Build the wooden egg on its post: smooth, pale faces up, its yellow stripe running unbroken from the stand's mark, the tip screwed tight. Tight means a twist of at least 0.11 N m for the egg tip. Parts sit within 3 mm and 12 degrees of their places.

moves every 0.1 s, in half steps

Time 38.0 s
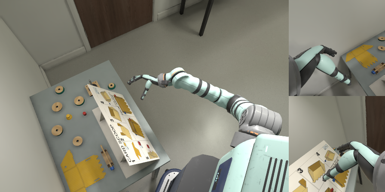C564 R480726369429545446440501580080t513490603i518589604m503590605e592730352 L459728249489588546589488545080t513510603i518411604m503411605e516744203

R502496498 L502498498
B498498504
B491493514
B483485527
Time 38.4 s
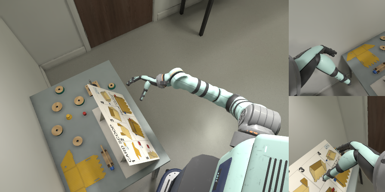C564 R479726367431545444437501578080t513490603i518589604m503590605e592730353 L461729247489588545587487547080t513510603i518411604m503411605e519744203

L510492500 B475478540
B468472552
B462467561
B459462568
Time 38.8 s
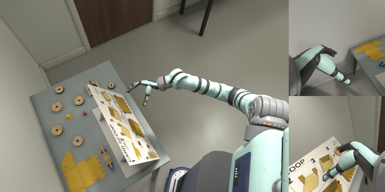C564 R481726359441545433425500566080t513490603i518589604m503590605e594730362 L484728237481588543578488561080t513510603i518411604m503411605e544744203

B457460572
B456459574
B456460573
R500498500 B459462568
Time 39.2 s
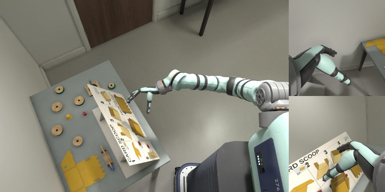C564 R484726348457545421412501548080t513490603i518589604m503590605e593730376 L513728230472588537563488577080t513510603i518411604m503411605e579744209

B462466561
L498500498 B468471552
B475478541
B482485528
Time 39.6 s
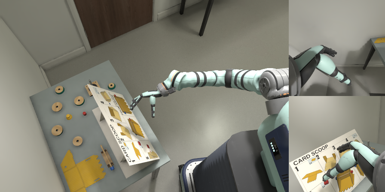C564 R488726342469544416406500535080t513490603i518589604m503590605e591730386 L534727230466588533551488585080t513510603i518411604m503411605e604744219

B491492514
B498496505
B500495503
B499490504
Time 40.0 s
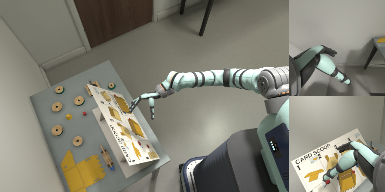C564 R486726340471545416406501533080t513490603i518589604m503590605e590730388 L535728229466588532549487586080t513510603i518411604m503411605e608744222

B498483507
B497477510
B497472513
B496467515
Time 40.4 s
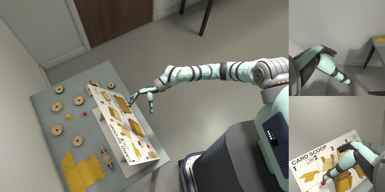C564 R485726348473545415405501530080t513490603i518589604m503590605e587730397 L538728238465588531546488588080t513510603i518411604m503411605e610744232

B496462518
B496457520
B495452522
B494448524
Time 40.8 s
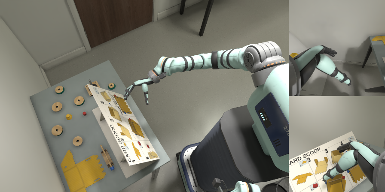C564 R480726358479545413403501524080t513490603i518589604m503590605e579730414 L540728252463588529541487591080t513510603i518411604m503411605e612744250

B494444526
B494440527
B494437529
B494435530
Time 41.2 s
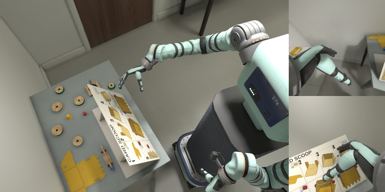C564 R473726374487545412401501515080t513490603i518589604m503590605e567730436 L542728273460588525533488594080t513510603i518411604m503411605e614744276

B493433531
B493430532
B493429533
B493428533
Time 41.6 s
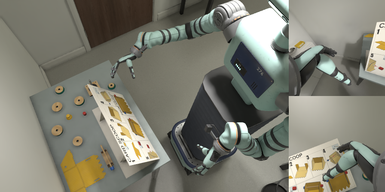C564 R463726390495545411400501505080t513490603i518589604m503590605e551730461 L541728296458588521523488596080t513510603i518411604m503411605e613744306

B493427533
B494427534
B494428534
B493429533
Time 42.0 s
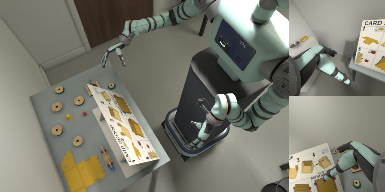C564 R451726406505545411400501495080t513490603i518589604m503590605e531730485 L538728321456588517513488598080t513510603i518411604m503411605e609744337

B493430532
B493431531
B493434531
B494436530
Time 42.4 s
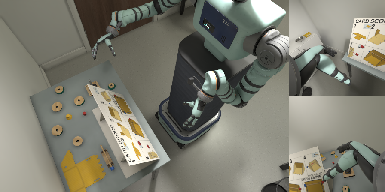C564 R439726419513544411401501485080t513490603i518589604m503590605e510730506 L534728343455588512504488599080t513510603i518411604m503411605e602744367

B494439528
B494443526
B495447524
B495451523
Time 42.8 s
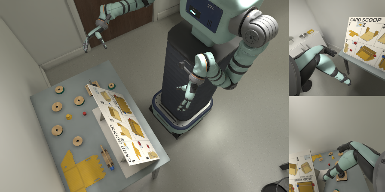C564 R427726429520544413403501478080t513490603i518589604m503590605e491730522 L528728361454588509496488599080t513510603i518411604m503411605e594744391

B495455521
B496459519
B496464516
B496470514
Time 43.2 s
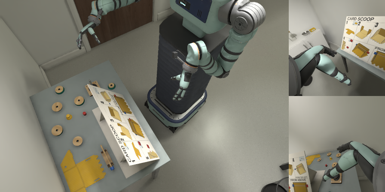C564 R419726436525544414404501472080t513490603i518589604m503590605e476730533 L523728373454588506490488599080t513510603i518411604m503411605e587744407

B497476511
B498481509
B499486507
B499492504
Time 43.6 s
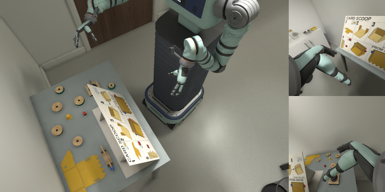C564 R415726438527544415405501470080t513490603i518589604m503590605e469730537 L521728378454588505488488598080t513510603i518411604m503411605e584744415

hold
hold
hold
hold
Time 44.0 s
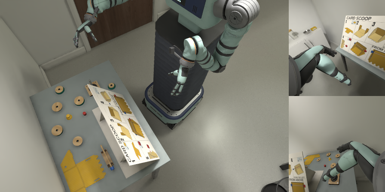C564 R415726438527545415405501470080t513490603i518589604m503590605e469730538 L521728378453588505488488598080t513510603i518411604m503411605e584744416

hold
R498480502502496504500
R498458504506492510500
R492440514513484520500
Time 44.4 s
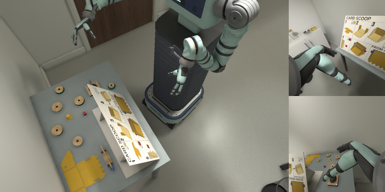C564 R414721439529549418406497466080t513490603i518589604m503590605e465728539 L521728379454588505488488598080t513510603i518411604m503411605e583744416

R485428524519476530500
R481428530521470537500
R483432534519470540500e455434525
R485436534517470540500e466446519
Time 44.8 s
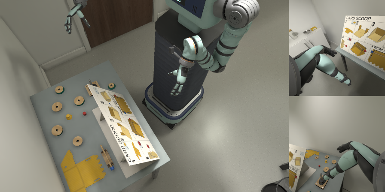C564 R410707447528568433419479445080t513490603i518589604m503590605e453713546 L521728379453588505488488598080t513510603i518411604m503411605e584743416

R485438532515470540500
R487440532513472542500
R489440534511472544500
R491438536509472544500
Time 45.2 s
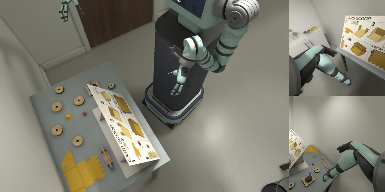C564 R406695455517582445443462427080t513490603i518589604m503590605e448703549 L521728378454588505488488598080t513510603i518411604m503411605e583744416

R491436538507474542500
R489434538507474542500
R491434538505474540500
R493450530503480532500
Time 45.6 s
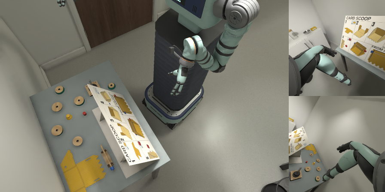C564 R403681463501587450472452417080t513490603i518589604m503590605e446696551 L521728379453588505488488598080t513510603i518411604m503411605e583744416

R497468522501488520500
R500482512500494508500
hold
hold
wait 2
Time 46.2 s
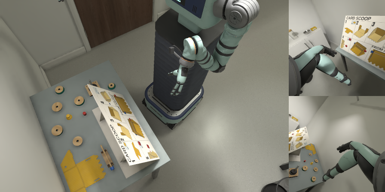C564 R402679465497587450478451416080t513490603i518589604m503590605e445694551 L521728378454588505488488598080t513510603i518411604m503411605e583744416

hold
R506494500
hold
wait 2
B500499502
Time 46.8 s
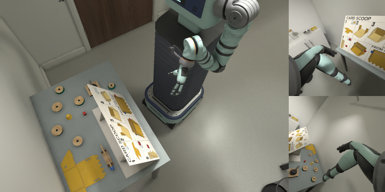C564 R402679465497587450478451416080t513490603i518589604m503590605e445694551 L521728378454588505488488598080t513510603i518411604m503411605e583744416

B499494507
B498487516
L500496504 B496480527
B495472537
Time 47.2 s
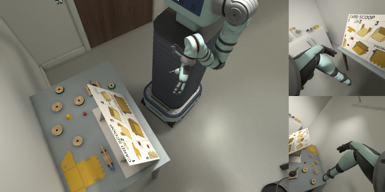C564 R400678461500587451483451414080t513490603i518589604m503590605e439694550 L524728381453588503482487597080t513510603i518411604m503411605e583744422

B495465545
B494459553
B494454560
B494449567
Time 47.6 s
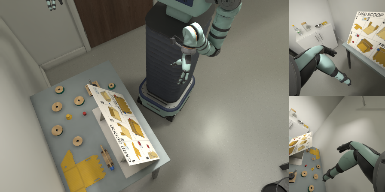C564 R392678451509587451498451413080t513490603i518589604m503590605e417694545 L527728394453588494465488593080t513510603i518411604m503411605e580744442

B493445572
B493442576
B493440578
B493439579
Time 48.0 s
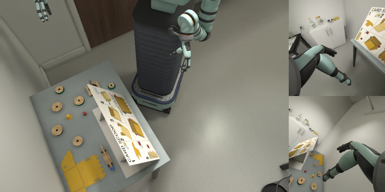C564 R384678434520587455518451415080t513490603i518589604m503590605e388694532 L530728410456588484445488582080t513510603i518411604m503411605e570744468

B493439580
B493440579
B493442575
B493445571
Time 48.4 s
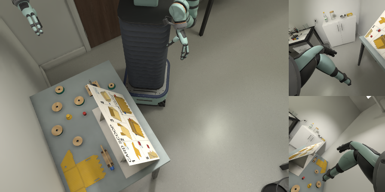C564 R381679415530587461538451421080t513490603i518589604m503590605e361694511 L528728426461588474427488567080t513510603i518411604m503411605e553744492

B493449567
R506496498 B494453561
B495459553
B495466545
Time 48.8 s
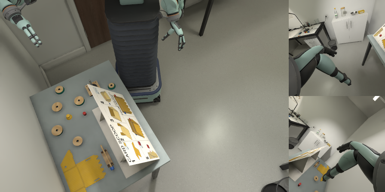C564 R381679401537587467551451429080t513490603i518589604m503590605e344694490 L524728438467588467416488553080t513510603i518411604m503411605e537744508

B495472537
B497479527
B498487517
B499495507
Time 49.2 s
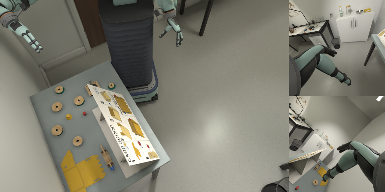C564 R382679395539587469556451433080t513490603i518589604m503590605e338694480 L522728442469588465412488547080t513510603i518411604m503411605e528744515

hold
hold
hold
hold
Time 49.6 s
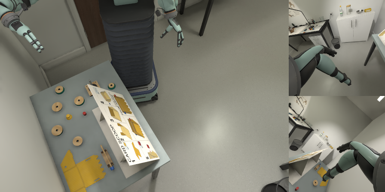C564 R383678395539587469556451433080t513490603i518589604m503590605e338694480 L523728442469588465412488547080t513510603i518411604m503411605e528744515

hold
hold
hold
hold
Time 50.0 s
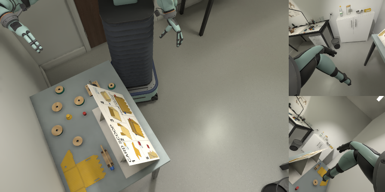C564 R383679395539587469556451433080t513490603i518589604m503590605e338694480 L522728442469588465412488547080t513510603i518411604m503411605e528744515

hold
hold
R500500502 L500502502
R500508502e494504504 L500510502e504510498
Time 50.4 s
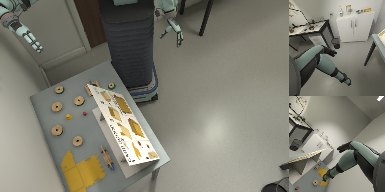C564 R383679395539587469556451433080t513490603i518589604m503590605e338694480 L522729442469588465412488547080t513510603i518411604m503411605e528744515

R502518502e492508506 L502518500e504522494
R504524502e492516504 L502528500e500532494
R502528502e494524504 L502538500502500500500e498536496
R502538502e494532504 L502550500504500502500e500542500
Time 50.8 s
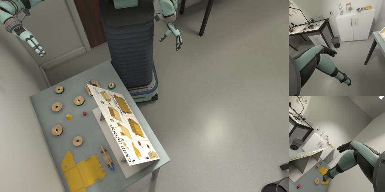C564 R383686395539587469556451433080t513490603i518589604m503590605e336698481 L522737442469589466412487547080t513510603i518411604m503411605e528750515

R502544502e496538504 L502558500504500502500e504544506
R502548502e496542504 L502562500504500500500e506544510
R502544502e498540502 L502558500504500500500e506544508
R502538504502500500500e498536500 L502550500e502542502
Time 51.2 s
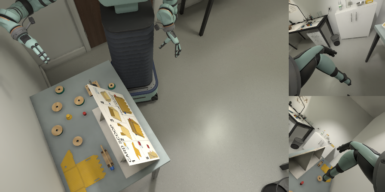C564 R383697394539587470556451433080t513490603i518589604m503590605e335707482 L522750441469590469413485546080t513510603i518411604m503411605e530759516

R502536504e498536500 L504548500502500502500e500542500
R502534502e498536498 L504548500504500502500e498544498
R502534502e498538498 L502550502504500500500e500544498
R502538502e498540500 L500554500504500500500e500544500
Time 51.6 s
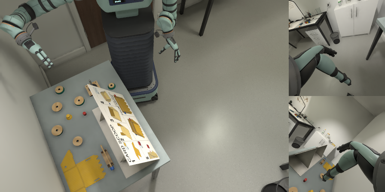C564 R383706394539587470556452433080t513490603i518589604m503590605e335715482 L522762441468590472413483546080t513510603i518411604m503411605e530769516

R502536502e498538500 L502554500504500502500e500544498
R502538502e498540498 L502556500506500502500e500544498
R502538502e500542498 L502554502e500544498
R502538502e500544498 L502558500504500502500e500546500
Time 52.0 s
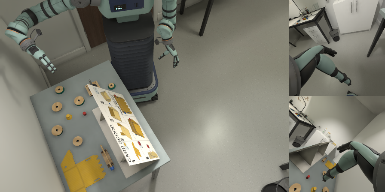C564 R383715394539587470556452433080t513490603i518589604m503590605e334724482 L523775440467591475413481545080t513510603i518411604m503411605e530779516

R502538502e500544496 L502558500506500502500e498546498
R502538502e500542496 L502556502506500500500e498546496
R502538502e500542498 L502560502506500500500e500546500
R502538502e500544496 L502560502506500502500e500546498
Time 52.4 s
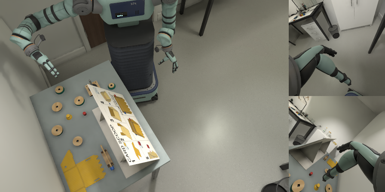C564 R383725394539587470556452433080t513490603i518589604m503590605e334733481 L523789440467592480413478544080t513510603i518411604m503411605e529789516

R502538502e500546496 L502562502506500502500e500546498
R502540502e500548496 L500566500506500502500e500548500
R502540502e500548496 L500568502508500502500e500548500
R502540504e500546496 L502566502508500502500e502548500
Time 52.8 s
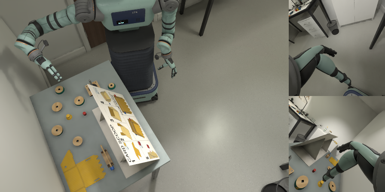C564 R383734394539587470556452433080t513490603i518589604m503590605e334744481 L523804441465593485413474543080t513510603i518411604m503411605e530800517

R502538504e500546494 L502564502506500502500e502548500
R502536502e502546492 L500564504506500502500e498550498
R502538502e502548492 L500566504508500500500e498550498
R502538502e502548492 L500568504508500502500e500548498
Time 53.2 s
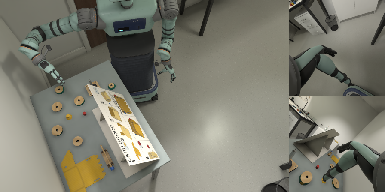C564 R383743394539587470556452433080t513490603i518589604m503590605e334754480 L522819441465593490413471541080t513510603i518411604m503411605e530811517

R500538504e502548492 L500570504508500502500e500548500
R502536504e502548492 L502568506508500502500e500550500
R502534504e502548492 L502566506508500502500e498550498
R502532504e502548492 L500566506508500502500e496550496
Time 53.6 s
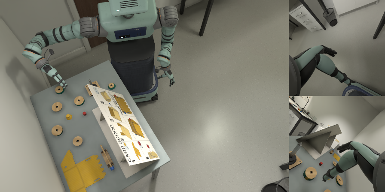C564 R383752394539587470556452433080t513490603i518589604m503590605e334765479 L523834442463593496414468539080t513510603i518411604m503411605e529821517

R500528504e502544490 L500558504508500502500e492552492
R500520504e500538490 L500544504506500502500e490548490
R502510504498500500500e500524492 L500530504504500500500e496532494
R502502506 L500516504e500514498
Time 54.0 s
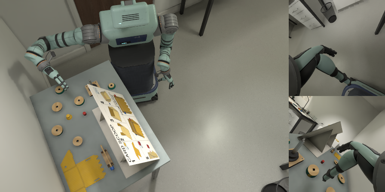C564 R383756395539587469556451433080t513490603i518589604m503590605e335773477 L522843442463593500414466538080t513510603i518411604m503411605e528831516

hold
hold
hold
R502500500
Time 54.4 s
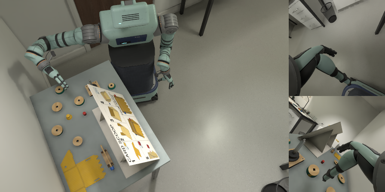C564 R383756395539587469556451433080t513490603i518589604m503590605e335774478 L522844443463593500414466538080t513510603i518411604m503411605e528831516

hold
R504494496500500498500t500505501i500495501m500495500
R510486484500498494500
R515492464498498490500i500495501m500495500
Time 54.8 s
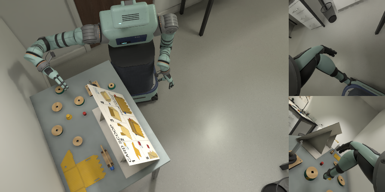C564 R384754392542586470555449434078t513494604i518584605m503585605e334773476 L522844443463593500414466538080t513510603i518411604m503411605e528831516

R522518435498498486500t500504501m500499500
R526538417500496486500t500512501i500493501m500497500
R526546413502496490500t500502500i500499500m500499500
R524544415502498498500t500508501i500495501m500496500
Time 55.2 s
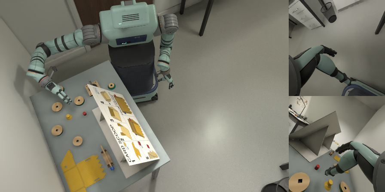C564 R389763374550582472553446435068t513501605i518580606m503583605e336772464 L522844443463593500414466538080t513510603i518411604m503411605e528831516

R526538415504498506500t500495499i500503499m500499500
R524530419508498514500
R520522429510498518500i500503499
R518514438509498520500
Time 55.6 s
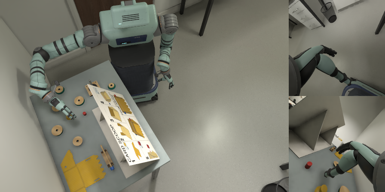C564 R394770357542588480560456433072t513497604i518582605m503582605e339763449 L522844443463593500414466538080t513510603i518411604m503411605e528831516

R517510444509500522500
R515506448509500524500
R517502448509500524500
R521502441511500526500
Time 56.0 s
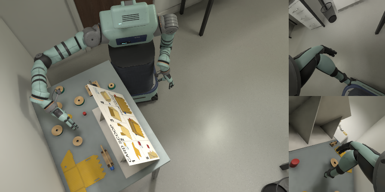C564 R397772345527596488566473430073t513497604i518582605m504582605e347758434 L522844443463593500414466538080t513510603i518411604m503411605e528831517

R522504435513500530500
R526508431513500534500
R528518429513498534500
R525528443511498528500
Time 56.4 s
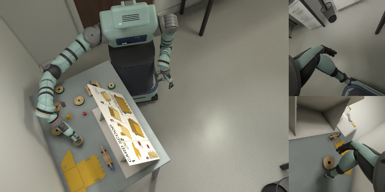C564 R401776330505600499571496430073t513497604i518582605m503582605e364757415 L522844443463593500414466538080t513510603i518411604m503411605e528831517

R517532468504500516500
R508526488
R502512498
hold
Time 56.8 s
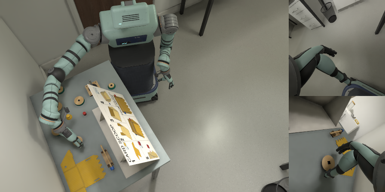C564 R402781327501600500571500430073t513497604i518582605m503582605e370757410 L522844443463593500414466538080t513510603i518411604m503411605e528831517

hold
hold
hold
R502508504500500502500t500503500i500497500m500498500
R502520506t500509500i500492500m500492500
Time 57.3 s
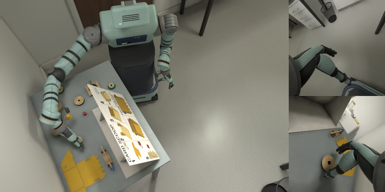C564 R402782327500600500571500430071t513497604i518581605m504582605e370758410 L522844443463593500414466538080t513510603i518411604m503411605e528831517

R502520504t500513500i500488500m500488500
R502514502t500512500i500488500m500488500
R502508504t500512500i500488500m500488500
Rt500511500i500488500m500488500
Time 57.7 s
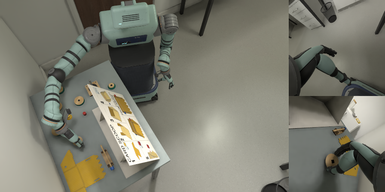C564 R402786327499600500571501430043t513511604i518567605m504568605e369760411 L522844443463593500414466538080t513510603i518411604m503411605e528831517

Rt500501500i500499500m500499500
R500498502t500506499i500497499m500499499
Rt500508499i500497499m500498499
Rt500510498i500494499m500496499
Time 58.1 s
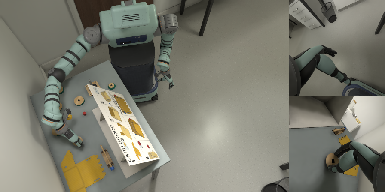C564 R402786327500600500571500430035t513515604i518562605m503565605e369760411 L522844443463593500414466538080t513510603i518411604m503411605e528831517

Rt501511498i500494499
Ri500493499m500495499
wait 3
R502480506500504502500
R498462514500510502500
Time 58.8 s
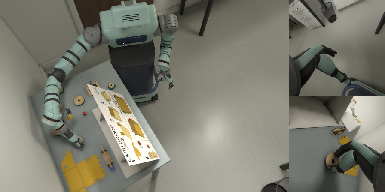C564 R402785327499600500570501429035t513515604i518562605m503564605e369760411 L522844443463593500414466538080t513510603i518411604m503411605e528831517

R491444532500520500500
R481440550500528500500
R474444563500534500500
R472452571502538500500
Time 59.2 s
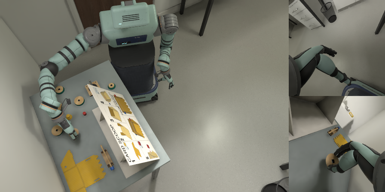C564 R398774337499600500555501416035t513515604i518562605m503564605e359753420 L522844443463593500414466538080t513510603i518411604m503411605e528831517

R474456575502540500500
R474460577502540500500
R474462577502540500500
R476464579502540500500
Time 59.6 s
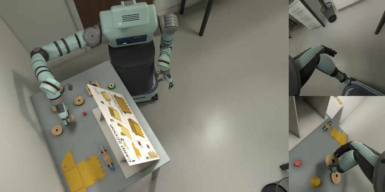C564 R392766353498600500527501404035t513515604i518562605m503564605e348743434 L522844443463593500414466538080t513510603i518411604m503411605e528831517

R478466583502540500500
R478466587500542500500
R480464591500542500500
R484466594500540500500
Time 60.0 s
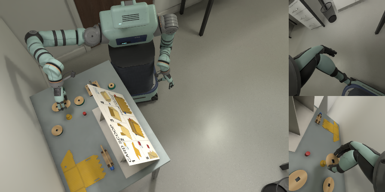C564 R387759371499600500496500400035t513515604i518562605m503564605e343729452 L522844443463593500414466538080t513510603i518411604m503411605e528831516

R488468596500540500500
R490472596500538498500e506458576
R494480578502528498500e508470562
R497490552502518500500e507480540
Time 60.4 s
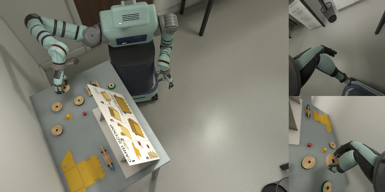C564 R385754390500600499470499405035t513515604i518562605m503564605e344719470 L522844443463593500414466538080t513510603i518411604m503411605e528831516

R499496526e504492516
hold
R500496504
hold
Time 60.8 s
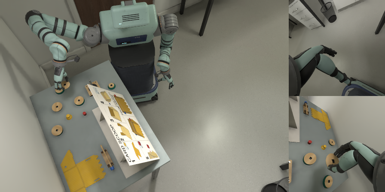C564 R385754393499600500466500406035t513515604i518562605m503564605e345718473 L522844443463593500414466538080t513510603i518411604m503411605e528832516

hold
R502490504 L502492502e500494498
R500480504e496488494 L502482500e502484498
R500470506498500500500e494478494 L500472500e504472500
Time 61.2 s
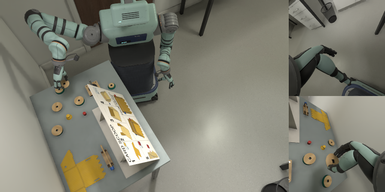C564 R385751394499600500466500406035t513515604i518562605m503564605e345717473 L522841442463593500414466538080t513510603i518411604m503411605e528830516

R500464506e492470492 L500464502498500500500e504462502
R500458504e492464490 L500458502e504454504
R502450504e490464486 L500452502e504450500
R502444504498500500500e490466484 L502446502e506450496
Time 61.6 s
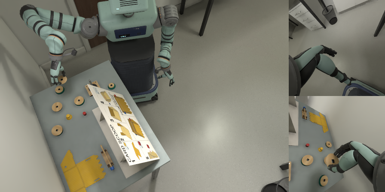C564 R385741394500600499466499406035t513515604i518562605m503564605e343709472 L522832443463593499414466538080t513510603i518411604m503411605e529820517

R502446502e490468484 L502446500e506452496
R502454502e492470484 L502452500e502450500
R502454502e492470486 L500454502e500450502
R502456502e494470488 L500458502e498452506
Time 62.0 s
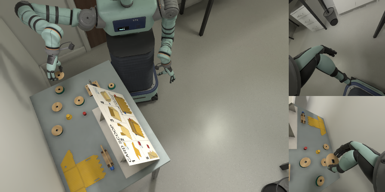C564 R385731394500600498466498406035t513515604i518562605m503564605e341701470 L522821442463593499414466538080t513510603i518411604m503411605e529809517

R502458502e496472488 L502460502e498452506
R502456502e496472488 L502456502e498452504
R500458502e496470490 L502456502e496452504
R500458502e498470492 L500458502e496452504
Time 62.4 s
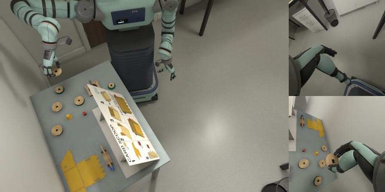C564 R385722394500600499466498406035t513515604i518562605m503564605e340694468 L522812443463593499414466538080t513510603i518411604m503411605e529799518

R502454502e498470490 L500456502e498454502
R504456502e500470490 L502456502e498454502
R502460502e500468494 L502460502e496454504
R502458502e500468494 L502458502e496454502
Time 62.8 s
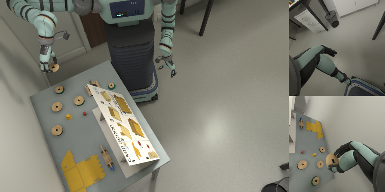C564 R385713394500600499466499406035t513515604i518562605m503564605e340687467 L522803442463593499414466538080t513510603i518411604m503411605e528788519

R502458502e500468494 L500458502e496456502
R502456502500500500500e502468494 L500458502e498456502
R502456502e502466496 L502458502e498456500
R502460502e502466496 L502460502e496456502
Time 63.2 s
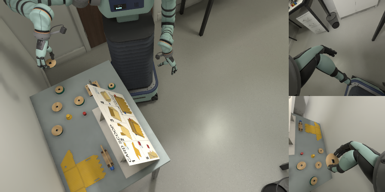C564 R385704394500600499466499406035t513515604i518562605m503564605e340680467 L522795443463593499414466538080t513510603i518411604m503411605e528778519

R502458502e502466496 L502458502e498456500
R502456502e502466496 L502456502e498456500
R502460502e502466496 L500460502e496456500
R502460502e502464498 L500460502e496456502
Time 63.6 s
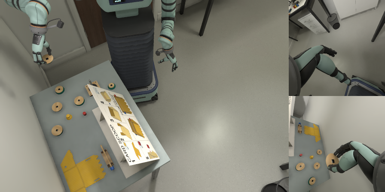C564 R385696394500600499466499406035t513515604i518562605m503564605e340672466 L522786443463593499414466538080t513510603i518411604m503411605e527769520

R502458502500500500500e504464498 L502458502e498456500
R502456502e504464496 L502458502e498456498
R504458502e504464496 L502460502e496458500
R502462502500500500500e502464498 L500464502502500500500e496458502
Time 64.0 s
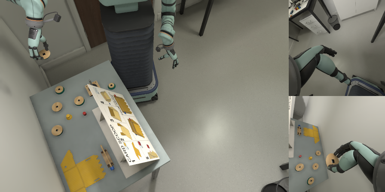C564 R385687394500600499466499406035t513515604i518562605m503564605e341664466 L522778443463593500414466538080t513510603i518411604m503411605e527759520

R502468502e502464500 L500470502e492456504
R502478502e502472500 L502476502e492466506
R502486502e502486498 L502486504e496484504
R502494502
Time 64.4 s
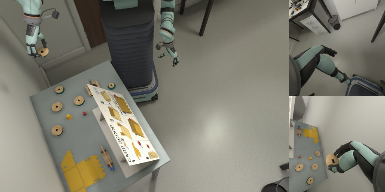C564 R385684393500600499466499406035t513516604i518562605m503564605e341658466 L522774443463593501414466537080t513510603i518411604m503411605e525752521

hold
L502496500
hold
hold
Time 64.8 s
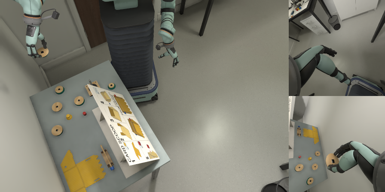C564 R385684393500600499466499406035t513516604i518562605m503564605e341658466 L522774443463593501414466538080t513510603i518411604m503411605e525752521

R512498504500498500500 L502482500496502496500e524498495
R524510501502496502500 L502466494492506490500e550494487
R534546501502496502500 L499458480483512476500e567488472
R540580503500496500500 L497454462475518465500e573482460
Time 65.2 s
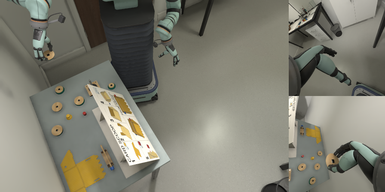C564 R390692393499600500468500405034t513516604i518562605m503564605e342661463 L522767439476597493413482546080t513510603i518411604m503411605e535751518

R542596509500496498500 L493460454473522459500e547484463
R542598513500496498500 L493466452473522459500e517490472
R542598517500496500500 L489468452471524459500
R543598523500496500500 L485466454471526457500
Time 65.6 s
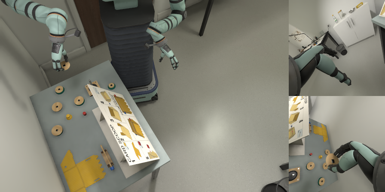C564 R399714395499600501471500404034t513516604i518562605m503564605e343670459 L521760427505597475423520560080t513510603i518411604m503410605e541749511

R543596527500496500500 L477462457473526459500
R543594529500496500500 L469460459475526463500
R543594531 L473470467481520474500
R541594533498496498500 L481482478490512486500
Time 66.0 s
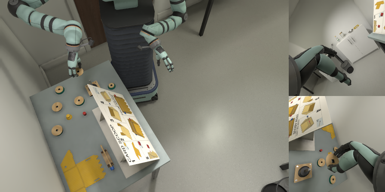C564 R409737401499600501474501404034t513516604i518561605m503564605e347683455 L516754418523588458442547566080t513510603i518411604m503410605e542747505

R535594531 L490490492496506494500
R527590527500498500500 L496496500498502498500
R517568520
R508542510
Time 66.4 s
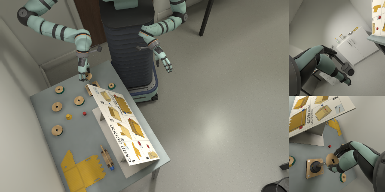C564 R413754406499600501475500403034t513516604i518561605m503564605e350697455 L515753417524587457444549567080t513510603i518411604m503410605e542747504

R502518504
L502496502
hold
hold
R502496502
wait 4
R500496502 L502496504
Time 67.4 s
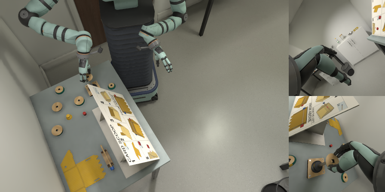C564 R413756406500600501475500403034t513516604i518562605m503564605e351699456 L515753417524587457443549567080t513510603i518411604m503410605e542747504

L502494504
R500496502
hold
hold
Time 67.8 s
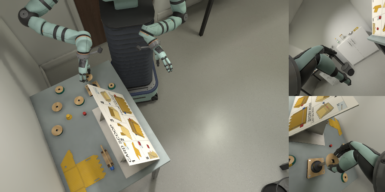C564 R413756406500600501475500403034t513516604i518562605m503564605e350699456 L515753417524587457443549567080t513510603i518411604m503410605e542747504

R504500500
R506504500498498500500
R504506500
R502506502
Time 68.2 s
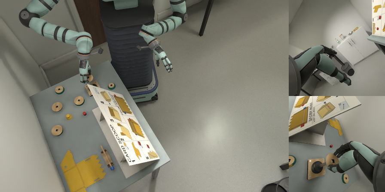C564 R414758405500600500476500403034t513516604i518562605m503564605e351700456 L515753417524587457443549567080t513510603i518411604m503410605e542747504

R502508502
R502508502
R500510502
R500512502
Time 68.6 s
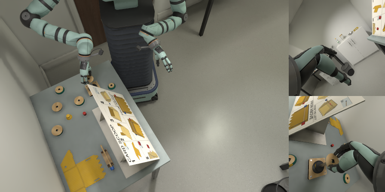C564 R414760405500600500476500403034t513516604i518562605m503564605e351701456 L515753417524587457443549567080t513510603i518411604m503410605e542747504

R502514502
R502516502
R500524502
R500534502
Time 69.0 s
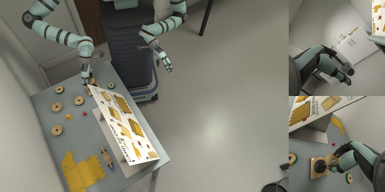C564 R414766405500600500476500403034t513515604i518561605m503564605e352704457 L515753417524587457443549567080t513510603i518411604m503410605e542747504

R500538502
R500538502
R502538502
R500536502
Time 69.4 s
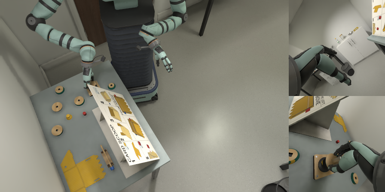C564 R414775405500600500476500403034t513515604i518561605m503563605e354709458 L515753417524587457443549567080t513510603i518411604m503410605e542747504

R500524502
R500512502
hold
hold
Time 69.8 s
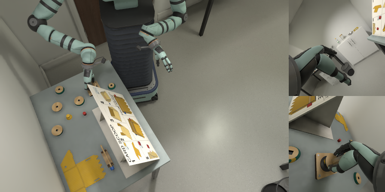C564 R414778406500600500476500403034t513515604i518561605m503563605e355711458 L515753417524587457443549567080t513510603i518411604m503410605e542747504

hold
Rt500509499i499496500m500498500
Rt500498501i499506501m500506501
Rt499486501i499516501m500514501
Rt499481500i500520500m500518500
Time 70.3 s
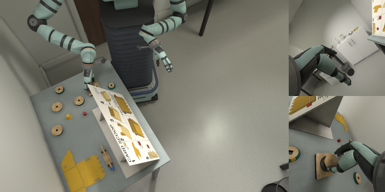C564 R414778405500600500476500403051t513508606i517572607m503573606e355711459 L515753417524587457443549567080t513510603i518411604m503410605e542747504

R502498502t500484499
hold
L502498504
hold
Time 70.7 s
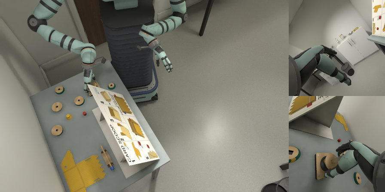C564 R414778405500600500476500403072t513497604i518582606m503582605e355711458 L515753418524587457443549567080t513510603i518411604m503410605e542747504

hold
hold
R500494502
R500490502e498490494
R502476502
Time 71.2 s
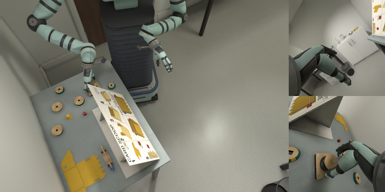C564 R414777406500600500476500403073t513497604i518582606m503582605e355710458 L515753418524587457443549567080t513510603i518411604m503410605e542747504

R502456502
R500444502
R500440502
R502440502
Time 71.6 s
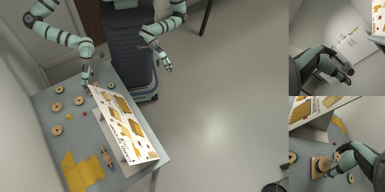C564 R414765406500600499476499403073t513496604i518582606m503582605e352705457 L515753418524587457443549567080t513510603i518411604m503410605e542747504

R502440502
R502454502
hold
R500494502
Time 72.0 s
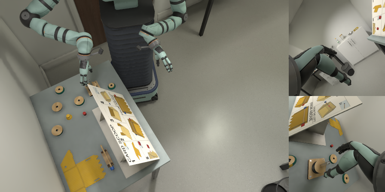C564 R414758406500600500476500403073t513496604i518582606m503582605e351701456 L515753418524587457443549567080t513510603i518411604m503410605e542747504

hold
hold
hold
R494482496500504500500t500497500i500504500m500503500
R482470488500512500500e494476494
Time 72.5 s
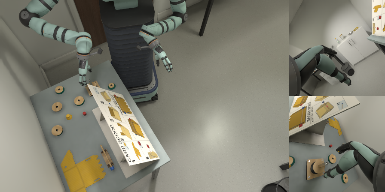C564 R413756405500600500473500404077t513495604i518585606m503584605e351700456 L515753418524587457443549567080t513510603i518411604m503410605e542747504

R451482475500526500500
R423502464500540500500t500499500
R411520458500546500500
R415530456500548500500
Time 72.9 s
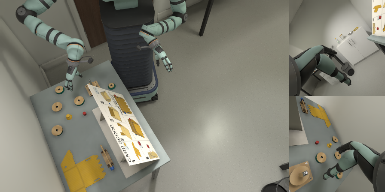C564 R396758396501600500446501416080t513493604i518586605m503585605e348697457 L515753418524587457443549567080t513510603i518411604m503410605e542747504

R421534456500550500500
R427538456500550502500
R433538458498550502500
R439540460498552502500
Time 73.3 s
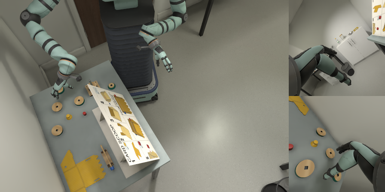C564 R380767386501600501419501442080t513493604i518586605m503585605e352701455 L515753418524587457443549567080t513510603i518411604m503410605e542747504

R443540459498550502500
R447540461498546502500
R451542467498544502500
R459542473500538502500
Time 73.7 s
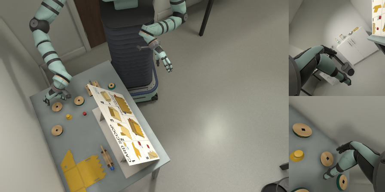C564 R368777378501600501404501474080t513493604i518586605m503585605e361707450 L515753418524587457444549567080t513510603i518411604m503410605e542747504

R476536483498524502500
R488528492498510502500
R496512498
hold
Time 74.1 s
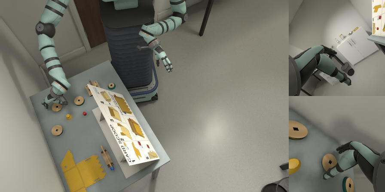C564 R365782376500600501402500481080t513493604i518586605m503585605e368711447 L515753418524587457443549567080t513510603i518411604m503410605e542747504

hold
hold
R502498502
hold
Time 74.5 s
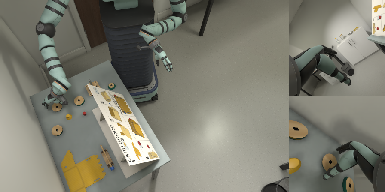C564 R365783376500600501402500481080t513493604i518586605m503585605e368711447 L515753418524587457443549567080t513510603i518411604m503410605e542747504

R502496502
hold
R502498502t500503500i500499500m500498500
R500508502t500509500i500493500m500492500
R498518502498500500500t500512500i500490500m500488500
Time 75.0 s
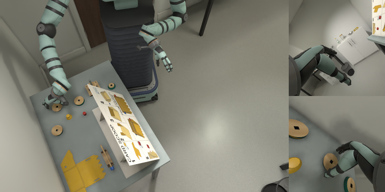C564 R365785376500600500402500481069t513499605i518581606m503580605e369711447 L515753418524587457443549567080t513510603i518411604m503410605e542747504

R498520502t500511500i500490500m500488500
R500514502t500510500i500490500m500489500
R502506502t500501500i500491500m500495500
R502502504t500498500i500497500m501500500
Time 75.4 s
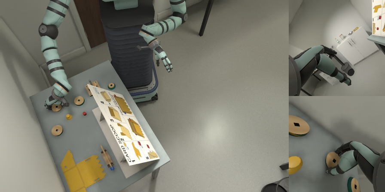C564 R365788376500600500402500481053t513505605i518570606m503571606e370713447 L515753418524587457443549567080t513510603i518411604m503410605e542747504

Rt500504500i500502500m501499500
Rt500511500i500501500m500498500
Rt500515499i500495499m500496499
Rt500512499m500495499
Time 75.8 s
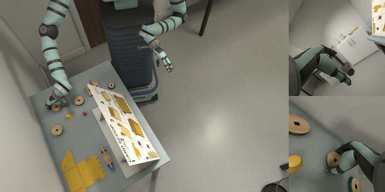C564 R365788376500600500402500481050t513509605i518571605m503572606e371713447 L515753418524587457443549567080t513510603i518411604m503410605e542747504

Rt500511499i500493500m500493499
hold
Rm500493499
hold
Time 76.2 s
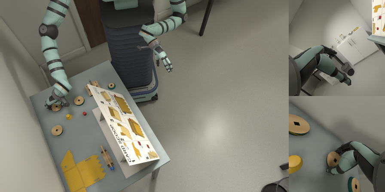C564 R365788376500600500402500481050t513508605i518570606m503571605e371713447 L515753418524587457443549567080t513510603i518411604m503410605e542747504

hold
R502482500500496500500e492486498
R504464498500486500500
R506450498500468500500
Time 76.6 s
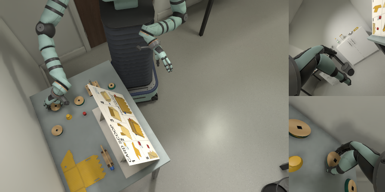C564 R366784375500600500404500473050t513508605i518570606m503571605e368710447 L515753417524587457443549567080t513510603i518411604m503410605e542747504

R508442500502450500500
R512438500502442500500
R516436502502440498500
R518438502502440498500
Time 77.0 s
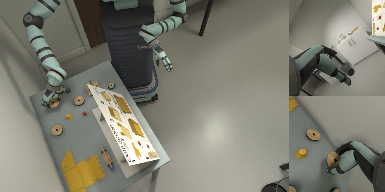C564 R368771375500600501424501435050t513508605i518570606m503571605e355702452 L515753418524587457444549567080t513510603i518411604m503410605e542747504

R520442501500440500500
R524446503500442498500
R526448505502442498500e469456521
R526450509502442498500e474454515
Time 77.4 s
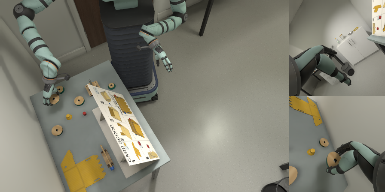C564 R373760375499600502459501409050t513508605i518570606m503571605e347693457 L515753418524587457443549567080t513510603i518411604m503410605e542747504

R528454511502444498500
R532458513500446498500
R532462515500446498500
R534466519502448498500
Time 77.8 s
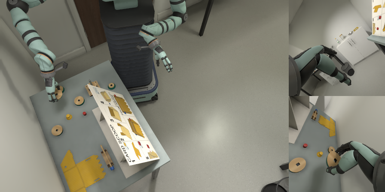C564 R379752378499600502499502400050t513508605i518570606m503571605e343685461 L515753418524587457443549567080t513510603i518411604m503410605e542747504

R536470519502450498500
R537474521500450498500
R537476523500450498500
R537480525500452498500
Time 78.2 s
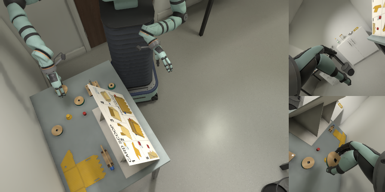C564 R387747383499600502536502407050t513508605i518570606m503571605e341681463 L515753418524587457443549567080t513510603i518411604m503410605e542747504

R537482525500454498500
R539482525500452496500
R541484527502452498500
R543488529502450498500
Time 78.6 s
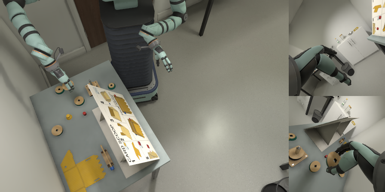C564 R395745389499600502566502425050t513508605i518570606m503571605e341680463 L515753418524587457443549567080t513510603i518411604m503410605e542747504

R543490531500448498500
R543492533500446498500
R543496535500444498500
R543500535500440498500
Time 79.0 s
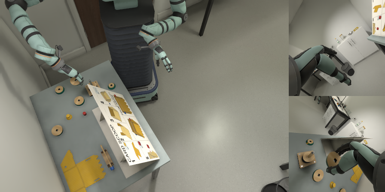C564 R404744395499600501591501459050t513508605i518570606m503571605e342683461 L515753418524587457443549567080t513510603i518411604m503410605e542747504

R541504535500438498500
R537506533500438498500
R531512531500438498500
R525518529500436498500
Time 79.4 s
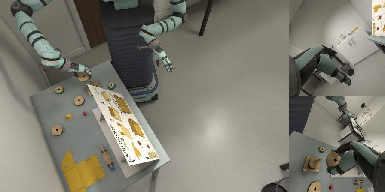C564 R411747402500600500600500505050t513508605i518570606m503571605e346689457 L515753418524587457443549567080t513510603i518411604m503410605e542747504

R521524525500436500500
R515530520500440500500
R508534516498444500500
R504536512498462500500
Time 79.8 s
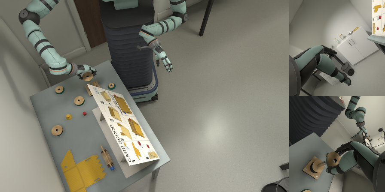C564 R414755406501600500588499548050t513508605i518570606m503571605e354696451 L515753418524587457443549567080t513510603i518411604m503410605e542747504

R502532508500484502500
R500518506500496502500
hold
hold
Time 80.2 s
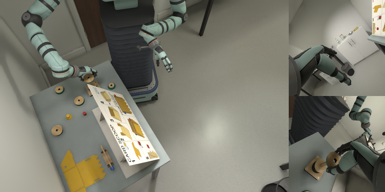C564 R414758406500600500586500551050t513508605i518570606m503571605e356699450 L515753418524587457443549567080t513510603i518411604m503410605e542747504

hold
hold
R500498504500506500500
R498502506500510502500
R496504506500508502500
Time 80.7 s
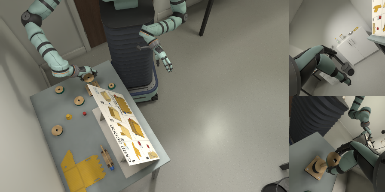C564 R413759407500600500588500548050t513508605i518570606m503571605e355699451 L515753418524587457443549567080t513510603i518411604m503410605e542747504

R498504504500504500500
R502506502
R502510502
R502512502
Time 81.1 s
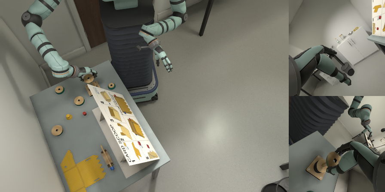C564 R413761407500600500589500546050t513508605i518570606m503571605e355700452 L515753418524587457443549567080t513510603i518411604m503410605e542747504

R502512502
R502512502
R502516502e506504498
R500522502t499512499i499494499m501493499
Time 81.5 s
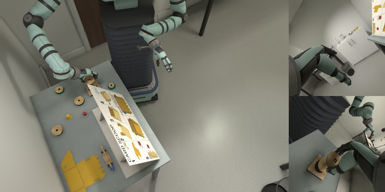C564 R413765407500600500589500546050t513508605i518570606m503571605e356702452 L515753418524587457443549567080t513510603i518411604m503410605e542747504

R500526502
R500528502
R502528502
R502528502
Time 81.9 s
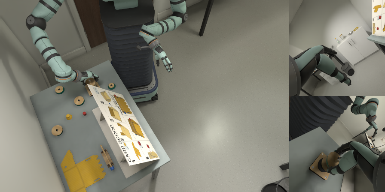C564 R413772407500600500589500546050t512508605i518570605m504571605e358705452 L515753418524587457443549567080t513510603i518411604m503410605e542747504

R502526502
R500520502
R500510502
R502502502t501512499i499494500
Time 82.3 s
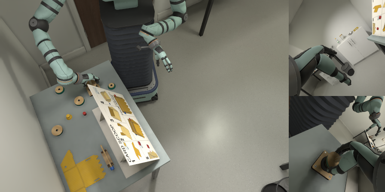C564 R413777407500600500589500546050t512508604i518570605m504571605e360708452 L515753418524587457443549567080t513510603i518411604m503410605e542747504

hold
hold
Rt501509500i499496500m500495500
Rt500503500i500498500m500498500
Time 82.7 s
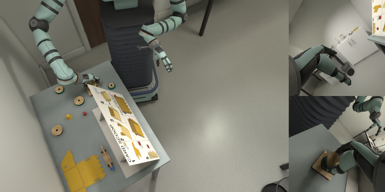C564 R413777407500600500589500546050t513508605i517571605m504571605e360708452 L515753418524587457443549567080t513510603i518411604m503410605e542747504

Rt500499500i500501500m500501500
Rt499499500i500501500m500501500
Rt500498500i500502500m500502500
Rt500498500i500503500m500503500
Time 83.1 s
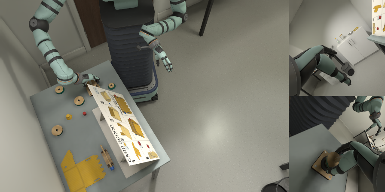C564 R413777407500600500589500546054t512506605i517572605m504573606e360708452 L515753418524587457443549567080t513510603i518411604m503410605e542747504

Rt500495500i500506500m500506500
Rt500490500i500510500m500510500
Rt500489500i500511500m500510500
hold
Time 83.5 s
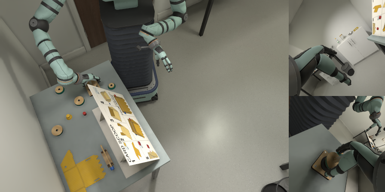C564 R413777407500600500589500546074t512496605i517583606m504583606e360708452 L515753418524587457443549567080t513510603i518411604m503410605e542747504

hold
hold
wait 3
R500492502
R500484502
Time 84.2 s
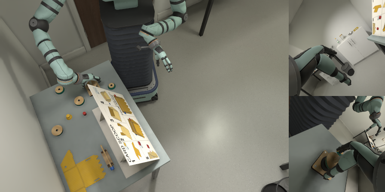C564 R413777407500600500589500546080t512493604i518586605m503585606e359708452 L515753418524587457443549567080t513510603i518411604m503410605e542747504

R502468504
R502452504
R500444502
R502444502
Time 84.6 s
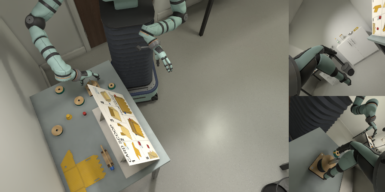C564 R413768407500600500589500546080t512493604i517586605m504585606e356703452 L515753418524587457443549567080t513510603i518411604m503410605e542747504

R502444502
R502446502
R502466502
hold
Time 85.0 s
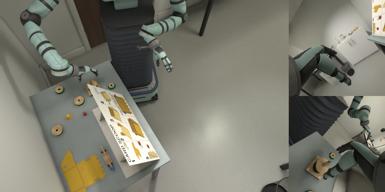C564 R413758407500600500589500546080t512493604i517586605m504585606e354698452 L515753418524587457443549567080t513510603i518411604m503410605e542747504

hold
hold
hold
Re502510502
Re506532508
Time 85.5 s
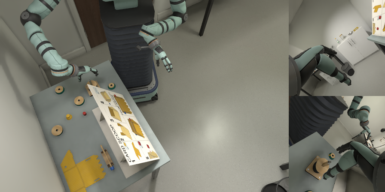C564 R413758407500600500589500546080t512493604i517586605m504585606e354699452 L515753418524587457444549567080t513510603i518411604m503410605e542747504

Re510550516
Re516556518
Re520556515
R502496502e524554515
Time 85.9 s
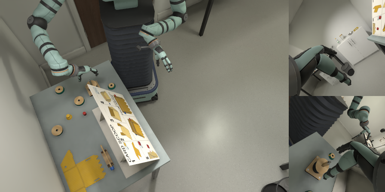C564 R413758407500600500589500546080t512493604i517586605m504585606e357710455 L515753418524587457443549567080t513510603i518411604m503410605e542747504

R502488502502508500500e512532512
R500478502504516496500e496506510
R498470498506532492500
R494462492510550488500
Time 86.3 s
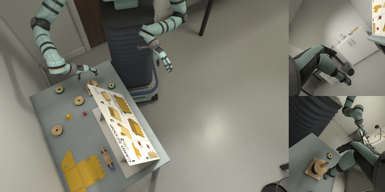C564 R413754406504600503594496533080t512493604i517586605m504585606e357714459 L515753417524587457443549567080t513510603i518411604m503410605e542747504

R490462486510556486500
R486462482508558484500
R482460480506558484500
R480460481504556484500
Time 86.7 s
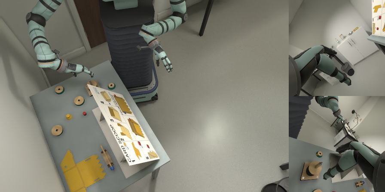C564 R410746402517598505598484490080t512493604i517586605m504585606e350713466 L515753418524587457443549567080t513510603i518411604m503410605e542747504

R478458481500554486500
R476456481498554486500
R472452481496554486500e475496541
R468446483496552488500e475492541
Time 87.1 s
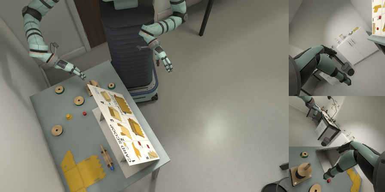C564 R404737397527596495583474451080t512493604i517586605m504585606e344711475 L515753418524587457443549567080t513510603i518411604m503410605e542747504

R464444487494550490500
R458442487492548492500
R450440489490546492500
R444438489488544492500
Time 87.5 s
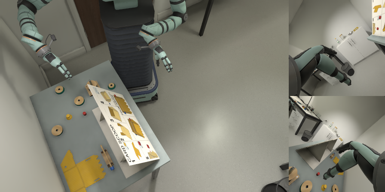C564 R394724393529593479558465426080t512493604i517586605m504585606e338706484 L515753418524587457443549567080t513510603i518411604m503410605e542747504

R438442492488540494500e483484536
R436448494490536496500
R436454496492532496500
R432462498492530496500
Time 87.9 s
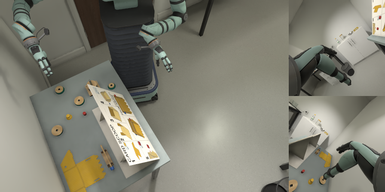C564 R380713391525590464534457416080t512493604i517586605m504585606e334702491 L515753418524587457443549567080t513510603i518411604m503410605e542747504

R422476498490530498500
R416490498490530498500
R438508500494522500500
R472524501
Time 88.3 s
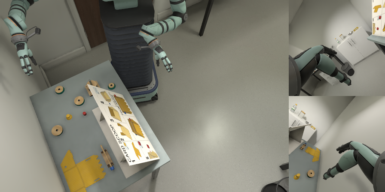C564 R364711390519587454516451414080t512493604i517586605m504585606e334704498 L515753418524587457444549567080t513510603i518411604m503410605e542747504

R492518502e508522504
R500506502e506514502
Re502504500
hold
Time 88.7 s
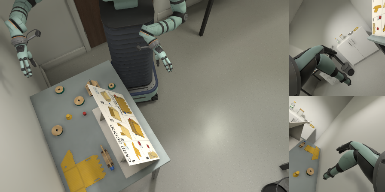C564 R362714390518587454516451414080t512493604i517586605m504585606e335707498 L515753418524587457443549567080t513510603i518411604m503410605e542746504

hold
hold
R502500502 L502500502
R502508502e492496504 L502510502e494516502
R502522502e488498504 L502524502e486536506
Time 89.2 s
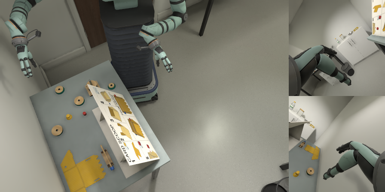C564 R362715390518587454516451414080t512493604i517586605m504585606e334706498 L515754418524587457443549567080t513510603i518411604m503410605e542748505

R502536502e488512504 L502536502e484550508
R502546502e492522504 L500546502500500500500e486552508
R502550502e494526504 L500552502e488552508
R502544502e496528500 L502544502e490550506
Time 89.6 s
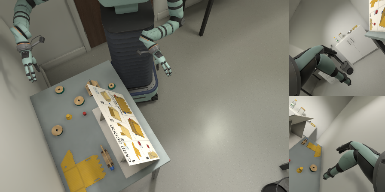C564 R362726390518587454516451414080t512493604i517586605m504585606e332711499 L515765418524587457443548567080t513510603i518411604m503410605e539759507

R502536502e496528500 L502538502e490548504
R502534502e496526500 L502536502e490548504
R502536502e498528500 L502536502500500500500e490548502
R502536502e498530500 L502536502e490548502
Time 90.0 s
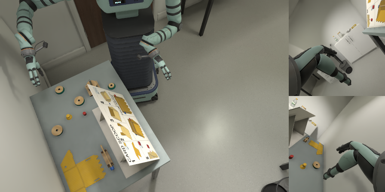C564 R362735389518587454516452414080t512493604i517586605m504585606e332717499 L515774418523587457443548567080t513510603i518411604m503410605e537769508

R502536502e498530500 L500538502e490548502
R502536502e498532500 L500538502e490548502
R502536504e500532500 L502538502e490548504
R502534504e500530500 L502534502e488548504
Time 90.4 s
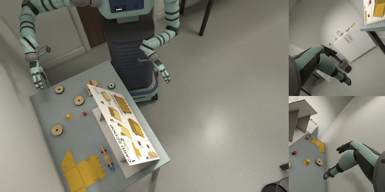C564 R362744389518587454516452414080t512493604i517586605m504585606e331724500 L515783418523587457443548567080t513510603i518411604m503410605e535780509

R500528504e498528500 L502530502e486548502
R500518504e498526500 L502520502e482550500
R502506504e498512500 L500506502498500500500e482532502
Re498500500 L500498502e490510504
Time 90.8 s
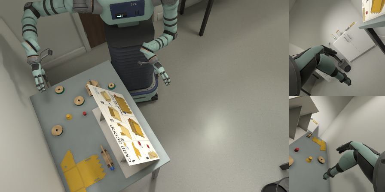C564 R362749390518587454516452414080t512493604i517586605m504585606e331729500 L515788417523587457443548567080t513510603i518411604m503410605e531790509

R502494504
hold
hold
R502498498 L502498502498500500500
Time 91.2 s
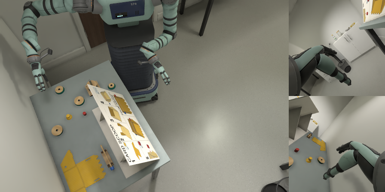C564 R362748390518587454516451414080t512493604i517586605m504585606e331728500 L515787418523587457443549567080t513510603i518411604m503410605e531789509

R504492486 L504490504492502498500e526498497
R507492474504502502500 L508484508486506494500e544494501
R509514454508504504500 L520486513474512489500
R510540438510504504500 L531494521464518483500
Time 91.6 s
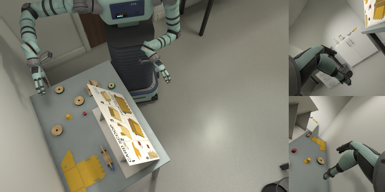C564 R363749383516589457515454412080t512493604i517586605m504585606e331725493 L517785419525580445449559563080t513510603i518411604m503410605e541788511

R510552436512504504500 L545508531466522481500
R508552438514504506500 L557516537470526483500
R508548438516506508500 L567520544478528485500
R510546438518506508500 L573520548484528486500
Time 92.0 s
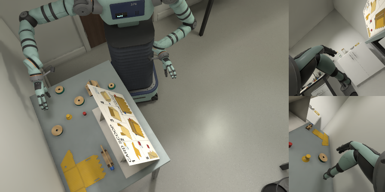C564 R365761369512593466514465407080t512493604i517586605m504585606e334724475 L528787426522562425470578555080t513510603i518411604m503410605e567776523

R514544438520504507500 L579514548490528488500
R518540434524502507500 L583506550496528490500
R522538427526502509500 L583492550498528492500
R524538425526500509500 L581482550500530494500
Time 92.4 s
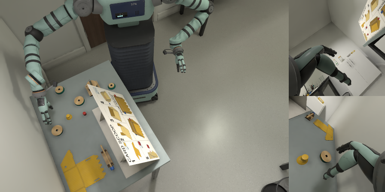C564 R368771354506599484513483402080t512493604i517586605m504585606e343732455 L546788436509557418488582556080t513510603i518411604m503410605e589751531

R524538431524500509500 L579472548504528496500
R525538441520500509500 L579464546504526496500
R517534462512500506500 L579458546504524498500
R510528482504500504500 L579452548506524498500
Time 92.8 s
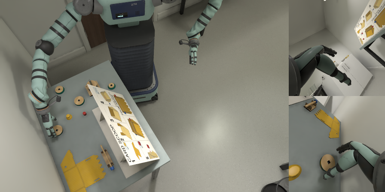C564 R372780342501600500514499401080t512493604i517586605m504585606e359735438 L563782447494560420503580560080t513510603i518411604m503410605e598718530

R504516494 L579442548506524500500
L579436548506524502500
R500500502500500500500 L581432546506524502500
L583428546506522502500e469412463
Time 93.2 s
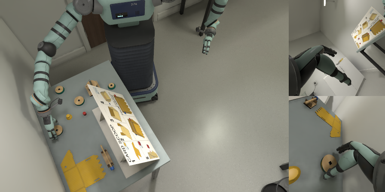C564 R372782341500600500514500401080t512493604i517586605m504585606e361736437 L580769458479565427515576563080t513510603i518411604m503410605e595688519

L581428544504520502500e473438475
L575432542504520504500
L557450533502514504500
L539470521500508502500
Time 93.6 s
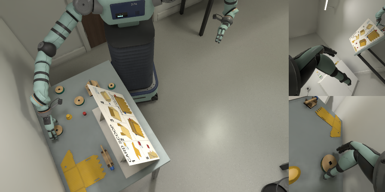C564 R372783341500600500514500401080t512493604i517586605m504585606e361736437 L595755466467568434523573565080t513510603i518411604m503410605e590677515

L520484511
hold
hold
R500496502
hold
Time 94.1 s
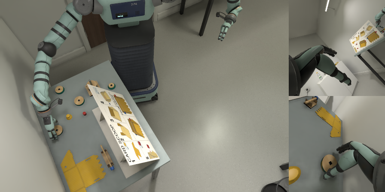C564 R373782341500600500514500401080t512493604i517586605m504585606e361736437 L598754467466568435523573564080t513510603i518411604m503410605e590677515

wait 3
L498498502
R498498502 L496498502
hold
R498498502
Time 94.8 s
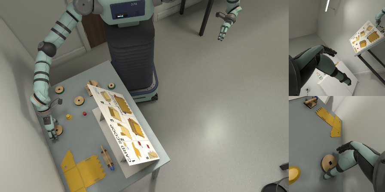C564 R372783341500600500514500401080t512493604i517586605m504585606e361736437 L597754467466568435523573564080t513510603i518411604m503410605e590677515

hold
hold
R498510504t500503500i500499500m500498500
R496522504t500508500i500493500m500493500
R496522504t500512500i500490500m500489500
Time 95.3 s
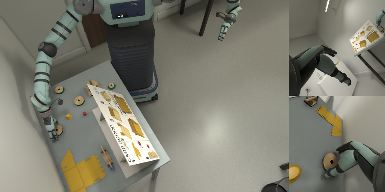C564 R372785341500600500514500401073t513497605i517583606m504583606e361737437 L597754467466568435523573564080t513510603i518411604m503410605e590677515

R498514502t500511500i500490500m500489500
R500508502t500510500i500490500m500489500
Rt500505500i500496500m500495500
Rt500501500i500502500m500500499
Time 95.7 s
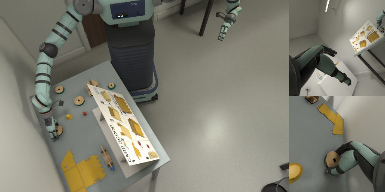C564 R372788341500600500514500401054t513506605i517573606m504572606e362739437 L597754467466568435523573564080t513510603i518411604m503410605e590677515

Rt500506500i501500500m500499499
Rt500511499i500496500m500497499
Rt501513499i500493500m500495500
R500498502
Ri500492500m500493500
hold
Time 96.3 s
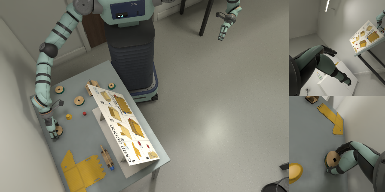C564 R372788341500600500514500401052t513508604i518573606m503573605e362739437 L597754467466568435523573564080t513510603i518411604m503410605e590677515

Rm500494499
Rt500512499i499493500
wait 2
R498480506500498500500
R496462514500494500500
R489446538498486500500
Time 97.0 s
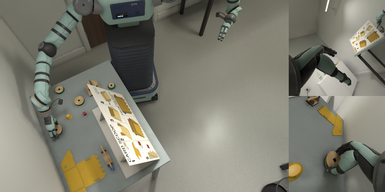C564 R372784342500600500516500401052t513508604i517573606m503573605e360737438 L597754467466568435523573564080t513510603i518411604m503410605e590677515

R480440565498478500500
R474442581500474498500
R476448589500470498500
R480450591502468500500
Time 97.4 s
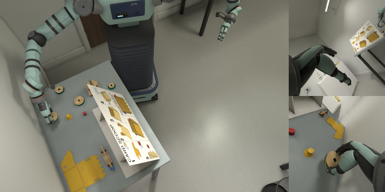C564 R367773358500600498534498406052t513508604i517573606m503573605e345731453 L597754468466568434523573564080t513510603i518411604m503410605e590677515

R482450590502468500500
R484448588502470498500
R486444586504470498500
R488444578504474500500e475452557
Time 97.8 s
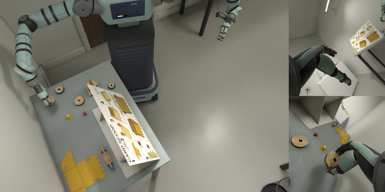C564 R364762377500600498554498416052t513508604i517573606m503573605e335719468 L597754467466568435523573564080t513510603i518411604m503410605e590677515

R490450568504478500500e483462546
R493464552504484498500e489474534
R495476534504490498500t499512499
R496490518502494500500
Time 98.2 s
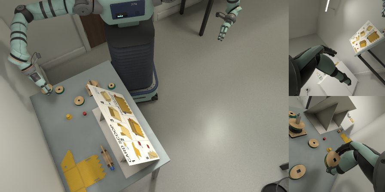C564 R363754388500600499564500423052t513508604i517573606m503573605e333713476 L597754467466568434523573564080t513510603i518411604m503410605e590677515

hold
hold
R500496502 L500496502
R500486504e500494500 L500488502e500494510
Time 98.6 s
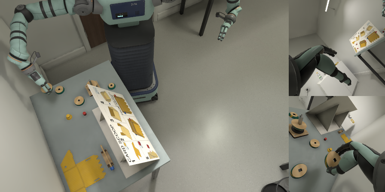C564 R363754389500600500565500424052t512508604i517573606m503573605e333713477 L597754467466568435523573564080t513510603i518411604m503410605e590677515

R498474506e500484502 L500476504498500500500e501482522
R498460506e500472502 L498462506e503470528
R500450504e502462500 L498452504e501460532
R500444504e502456500 L500444504e499454530
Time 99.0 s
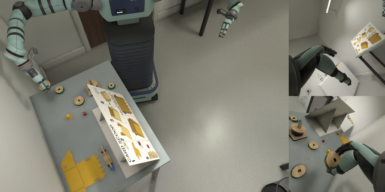C564 R362746389500600500565500424052t512508604i517573606m503573605e333707477 L597746468466567434523574563080t513510603i518411604m503410605e589670520

R500448502e502460500 L500448504e499456526
R500454500498500500500e502464500 L500456500e501462524
R498460500e502468502 L500460500e503466522
R498458502e502466500 L500458502e503466522
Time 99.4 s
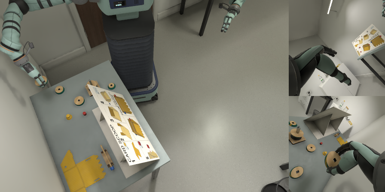C564 R362736389500600499565499424052t512508604i517573606m503573605e333698477 L597736468466567434523574563080t513510603i518411604m503410605e589661525

R500458502e502466500 L500458502e503466522
R500458502e502466498 L500458502e503466520
R500458502e502466498 L500458502e502464518
R500458502e502464498 L500458502e502464518
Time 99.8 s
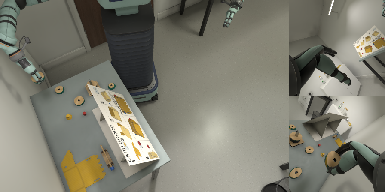C564 R362726389500600499565499424052t512508604i517573606m503573605e333690477 L597727468466567434523574563080t513510603i518411604m503410605e590653530

R500458502e504464498 L500458502e502464518
R500462500e504466498 L500462502e504468518
R500472502e504470498 L500470502e506474518
R500484502502500500500e502482498 L500484500e504486510
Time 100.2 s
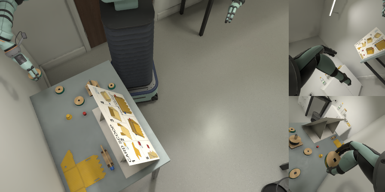C564 R363719389500600499565499424052t512508604i517573606m503573605e334683477 L597719468466567434523574563080t513510603i518411604m503410605e591646534

L500494500502500500500e500496504
hold
hold
L498494502
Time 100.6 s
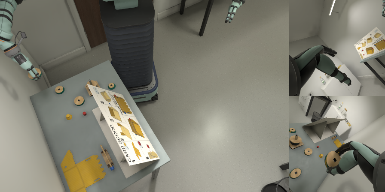C564 R363719389500600500565500424052t512508604i517573606m503573605e334682476 L597719467466568435523573564080t513510603i518411604m503410605e591646534

hold
R504492504498504500500
R512486504498510500500
R524494507500520500500
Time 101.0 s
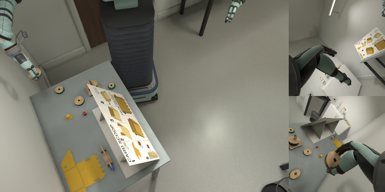C564 R364718389500600500562500422052t512508604i517573606m503573605e334681477 L597719467466568435523573564080t513510603i518411604m503410605e591646534

R536514513500530500500
R544530517498534498500
R544538517498534498500
R540542515500532498500
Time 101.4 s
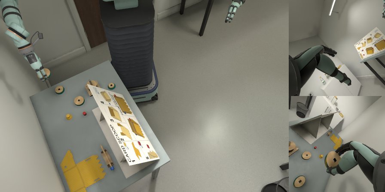C564 R373724392500600499541499409052t512508604i517573606m503573605e333679480 L597719467466568435523573564080t513510603i518411604m503410605e591646534

R536540513500530498500
R534538513500530498500
R534538513500530498500
R534536513498530498500
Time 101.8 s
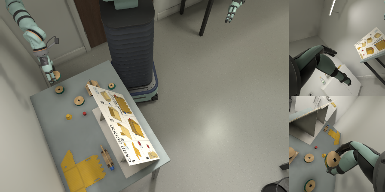C564 R381734394501600499519499402052t512508604i517573606m503573605e334683478 L597719467466568435523573564080t513510603i518411604m503410605e591646534

R534536513498532500500
R534536515500534500500
R534534515500536498500
R536534515500536498500t501512500m501494500
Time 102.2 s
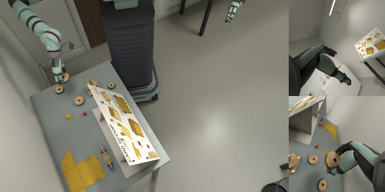C564 R388743397501600499494499400052t512508604i517573606m503573605e337694474 L597719467466568435523573564080t513510603i518411604m503410605e591646534

R540534517502538500500
R544530517502540500500
R546526517500538500500
R551524521500538502500
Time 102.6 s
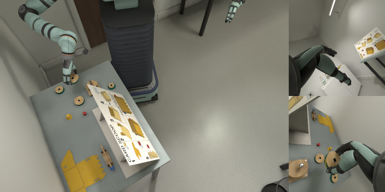C564 R398750400501600499465499406052t512508605i517573606m504573606e345706468 L597719467466568435523573564080t513510603i518411604m503410605e591646534

R553520521502538502500
R552518519502534500500
R550516519500532500500
R542516517500526502500
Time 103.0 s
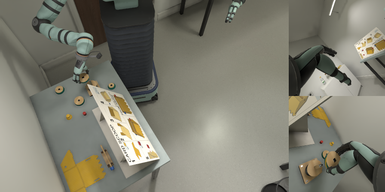C564 R410755404501600499441500419052t512508605i517573606m504573606e358719461 L597719467466568435523573564080t513510603i518411604m503410605e591646534

R528516511500516502500
R514512508500508500500
R504506506
hold
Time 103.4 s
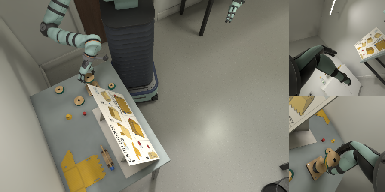C564 R414758406500600500435500424052t512508605i517573606m504573606e364723460 L598719467466568435523573564080t513510603i518411604m503410605e591646534

hold
hold
hold
R496502500500496500500
R496508500500492500500
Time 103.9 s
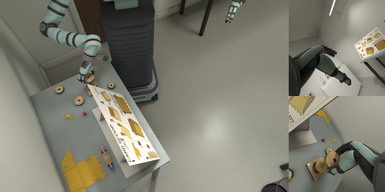C564 R414758406500600500436500423052t512508605i517573606m504573606e364723460 L598719467466568435523573564080t513510603i518411604m503410605e591646534

R496512500t502512499
R496512502
R498512502
R498512502
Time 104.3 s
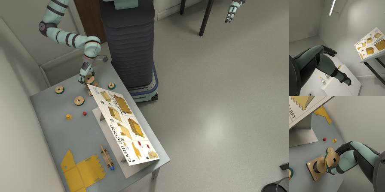C564 R414762406500600500438500422052t514508605i517573606m504573606e363723461 L597719467466568435523573564080t513510603i518411604m503410605e591646534

R498514502
R498516502
R498522502t499512499
R498530502
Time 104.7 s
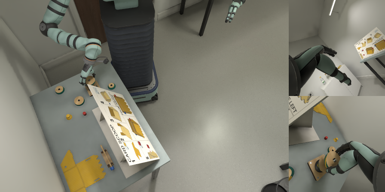C564 R414766406500600500438500422052t513507605i517572606m504572606e363724462 L598719467466568435523573564080t513510603i518411604m503410605e591646534

R498532500
R498528500
R498520502
R498512502
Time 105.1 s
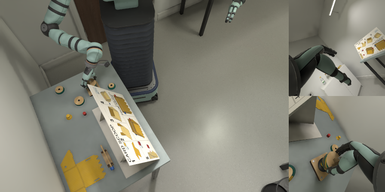C564 R414773406500600500438500422052t512507605i517572606m504572606e364725463 L598719467466568435523573564080t513510603i518411604m503410605e591646534

R498504502
hold
hold
Rt501510500i500496500m500496500
Rt500503500i500499500m500499500
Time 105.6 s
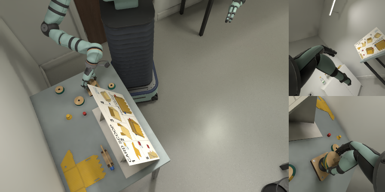C564 R414774406500600500438500422052t512507605i518572606m504572606e364725463 L598719467466568435523573564080t513510603i518411604m503410605e591646534

Rt500499500i500501500m500501500
Rt500499500i500501500m500501500
Rt500498500i500502500m500502500
Rt500498500i500503500m500503500
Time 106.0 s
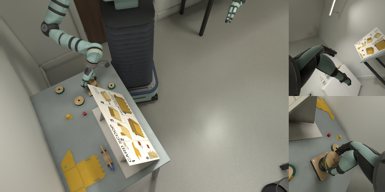C564 R414774406500600500438500422056t512505605i518574606m504574606e364725463 L598719467466568435523573564080t513510603i518411604m503410605e591646534

Rt500494500i500506500m500506500
Rt500489500i500509500m500511500
Rt500490500
Ri500505499m500506499
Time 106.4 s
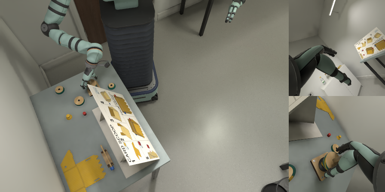C564 R414774406500600500438500422076t512495605i518583606m503584606e364725463 L598719467466568435523573564080t513510603i518411604m503410605e591646534

hold
hold
Rt500499500i500501500
R498492502
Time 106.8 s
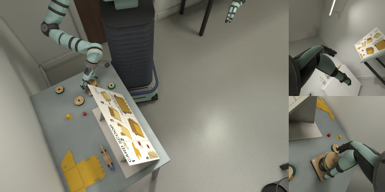C564 R414773406500600500438500422080t512493604i518586605m503586605e364725463 L598719467466568435523573564080t513510603i518411604m503410605e591646534

R498486502
R498474502
R498460500
R498454502e498490492
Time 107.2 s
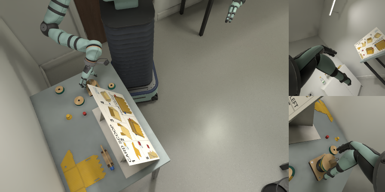C564 R414767406500600500438500422080t512493604i518586605m503586605e364725462 L598719467466568435523573564080t513510603i518411604m503410605e591646534

R498454502e498488490
R498456500
R496458500
R498472502
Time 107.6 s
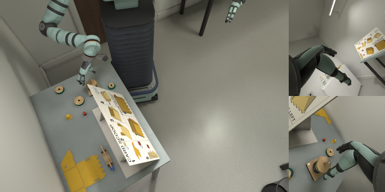C564 R414758406500600500438500422080t512493604i518586605m503586605e363723461 L598719467466568435523573564080t513510603i518411604m503410605e591646534

hold
hold
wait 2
R496488498500494500500
R494476494502486500500
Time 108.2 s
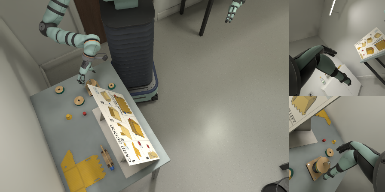C564 R414757405500600500439500420080t512493604i518586605m503586605e363722460 L598719467466568435523573564080t513510603i518411604m503410605e591646534

R488474490502474500500
R482478486502464500500
R480484485502458498500
R478490483502458498500
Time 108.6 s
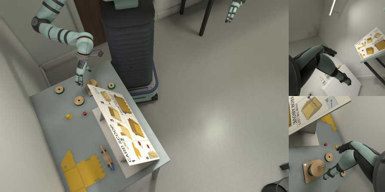C564 R411753402500600502461501408080t512493604i518586605m503586605e355715461 L598719467466568435523573564080t513510603i518411604m503410605e591646534

R478496483500458498500
R478502483500458498500
R478504483500458498500
R480506485502458498500
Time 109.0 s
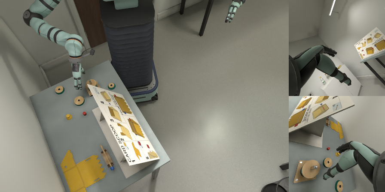C564 R407754398500600502492502400080t512493604i518586605m503586605e348708465 L597719467466568435523573564080t513510603i518411604m503410605e591646534

R482510486502458498500
R482512486500458498500
R484514488500460496500
R486514490500462496500
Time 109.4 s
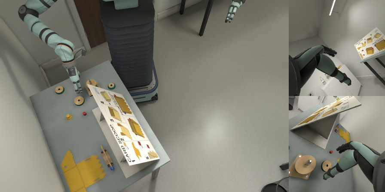C564 R403757395500600503524503403080t512493604i518586605m503586605e344704467 L597719467466568435523573564080t513510603i518411604m503410605e591646534

R488516490500462498500
R488516490500464500500
R490516492500466498500
R492516492500466498500
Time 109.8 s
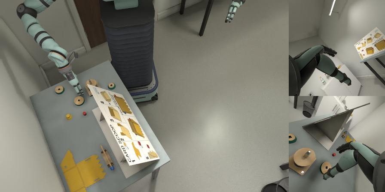C564 R401761393500600504549503413080t512493604i518586605m503586605e344702467 L597719467466568435523573564080t513510603i518411604m503410605e591646534

R492516492498466500500
R492516494498468500500
R492518494498468498500
R492520494498468498500
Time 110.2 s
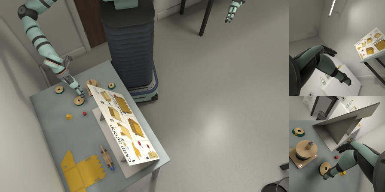C564 R400765391500600503569502428080t512493604i518586605m503586605e345703465 L597719467466568435523573564080t513510603i518411604m503410605e591646534

R492522492498466500500
R490524492498464500500
R490526492498460500500
R488532490498458500500
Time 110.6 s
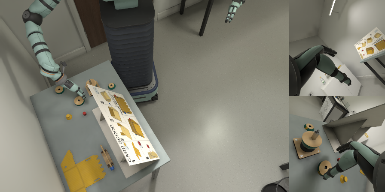C564 R398771389500600502587501450080t512493604i518586605m503586605e350708462 L597719467466568435523573564080t513510603i518411604m503410605e591646534

R488536488498458500500
R490540490498460500500
R494538494498474500500
R496530498498488502500
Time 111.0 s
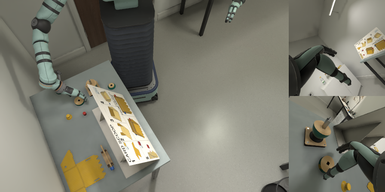C564 R396781386501600501597499475080t512493604i518586605m503586605e359714457 L597719467466568435523573564080t513510603i518411604m503410605e591646534

R496516500
hold
hold
hold
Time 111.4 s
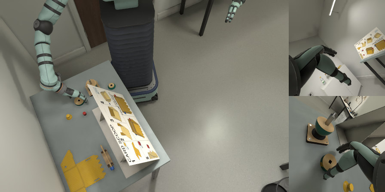C564 R396783386500600500597500477080t512493604i518586605m503586605e361715456 L597719468466568435523573564080t513510603i518411604m503410605e591646534

hold
R502510504t500506500i500494500m500494500
R502520504t500511500i500488500m500488500
R500520502t500512500i500488500m500488500
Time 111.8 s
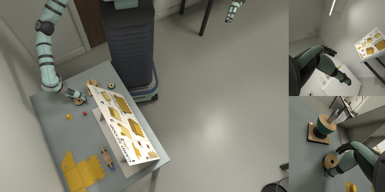C564 R396786386500600500597500477064t513501605i518577605m503578605e362717456 L597719467466568435523573564080t513510603i518411604m503410605e591646534

R500516502t500510500i500489500m500488500
R500508502t500505500i500495500m500495500
R498502502t500505500i500495500m500495500
Rt500503500i500499500m500499500
Rt500507500i500496500m500498500
Rt501512499i500494499m500497499
Rt501512499i500493499
Rt501513499i500492500m500496500
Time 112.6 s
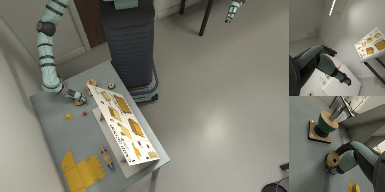C564 R396788386500600500597500477049t513508605i518570606m503570605e363718456 L597719467466568435523573564080t513510603i518411604m503410605e591646534

Rm500495500
hold
Ri499492499
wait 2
R500484502
R498466504
R490442508500502500500
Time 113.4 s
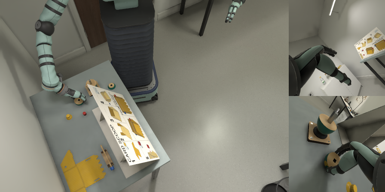C564 R396785387499600500597501477049t513508605i517569605m503570605e361716456 L597719467466568435523573564080t513510603i518411604m503410605e591646534

R478424513500506498500
R470418517500508498500
R464416519500508498500e447446523
R465416521502510498500
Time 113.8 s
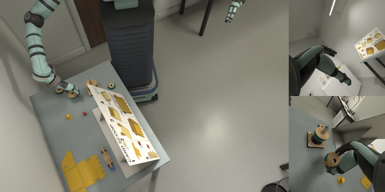C564 R390768390500600499596500472049t513508605i517569605m503570605e349707462 L597719468466568435523573564080t513510603i518411604m503410605e591646534

R469420521502510498500
R476436517
R484456512502504500500
R492476508
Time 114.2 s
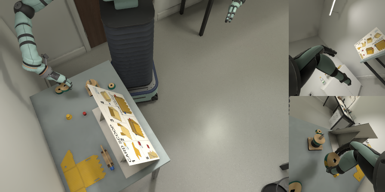C564 R385755393500600500594500466049t513508605i517569605m503570605e342697466 L597719467466568435523573564080t513510603i518411604m503410605e591646534

R496490504
hold
Rt499512499
hold
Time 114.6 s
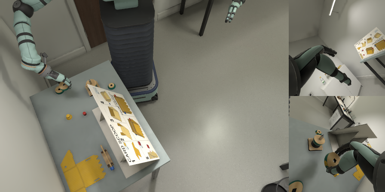C564 R385754393500600501594500466049t513508605i517569605m503570605e342697467 L597719467466568435523573564080t513510603i518411604m503410605e591646534

B501501494
B502502485
B504504474
B506506464
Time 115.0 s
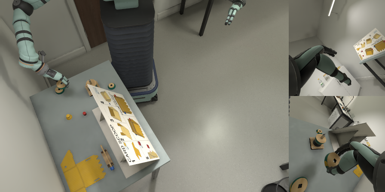C564 R380754396500600501592500462049t512508604i517569605m503570605e341697471 L596719461463568436526573563080t513510603i518411604m503410605e592646528

B507507454
B508509445
B510510438
B511510432
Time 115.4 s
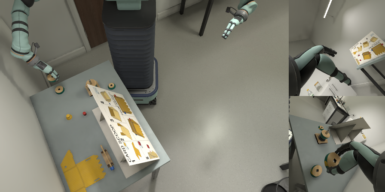C564 R365754408500600501585500447049t512508604i517569605m503570605e338697489 L588719437453568443536573558080t513510603i518411604m503410605e596646504

Rt502512499 B512511427
B512512423
B513512422
B513512422
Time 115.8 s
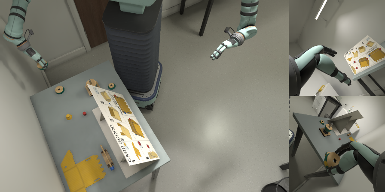C564 R347754429500600501571500429049t513508605i517569605m503570605e339697513 L571719405442568455548573548080t513510603i518411604m503410605e593646469

B512512424
B511511427
B511510431
B510510437
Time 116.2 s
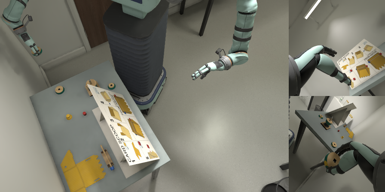C564 R335754452500600501553500415049t513508605i517569605m503570605e346697536 L548719379433568470558573536080t513510603i518411604m503410605e584646436

B509509445
B507507454
B506506463
B504504473
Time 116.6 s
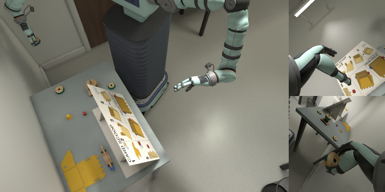C564 R330754468500600501540500408049t513508605i517569605m503570605e353697550 L530719365429568480562573527080t513510603i518411604m503410605e574646417

B502502485
Rt500512499
hold
hold
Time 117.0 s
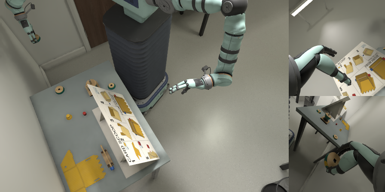C564 R329754472500600501538500407049t513508605i517569605m503570605e355697553 L526719364429568481563573526080t513510603i518411604m503410605e571646413

hold
hold
R512486492500504500500
R528476481500508500500
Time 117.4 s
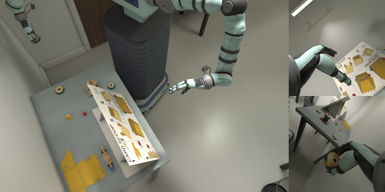C564 R330753471500600501537501407049t512508605i517569605m503570605e354696553 L526719363429568481563573526080t513510603i518411604m503410605e571646413

R549478465500516500500
R565488450500524500500
R571498444498524500500
R567504444498524500500
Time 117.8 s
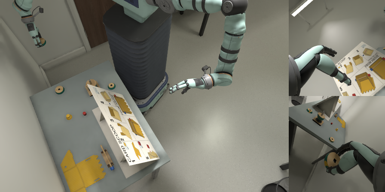C564 R342751461500600501522501403049t512508605i517569605m503570605e354695552 L526719364429568481563573526080t513510603i518411604m503410605e571646413

R563506446498524500500
R559508448498522500500
R557508453498522500500
R555506453498524500500
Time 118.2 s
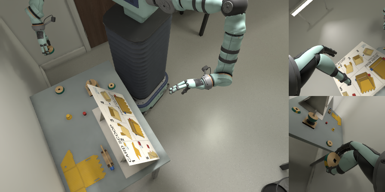C564 R355753449500600500505500400049t512508605i517569605m503570605e353699544 L526719363429568481563573526080t513510603i518411604m503410605e571646413

R555506453500526498500
R555506451500526500500
R555506449498528500500
R555504449498532500500
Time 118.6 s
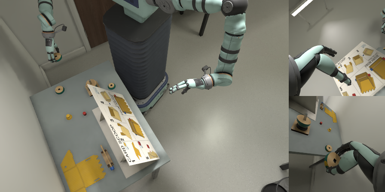C564 R367755437500600500485500401049t512508605i517569605m503570605e355708533 L526719364429568481563573526080t513510603i518411604m503410605e571646413

R557502449500534500500
R561500446498536500500
R563500446498538500500
R565498446500538502500
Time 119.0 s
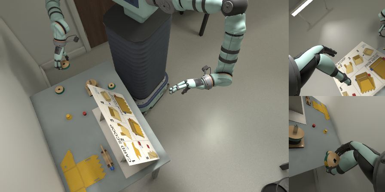C564 R380756425501600500459500409049t512508605i517569605m503570605e362717516 L526719363429568481563573526080t513510603i518411604m503410605e571646413

R569498448500540502500
R573496450500542500500
R577496454500544500500
R581496458500544502500
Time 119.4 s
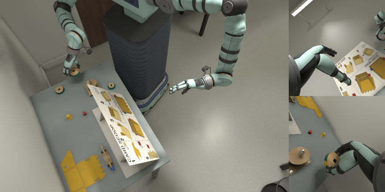C564 R396756413500600500432500427049t512508605i517569605m503570605e378725497 L526719363429568481563573526080t513510603i518411604m503410605e571646413

R583496464500544502500
R581500470500540500500
R562508480500528500500
R538516491500514500500
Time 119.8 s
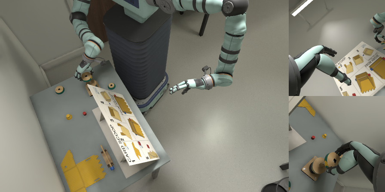C564 R413757406500600500414500449049t512508605i517569605m503570605e399730484 L527719363429568481563573526080t513510603i518411604m503410605e571646413

R514510500500506500500
R502502502
hold
hold
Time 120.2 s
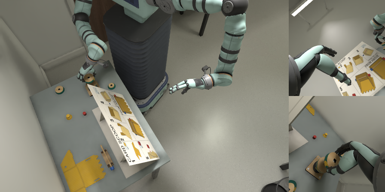C564 R414758405500600500413500451049t512508605i517569605m503570605e402730483 L526719364429568481563573526080t513510603i518411604m503410605e571645413

Rt499512499m501495499
hold
hold
hold
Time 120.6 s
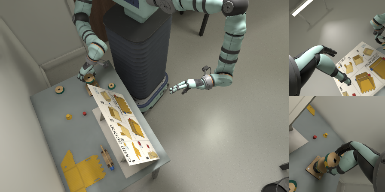C564 R415758405500600500413500451049t511508604i517569605m504570605e402730483 L526719363429568481563573526080t513510603i518411604m503410605e571646413

hold
hold
R498498504
Rt502512499i500493500m500495499
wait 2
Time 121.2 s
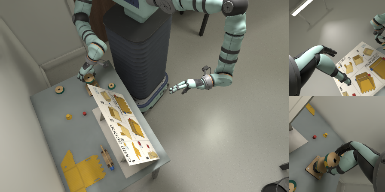C564 R414758405500600500413500451049t512508604i518569606m504570605e401730483 L526719363429568481563573526080t513510603i518411604m503410605e571646413

R496498504500504500500
R494500504498506500500
R496504502498504500500
R498506502
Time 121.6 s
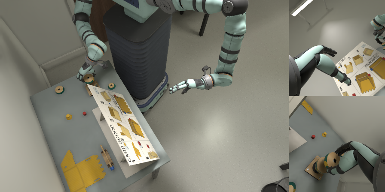C564 R414760405500600500411500453049t512508604i518569606m504570605e402730483 L526719363429568481563573526080t513510603i518411604m503410605e571646413

R500506502
R500508502
R500510502
R500512504
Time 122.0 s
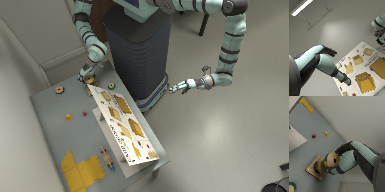C564 R414762405500600500412500453049t512508604i518569606m504570605e401730483 L526719363429568481563573526080t513510603i518411604m503410605e571646413

R500514504e494496498
R498518504
R498526502
R500532502
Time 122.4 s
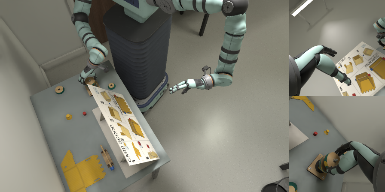C564 R414768405500600500412500453049t513508604i518569606m504570605e400730484 L526719363429568481563573526080t513510603i518411604m503410605e571646413

R500524504
R500512502
R500504502
hold
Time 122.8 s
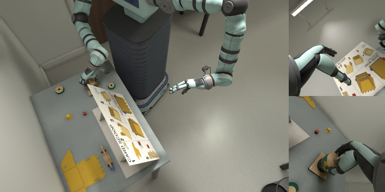C564 R414771405500600500412500453049t513508604i518569606m504570605e400730484 L526719363429568481563573526080t513510603i518411604m503410605e571646413

hold
Rt500506500i500496500m500498500
Rt500499500i500499500m500499500
Ri500501500m500501500
Rt500499500i500502500m500502500
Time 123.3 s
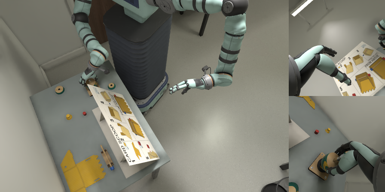C564 R414771405500600500412500453052t513506604i518570606m504571605e400730484 L526719363429568481563573526080t513510603i518411604m503410605e571646413

Rt500499500i500503500m500503500
Rt500498500i500503500m500503500
Rt500492500i500509500m500508500
Rt500487500i500513500m500513500
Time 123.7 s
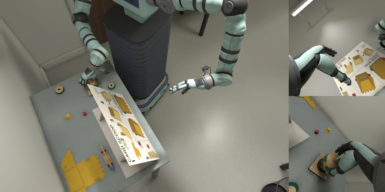C564 R414771405500600500412500453063t513501605i518577606m504577605e400730484 L526719363429568481563573526080t513510603i518411604m503410605e571646413

hold
Ri500506499
Rt500499500
hold
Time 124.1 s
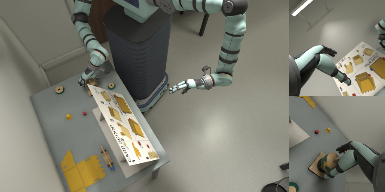C564 R414771405500600500412500453079t512493604i518584606m504586605e400730484 L526719363429568481563573526080t513510603i518411604m503410605e571646413

hold
hold
R498494504
R498490504
R500478502
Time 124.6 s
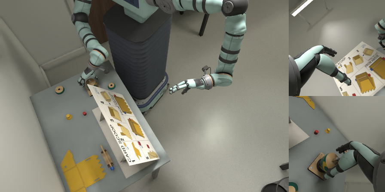C564 R413770406500600500412500453079t512493604i518584606m504586605e400731484 L526719363429568481563573526080t513510603i518411604m503410605e571646413

R500462502
R500450502e504494492
R500446504e504494490
R500458504
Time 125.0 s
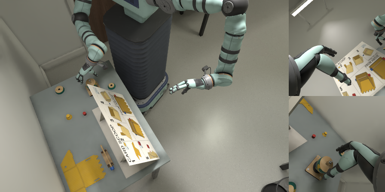C564 R414760406500600500412500453079t512493604i518584606m504586605e401730483 L526719363429568481563573526080t513510603i518411604m503410605e571646413

R500480502
R498492502
hold
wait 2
Rt516507500i500504499m500488500
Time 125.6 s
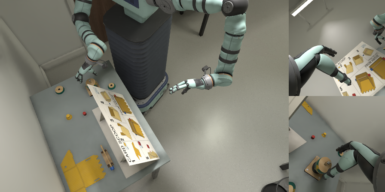C564 R413758405500600500412500453079t512493604i518584606m504586605e401730483 L526719363429568481563573526080t513510603i518411604m503410605e571646413

Rt516516501i500492502m500484500
Rt514530501i501483503m499490503
Rt509531497m500484497
Rt505531494i500483501m500484497
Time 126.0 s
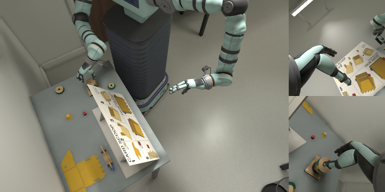C564 R413758405500600500412500453038t530519606i519571609m503570607e401730483 L526719363429568481563573526080t513510603i518411604m503410605e571646413

Rt502530490i499484499m500484496
Rt500525489i499487499m500485494
Rt500516492i500489498m501486493
Ri500491498m501487493
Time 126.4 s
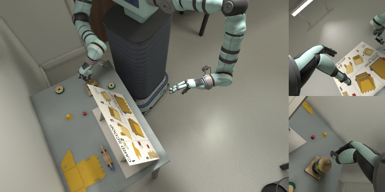C564 R413758405500600500412500453000t532550594i518554608m504548599e401730483 L526719363429568481563573526080t513510603i518411604m503410605e571646413

Rm501488491
Ri500496499m500489491
Rm501490491
R498496502m500493493
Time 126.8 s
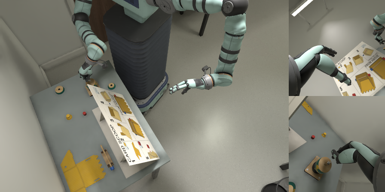C564 R413758405500600500412500453000t532553593i518547606m505534588e401730483 L526719363429568481563573526080t513510603i518411604m503410605e571646413

R492486502498494500500m500496496
R482478502496486502500
R462488503492474506500
R444504507490464506500
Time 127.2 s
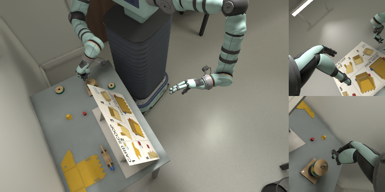C564 R409756405498600496417496444000t532553593i518547606m504530584e394728485 L526719363429568481563573526080t513510603i518411604m503410605e571646413

R438514510490462506500
R442522509488462504500
R448524509488462504500
R454526509490462504500e435468546
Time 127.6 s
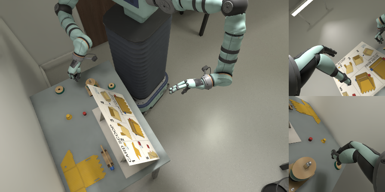C564 R397761406495599487437487424000t532553593i518547606m504530584e376723495 L526719364429568481563573526080t513510603i518411604m503410605e571646413

R456526509490462504500e443466543
R458524509488462502500
R458522509488462500500
R460524509490462500500
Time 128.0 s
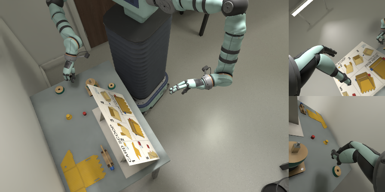C564 R388767407497598479461479410000t532553593i518547606m504530584e365716505 L526719363429568481563573526080t513510603i518411604m503410605e571646413

R460524507492464500500
R460522505492464500500
R458520505492466500500
R456520503492468498500
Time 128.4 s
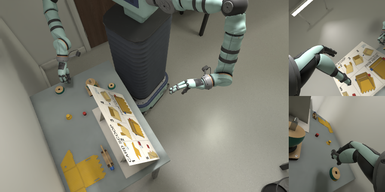C564 R379772408503596473486474404000t532553593i518547606m504530584e360710508 L526719363429568481563573526080t513510603i518411604m503410605e571646413

R456518501494468496500
R456516501494470498500
R456516499494474498500
R456516499496476496500
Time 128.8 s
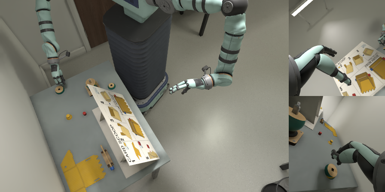C564 R370777408511595470508469405000t532553593i518547606m504530584e358701502 L526719363429568481563573526080t513510603i518411604m503410605e571646413

R460518499496476496500
R464518499496478498500
R474518499498486498500
R484516500
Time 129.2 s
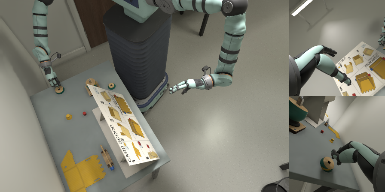C564 R362782407517594470521467408000t532553593i518547606m504530584e362700492 L526719363429568481563573526080t513510603i518411604m503410605e571646413

R494510502
hold
R500498502500500502500
hold
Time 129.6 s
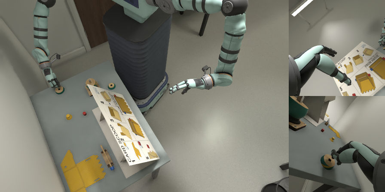C564 R361783407517594470522467408000t532553593i518547606m504530584e364701491 L526719364429568481563573526080t513510603i518411604m503410605e571646413

hold
hold
hold
R502496504
hold
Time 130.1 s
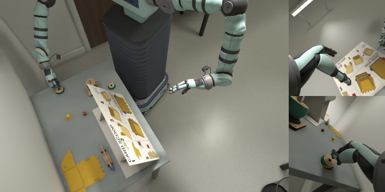C564 R362783407517594470522467408000t532553593i518547606m504530584e364701492 L526719363429568481563573526080t513510603i518411604m503410605e571646413

hold
hold
R502510502t500499501i500501500
R502520502500498500500
R502516502
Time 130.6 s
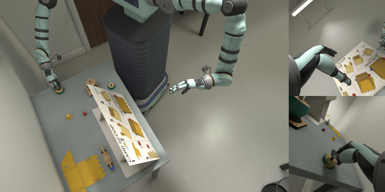C564 R362786407517594471522467408000t532552593i518547606m504530584e365703491 L526719363429568481563573526080t513510603i518411604m503410605e571646413

R502508502t500499501
R500504500
R500504500t500499501
R500510500
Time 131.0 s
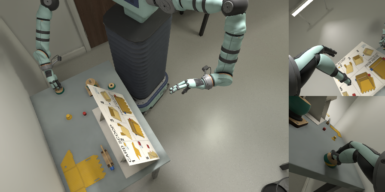C564 R362787406517594470522467408000t532551594i518547606m504530584e367705490 L526719364429568481563573526080t513510603i518411604m503410605e571646413

R500514500t500499501
hold
R500514502
Rt500499500
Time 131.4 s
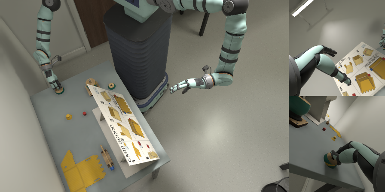C564 R362787406517594470522466409000t532550595i518547606m504530584e368706489 L527719364429568481563573526080t513510603i518411604m503410605e571646413

hold
Rt500500499
R500506502t500501499
R500496502t500502498
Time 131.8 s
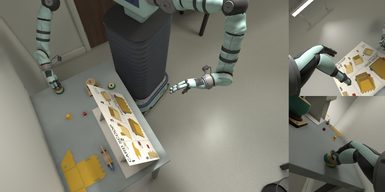C564 R362787406517594470522467408000t532550594i518547606m504530584e368706489 L527719364429568481563573526080t513510603i518411604m503410605e571646413

R500486500
R500476500500500500500t500502499
R502480504
R502490506
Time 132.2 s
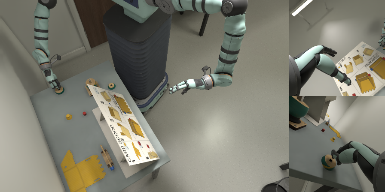C564 R362784406517594470522467408000t532552593i518548606m504530584e365702490 L526719363429568481563573526080t513510603i518411604m503410605e571646413

Rt500499500
Rt500499501
hold
hold
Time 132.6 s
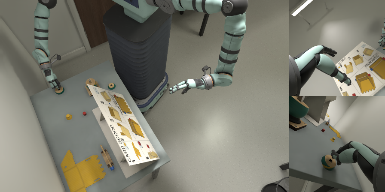C564 R362784406517594470522467408000t532551594i518548606m504530584e365702490 L526719363429568481563573526080t513510603i518411604m503410605e571646413

Rt500499501
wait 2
R496500504t500499500
R494504504
R496508504t500500499
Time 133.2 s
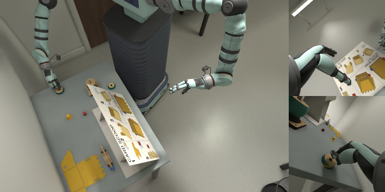C564 R362785406517594470522467408000t532550595i518548606m504530584e365703490 L526719364429568481563573526080t513510603i518411604m503410605e571646413

R498508504t500501499
R500506502t500502499
R500504500t500502499
R502504500
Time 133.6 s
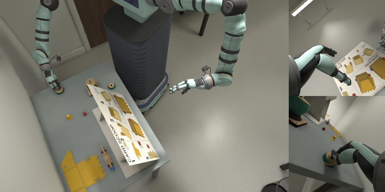C564 R361787406517594470522467408000t532552594i518548606m504530584e367705489 L526719363429568481563573526080t513510603i518411604m503410605e571646413

R502504500
R500506500
R500508502t500499500
hold
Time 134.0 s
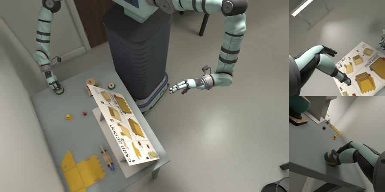C564 R361789406517594470522467408000t532552593i518547606m504530584e369707488 L526719364429568481563573526080t513510603i518411604m503410605e571646413

R500502502
hold
hold
hold
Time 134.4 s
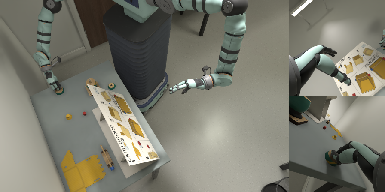C564 R362789405517594470522467408000t532552593i518548606m504530584e370708488 L526719363429568481563573526080t513510603i518411604m503410605e571646413

hold
hold
R502484502
R506468500500502500500
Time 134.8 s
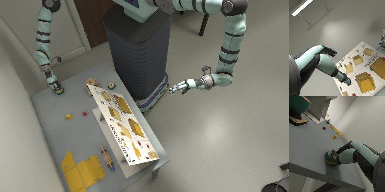C564 R362787405517594470522467408000t532552593i518548606m504530584e369707488 L526719363429568481563573526080t513510603i518411604m503410605e571646413

R508448498500510498500
R510432498502520498500
R514424496504524498500
R520424493504526498500
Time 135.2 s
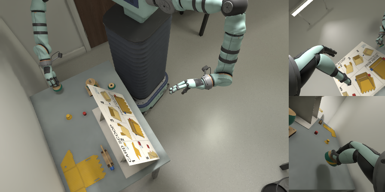C564 R364773404513594470507469405000t532551593i518548606m504530584e359696495 L526719364429568481563573526080t513510603i518411604m503410605e571646413

R524430493504526498500
R526438493504526498500
R528446493504528498500
R530450495504528498500
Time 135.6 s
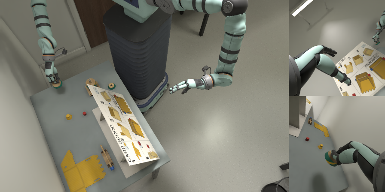C564 R370760402509595471487472405000t532551593i518548606m504530584e356695502 L526719363429568481563573526080t513510603i518411604m503410605e571646413

R532456497504530500500
R538464499504532502500
R542470501502532502500
R544476501502532502500
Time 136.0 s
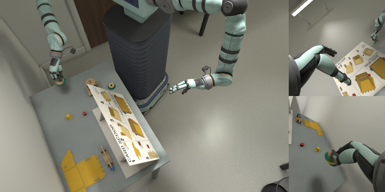C564 R378753401502596472464474410000t532551593i518548606m504530584e357700503 L526719363429568481563573526080t513510603i518411604m503410605e571646413

R548484503502534502500
R550490505500534504500e531532465
R552494507500534504500
R556498509500534504500
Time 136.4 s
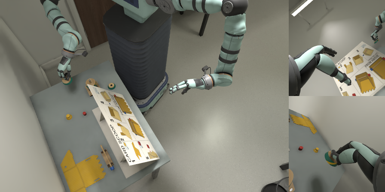C564 R389751402493596473443474422000t532551593i518548606m504530584e364707496 L526719363429568481563573526080t513510603i518411604m503410605e571646413

R558502511500536504500
R560506512500536506500
R564510514498536506500
R566512516496538506500
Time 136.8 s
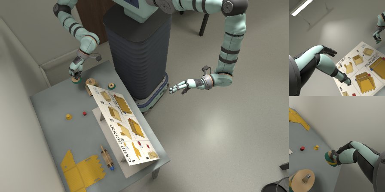C564 R402753404483595475425471441000t532551593i518548606m504530584e378720489 L526719363429568481563573526080t513510603i518411604m503410605e571646413

R568516518496540506500e607562475
R569520520496540506500e612556481
R552524517496528506500
R532526513498514504500
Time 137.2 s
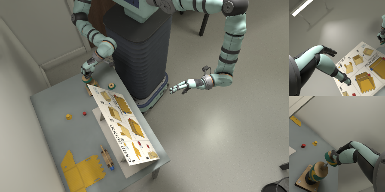C564 R414757408474594478414467462000t532551593i518548606m504530584e399732486 L527719363429568481563573526080t513510603i518411604m503410605e571646413

R516516508500506502500
hold
hold
hold
hold
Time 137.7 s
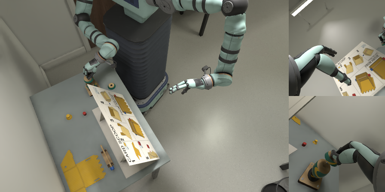C564 R415759408473594478413467463000t532551593i518548606m504530584e402733486 L526719363429568481563573526080t513510603i518411604m503410605e571646413

R500504504496500504500
R500510506492498506500
R500510506
R500506504498500502500
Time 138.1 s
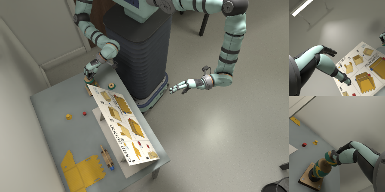C564 R415761408471592475415463464000t532551593i518548606m504530584e401733487 L526719363429568481563573526080t513510603i518411604m503410605e571646413

R498506504
R500504502
R500502502
hold
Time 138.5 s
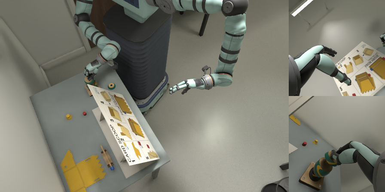C564 R415762408470592475415462464000t532551593i518548606m504530584e402733487 L526719363429568481563573526080t513510603i518411604m503410605e571646413

hold
hold
R500500504t500501500
R500502504
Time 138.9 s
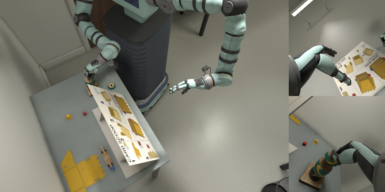C564 R415763409470592475415462464000t532552593i518548606m504530584e402734487 L526719363429568481563573526080t513510603i518411604m503410605e571646413

hold
R498498502
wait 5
R498500502
hold
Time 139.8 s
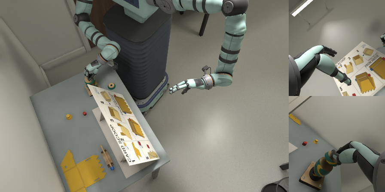C564 R415763408470592475415462464000t532552593i518547606m504530584e401734487 L526719364429568481563573526080t513510603i518411604m503410605e571646413

hold
Rt496498502m500504507
Rt501486508m500507508
Rm500506508
Rt502488505m500505506
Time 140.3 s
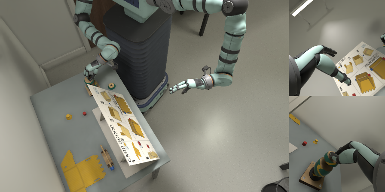C564 R415763408470592475415462464000t532543599i518547606m504536592e401733487 L526719363429568481563573526080t513510603i518411604m503410605e571646413

Rt501488503m500503505
Rt501484503m500505505
Rt501487503m499504505
Rt500499501m499503504
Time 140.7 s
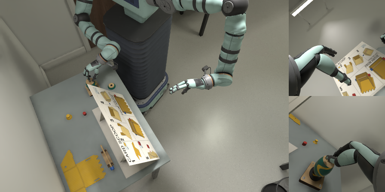C564 R415763408470592475415462464002t534529602i518547606m504541598e401733487 L526719364429568481563573526080t513510603i518411604m503410605e571646413

Rt500506500m500502504
Rt499507499m500502503
Rt500505499m500502503
hold
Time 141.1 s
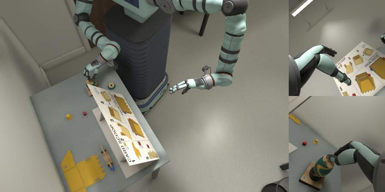C564 R415763408470592475415462464000t534535602i518547606m504544603e401733487 L526719364429568481563573526080t513510603i518411604m503410605e571646413

Rt499511496i499501500m501493494
Rt498518491i499499499m501489492
Rm500491493
Rt499509494i500498499m500494493
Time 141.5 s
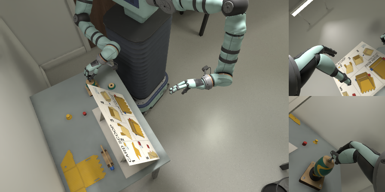C564 R415763408470592475415462464000t532551594i517547605m504534596e401733487 L526719363429568481563573526080t513510603i518411604m503410605e571646413

hold
Ri500497500m500498495
Ri500497500m500498495
Rm500499495
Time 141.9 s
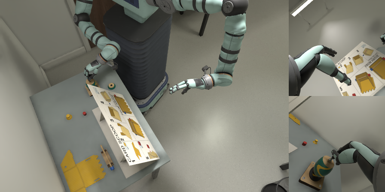C564 R415763408470592475415462464000t532553593i518546606m504531589e401733487 L526719364429568481563573526080t513510603i518411604m503410605e571646413

Rm500499495
Ri500498500
Ri500499499
hold
Ri501502500
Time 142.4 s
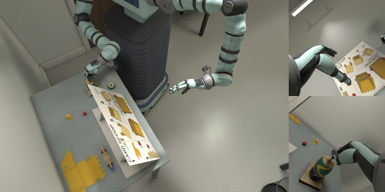C564 R415763408470592475415462464000t532553593i518547605m504530585e401733487 L526719363429568481563573526080t513510603i518411604m503410605e571646413

R500496502i500501499
R504484502500492500500
R510474500500482500500i499500499
R522478501498464498500i500500501e452472495
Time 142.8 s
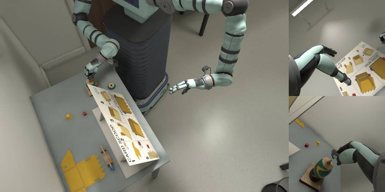C564 R417760408473592472419462455000t532553593i518547604m504530585e399733487 L526719363429568481563573526080t513510603i518411604m503410605e571646413

R536488503498448498500e432458494
R540502507500442498500e434452492
R540514511502444498500i500499500e440450492
R538518513502444498500e446446489
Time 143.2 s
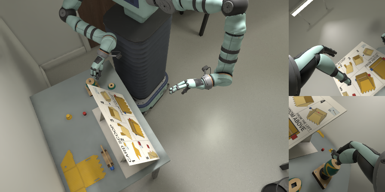C564 R426762409487592463444462426000t532553593i518547606m504530585e385723486 L526719364429568481563573526080t513510603i518411604m503410605e571646413

R534520513502444498500e452446489
R530522513502446498500e460446491
R526526515502446500500e466448491
R524528515502448500500e472452489
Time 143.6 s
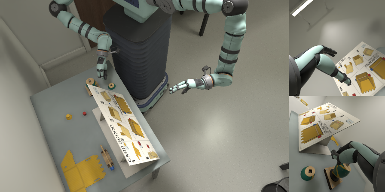C564 R433768411501592462478463410000t532553593i518547605m504530585e376712484 L526719363429568481563573526080t513510603i518411604m503410605e571646413

R520530513504450500500
R514530510504450500500
R512532506504450500500
R508538504504454500500e500476488
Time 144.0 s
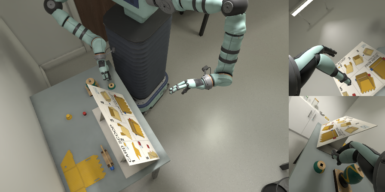C564 R437775413514593467512466407000t532553593i518547605m504530585e373705482 L526719363429568481563573526080t513510603i518411604m503410605e571646413

R504540502504458500500
R502536500502472500500
R502532502502486500500
R500518502
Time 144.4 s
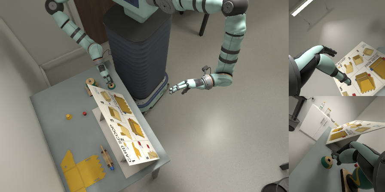C564 R437783413519594472528467410000t532553593i518547605m504530585e374705481 L526719363429568481563573526080t513510603i518411604m503410605e571646413

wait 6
R500496502
hold
R500496502
hold
hold
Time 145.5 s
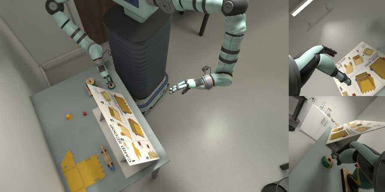C564 R437783412519594472528467410000t532553593i518547605m504530585e375706481 L526719363429568481563573526080t513510603i518411604m503410605e571646413

R502508504498500500500t500499501
R504518506
R502514504
R502506502t500499501
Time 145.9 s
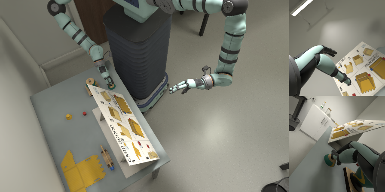C564 R438787413519594471528467410000t532552594i518547605m504530585e376709482 L526719364429568481563573526080t513510603i518411604m503410605e571646413

R500504500
R500504500
R502506500t500499501
R500508500
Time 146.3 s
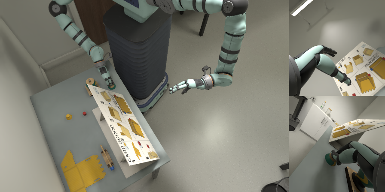C564 R438788412519594471528467410000t532551595i518546605m504530585e377711482 L526719363429568481563573526080t513510603i518411604m503410605e571646413

hold
R500500502
hold
hold
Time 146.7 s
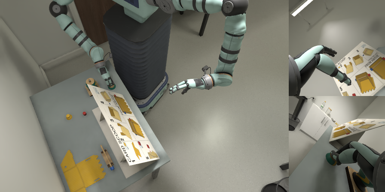C564 R438789412519594471528467410000t532550595i518546605m504530585e377711483 L526719363429568481563573526080t513510603i518411604m503410605e571646413

R500482502500504500500e498486490
R502466500498510500500t500501499e494478488
R500452498496524500500e494482494
R496444498496538500500e496494500
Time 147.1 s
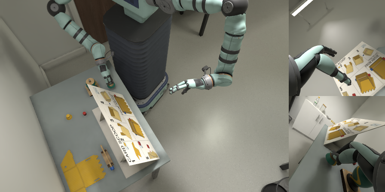C564 R438781411515593467516465408000t532551594i518547605m504530585e376708481 L526719363429568481563573526080t513510603i518411604m503410605e571646413

R492444498496544500500t500501499e500506504
R490450498496546500500e506522508
R488452494496548500500e514532510
R484454492496550498500e522538509
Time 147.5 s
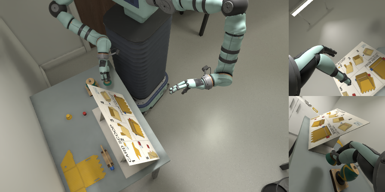C564 R435771410503593462483463409000t532552594i518547605m504530585e376711483 L526719364429568481563573526080t513510603i518411604m503410605e571646413

R480456491496552498500e530542507
R478458491498554500500e538548507
R476458491500554500500t500499500e546550505
R472460491500554498500e554550505
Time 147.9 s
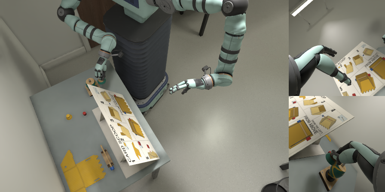C564 R430762407490592463449464422000t532551594i518547605m504530585e383721485 L526719363429568481563573526080t513510603i518411604m503410605e571646413

R466466495500556498500e560550504
R458470499502558498500e566546504
R452478503504560498500e570544504
R452490509504556500500e570536504
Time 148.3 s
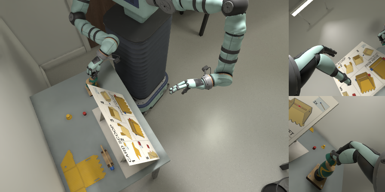C564 R420756407478594473420467450000t532551594i518547605m504530585e396730486 L526719363429568481563573526080t513510603i518411604m503410605e571646413

R464506511502540502500e548524503
R476514509502524502500
R488512506t500501500
hold
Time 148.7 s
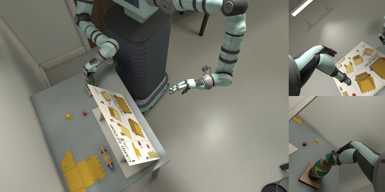C564 R415759408474594478413467462000t532551594i518547605m504530585e403734487 L526719363429568481563573526080t513510603i518411604m503410605e571646413

R500498502
Rt500499500
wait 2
R498502504496502506500t500501500
R496506502494502512500
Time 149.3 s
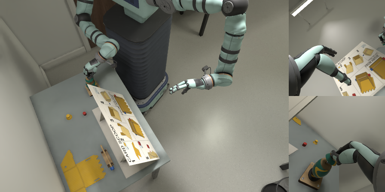C564 R415759408472593477414465463000t532551594i518547605m504530585e403734487 L526719363429568481563573526080t513510603i518411604m503410605e571646413

R498506502
R500506502t500499500
R500506504500500502500
R498504504
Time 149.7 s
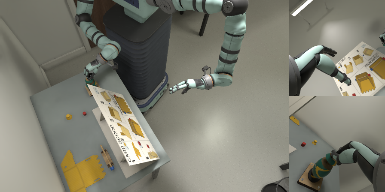C564 R415761408468592476415461464000t532551594i518547605m504530585e403734487 L526719363429568481563573526080t513510603i518411604m503410605e571646413

R498502502t500501500
hold
hold
R500500504t500501499
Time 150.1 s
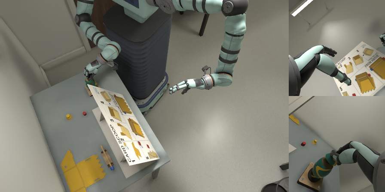C564 R415762408468592476415461464000t532552594i518547605m504530585e403734487 L526719363429568481563573526080t513510603i518411604m503410605e571646413

R500502504t500501499
hold
R500498502
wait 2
Rt496496503m500505507
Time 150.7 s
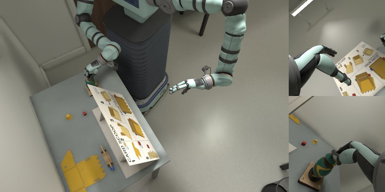C564 R415763408468592476415461464000t532552593i518547605m504530585e403734487 L526719363429568481563573526080t513510603i518411604m503410605e571646413

Rt501486508m500507509
hold
Rm500505506
Rt502493503m500504506
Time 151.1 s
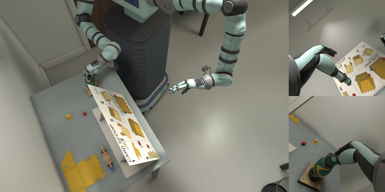C564 R415763408468592476415461464000t533540600i518547605m504537594e403734487 L526719363429568481563573526080t513510603i518411604m503410605e571646413

Rt501493502
Rt501494502m499503505
Rt500498501m499503504
Rt500501500m500503504
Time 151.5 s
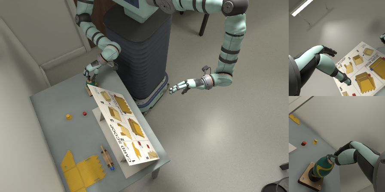C564 R415763408468592476415461464000t534534603i518547605m504541601e403734487 L526719363429568481563573526080t513510603i518411604m503410605e571646413

Rm500503503
hold
Rm500501501
R500494504t500501500
R496482504
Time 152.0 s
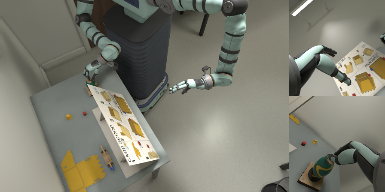C564 R415762408468592476415461464000t534536602i518547605m504544604e403734487 L526719363429568481563573526080t513510603i518411604m503410605e571646413

R486466506498500504500
R464452519494500508500e470498513
R445446533490498512500e449498527
R433448544488498516500e439496538
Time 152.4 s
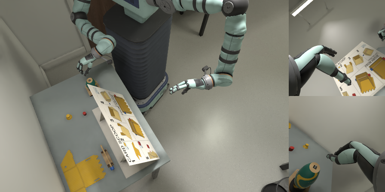C564 R406752413462588471419453465000t534536602i518547605m504544604e397734491 L526719363429568481563573526080t513510603i518411604m503410605e571646413

R427452550489500520500e445500547
R429452554489502524500e453502551
R435452556489504528500
R439450556491504528500
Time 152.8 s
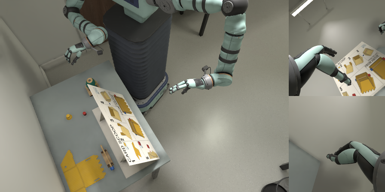C564 R391741424447577465428437470000t534536602i518547605m504544604e385734502 L526719364429568481563573526080t513510603i518411604m503410605e571646413

R441450555491506528500e463496549
R453462545493506522500
R469474531496504514500
R484484516
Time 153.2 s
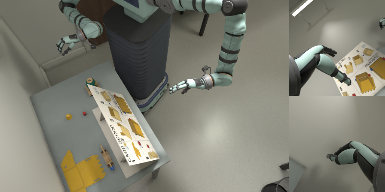C564 R382734432436568463437427475000t534536602i518547605m504544604e378732511 L526719364429568481563573526080t513510603i518411604m503410605e571646413

R494494506
hold
hold
hold
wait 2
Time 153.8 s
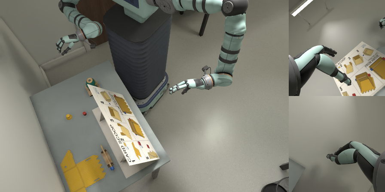C564 R381734432436568464437427475000t534536602i518547605m504544604e377732511 L526719363429568481563573526080t513510603i518411604m503410605e571646413

R500498506
hold
hold
hold
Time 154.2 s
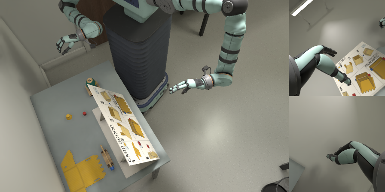C564 R382734432436568464437427475000t534536602i518547605m504544604e377732512 L526719363429568481563573526080t513510603i518411604m503410605e571646413

R498502502e508512504 L500500504
R498512502e528542515 L500510504e498514498
R500524502e545570521 L498524502e496526496
R500536502e553584523 L498536502e492536492
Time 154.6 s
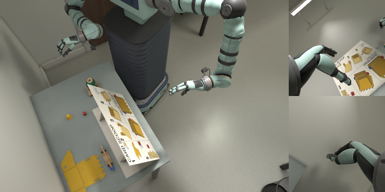C564 R381739432436568464436427475000t534536602i518547605m504544604e383741514 L526724364429568481563573526080t513510603i518411604m503410605e571649413

R500548502500500500500e557586523 L500546502e492544490
R500550502e553580521 L500546502e494546490
R500542502e542570515 L498540502500500500500e492540490
R500538504e534562509 L498536502e488536490
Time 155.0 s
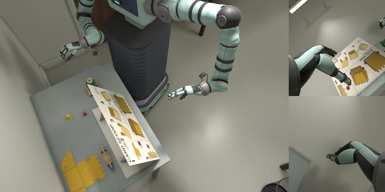C564 R381750432436568465436427475000t534536602i518547605m504544604e394758519 L526734363429568482563573526080t513510603i518411604m503410605e569658411

R500540504e536562509 L500538502e490538490
R498540504e538562509 L500538504e488538490
R500536502e536560505 L500536504e486536488
R500538502e538558505 L500538502e486538488
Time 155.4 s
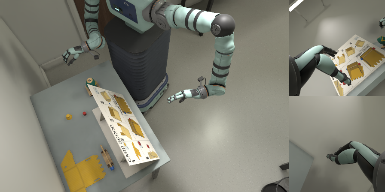C564 R381759432436568464436427475000t534536602i518547605m504544604e402772520 L526744363429568481563573526080t513510603i518411604m503410605e566666408

R500538502e540556505 L498538502e486538488
R500536502e544554505 L498536504e486536488
R500534504e548552505 L500532504e486534488
R500528504e554550503 L500528504e484532488
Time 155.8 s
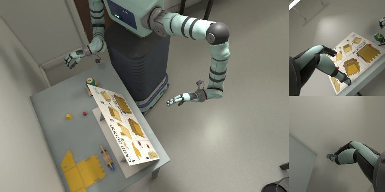C564 R381767432436568464436427475000t534536602i518547605m504544604e412784522 L526752363429568481563573526080t513510603i518411604m503410605e563674406

R500518504e558548497 L500518504e480524491
R500506504498500502500e556526497
R500498502e534506499 L500498504
R500496504
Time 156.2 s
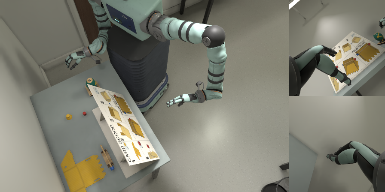C564 R381769432436568464437427475000t534536602i518547605m504544604e423790521 L526754363429568481563573526080t513510603i518411604m503410605e560677405

hold
hold
hold
Rt499497501i500504501m500501500
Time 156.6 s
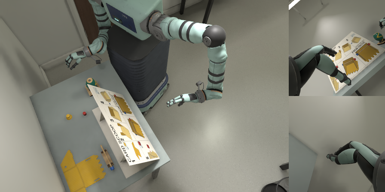C564 R381769432436567464437427475000t534536602i518547605m504544604e422790521 L526754364429568482563573526080t513510603i518411604m503410605e560677405

Rt494484504i501517503m500511503
Rt487468504i502530502m500525504
Rt486460501i502533499m501534503
Rt485467497i501526496m502531500
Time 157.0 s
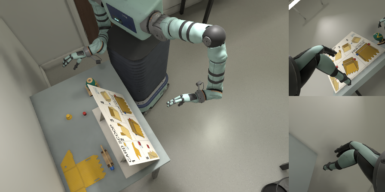C564 R381769432436567464437427475061t521503606i520579607m504573608e422790522 L526754364429568482563573526080t513510603i518411604m503410605e560677405

Rt490481496m502523497
hold
hold
hold
hold
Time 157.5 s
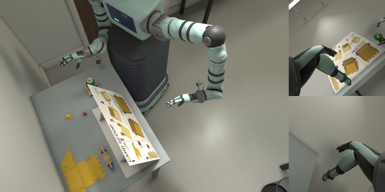C564 R381769432436568464437427475080t513490603i520589604m506590605e422790522 L526754364429568482563573526080t513510603i518411604m503410605e560677405

hold
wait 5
R498490496498494498500t500510502i500495501m500495500
R494484490498484496500t500516502i500490501m500489500e464500499
R490482484498470494500t500516501i500487500m500488500e422498508
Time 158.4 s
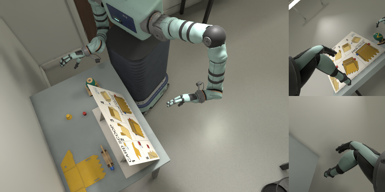C564 R381767430440568458438428470068t513501605i520581606m506582605e419790521 L526754364429568482563573526080t513510603i518411604m503410605e560677405

R485484474498458492500t500512500i500489500m500488500e394492513
R479486463500456492500t500509500i500489500m500488500e396486503
R475490449502458494500i500495500m500489500e406480488
R472492435504460494500i500496500m500495500e411472472
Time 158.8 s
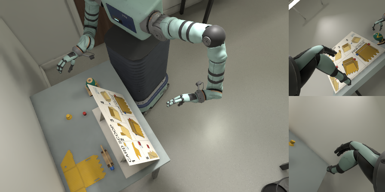C564 R377765419460571443447431451045t513511605i520570605m506568605e398787521 L526754364429568482563573526080t513510603i518411604m503410605e560677405

R472494423508464496500t500504500i500499500m500499500e413464458
R472498415512466496500t500513498i500494500m500496499e417456442
R474500407516468496500t500500499i500499500m500499500e422450430
R480498402520472495500t500497500i500499500m500499500e434442416
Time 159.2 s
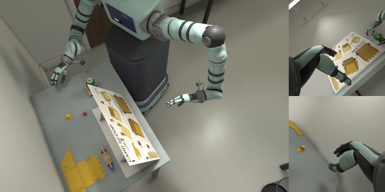C564 R372766399476579443459439433036t513517604i520566605m506566605e380778509 L526754364429568482563573526080t513510603i518411604m503410605e560677405

R487498400526476493500e450436405
R502496404532480493500e469430395
R516494408536484493500e489428388
R530496415540488491500e509428386
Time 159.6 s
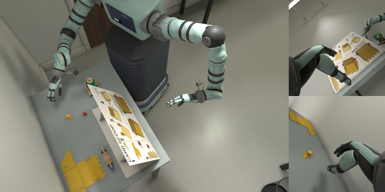C564 R373767379487592462467460415041t513513605i520567605m506566605e373763487 L526754364429568481563573526080t513510603i518411604m503410605e560677405

R540504425542490489500e527428391
R542514435540494489500e540432403
R539526447536496489500e538430417
R531538457532496489500e534434431
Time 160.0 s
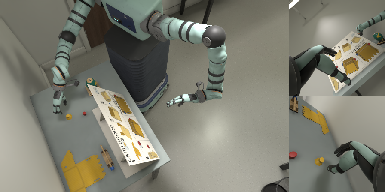C564 R382772365497599490469489406041t513513605i520567605m506566605e379748466 L526754364429568482563573526080t513510603i518411604m503410605e560677405

R519542468526498491500e541444443
R511540480516500496500
R508532492
R504518500502500500500
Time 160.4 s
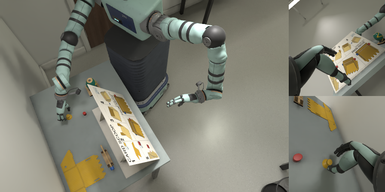C564 R384780361500600500469500405041t513513605i520567605m506566605e386741458 L526754364429568482563573526080t513510603i518411604m503410605e560677405

hold
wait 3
R500496504
R500498504t500503500i500497500m500497500
R500506506498500500500t500508500i500491500m500492500
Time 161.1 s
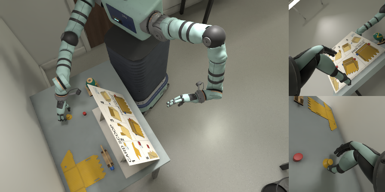C564 R384781361500600500469500405040t513513605i520566605m506566605e387741458 L526754364429568482563573526080t513510603i518411604m503410605e560677405

R502516506t500512500i500488500m500488500
R500518506t500511500i500488500m500488500
R500514504t500503499i500497499m500498499
R500508504t501513496i499493498m499494498
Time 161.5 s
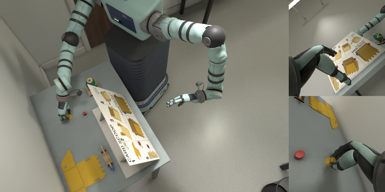C564 R384785362500600500469500405017t513524605i520554605m506554605e387743459 L526754364429568482563573526080t513510603i518411604m503410605e560677405

R500504504t500503500i500497500m500498500
Rt500498500i500501500m500500501
R500500504t500509497i499496498m500496498
Rt502522491i498490496m499490495
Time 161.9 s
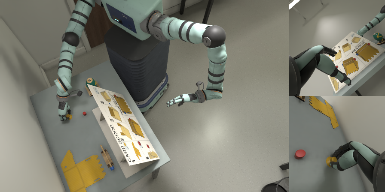C564 R384786362500600500469500405014t513526604i520553605m505553605e387743459 L526754364429568482563573526080t513510603i518411604m503410605e560677405

R500498502t503527488i498487496m499487494
hold
Rt503526488i498486495m500486494
hold
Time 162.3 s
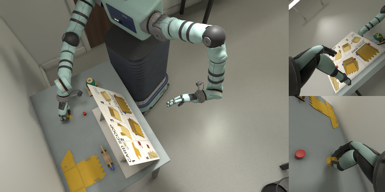C564 R384786362500600500469500405011t513528603i519552605m505553604e387743458 L526754364429568482563573526080t513510603i518411604m503410605e560677405

Rt502525489
R500496504t502523490i499488495m499488494
R502482506500494500500t502521491i499489496m499488495
R506464508498486500500t501520492i499490496m499489495
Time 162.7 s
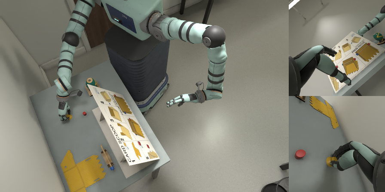C564 R384785362500600500471500404011t513528603i520551605m505553605e387743459 L526754364429568482563573526080t513510603i518411604m503410605e560677405

R513450520498470500500t501518493i498491497m499490496
R519444532500456500500
R525444541500448498500t501517494i498492497m500491496
R527450547500444498500t501516494
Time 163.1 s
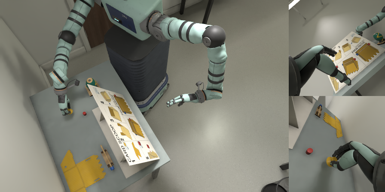C564 R389774367500600498500498400012t513528603i520551605m505553605e380744463 L526754364429568482563573526080t513510603i518411604m503410605e560677405

R529456549502444500500
R531458549502444500500
R531460549502444498500t502518493
R531464551502444498500t502519493i499491497m499490495
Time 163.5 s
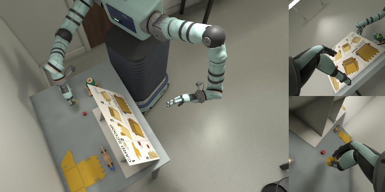C564 R395765377500600499541499409012t513527603i520551605m506553605e375745467 L526754364429568482563573526080t513510603i518411604m503410605e560677405

R531466553502444498500
R531466553502444500500
R533468553502444500500
R533470555502444498500
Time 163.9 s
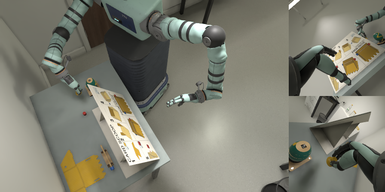C564 R402759389500600499574499433011t513528604i520551605m505552604e372743469 L526754364429568482563573526080t513510603i518411604m503410605e560677405

R533472557502444498500
R535474557502444500500
R535482557502446500500
R531492555502450500500
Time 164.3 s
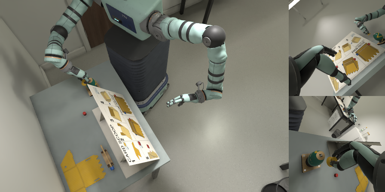C564 R410754401500600499595500469011t513528604i520551605m505552604e370741469 L526754364429568482563573526080t513510603i518411604m503410605e560677405

R521506541502466500500
R513516526502482498500
R506512512502492498500
hold
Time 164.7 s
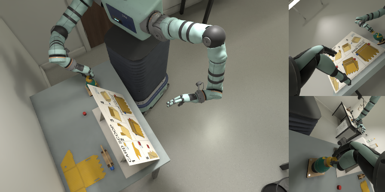C564 R413757406500600499599500486011t513528604i520551605m505552604e370742470 L526754364429568482563573526080t513510603i518411604m503410605e560677405

hold
R500496504
hold
hold
R500502504
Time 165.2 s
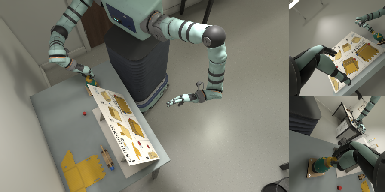C564 R413757406500600500599500486011t513528604i520551605m505552604e370742470 L526754364429568482563573526080t513510603i518411604m503410605e560677405

R500508504
R500508504
R500506504
R500504504
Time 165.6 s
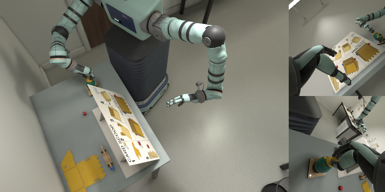C564 R413759407500600500599500486011t513528604i520551605m505552604e370744471 L526754364429568482563573526080t513510603i518411604m503410605e560677405

R500502502
R500500502t500518493
hold
R502500502
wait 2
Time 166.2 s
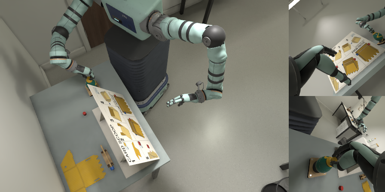C564 R413759407500600500599500486011t513527604i520550604m505552604e370744471 L526754364429568482563573526080t513510603i518411604m503410605e560677405

R500498502500524500500
R500498504500550502500e493524524
R500498504500572502500
R500498502500590500500e487528536
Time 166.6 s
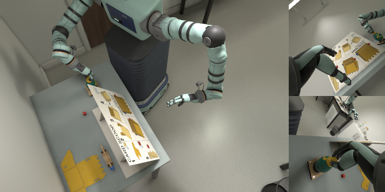C564 R414759407499600500584501446011t512527604i520550604m505552604e368748475 L526754364429568482563573526080t513510603i518411604m503410605e560677405

R500498502500598500500
R500498504500598500500e493512520
R500500504498598500500
R500500502498598500500e502494490
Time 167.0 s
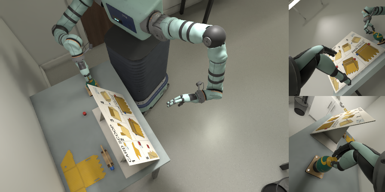C564 R414759407499600500525500403011t512528603i520550604m505553604e366750480 L526754364429568482563573526080t513510603i518411604m503410605e560677405

R498498504500598500500
R498498504500600498500t503519493m500489495e519476460
R498500504500600500500
R500498504500596502500e510414440
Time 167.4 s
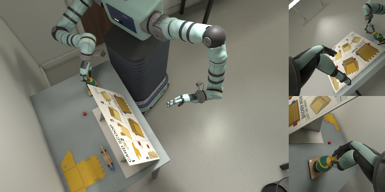C564 R414760406500600500452500412011t513528603i521551605m505553604e369745472 L526754363429568482563573526080t513510603i518411604m503410605e560677405

R500498504500580500500e497376442
R498498504500560500500e501378454
R498498504502534500500
Rt501517493i497490496
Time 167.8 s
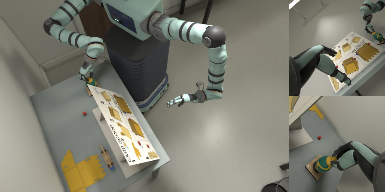C564 R414760406500600500423500436011t513528603i521551605m505553604e369722462 L526754363429568482563573526080t513510603i518411604m503410605e560677405

hold
hold
R498496504500500500500
hold
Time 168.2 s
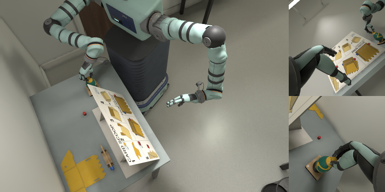C564 R414759406500600500423500436012t513528604i519551604m505553604e369721462 L526754364429568482563573526080t513510603i518411604m503410605e560677405

hold
hold
R498498506500496500500t501511496i499494498m500494497
R498498506500490500500t500502500i500499500m500499500e494502506
R498498506500472500500t500499500i500501500m500501500e484516516
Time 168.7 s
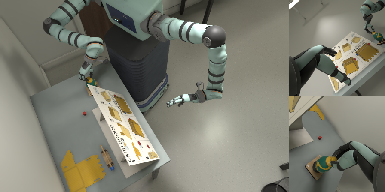C564 R414759406499600500427499432014t514526604i520552605m505553604e369721463 L526754363429568482563573526080t513510603i518411604m503410605e560677405

R498498506502450500500t499499500i500501500m500502500
R500500506502422498500t499498500i500501500m500502500
R500498504500398498500m500502500
R498498504498388500500i499500499
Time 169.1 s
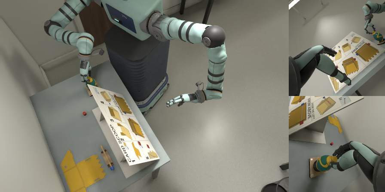C564 R414760407500600501481501402018t513525604i520555605m505556605e363735473 L526754364429568482563573526080t513510603i518411604m503410605e560677405

R498496504498386500500i499499499
R498496504498386498500
R498496502498386498500e500522516
R498496500498386498500
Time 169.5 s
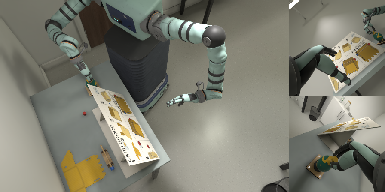C564 R414760407499600501562501422019t513524604i519555604m505557605e360741481 L526754364429568482563573526080t513510603i518411604m503410605e560677405

R498496500500386498500m500499500e521498469
R498496500500388498500
R498496502500388498500
R498496502500388500500t500499500m500499500
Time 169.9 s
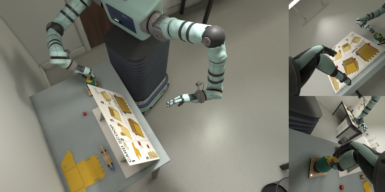C564 R413760407500600500600500496018t513524604i519554604m505556605e365738472 L526754364429568482563573526080t513510603i518411604m503410605e560677405

R500496500500390500500i501501501
R500496500500408500500t500498500m500500501
R500496502500434502500i501502500m500501500
R500496504500464502500i500501500m500501500
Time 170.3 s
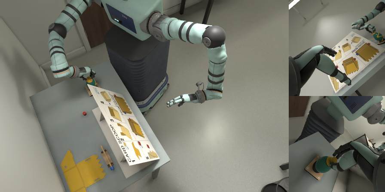C564 R413760406500600500584500554021t513523604i520556605m505556605e374728460 L526754363429568482563573526080t513510603i518411604m503410605e560677405

Ri500501500
hold
hold
Rt500502500i500498500m500498500
Rt500504500i500496500m500496500
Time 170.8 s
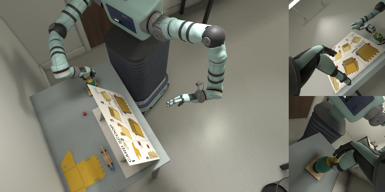C564 R413760406500600500583500555021t513523604i520556605m505556605e375727459 L526754364429568482563573526080t513510603i518411604m503410605e560677405

R500496502500504500500m500496500
R498496502500506500500t500501500i500496500m500496500
R498498504498510500500t500507498i499498499m500498499
R500498504498518500500t501517494i499493497m500492496e496518508
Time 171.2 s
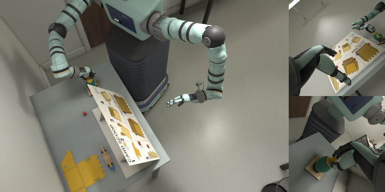C564 R413760406500600500586500551015t513525604i520552605m505553605e374728460 L526754364429568482563573526080t513510603i518411604m503410605e560677405

R500498504500534500500t503525490i498490496m499489494
R500498504500552500500t502519493i499493497m499491496
R500496504500576500500t502519493i499492498m499490496
R500496506500598500500t502520492i499491497
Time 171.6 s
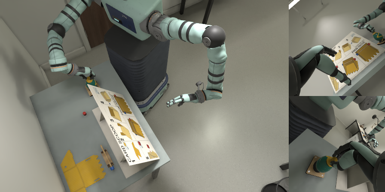C564 R413760406499600500599501514011t513527603i520551604m504552604e369734467 L526754364429568482563573526080t513510603i518411604m503410605e560677405

R500498506498606500500t502523491i498490497m500488495e460544561
R500498504498608498500t503524489i498489496m500487494
R500498504498610498500t503525489i498488496m500486494e473520549
R500498504500610500500t503523490i498489496
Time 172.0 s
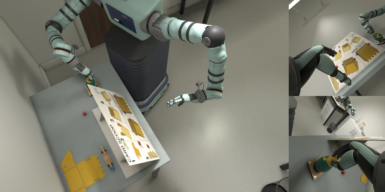C564 R413760407499600500578501437010t513528603i520551605m504553605e361740479 L526754364429568482563573526080t513510603i518411604m503410605e560677405

R502498504500610500500t502521492i498490497m500487495e488496514
R502498504498610500500t502518493i498491497m500489496
R500498504498608500500t502516494i498492497m500490496
R500500504500610500500t502513495i498493497m501491496
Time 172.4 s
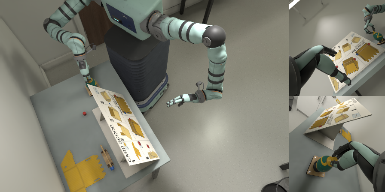C564 R414760407500600500506500400011t512529603i520551605m504553605e359737478 L526754364429568482563573526080t513510603i518411604m503410605e560677405

R500500504500610500500t502511497i498494498m501492497
R500498504500606502500t501510497i499494498
R500498504500590502500t501513496i499492498m499489496
R500498504500566502500
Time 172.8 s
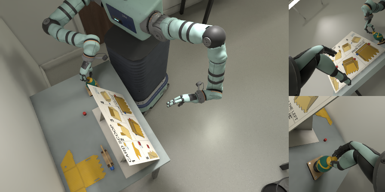C564 R414760406501600499435500424012t513528604i520552605m505554605e366723465 L526754363429568482563573526080t513510603i518411604m503410605e560677405

R498498504502536502500e523462471
R498498504502514502500
R498498506t501512496i498493498m500491496
R498498506t501511496i498494498
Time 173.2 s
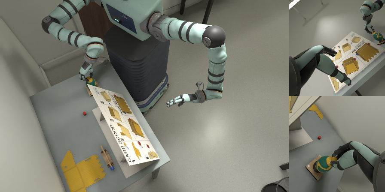C564 R414760406500600499423500436011t513528604i521551605m505553605e369718462 L526754364429568482563573526080t513510603i518411604m503410605e560677405

R500496504500500500500t501510497i498494498
Rm500492497
hold
hold
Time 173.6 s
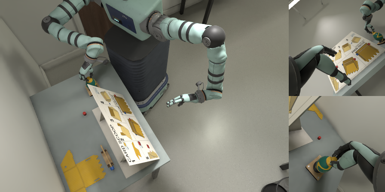C564 R414760406501600499423500437012t513527604i520551605m505553605e369718462 L526754364429568482563573526080t513510603i518411604m503410605e560677405

R500498506502496502500t500509497i499495498m500493497
R500498506502488502500t500504499i500498499m500497499
R500498506502470502500t500499500i500501500m500501500
R500498506502450502500
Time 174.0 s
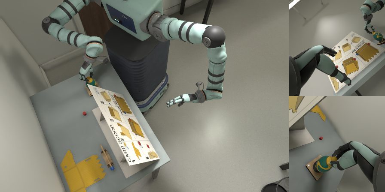C564 R414760406500600500430500429013t514527604i520553605m505554606e367721464 L526754364429568482563573526080t513510603i518411604m503410605e560677405

R498500506502422500500t500498500i500501500m500501500
R498500506502398500500t500497500i500501500m500501500
R496500504500388500500t500497500i500502500m500502500
R498498504498386500500i499501500m500501499
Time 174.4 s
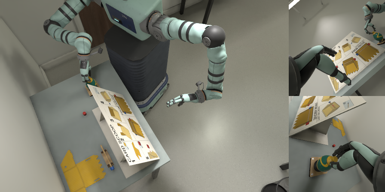C564 R414760407500600502492502400019t513524604i521555606m505557606e361736476 L526754364429568482563573526080t513510603i518411604m503410605e560677405

R498498502498386500500m500501499e489536536
R496498502498386500500t500499500
R496498500500386498500i500501500m500499500
R498498500500386498500e521498469
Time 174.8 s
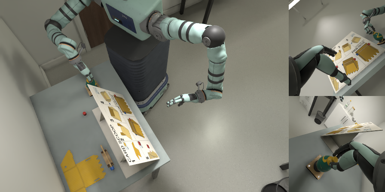C564 R414760407499600501570501429021t513523604i520556606m505558605e360740480 L526754364429568482563573526080t513510603i518411604m503410605e560677405

R498496502500386500500t500499500
R500496502500388500500
R500496500500388500500t499499500m501500500
R500496502500390500500e556456431
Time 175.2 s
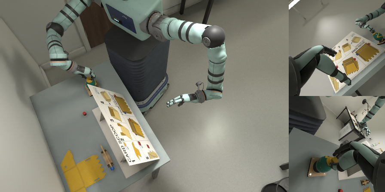C564 R413760407500600500600500506021t513522604i520557606m505557605e367735468 L526754364429568482563573526080t513510603i518411604m503410605e560677405

R500496502500408500500
R500496502500430500500
R500496502500462502500
R498496502500488502500
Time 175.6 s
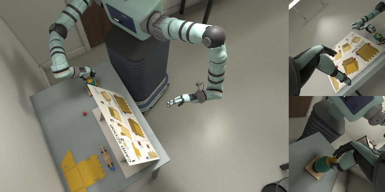C564 R414760406500600500584500555022t513522604i520557606m506557605e375728459 L526754364429568482563573526080t513510603i518411604m503410605e560677405

R498498504
hold
Rt500502500i500496499m500497500
Rt500504500i500494499m500495500
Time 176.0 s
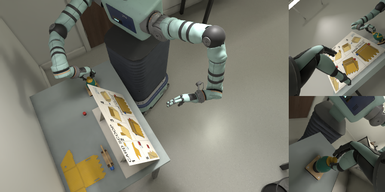C564 R413760406500600500583500556021t513522604i520556605m506556605e375728459 L526754364429568482563573526080t513510603i518411604m503410605e560677405

R500496502500502500500i500495500
R500496504500504500500t500503500m500497500
R500498504500506500500t500504499i500499500m499497499
R500498502500510500500t502516494i499493497m499492496
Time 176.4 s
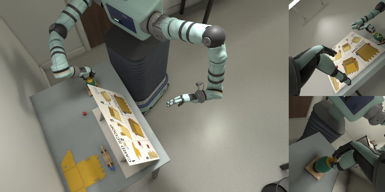C564 R413760406500600500585500553015t512525604i520552605m506553606e375728460 L526754364429568482563573526080t513510603i518411604m503410605e560677405

R498498502500518500500t503526489i498489495m499488494
R500496504500534500500t503524490
R500496506500550500500t503524490i498488496m500487495
R500496506500576500500m500487494
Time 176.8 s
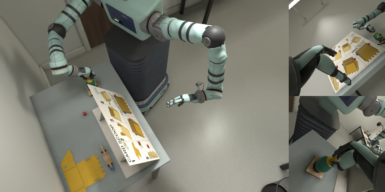C564 R413760406500600500595500531011t512527604i520551605m505552605e371731464 L526754363429568482563573526080t513510603i518411604m503410605e560677405

R500496506500598500500m499488495e457548559
R500498506498608500500t503521491i498491496m499489495
R500498506498610500500t503518493i498493497m499491496
R500498506498610498500t503515495i498494498m500492497e471518549
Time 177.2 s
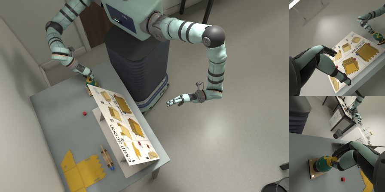C564 R413760407499600500589501455011t512527603i520551605m505552605e362739476 L526754364429568482563573526080t513510603i518411604m503410605e560677405

R500498506498610498500t503513496m500492497
R502498504500610500500e488496514
R502498504500610500500t503512496
R502498504498610500500
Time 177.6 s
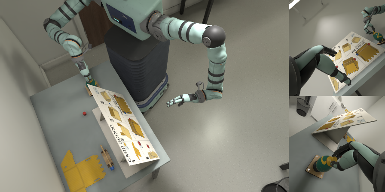C564 R414760406500600501526501403012t512527604i520552605m506553605e359738480 L526754364429568482563573526080t513510603i518411604m503410605e560677405

R502498504498610500500
R502498504500610500500t503515495i499491497m499490496
R502498504500606500500t503516495
R502498504500590502500
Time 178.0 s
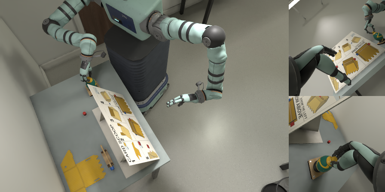C564 R414760406501600500447501415012t513528604i520552605m505552605e364727468 L526754363429568482563573526080t513510603i518411604m503410605e560677405

R502496504500566504500
R500496504500536502500t502515495
Re510492490
Rt502513496m500491496
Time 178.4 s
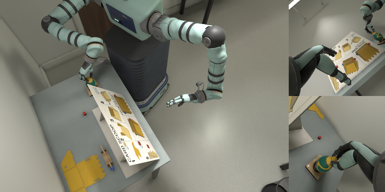C564 R414760406500600499423500436012t513528604i520552605m505552605e368718462 L526754364429568482563573526080t513510603i518411604m503410605e560677405

Rt502512496i498492497
Rt501509497i498494498m500494498
Rt500503499i499498499m500498499
R502498504500492500500t499500500i501500500m500501500
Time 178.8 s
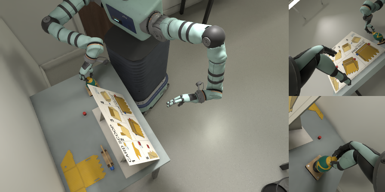C564 R414760406500600499424500436013t513527604i520552605m505553605e369718462 L526754364429568482563573526080t513510603i518411604m503410605e560677405

R502498504502472500500t500499500i501501500m500501500
R500498504502450500500t500498500i500501500m500501500
R500498506500422500500t500497500i500502500m500502500
R500498506500398500500i500502500
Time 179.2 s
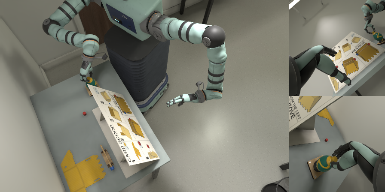C564 R414760407501600501452501412018t513525604i521555605m505556606e364729469 L526754364429568482563573526080t513510603i518411604m503410605e560677405

R498498504498388500500i500502500m500501499
R496498502498386500500e479552557
R496498502498388500500
R496498502498388500500
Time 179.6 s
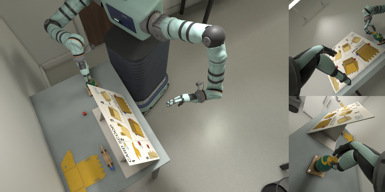C564 R414760407499600501534501406020t512524604i521556605m505557605e359740480 L526754364429568482563573526080t513510603i518411604m503410605e560677405

R498498502500386498500t500499500e510510492
R498498500500386498500i499500500
R498498500500386498500t500499500
R500496502500388500500e538472439
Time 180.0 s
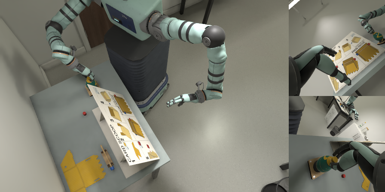C564 R413760407499600500593501464021t512523604i520557605m505557605e363739475 L526754364429568482563573526080t513510603i518411604m503410605e560677405

R500494502500388500500t500499500
R500494502502390500500
R500496502502408500500
R500496500500432500500
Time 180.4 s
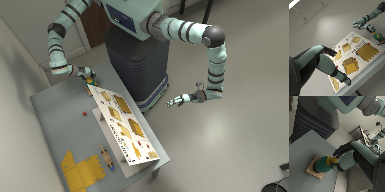C564 R413760406500600500591500541022t512522604i520557605m505557605e372730462 L526754363429568482563573526080t513510603i518411604m503410605e560677405

R500496502500462502500
hold
hold
hold
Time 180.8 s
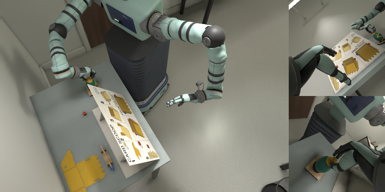C564 R413760406500600500583500556022t512522604i520557605m505557605e375727459 L526754364429568482563573526080t513510603i518411604m503410605e560677405

Rt500502500i500497500m500498500
R500498502500502500500t500504500i500495500m500496500
R500496502500504500500i500495500
R500496504498506500500t500503501m500496501
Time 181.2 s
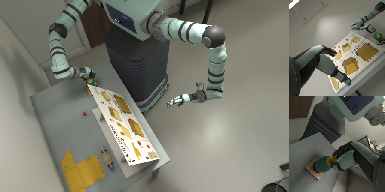C564 R413760406500600500584500554016t512525604i520553606m505554605e375727459 L526754364429568482563573526080t513510603i518411604m503410605e560677405

R500498504498510500500t501503499i500497499m500499499
R500498504500518500500t501511497i499494498m500496498
R498498504500534500500t502517494i499492497m500494497
R500496504500552500500m500494497e477532529
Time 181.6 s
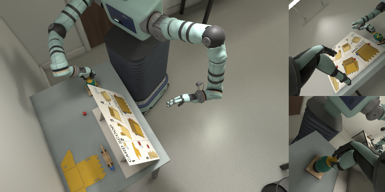C564 R413760406499600500591501541013t512526604i520551605m505552604e372729462 L526754364429568482563573526080t513510603i518411604m503410605e560677405

R500496506500576500500t503517494i498490497m500492497
R500498506500598498500t504519493m500491497
R500498506498608498500t504521492i498489496
R500496506498610500500m499491496e465532559
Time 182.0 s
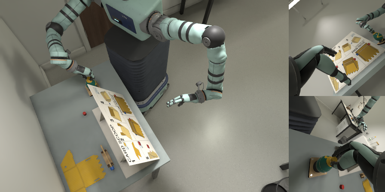C564 R413760406499600500596501473012t511527604i520551605m506552605e363738474 L526754364429568482563573526080t513510603i518411604m503410605e560677405

R502498506500608500500t504519493i498490496m499491496
R502498504498608498500t505516494i498491497m500492497e479506533
R502498504498610498500t505514495i498493497m500494497
R502498506500610500500t505513496i498493498m500494498e498486492
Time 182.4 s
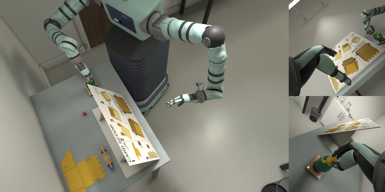C564 R414760406500600500545500411012t511527604i520551605m505552605e358739481 L526754364429568482563573526080t513510603i518411604m503410605e560677405

R502498506500610500500t505512497i498493498m500494498
R502498504498610500500
R502498504500610502500t504511496
R504498504500606502500t503510496
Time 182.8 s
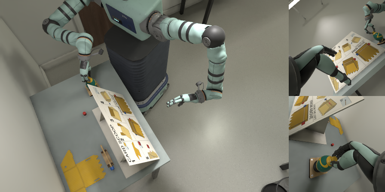C564 R414760407501600500464501407012t513528604i520552606m505553605e362731472 L526754364429568482563573526080t513510603i518411604m503410605e560677405

R502498502500588502500t503508497i499492497m500495498
R502496502500566502500t503509497i499491497m500494498
R502496504500538502500t503513496i498490497m499493497
Rt503516495i498490497m499492497e512490490
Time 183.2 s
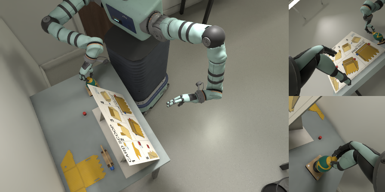C564 R414760406500600499424500436012t513527604i521552606m505553605e368717462 L526754364429568482563573526080t513510603i518411604m503410605e560677405

Ri497489496m499491496
hold
Rt502511496i498492497m500494497
R500498504502496500500t501504499i500497499m500498499
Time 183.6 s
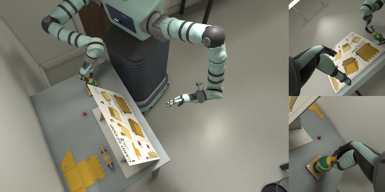C564 R414760406500600499423500436012t513528604i520552606m504552605e369718462 L526754364429568482563573526080t513510603i518411604m503410605e560677405

R500498504502490500500t500499500i501500500m500501500
R502498504500472500500t500499500i501501500m500501500
R502498504500450500500t500498500i500502500m500502500
R500498504500422500500t500497500i500502500m500502500
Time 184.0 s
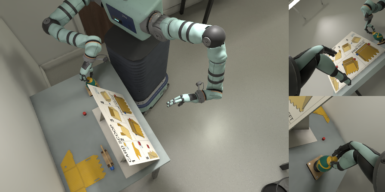C564 R414760406501600500438500421016t513526604i521554606m504555605e366725466 L526754364429568482563573526080t513510603i518411604m503410605e560677405

R498498506500400500500t500498500i500502500m500502500
R496498506500390500500
R496498502498386500500e477548555
R498498502498386500500
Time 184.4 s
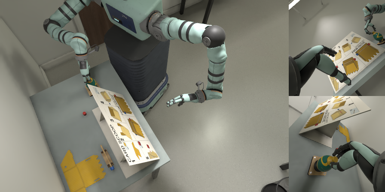C564 R414760407500600501514501401020t513524604i521556606m504557605e360738479 L526754364429568482563573526080t513510603i518411604m503410605e560677405

R498498502498388500500t500499500i499502500m501499500e498520514
R496496500500388498500
R498496500500388498500t500498501i499501500e521498471
R500496500500386498500
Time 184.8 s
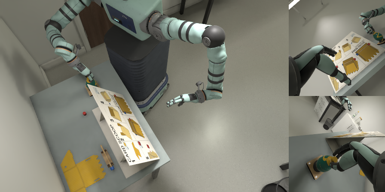C564 R413760407499600500583501445021t513523604i520557606m505557605e361740478 L526754364429568482563573526080t513510603i518411604m503410605e560677405

R500498502502386498500
R500496502502388500500e548462431
R500496502500392500500
R500494502500408500500
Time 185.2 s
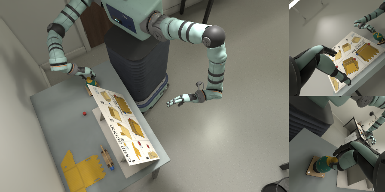C564 R413760406500600500597500526022t512522605i520557606m505557605e370733465 L526754364429568482563573526080t513510603i518411604m503410605e560677405

R500494502500430502500
R500496502500462502500
hold
hold
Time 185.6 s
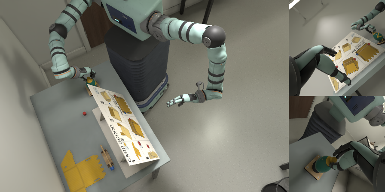C564 R414760406500600500583500556022t512522605i520557606m505557605e375727459 L526754364429568482563573526080t513510603i518411604m503410605e560677405

Rt500504500i500495500m500497500
R500496504500502502500t500505500i500494500m500495500
R500498504500504500500
R500498502500506500500t501508498i500496499m500498499
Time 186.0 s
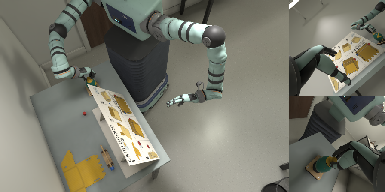C564 R414760406500600500584500555015t512524605i520553606m505553605e375727459 L526754364429568482563573526080t513510603i518411604m503410605e560677405

R500496504500510500500t500503499i500498499m500498500
R500496504500518500500t500503499
R500498504500534500500t500503499
R500498504498552500500t501505499
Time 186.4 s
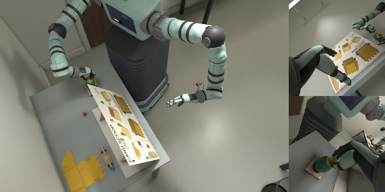C564 R414760406500600500591500541015t512525605i520552605m505552606e372730462 L526754364429568482563573526080t513510603i518411604m503410605e560677405

R500498504498576500500m500498499
R498498506500598500500t502506499m500497499e457546557
R498498506500608498500i500498500
R500496504498610498500t502506499
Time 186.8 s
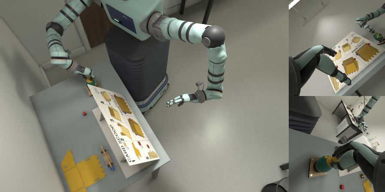C564 R413760406499600500596501474014t512526605i520552605m505553606e363738473 L526754364429568482563573526080t513510603i518411604m503410605e560677405

R500498504498610500500t502506499e471518549
R502498506500610500500t502507499
R502498504498610498500i499498499m500495498e488496514
R502500504498608498500
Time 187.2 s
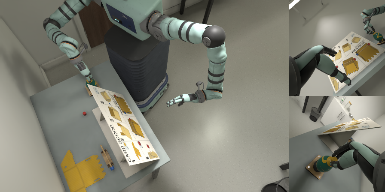C564 R414760407499600500545501411013t513526605i520552606m505553606e358739481 L526754364429568482563573526080t513510603i518411604m503410605e560677405

R502498504500608500500i499498499m500494498
R502498504500610502500t501506498i499497499e525466451
R502498502500610502500m500493497
R502498502500606502500t501506498m500492497
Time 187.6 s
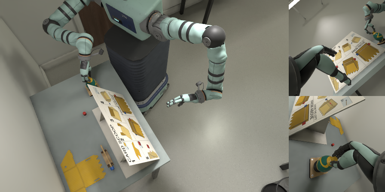C564 R414760406501600501465501406013t513527605i520552605m506554606e362731472 L526754363429568482563573526080t513510603i518411604m503410605e560677405

R500498504498590502500
R500496504498568502500i499496499m499491497
R500496504500538502500
Rm499490496
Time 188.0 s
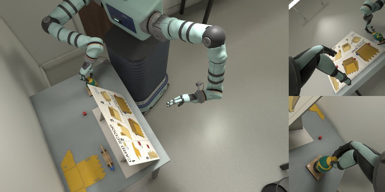C564 R414760406500600499424500436013t513527605i520552605m506553606e369718462 L526754363429568482563573526080t513510603i518411604m503410605e560677405

hold
Ri500495499
Rt500507498m500490496
Rt499504498i499498499m500493496
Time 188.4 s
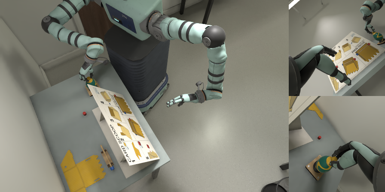C564 R414760406500600499423500436013t514527605i521552606m506553606e369717462 L526754364429568482563573526080t513510603i518411604m503410605e560677405

R502496504502496502500t499500498i499502498m500496496
R502498504502490502500t499500498i499503498m499497496
R502496506500472500500t499499499i499503499m499498497
R502496506500450500500t499499500i500503500m499498498
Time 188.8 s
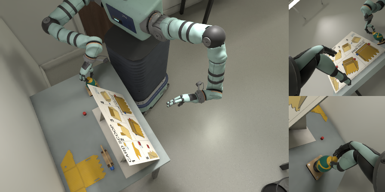C564 R414760406500600500434500425017t513526603i519555604m505554604e367721464 L526754364429568482563573526080t513510603i518411604m503410605e560677405

R500496504502422500500t499497501i500502501m500498499e471586551
R500498504502398500500t500497501
R498498504500388500500t500497501m500498500
R498498504498386500500
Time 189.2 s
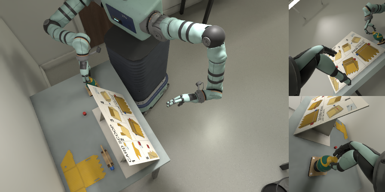C564 R414760407500600502503502400021t513523604i519557605m505555604e361736476 L526754364429568482563573526080t513510603i518411604m503410605e560677405

R498498504498386500500m500499500
R498498502498386500500e498520516
R498498502500388498500m501500500
R498498502500388498500e521500471
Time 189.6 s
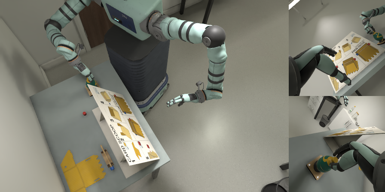C564 R414760407499600501577501436021t513522604i519557605m505555604e360740480 L526754364429568481563573526080t513510603i518411604m503410605e560677405

R498496500500388498500
R498496500500386498500m500501501
R500496502500386500500m500502501
R500498502500392502500
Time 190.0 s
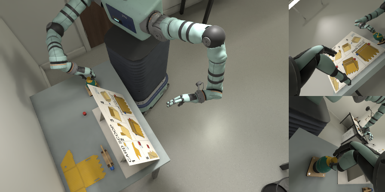C564 R414760406500600500599500517022t513522604i519557605m506556605e367734468 L526754364429568482563573526080t513510603i518411604m503410605e560677405

R500496502500410502500
R500496502500432502500
R498496502498462502500
hold
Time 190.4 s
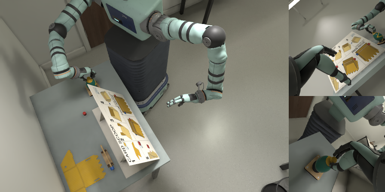C564 R414760406501600500583500555022t513522604i519557605m506557605e375727459 L526754364429568482563573526080t513510603i518411604m503410605e560677405

R498498504500498502500
hold
hold
hold
hold
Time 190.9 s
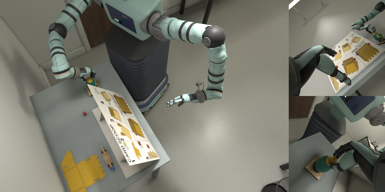C564 R414760406500600500583500556022t513522604i519557605m506557605e375726459 L526754364429568482563573526080t513510603i518411604m503410605e560677405

R500496504500502500500t500505500i501497500m500495500
hold
R500498504500504500500t500505500i500496500m500495500
R500498502500506500500t500501500i500498500m500499500
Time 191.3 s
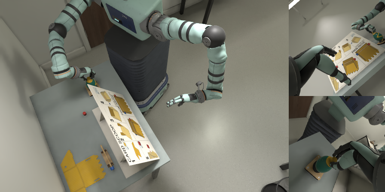C564 R414760406500600500584500554016t512525605i520553605m506553606e375727459 L526754364429568482563573526080t513510603i518411604m503410605e560677405

R500496502500510500500t501512497i499496499m499495498
R500496504498518500500t503523491i499492497m499490495e494516508
R500498504498532500500t503526489i498489496m499488494
R500498506500550500500t503523490i498491497m500490495
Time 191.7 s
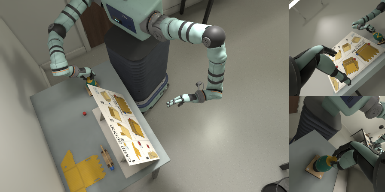C564 R413760406499600500593501536011t512527604i520552604m505551604e373730462 L526754363429568482563573526080t513510603i518411604m503410605e560677405

R500496506500578500500i498490497m500489496
R500498506500600500500t503522491i499491497m499490496
R500498508500608498500t503521492e458544563
R502498506498610498500t503519493i499493497m499491496e463536559
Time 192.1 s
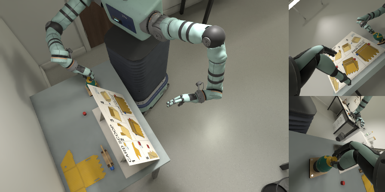C564 R413760406499600501593501464011t512527604i520551604m504551605e363737473 L526754364429568482563573526080t513510603i518411604m503410605e560677405

R502498506498610500500t503517494i499494498m500492497
R502498506498610500500t503516495i499495499m501493497e477504533
R504498504498608498500t503515495
R504498504498608498500t503514495
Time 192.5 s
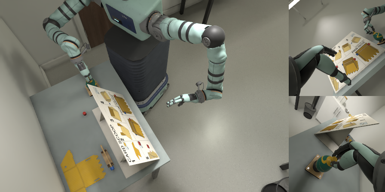C564 R414760406499600500536501407012t512527604i520552605m505552605e358738481 L526754364429568482563573526080t513510603i518411604m503410605e560677405

R504498504500610498500m500493497e513478472
R504498504500612500500t503512496i499495498
R504498504500610502500
R504498502498606502500t503513496i498494498m499492497
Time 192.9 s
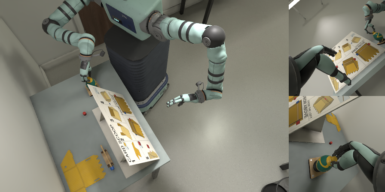C564 R414760406500600501456501410012t512528604i521552605m506553605e362731472 L526754364429568482563573526080t513510603i518411604m503410605e560677405

R504496502498590502500t503515495i498493498m499490496
R504496502500566502500t503518494i498492498
R502496502500536500500i498491497m500489496
R500496502500514500500
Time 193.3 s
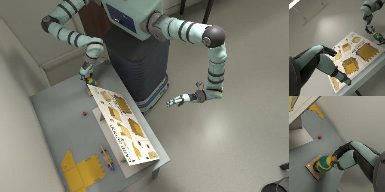C564 R414760406500600500423500436012t512528604i520552605m505552605e369717462 L526754364429568482563573526080t513510603i518411604m503410605e560677405

Rt504516494i499492497m500490496
Rt504515495m500491497
Rt502511497i499495499m500494498
R502498504500496500500t500504499i499498500m500498499
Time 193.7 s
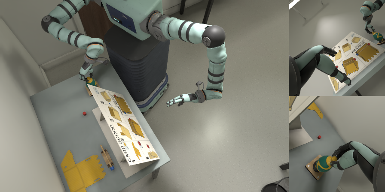C564 R414760406500600500423500436012t512527604i520552605m505552605e369717462 L526754364429568482563573526080t513510603i518411604m503410605e560677405

R504498504500490500500t499500500i499501500m500501500
R502498502500472500500t500499500i500501500e490542516
R502498504500450500500t500498500i500501500m500501500
R500498506500422500500t500497500i500502500m500501500
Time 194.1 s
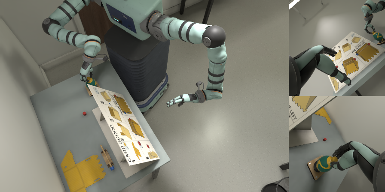C564 R414760406500600500444500417017t512526604i520554605m505556606e366724466 L526754364429568482563573526080t513510603i518411604m503410605e560677405

R498500506500398500500t500497500i500503500m500501499
R496498504500388500500e468566565
R498498502498386500500i500499500m500500499
R498498502498386500500
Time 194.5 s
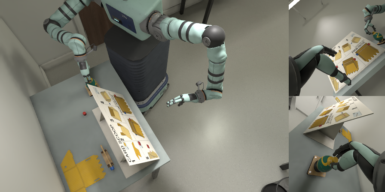C564 R414761407499600501524501403020t511523604i520556605m505557605e359738479 L526754364429568482563573526080t513510603i518411604m503410605e560677405

R496496502498388500500t500499500e498518516
R496496502500388498500t501499500i500501500
R498498502500388498500e521500471
R498498500500388498500t501499500
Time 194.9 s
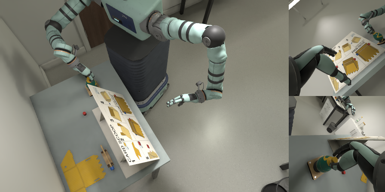C564 R414761407499600500589501454021t512522604i520556605m505557605e361740478 L526754364429568482563573526080t513510603i518411604m503410605e560677405

R500498500502386498500
R500496500502386500500
R500494502500390500500
R500494502500408500500
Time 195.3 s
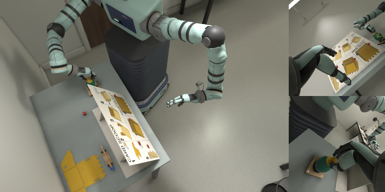C564 R414760406501600500594499535022t512522604i520556605m505557605e370731465 L526754363429568482563573526080t513510603i518411604m503410605e560677405

R500496502500432502500
R500498504500464502500
R498498504500488502500
hold
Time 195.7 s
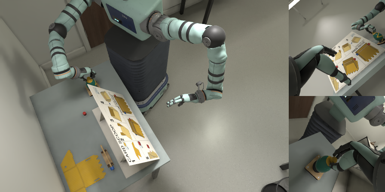C564 R413760406500600500583500556022t512522604i520556605m505557605e375727459 L526754364429568482563573526080t513510603i518411604m503410605e560677405

hold
R500496502500502500500t500503500i500497500m501498500
Rt500505500i500495500m501496500
R500498504500504500500t500505500m500496500
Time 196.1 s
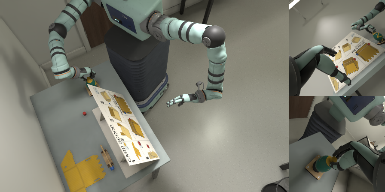C564 R414760406500600500583500555017t513525604i520553606m506554605e375726459 L526754364429568482563573526080t513510603i518411604m503410605e560677405

R500498504500506500500i500498500m500499500
R500496504500510500500t501512496i499495498m499496498
R500496504500518500500t502519493i499491497m499493497
R500498504500534500500e486524516
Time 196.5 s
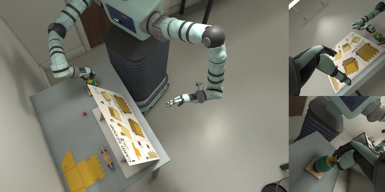C564 R413760406500600500589500545012t512527604i520552605m505552604e373728460 L526754363429568482563573526080t513510603i518411604m503410605e560677405

R500496504500552500500t503518493i499492497
R502496506498576500500t503519492i498491496m500493497
R502498506498598500500t504520492
R502496506500608500500i498491497e458540563
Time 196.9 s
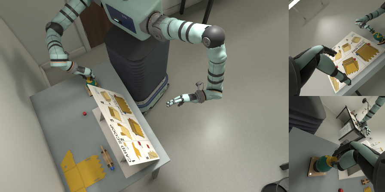C564 R413761406499600500599501484011t511527604i520551604m504551604e365735470 L526754364429568482563573526080t513510603i518411604m503410605e560677405

R502496506500610498500t504522491i498490497m500493497
R502496504498610498500
R504498506498610500500t505521492e477504535
R504498504498610500500t505519492i498491496
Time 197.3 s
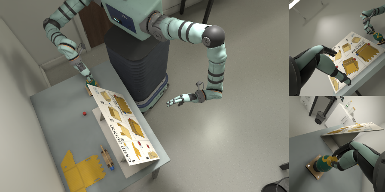C564 R414761406499600501554501416011t511528604i520551605m504552604e358739480 L526754364429568482563573526080t513510603i518411604m503410605e560677405

R504498504498610498500t505518493i498491497m500493497e500486492
R504496504498608498500t505517494i499492497m500494498
R504496504500610500500i499491497
R504498502500610500500m501493497
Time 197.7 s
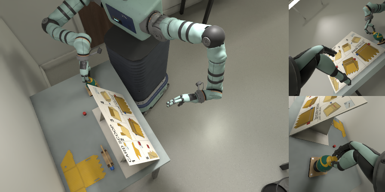C564 R414761407501600501475501403011t511528603i520552605m504552604e360733475 L526754364429568482563573526080t513510603i518411604m503410605e560677405

R504498502500606502500
R504496502500590502500
R504496502500568502500e539438453
R502496502500536502500
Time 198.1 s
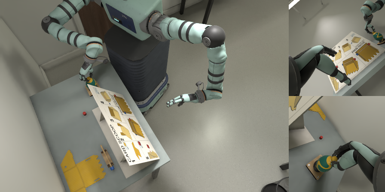C564 R414761406500600500425500434011t511528603i521552605m505553604e368719463 L526754364429568482563573526080t513510603i518411604m503410605e560677405

R502496502500512502500
hold
hold
R500496502500500500500
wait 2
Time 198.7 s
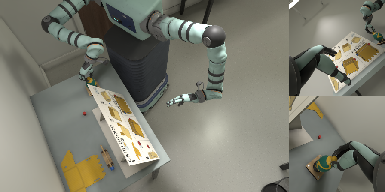C564 R414761406500600499423500436012t511528604i521552605m505553604e369717462 L526754364429568482563573526080t513510603i518411604m503410605e560677405

Rt506517494
Rt505514495i498492497m499493498
R502496502500496502500t502506498i499496499m500497499
R504496502500492502500t499500500i500501500m500501500
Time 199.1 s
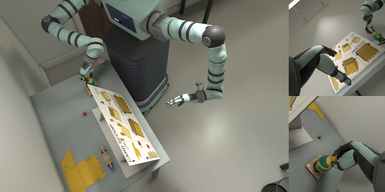C564 R414761406500600499424500435012t512528604i520552605m505552604e369717462 L526754364429568482563573526080t513510603i518411604m503410605e560677405

R504498502502476500500t499499500
R502498502502456500500t500498500i500502500m500502500
R500498504500428500500t500498500i500502500m500501500
R498498506500402500500t500498500
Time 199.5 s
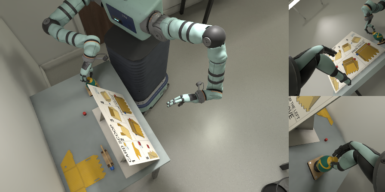C564 R415761406500600501449501414017t511526604i521555605m505556605e365727468 L526754363429568482563573526080t513510603i518411604m503410605e560677405

R496498506500390500500m501500499
R496498504498386500500
R498498502498386500500e483536542
R498498500500388498500
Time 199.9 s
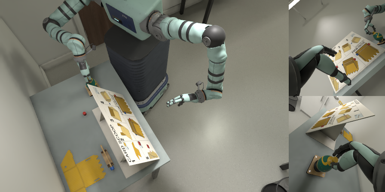C564 R414761407499600501530501405019t511524604i521556605m506557604e359738480 L526754364429568482563573526080t513510603i518411604m503410605e560677405

R496498500500388498500
R496496500500386498500t501498500m499499500e519502478
R498496502500386498500
R502496502500388498500i500501500m500500501
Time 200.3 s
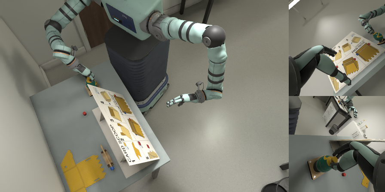C564 R413761406499600500592501460020t512523604i521556605m505556604e362738476 L526754364429568481563573526080t513510603i518411604m503410605e560677405

R500496502500386500500t501499501
R500496502502388500500m500501501
R500496500502404500500
R500496500500426500500
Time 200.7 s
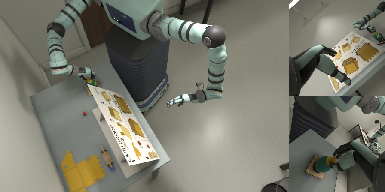C564 R414761406500600500592500538022t512522605i521557605m505557605e372729462 L526754363429568482563573526080t513510603i518411604m503410605e560677405

R500494504500456502500i499500500
R500494504500482502500
hold
hold
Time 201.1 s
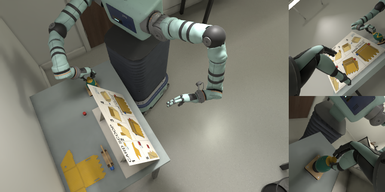C564 R414760406500600500583500556022t513522605i520557605m505557605e375726459 L526754364429568482563573526080t513510603i518411604m503410605e560677405

R500498504500502500500t500503500i500499500m500498500
Rt500505500i500496500m500495500
R500498504500504500500t500505500i500496500m500495500
R500498502500506500500t500501500m500498500
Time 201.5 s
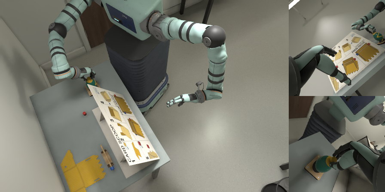C564 R414761406500600500584500555016t512524605i520554605m505553605e375726459 L526754364429568482563573526080t513510603i518411604m503410605e560677405

R500496504500510500500t501508497i500499499m500498498
R500496504500518500500t501515495i499496498m500496497e494516508
R500498504500534500500t502518494i499494498m500494497
R500496504500552500500t503524491i499491497m499491497
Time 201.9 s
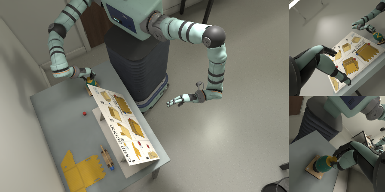C564 R414761406500600500591500541013t512526604i519553604m505552604e373729462 L526754363429568482563573526080t513510603i518411604m503410605e560677405

R500496506498576500500t504528487i498488496m499489495
R502496506498598500500
R502496506500608500500t505527488i498488496m500489495
R502498506500610498500t505525489i499489496m500490496e463530559
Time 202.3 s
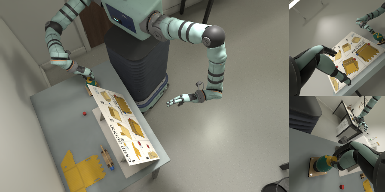C564 R413761406499600501597501474011t511528604i519552605m505551604e363736473 L526754364429568482563573526080t513510603i518411604m503410605e560677405

R504498506498612498500t505523491i499490497m500491497
R504498506498610500500t505520492i499492497m500493497e477506535
R504498506498610500500t505517494i499493498m500494498
R506498504498610498500t505515495i499494498m500494498
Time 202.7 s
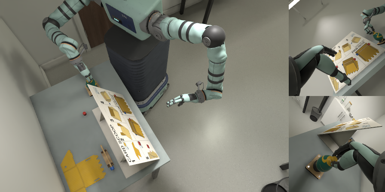C564 R413761406499600501546501411012t511527604i520552605m505552605e358737481 L526754364429568482563573526080t513510603i518411604m503410605e560677405

R506498504498610498500t505513496i499495499e513480470
R506498504500610500500m500494498
R506498502500610500500t505512497
R506498502498606500500t505512496i499494498
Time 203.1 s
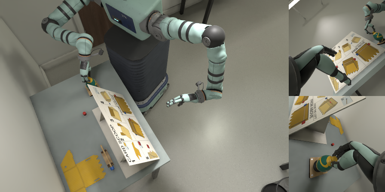C564 R414761406501600501465501406012t511527604i520553605m505552605e362729472 L526754364429568482563573526080t513510603i518411604m503410605e560677405

R506498502498590502500t505513496
R504496502500566502500t505512496
R504496502500536502500
Rt505513496i499493498
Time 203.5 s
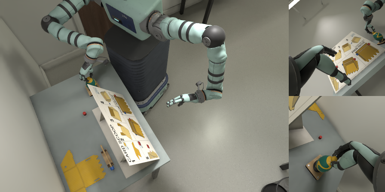C564 R414761406500600499424499435012t511528604i520553605m505553605e369717462 L526754364429568482563573526080t513510603i518411604m503410605e560677405

R502496502500502500500m499493497
Rt505514496
R500496502
hold
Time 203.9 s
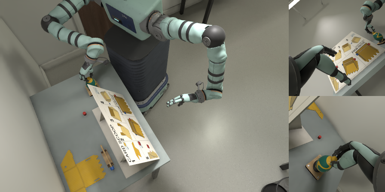C564 R414761406500600500423500436012t512528604i520553605m504552605e369716462 L526754364429568482563573526080t513510603i518411604m503410605e560677405

hold
hold
R500498502
hold
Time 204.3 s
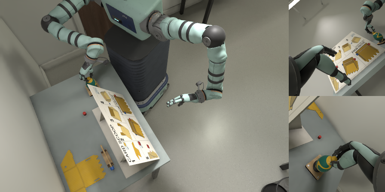C564 R414761406500600499423500436012t513528604i520553605m504552605e369716462 L526754364429568482563573526080t513510603i518411604m503410605e560677405

R500496502
hold
Rt503513495i498492497
hold
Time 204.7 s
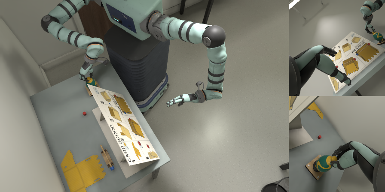C564 R414761407500600500423500436012t513528604i520553605m504552605e369716462 L526754364429568482563573526080t513510603i518411604m503410605e560677405

hold
hold
hold
R502496502500498500500t502508498i499496499m500497499
R504498502500492500500t500501500i500499500m500499500
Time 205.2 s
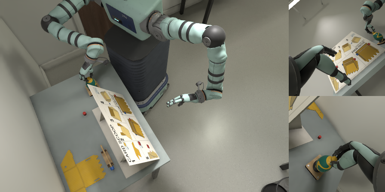C564 R414761406500600500424500435012t513527604i520553605m504552605e369716462 L526754364429568482563573526080t513510603i518411604m503410605e560677405

R504498502500472500500t500499500i500501500m500501500
R502498502500450500500t500498500i500501500m500501500
R502498504502422498500t500498500i500502500m500502500
R500498504502400500500t500498500i500502500
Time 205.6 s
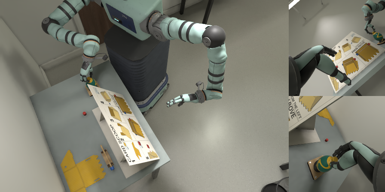C564 R414761406500600501452501412017t513525604i520555605m504555605e364727469 L526754364429568482563573526080t513510603i518411604m503410605e560677405

R498498504498390500500m500500499
R498498504498386498500i500499500
R496498504498386498500i500499500e485534540
R496498502498388498500
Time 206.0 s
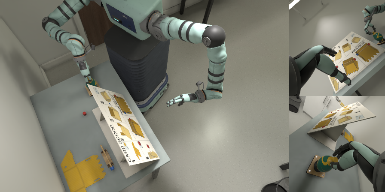C564 R414761407499600501534501406018t512524604i520555605m504555605e358737480 L526754364429568482563573526080t513510603i518411604m503410605e560677405

R498498500500386498500
R498496500500386498500t500498500e523502471
R500496502500388498500i500501500m501501500
R500496502500388498500
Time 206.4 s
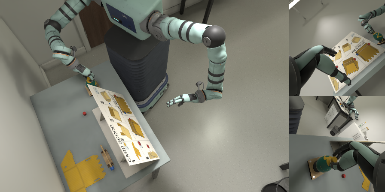C564 R414761406499600500593501464020t512523604i520555605m504555604e362737476 L526754364429568481563573526080t513510603i518411604m503410605e560677405

R500496502502386500500m501501501
R500496502502390500500i500501500
R500496502500408500500
R500496502500430500500
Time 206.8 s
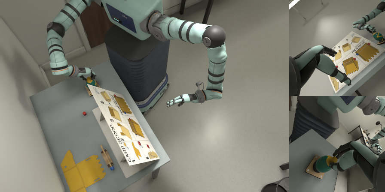C564 R414761406500600500591500541021t512522604i520556605m505557605e372728462 L526754363429568482563573526080t513510603i518411604m503410605e560677405

R500496502500462502500
R500496502500488502500
hold
hold
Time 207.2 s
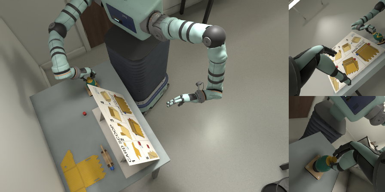C564 R414761406500600500583500556021t512522604i520556605m505557605e375726459 L526754364429568482563573526080t513510603i518411604m503410605e560677405

hold
hold
R502496504
hold
hold
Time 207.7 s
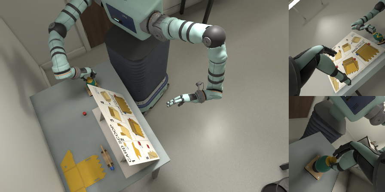C564 R414761406500600500583500556021t512522604i520556605m505557605e375726459 L526754364429568482563573526080t513510603i518411604m503410605e560677405

hold
Rt500505500i500496500m500495500
R500498502500502500500
R500498502500504500500i500496500
R500496504500506500500t501503499i500499500m500499499
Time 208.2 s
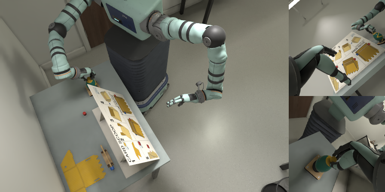C564 R414761406500600500584500554015t512525605i520553605m505552605e375726459 L526754364429568482563573526080t513510603i518411604m503410605e560677405

R500496504500510500500t501513496i499495498m500496497
R500498504500518500500t503522491i498491496m500492495
R500496504500534500500t503523491i498490496m500491496e484524518
R502496506498552500500t504524489i498490496
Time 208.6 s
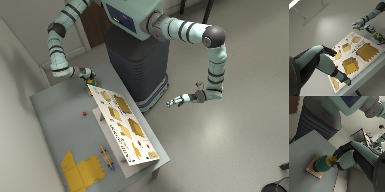C564 R414761406499600500593501536011t511527604i519552604m505550604e372728462 L526754363429568482563573526080t513510603i518411604m503410605e560677405

R502496506498578500500t505526489i498488496m499490496
R502496506500602500500m499491496
R502496508500612498500t505524489i499489496m499492496
R504498508498614498500t505523491i499491497m500493497e460526561
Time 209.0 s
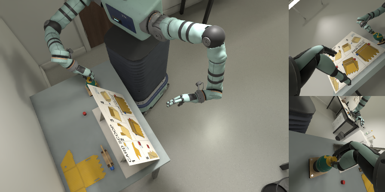C564 R413761406499600501592502462011t510527604i520552604m504550604e362735474 L526754364429568482563573526080t513510603i518411604m503410605e560677405

R504498506498614498500t505520492i499492497m500494497e469516549
R506496506498614498500t506518493i499493498m500495498
R506498506498614498500t506517494i499494498m500495498e488490508
R508498506498614498500t506516494m500495498
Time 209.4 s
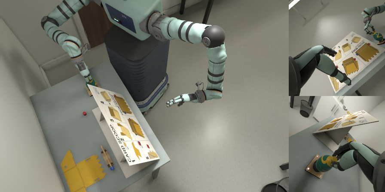C564 R413761406499600501530501405011t510527604i520552605m505551604e357735481 L526754364429568482563573526080t513510603i518411604m503410605e560677405

R508498504500614500500t506515495
R508498504500614500500e533464443
R508496502498614500500t506517493i499492497m500493497
R508496500498610500500t506518493i499491497m500492497
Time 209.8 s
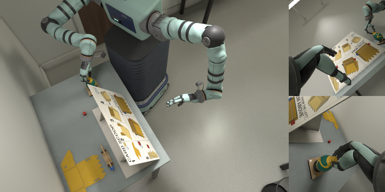C564 R414761406501600500448501415011t511528603i520553605m504552604e363727470 L526754364429568481563573526080t513510603i518411604m503410605e560677405

R508496500498592502500t506520492i499490496m500491496
R506496500500570502500t507522491i498489496m500490495
R506496500500540502500
Rm500489495
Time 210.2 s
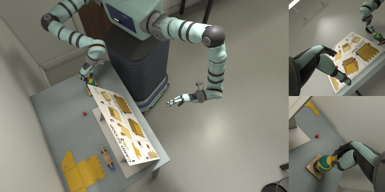C564 R414761406500600500417499444011t510529603i520553604m504552604e371712460 L526754364429568482563573526080t513510603i518411604m503410605e560677405

hold
hold
R500498502
hold
hold
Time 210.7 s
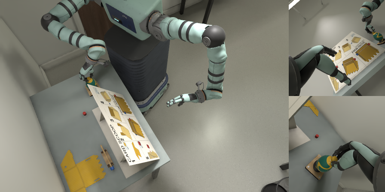C564 R414761406499600500417499444011t511529603i520553604m504552604e371712460 L526754364429568481563573526080t513510603i518411604m503410605e560677405

hold
R504496500500498500500t505513496i499493498m500493498
R506496500500490500500t501502500i500499500m500499500
R504496500500472498500t500499500i500501500m500501500
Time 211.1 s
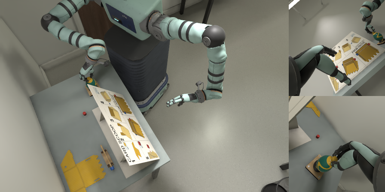C564 R414761406500600500421500439013t511528604i520553605m504553605e371712460 L526754364429568482563573526080t513510603i518411604m503410605e560677405

R504496502500452500500t500499500i500501500
R504498502500428500500t500498499i500502499m500501499
R500498504500408500500i500502500
R496498506500400500500i500501500
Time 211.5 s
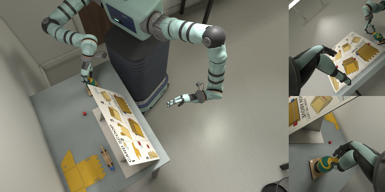C564 R415761406500600501467501406017t511526603i520555604m503556604e363727469 L526754364429568482563573526080t513510603i518411604m503410605e560677405

R496498506498400498500t500499500i500499500
R498498504498400498500e477544551
R498498502498398500500
R498498500500398500500
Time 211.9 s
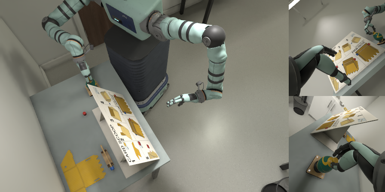C564 R415761407499600501541501409018t511524603i520554604m504555604e358736480 L526754364429568482563573526080t513510603i518411604m503410605e560677405

R496496500500400498500e506512500
R496496500500400498500t500501500m500499500
R498498502500402498500
R500496502500418498500t500502500
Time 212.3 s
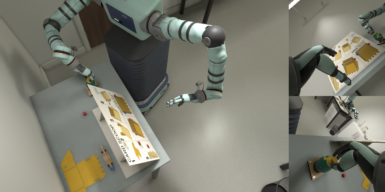C564 R414761406499600500591501460018t511524604i520554604m504554604e360736477 L526754364429568482563573526080t513510603i518411604m503410605e560677405

R502496500500438498500
R502496502500466498500t499503500
hold
Rt499504499
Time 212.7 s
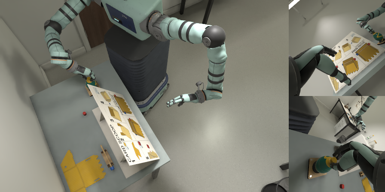C564 R414761406501600500598499480018t510523604i520554604m504554604e363735473 L526754364429568482563573526080t513510603i518411604m503410605e560677405

hold
Rt502501500i500501501m502500501
Rt502500500i500498501m502498501
R500498502500502502500m501497501
R500498502500504502500t502503500i499500500m500501500
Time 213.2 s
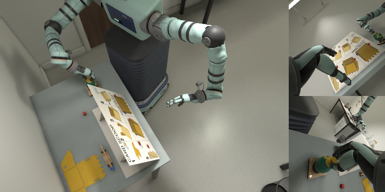C564 R414761406500600500598500479018t512522604i520553605m505553605e363735473 L526754364429568482563573526080t513510603i518411604m503410605e560677405

R500496504500504500500t502513497i499497498m500497498
R500496504500510500500t503524492i499491497m500492496
R500498504500518500500t504531486i499487495m499488494
R502496504500534498500e492514516
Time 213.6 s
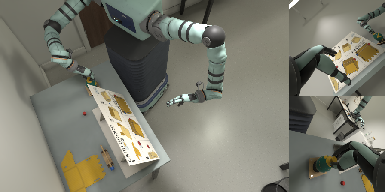C564 R414761406499600500596501471012t511526604i520551604m505551604e362735474 L526754364429568482563573526080t513510603i518411604m503410605e560677405

R504496504500552500500t505529487i498487496m499488495
R504496504500578500500i497488495
R504496504500600500500t507527488i497489496m501490495e479500529
R504498504498610500500t509523490i498491496m501492496
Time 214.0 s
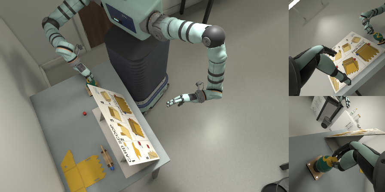C564 R414761406499600501566501425010t507527603i520550604m504550604e358736480 L526754364429568482563573526080t513510603i518411604m503410605e560677405

R504498502498614500500t510519493i499493497m501493497
R506496502498614500500t511517495i499495498m500494498e511476472
R506496502498614500500t511515496
R506496502498614500500t512514496i498496499
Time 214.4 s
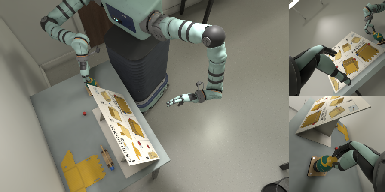C564 R414761406500600501487501401011t507528603i520550604m505553605e360730475 L526754364429568481563573526080t513510603i518411604m503410605e560677405

R504496502498610500500t512513496m500494498
R500498502498592502500t508511496i499497499m499491496
R498498502498568502500t501510497i499497499m499487495
R496496506500540500500t496510496i499497499m499489496
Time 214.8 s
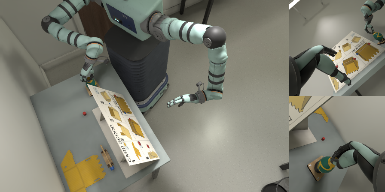C564 R415761405500600499427500431002t519535601i519547603m505554605e368717462 L527754363429568482563573526080t513510603i518411604m503410605e560677405

Rt496511495i499496499m500488496
Ri500497499m500489496
Rt496509496i500496499m499488496
R500496506t496508497i500497499m499489496
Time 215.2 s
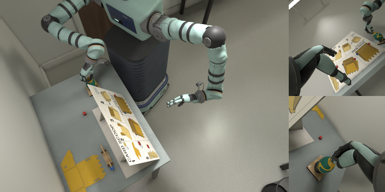C564 R415761405500600500423500436001t519537601i519547603m506554606e369715461 L526754363429568482563573526080t513510603i518411604m503410605e560677405

Ri499496499m499488496
R498496506
Rt496509497
hold
R500496504
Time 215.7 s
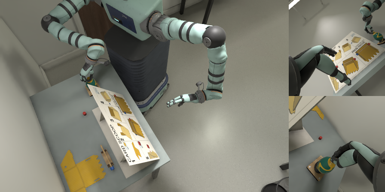C564 R415761405500600500423500436001t519537602i519546604m506554606e370715461 L526754363429568482563573526080t513510603i518411604m503410605e560677405

Rt496510496i500496499m498487496
hold
Ri499495498m499488495
Rt496509496i499494498m499488495
hold
R500498508t496507496i499495498
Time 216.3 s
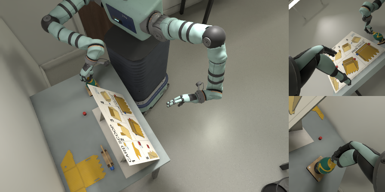C564 R415760404500600500423500436000t519538602i519546604m505552606e370714461 L526754363429568482563573526080t513510603i518411604m503410605e560677405

R498498512t495499499i500502500m500495497
R498498514t494486502i501511501m501504499
Rt494479503i501513501m501508499
Rt493477503i500512501m500508499
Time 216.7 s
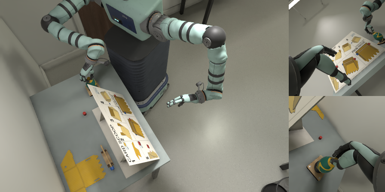C564 R415761406500600500423500436015t516528603i520555605m506557606e369714461 L526754363429568482563573526080t513510603i518411604m503410605e560677405

Rt496485501m500506499
R500498502t499495500i500503500m500502500
Rt500501500
hold
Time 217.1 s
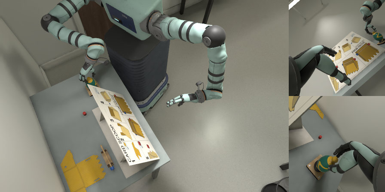C564 R415761406500600500423500436034t512515604i520561605m506562605e369714461 L526754364429568482563573526080t513510603i518411604m503410605e560677405

hold
hold
R498494504
R500492502
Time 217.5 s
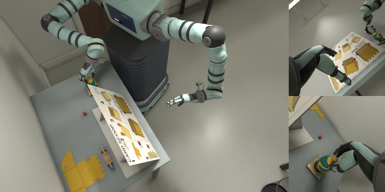C564 R415761406500600500423500436032t513517604i520562605m506562605e369714461 L526754364429568482563573526080t513510603i518411604m503410605e560677405

R500486502
R500480502
R500476504
R500478504
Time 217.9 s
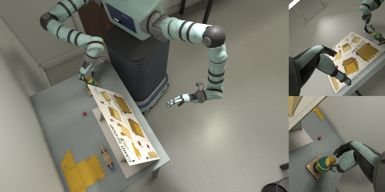C564 R415757406500600500423500436032t513517604i520562605m506562605e369711461 L526754364429568482563573526080t513510603i518411604m503410605e560677405

R500486504
R498498504
R498510502
R500520502
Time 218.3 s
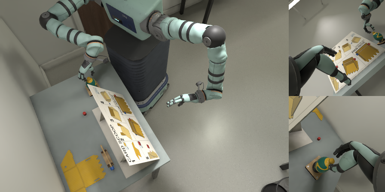C564 R415757406500600500423500436032t513517604i520562605m506562605e369711461 L526754364429568482563573526080t513510603i518411604m503410605e560677405

R500520504
R500514504
hold
hold
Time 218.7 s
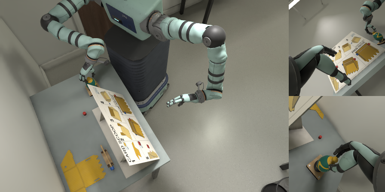C564 R415761406500600500423500436032t513517604i520562605m506562605e369713461 L526754364429568482563573526080t513510603i518411604m503410605e560677405

R500498502500496500500t500501500i500499500m500499500
R500498502500490500500e496520504
R498496502500474500500t501509499i500496499m500496499e486540516
R498496504500452500500t500502500i500498500m500498500
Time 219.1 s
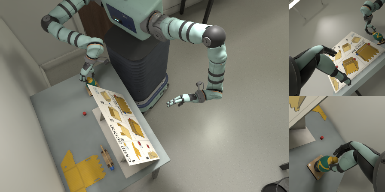C564 R415761406500600501430500428028t513519604i520560605m506560605e368718463 L526754364429568482563573526080t513510603i518411604m503410605e560677405

R498498504500428500500t500503500i500498500m500498500
R500500506498408500500t501514496i499492498m499493498
R498498504498400498500t500501500i500499500m500499500
R498496502500398498500t501510497i499495499m500495498
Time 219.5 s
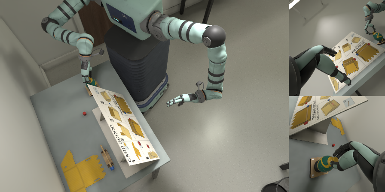C564 R415761406500600501487501401015t514528603i520554604m505556604e360731475 L526754364429568482563573526080t513510603i518411604m503410605e560677405

R498496502498398500500t499494502i500502501m500501501
R498498502498398498500t498494502m500501501
R496498500500398498500t497492502e502516508
R496496500500402498500t499496501
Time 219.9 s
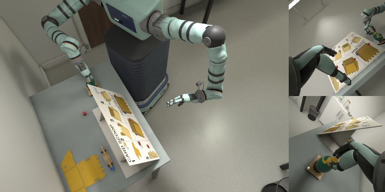C564 R414761406499600500560501420022t513521605i519556605m505557605e357735481 L526754364429568482563573526080t513510603i518411604m503410605e561677405

R498496502500418498500t500500499
R502496502500440498500
R500496502500466500500
Rt500501500
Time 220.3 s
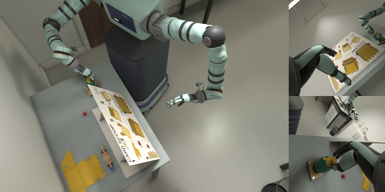C564 R414761406500600500590500455022t512521604i519556605m505557605e360735477 L526754364429568482563573526080t513510603i518411604m503410605e561677405

hold
hold
hold
R498496506t500502500i501498500m500498500
R498496508t500504500i501496500m500495500
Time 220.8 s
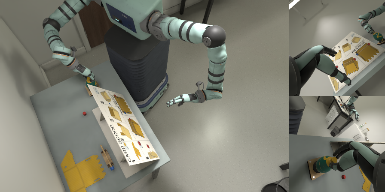C564 R414761406500600500590501456021t513522604i520556605m505556605e360735477 L526754364429568482563573526080t513510603i518411604m503410605e561677405

R498498506t500504500i500496500
R498498504t500504500i500496500m500495500
Rt500499500i500496500m500501500
Ri500496500m500500499
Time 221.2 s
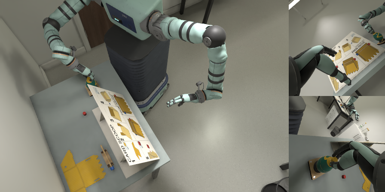C564 R414761407500600500590500456015t513525605i520551605m505554606e360735477 L526754364429568482563573526080t513510603i518411604m503410605e561677405

Rt500505499i499499500m500496499
Rt501515496i498494498m500491497
Rt502516495i498494497m500491497
Rt502517494i499492497m499490496
Rt501518494i499492497m499489496
Rt501517494m499489495
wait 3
R500496502498520500500
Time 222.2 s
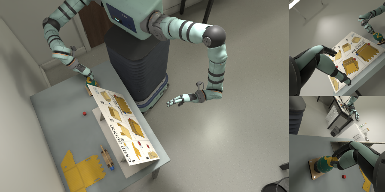C564 R414761407500600500590500456011t513528604i520550605m505553605e360735477 L526754364429568482563573526080t513510603i518411604m503410605e561677405

R500496502498542498500e490508516
R500496502500568498500t502520492i498492497m500488495
R500496502500588500500t503522491i498491497m500486494e484494516
R500496502500596500500t505525489i498490496m499484493
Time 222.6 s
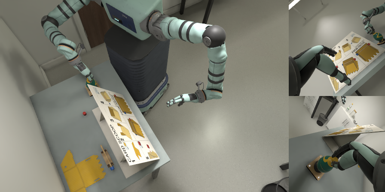C564 R414761407500600500559500419010t508528604i520548604m506554606e357735481 L526754364429568482563573526080t513510603i518411604m503410605e560677405

R498496502500600500500t508524489m498483492e502484488
R496496500500600500500t511524489i498494497
R496496500498600500500m500481491
R496496500498602502500t512522490
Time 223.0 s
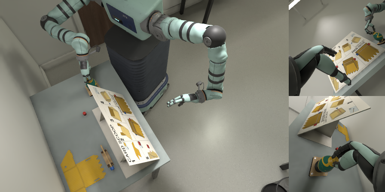C564 R415761407501600500489500401007t507531603i520545603m505556606e358730476 L527754364429568482563573526080t513510603i518411604m503410605e560677405

R494494500500598502500t511521491m499479490
R492494500500582502500
R488494504500560502500t501515494i499495498m497477489
R490496510500534502500t498517492m504484494
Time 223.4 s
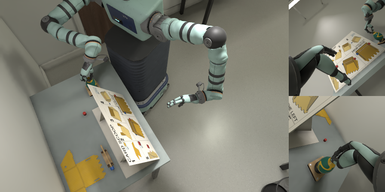C564 R415761405501600499434500425000t520536601i519545603m501552605e366719465 L527754363429568482563573526080t513510603i518411604m503410605e560677405

hold
Rt496518491i498492497m500484493
hold
R498496504500500500500
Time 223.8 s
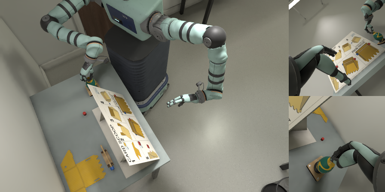C564 R415760405500600498430499428000t520536602i520545604m503553606e367717464 L527754363429568482563573526080t513510603i518411604m503410605e560677405

hold
hold
hold
Rt498518491
R496498512502500500500t496512495i499496498m502487494
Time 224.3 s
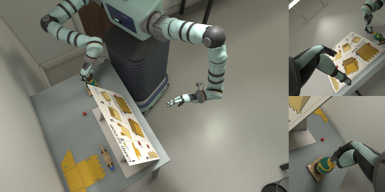C564 R415760405500600498430498428000t519537602i519545604m503553606e367717463 L526754363429568482563573526080t513510603i518411604m503410605e560677405

R494498514504500500500t494497500i500506500m502497497
Rt493483503i501512502m502507499
Rt492480503i501514502m501508499
Rt491480502i500514501m501508500
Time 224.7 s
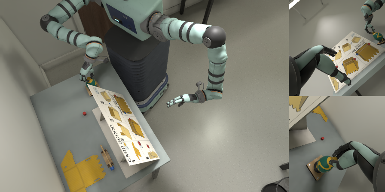C564 R414760406500600499430499429020t515524604i520556605m505558605e367716464 L526754364429568482563573526080t513510603i518411604m503410605e560677405

Rt496490500i500507500m501504500
Rt499498500i500502500m500501500
Rt501501500i500499500
Rt501502500m500499500
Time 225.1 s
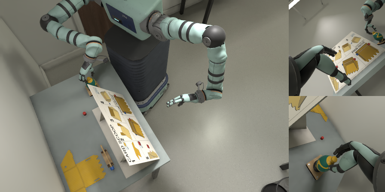C564 R414761406500600500430500428033t512516605i520562606m505562605e367717464 L526754363429568482563573526080t513510603i518411604m503410605e560677405

hold
hold
R500494504
R500488504
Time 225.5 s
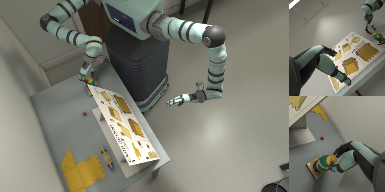C564 R414760407500600500430500428032t512517604i520562606m506561605e367716464 L526754364429568482563573526080t513510603i518411604m503410605e560677405

R500482502500498500500
R500478502500488500500
R498476504500472500500
R498482504500444500500
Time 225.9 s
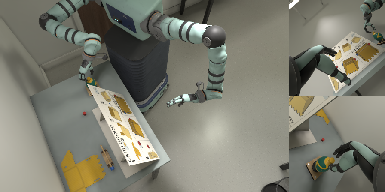C564 R414756407500600500438500421032t512517604i520562606m506561605e365716465 L526754364429568482563573526080t513510603i518411604m503410605e560677405

R500492504500416500500
R498498504500398500500
R496498504500388500500e473570559
R498502502498384498500
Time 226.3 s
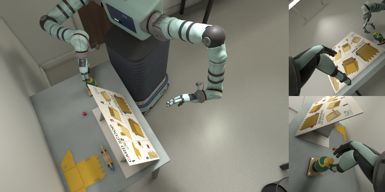C564 R414756407499600501506501400032t512517604i520562606m506561605e358731477 L526754364429568482563573526080t513510603i518411604m503410605e560677405

R498506502498386498500
R498510500498394498500e508530506
R500514500498402498500e520524487
R500514502500422498500e521514479
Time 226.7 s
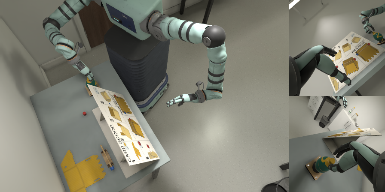C564 R414758407500600500577500436032t512517604i520562606m506561605e359738479 L526754364429568482563573526080t513510603i518411604m503410605e560677405

R498510502500444500500
R498506502500468500500
R500502504500488500500
hold
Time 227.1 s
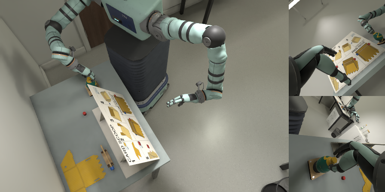C564 R414760407500600500591500459032t512517604i520562606m506561605e362738477 L526754364429568482563573526080t513510603i518411604m503410605e560677405

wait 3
Rt500501500i500498500m500498500
Rt500505500i500494500m500495500
R498498502m500495500
Rt500505500i500494500m500495500
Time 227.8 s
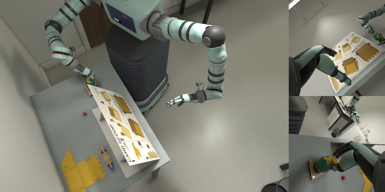C564 R413761407500600500591500459024t513520604i520557606m506557605e361738477 L526754364429568482563573526080t513510603i518411604m503410605e560677405

Rt500504500i500494500m500495500
Rt500504500i500494500m500495500
Rt500504500i500494500m500499500
Rt500504500i500498500
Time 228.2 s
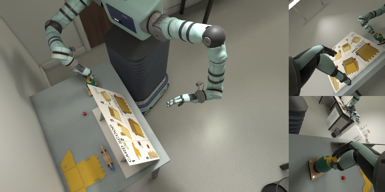C564 R414761407500600500591500459015t513525605i521551606m506554606e362738476 L526754364429568482563573526080t513510603i518411604m503410605e560677405

Rt500502499i499497499m500497499
Rt501512496i498492497m499492497
Rt502521492i497487495m499487495
Rt503526489i497485494m499486493
Rt503525489
hold
Ri498485494
Rt502524490
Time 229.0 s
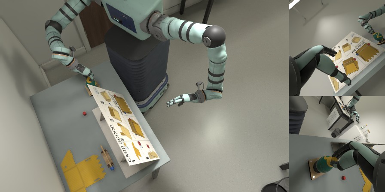C564 R413761407500600500591500459011t513528604i520550606m505552605e362738477 L526754364429568482563573526080t513510603i518411604m503410605e560677405

hold
hold
Rt502524489i496488495m500486494
hold
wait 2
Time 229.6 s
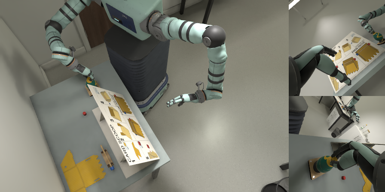C564 R413761407500600500591500459010t513528604i522548605m507553605e362738477 L526754364429568482563573526080t513510603i518411604m503410605e560677405

hold
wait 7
R500496502500518500500
R500496502500542500500
R500496504500568500500t501518494i496492497m498488495
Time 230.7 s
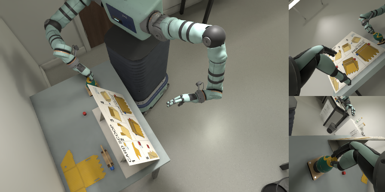C564 R414761407500600500580500440010t511528604i522547605m507553606e360739479 L526754364429568482563573526080t513510603i518411604m503410605e560677405

R500496502500588500500e485500522
R500498502500598500500t506520492i497491496m498486493
R498498500498600500500t510523490i498491496m498484492e498488494
R494496498498600500500t510524489m498482491
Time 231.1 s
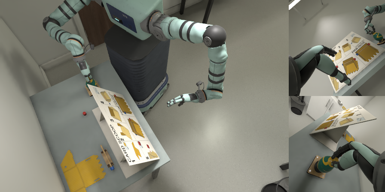C564 R415761407500600500520500402006t512530603i520542603m506555606e358737481 L527754364429568482563573526080t513510603i518411604m503410605e560677405

R494496498500600500500t508524490m498480491
R492496500500602502500t502520491m498479490
R490496502500598502500t498515493i498493497
R490496504498582502500t498518491m499483493
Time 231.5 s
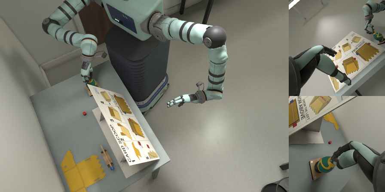C564 R415761406501600500450500413001t517533602i519541603m510554606e363728470 L527754363429568482563573526080t513510603i518411604m503410605e560677405

R492496506498562502500e529458459
R490496508500534502500t500521490i498494498m494482492
R490496508502512502500i498493497
hold
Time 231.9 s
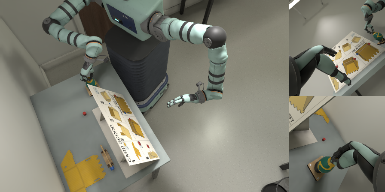C564 R415760406500600499433499426002t517533603i519541603m503555607e367722465 L527754363429568482563573526080t513510603i518411604m503410605e560677405

R490498508
R498496506500500500500
hold
hold
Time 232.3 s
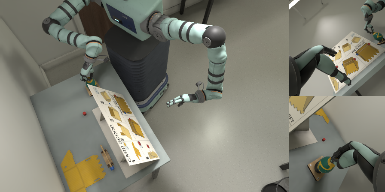C564 R415760405501600499433499426001t517534602i519541603m502554606e367722464 L526754363429568482563573526080t513510603i518411604m503410605e560677405

hold
R500496504500500500500
hold
hold
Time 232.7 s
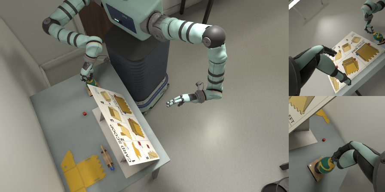C564 R415760405501600498433499426001t517534602i519542603m502554606e367722464 L526754364429568482563573526080t513510603i518411604m503410605e560677405

Rt500519490i498493497
R500496504500500500500t499518490
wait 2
Rt499516491
hold
R498498508t499507495i500497498m502490496
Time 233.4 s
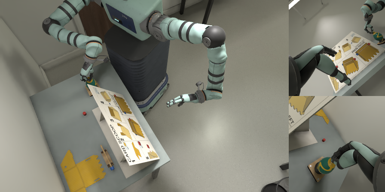C564 R415760405501600498433499426000t517536601i519543604m502553606e367722464 L526754363429568482563573526080t513510603i518411604m503410605e560677405

R494498510502500502500t499498499i501503501m500499500
R492498512504500502500t499496500i500504501m500501500
R492500510t498496500i500504501m499502500
Rt498496500i500503500m499502499
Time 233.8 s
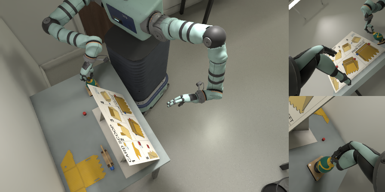C564 R415760406500600499433500426006t518533600i520547605m502556607e367722465 L527754364429568482563573526080t513510603i518411604m503410605e560677405

R494500506t498496501
Rt497490503i501511500m501506499
Rt495481503i499515499m502511499
Rt494474503i499521499m503515500
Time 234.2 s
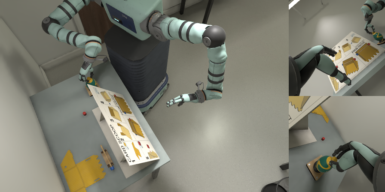C564 R414760406500600499433500426024t516522603i521557605m502562606e367722465 L526754364429568482563573526080t513510603i518411604m503410605e560677405

Rt497481501i499517500m503512500
Rt499492500i500509500m502506499
hold
Rt500501500i500499500m501500500
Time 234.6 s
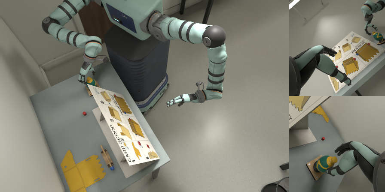C564 R414760406500600500433500426054t512506604i520572605m505573605e367722465 L526754364429568482563573526080t513510603i518411604m503410605e560677405

hold
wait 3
R500494502
R500490502
R500484504
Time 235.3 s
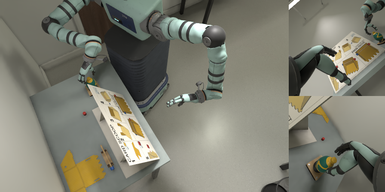C564 R414759406500600500433500426053t512506604i520572605m505572605e367721464 L526754364429568482563573526080t513510603i518411604m503410605e560677405

R500476504
R500468504
R496448504498498502500
R492416508492490504500e488454506
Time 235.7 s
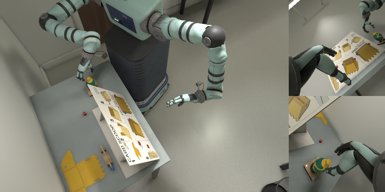C564 R413750406499600498434498425053t512506604i520572605m505572605e366715464 L526754364429568482563573526080t513510603i518411604m503410605e560677405

R486392514488482506500e478452519
R477384521482476508500e471460531
R473384525478472509500e465474539
R473388527476470509500e465490541
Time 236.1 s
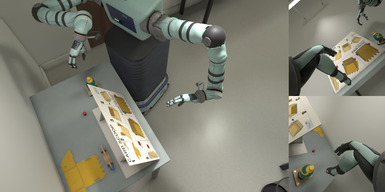C564 R409725410495598483451483415053t512506604i520572605m505572605e360706471 L526754364429568482563573526080t513510603i518411604m503410605e560677405

R473390525474470509500e469500539 L500496502
R475390525474470507500e475508535
R477390527476470507500e479508531
R479390527476472505500e485504524
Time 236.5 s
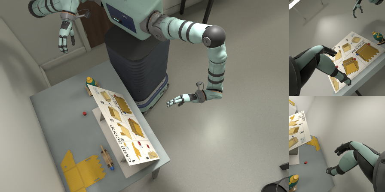C564 R403701415496593464472464411053t512506604i520572605m505572605e354706479 L526754364429568482563573526080t513510603i518411604m503410605e560677405

R479390525478474503500e490500516
R479396521480478501500e494498508
R482414516484484500500e498494502
R488442512490490500500
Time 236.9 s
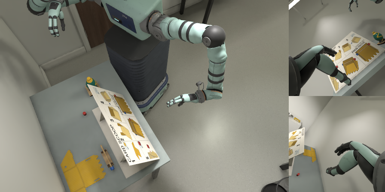C564 R400681418502588452486453413053t512506604i520572605m505572605e352704482 L526754364429568482563573526080t513510603i518411604m503410605e560677405

R492466508494494500500
hold
hold
R500498504
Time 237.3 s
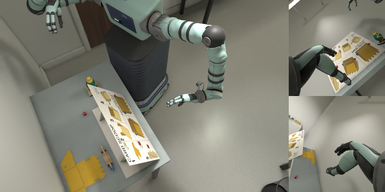C564 R399679418502587451487451414053t512506604i520572605m505572605e352703482 L526754364429568482563573526080t513510603i518411604m503410605e560677405

hold
hold
hold
R498498504
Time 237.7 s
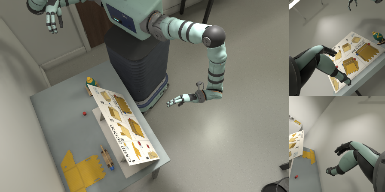C564 R399679419502587451487451414053t512506604i520572605m505572605e352703482 L526754364429568482563573526080t513510603i518411604m503410605e560677405

hold
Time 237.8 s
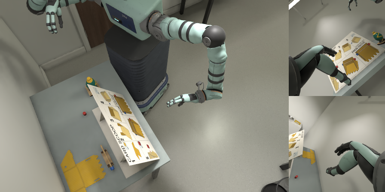C564 R399679419502587451487451414053t512506604i520572605m505572605e352703482 L526754364429568482563573526080t513510603i518411604m503410605e560677405

hold
hold
hold
hold
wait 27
done
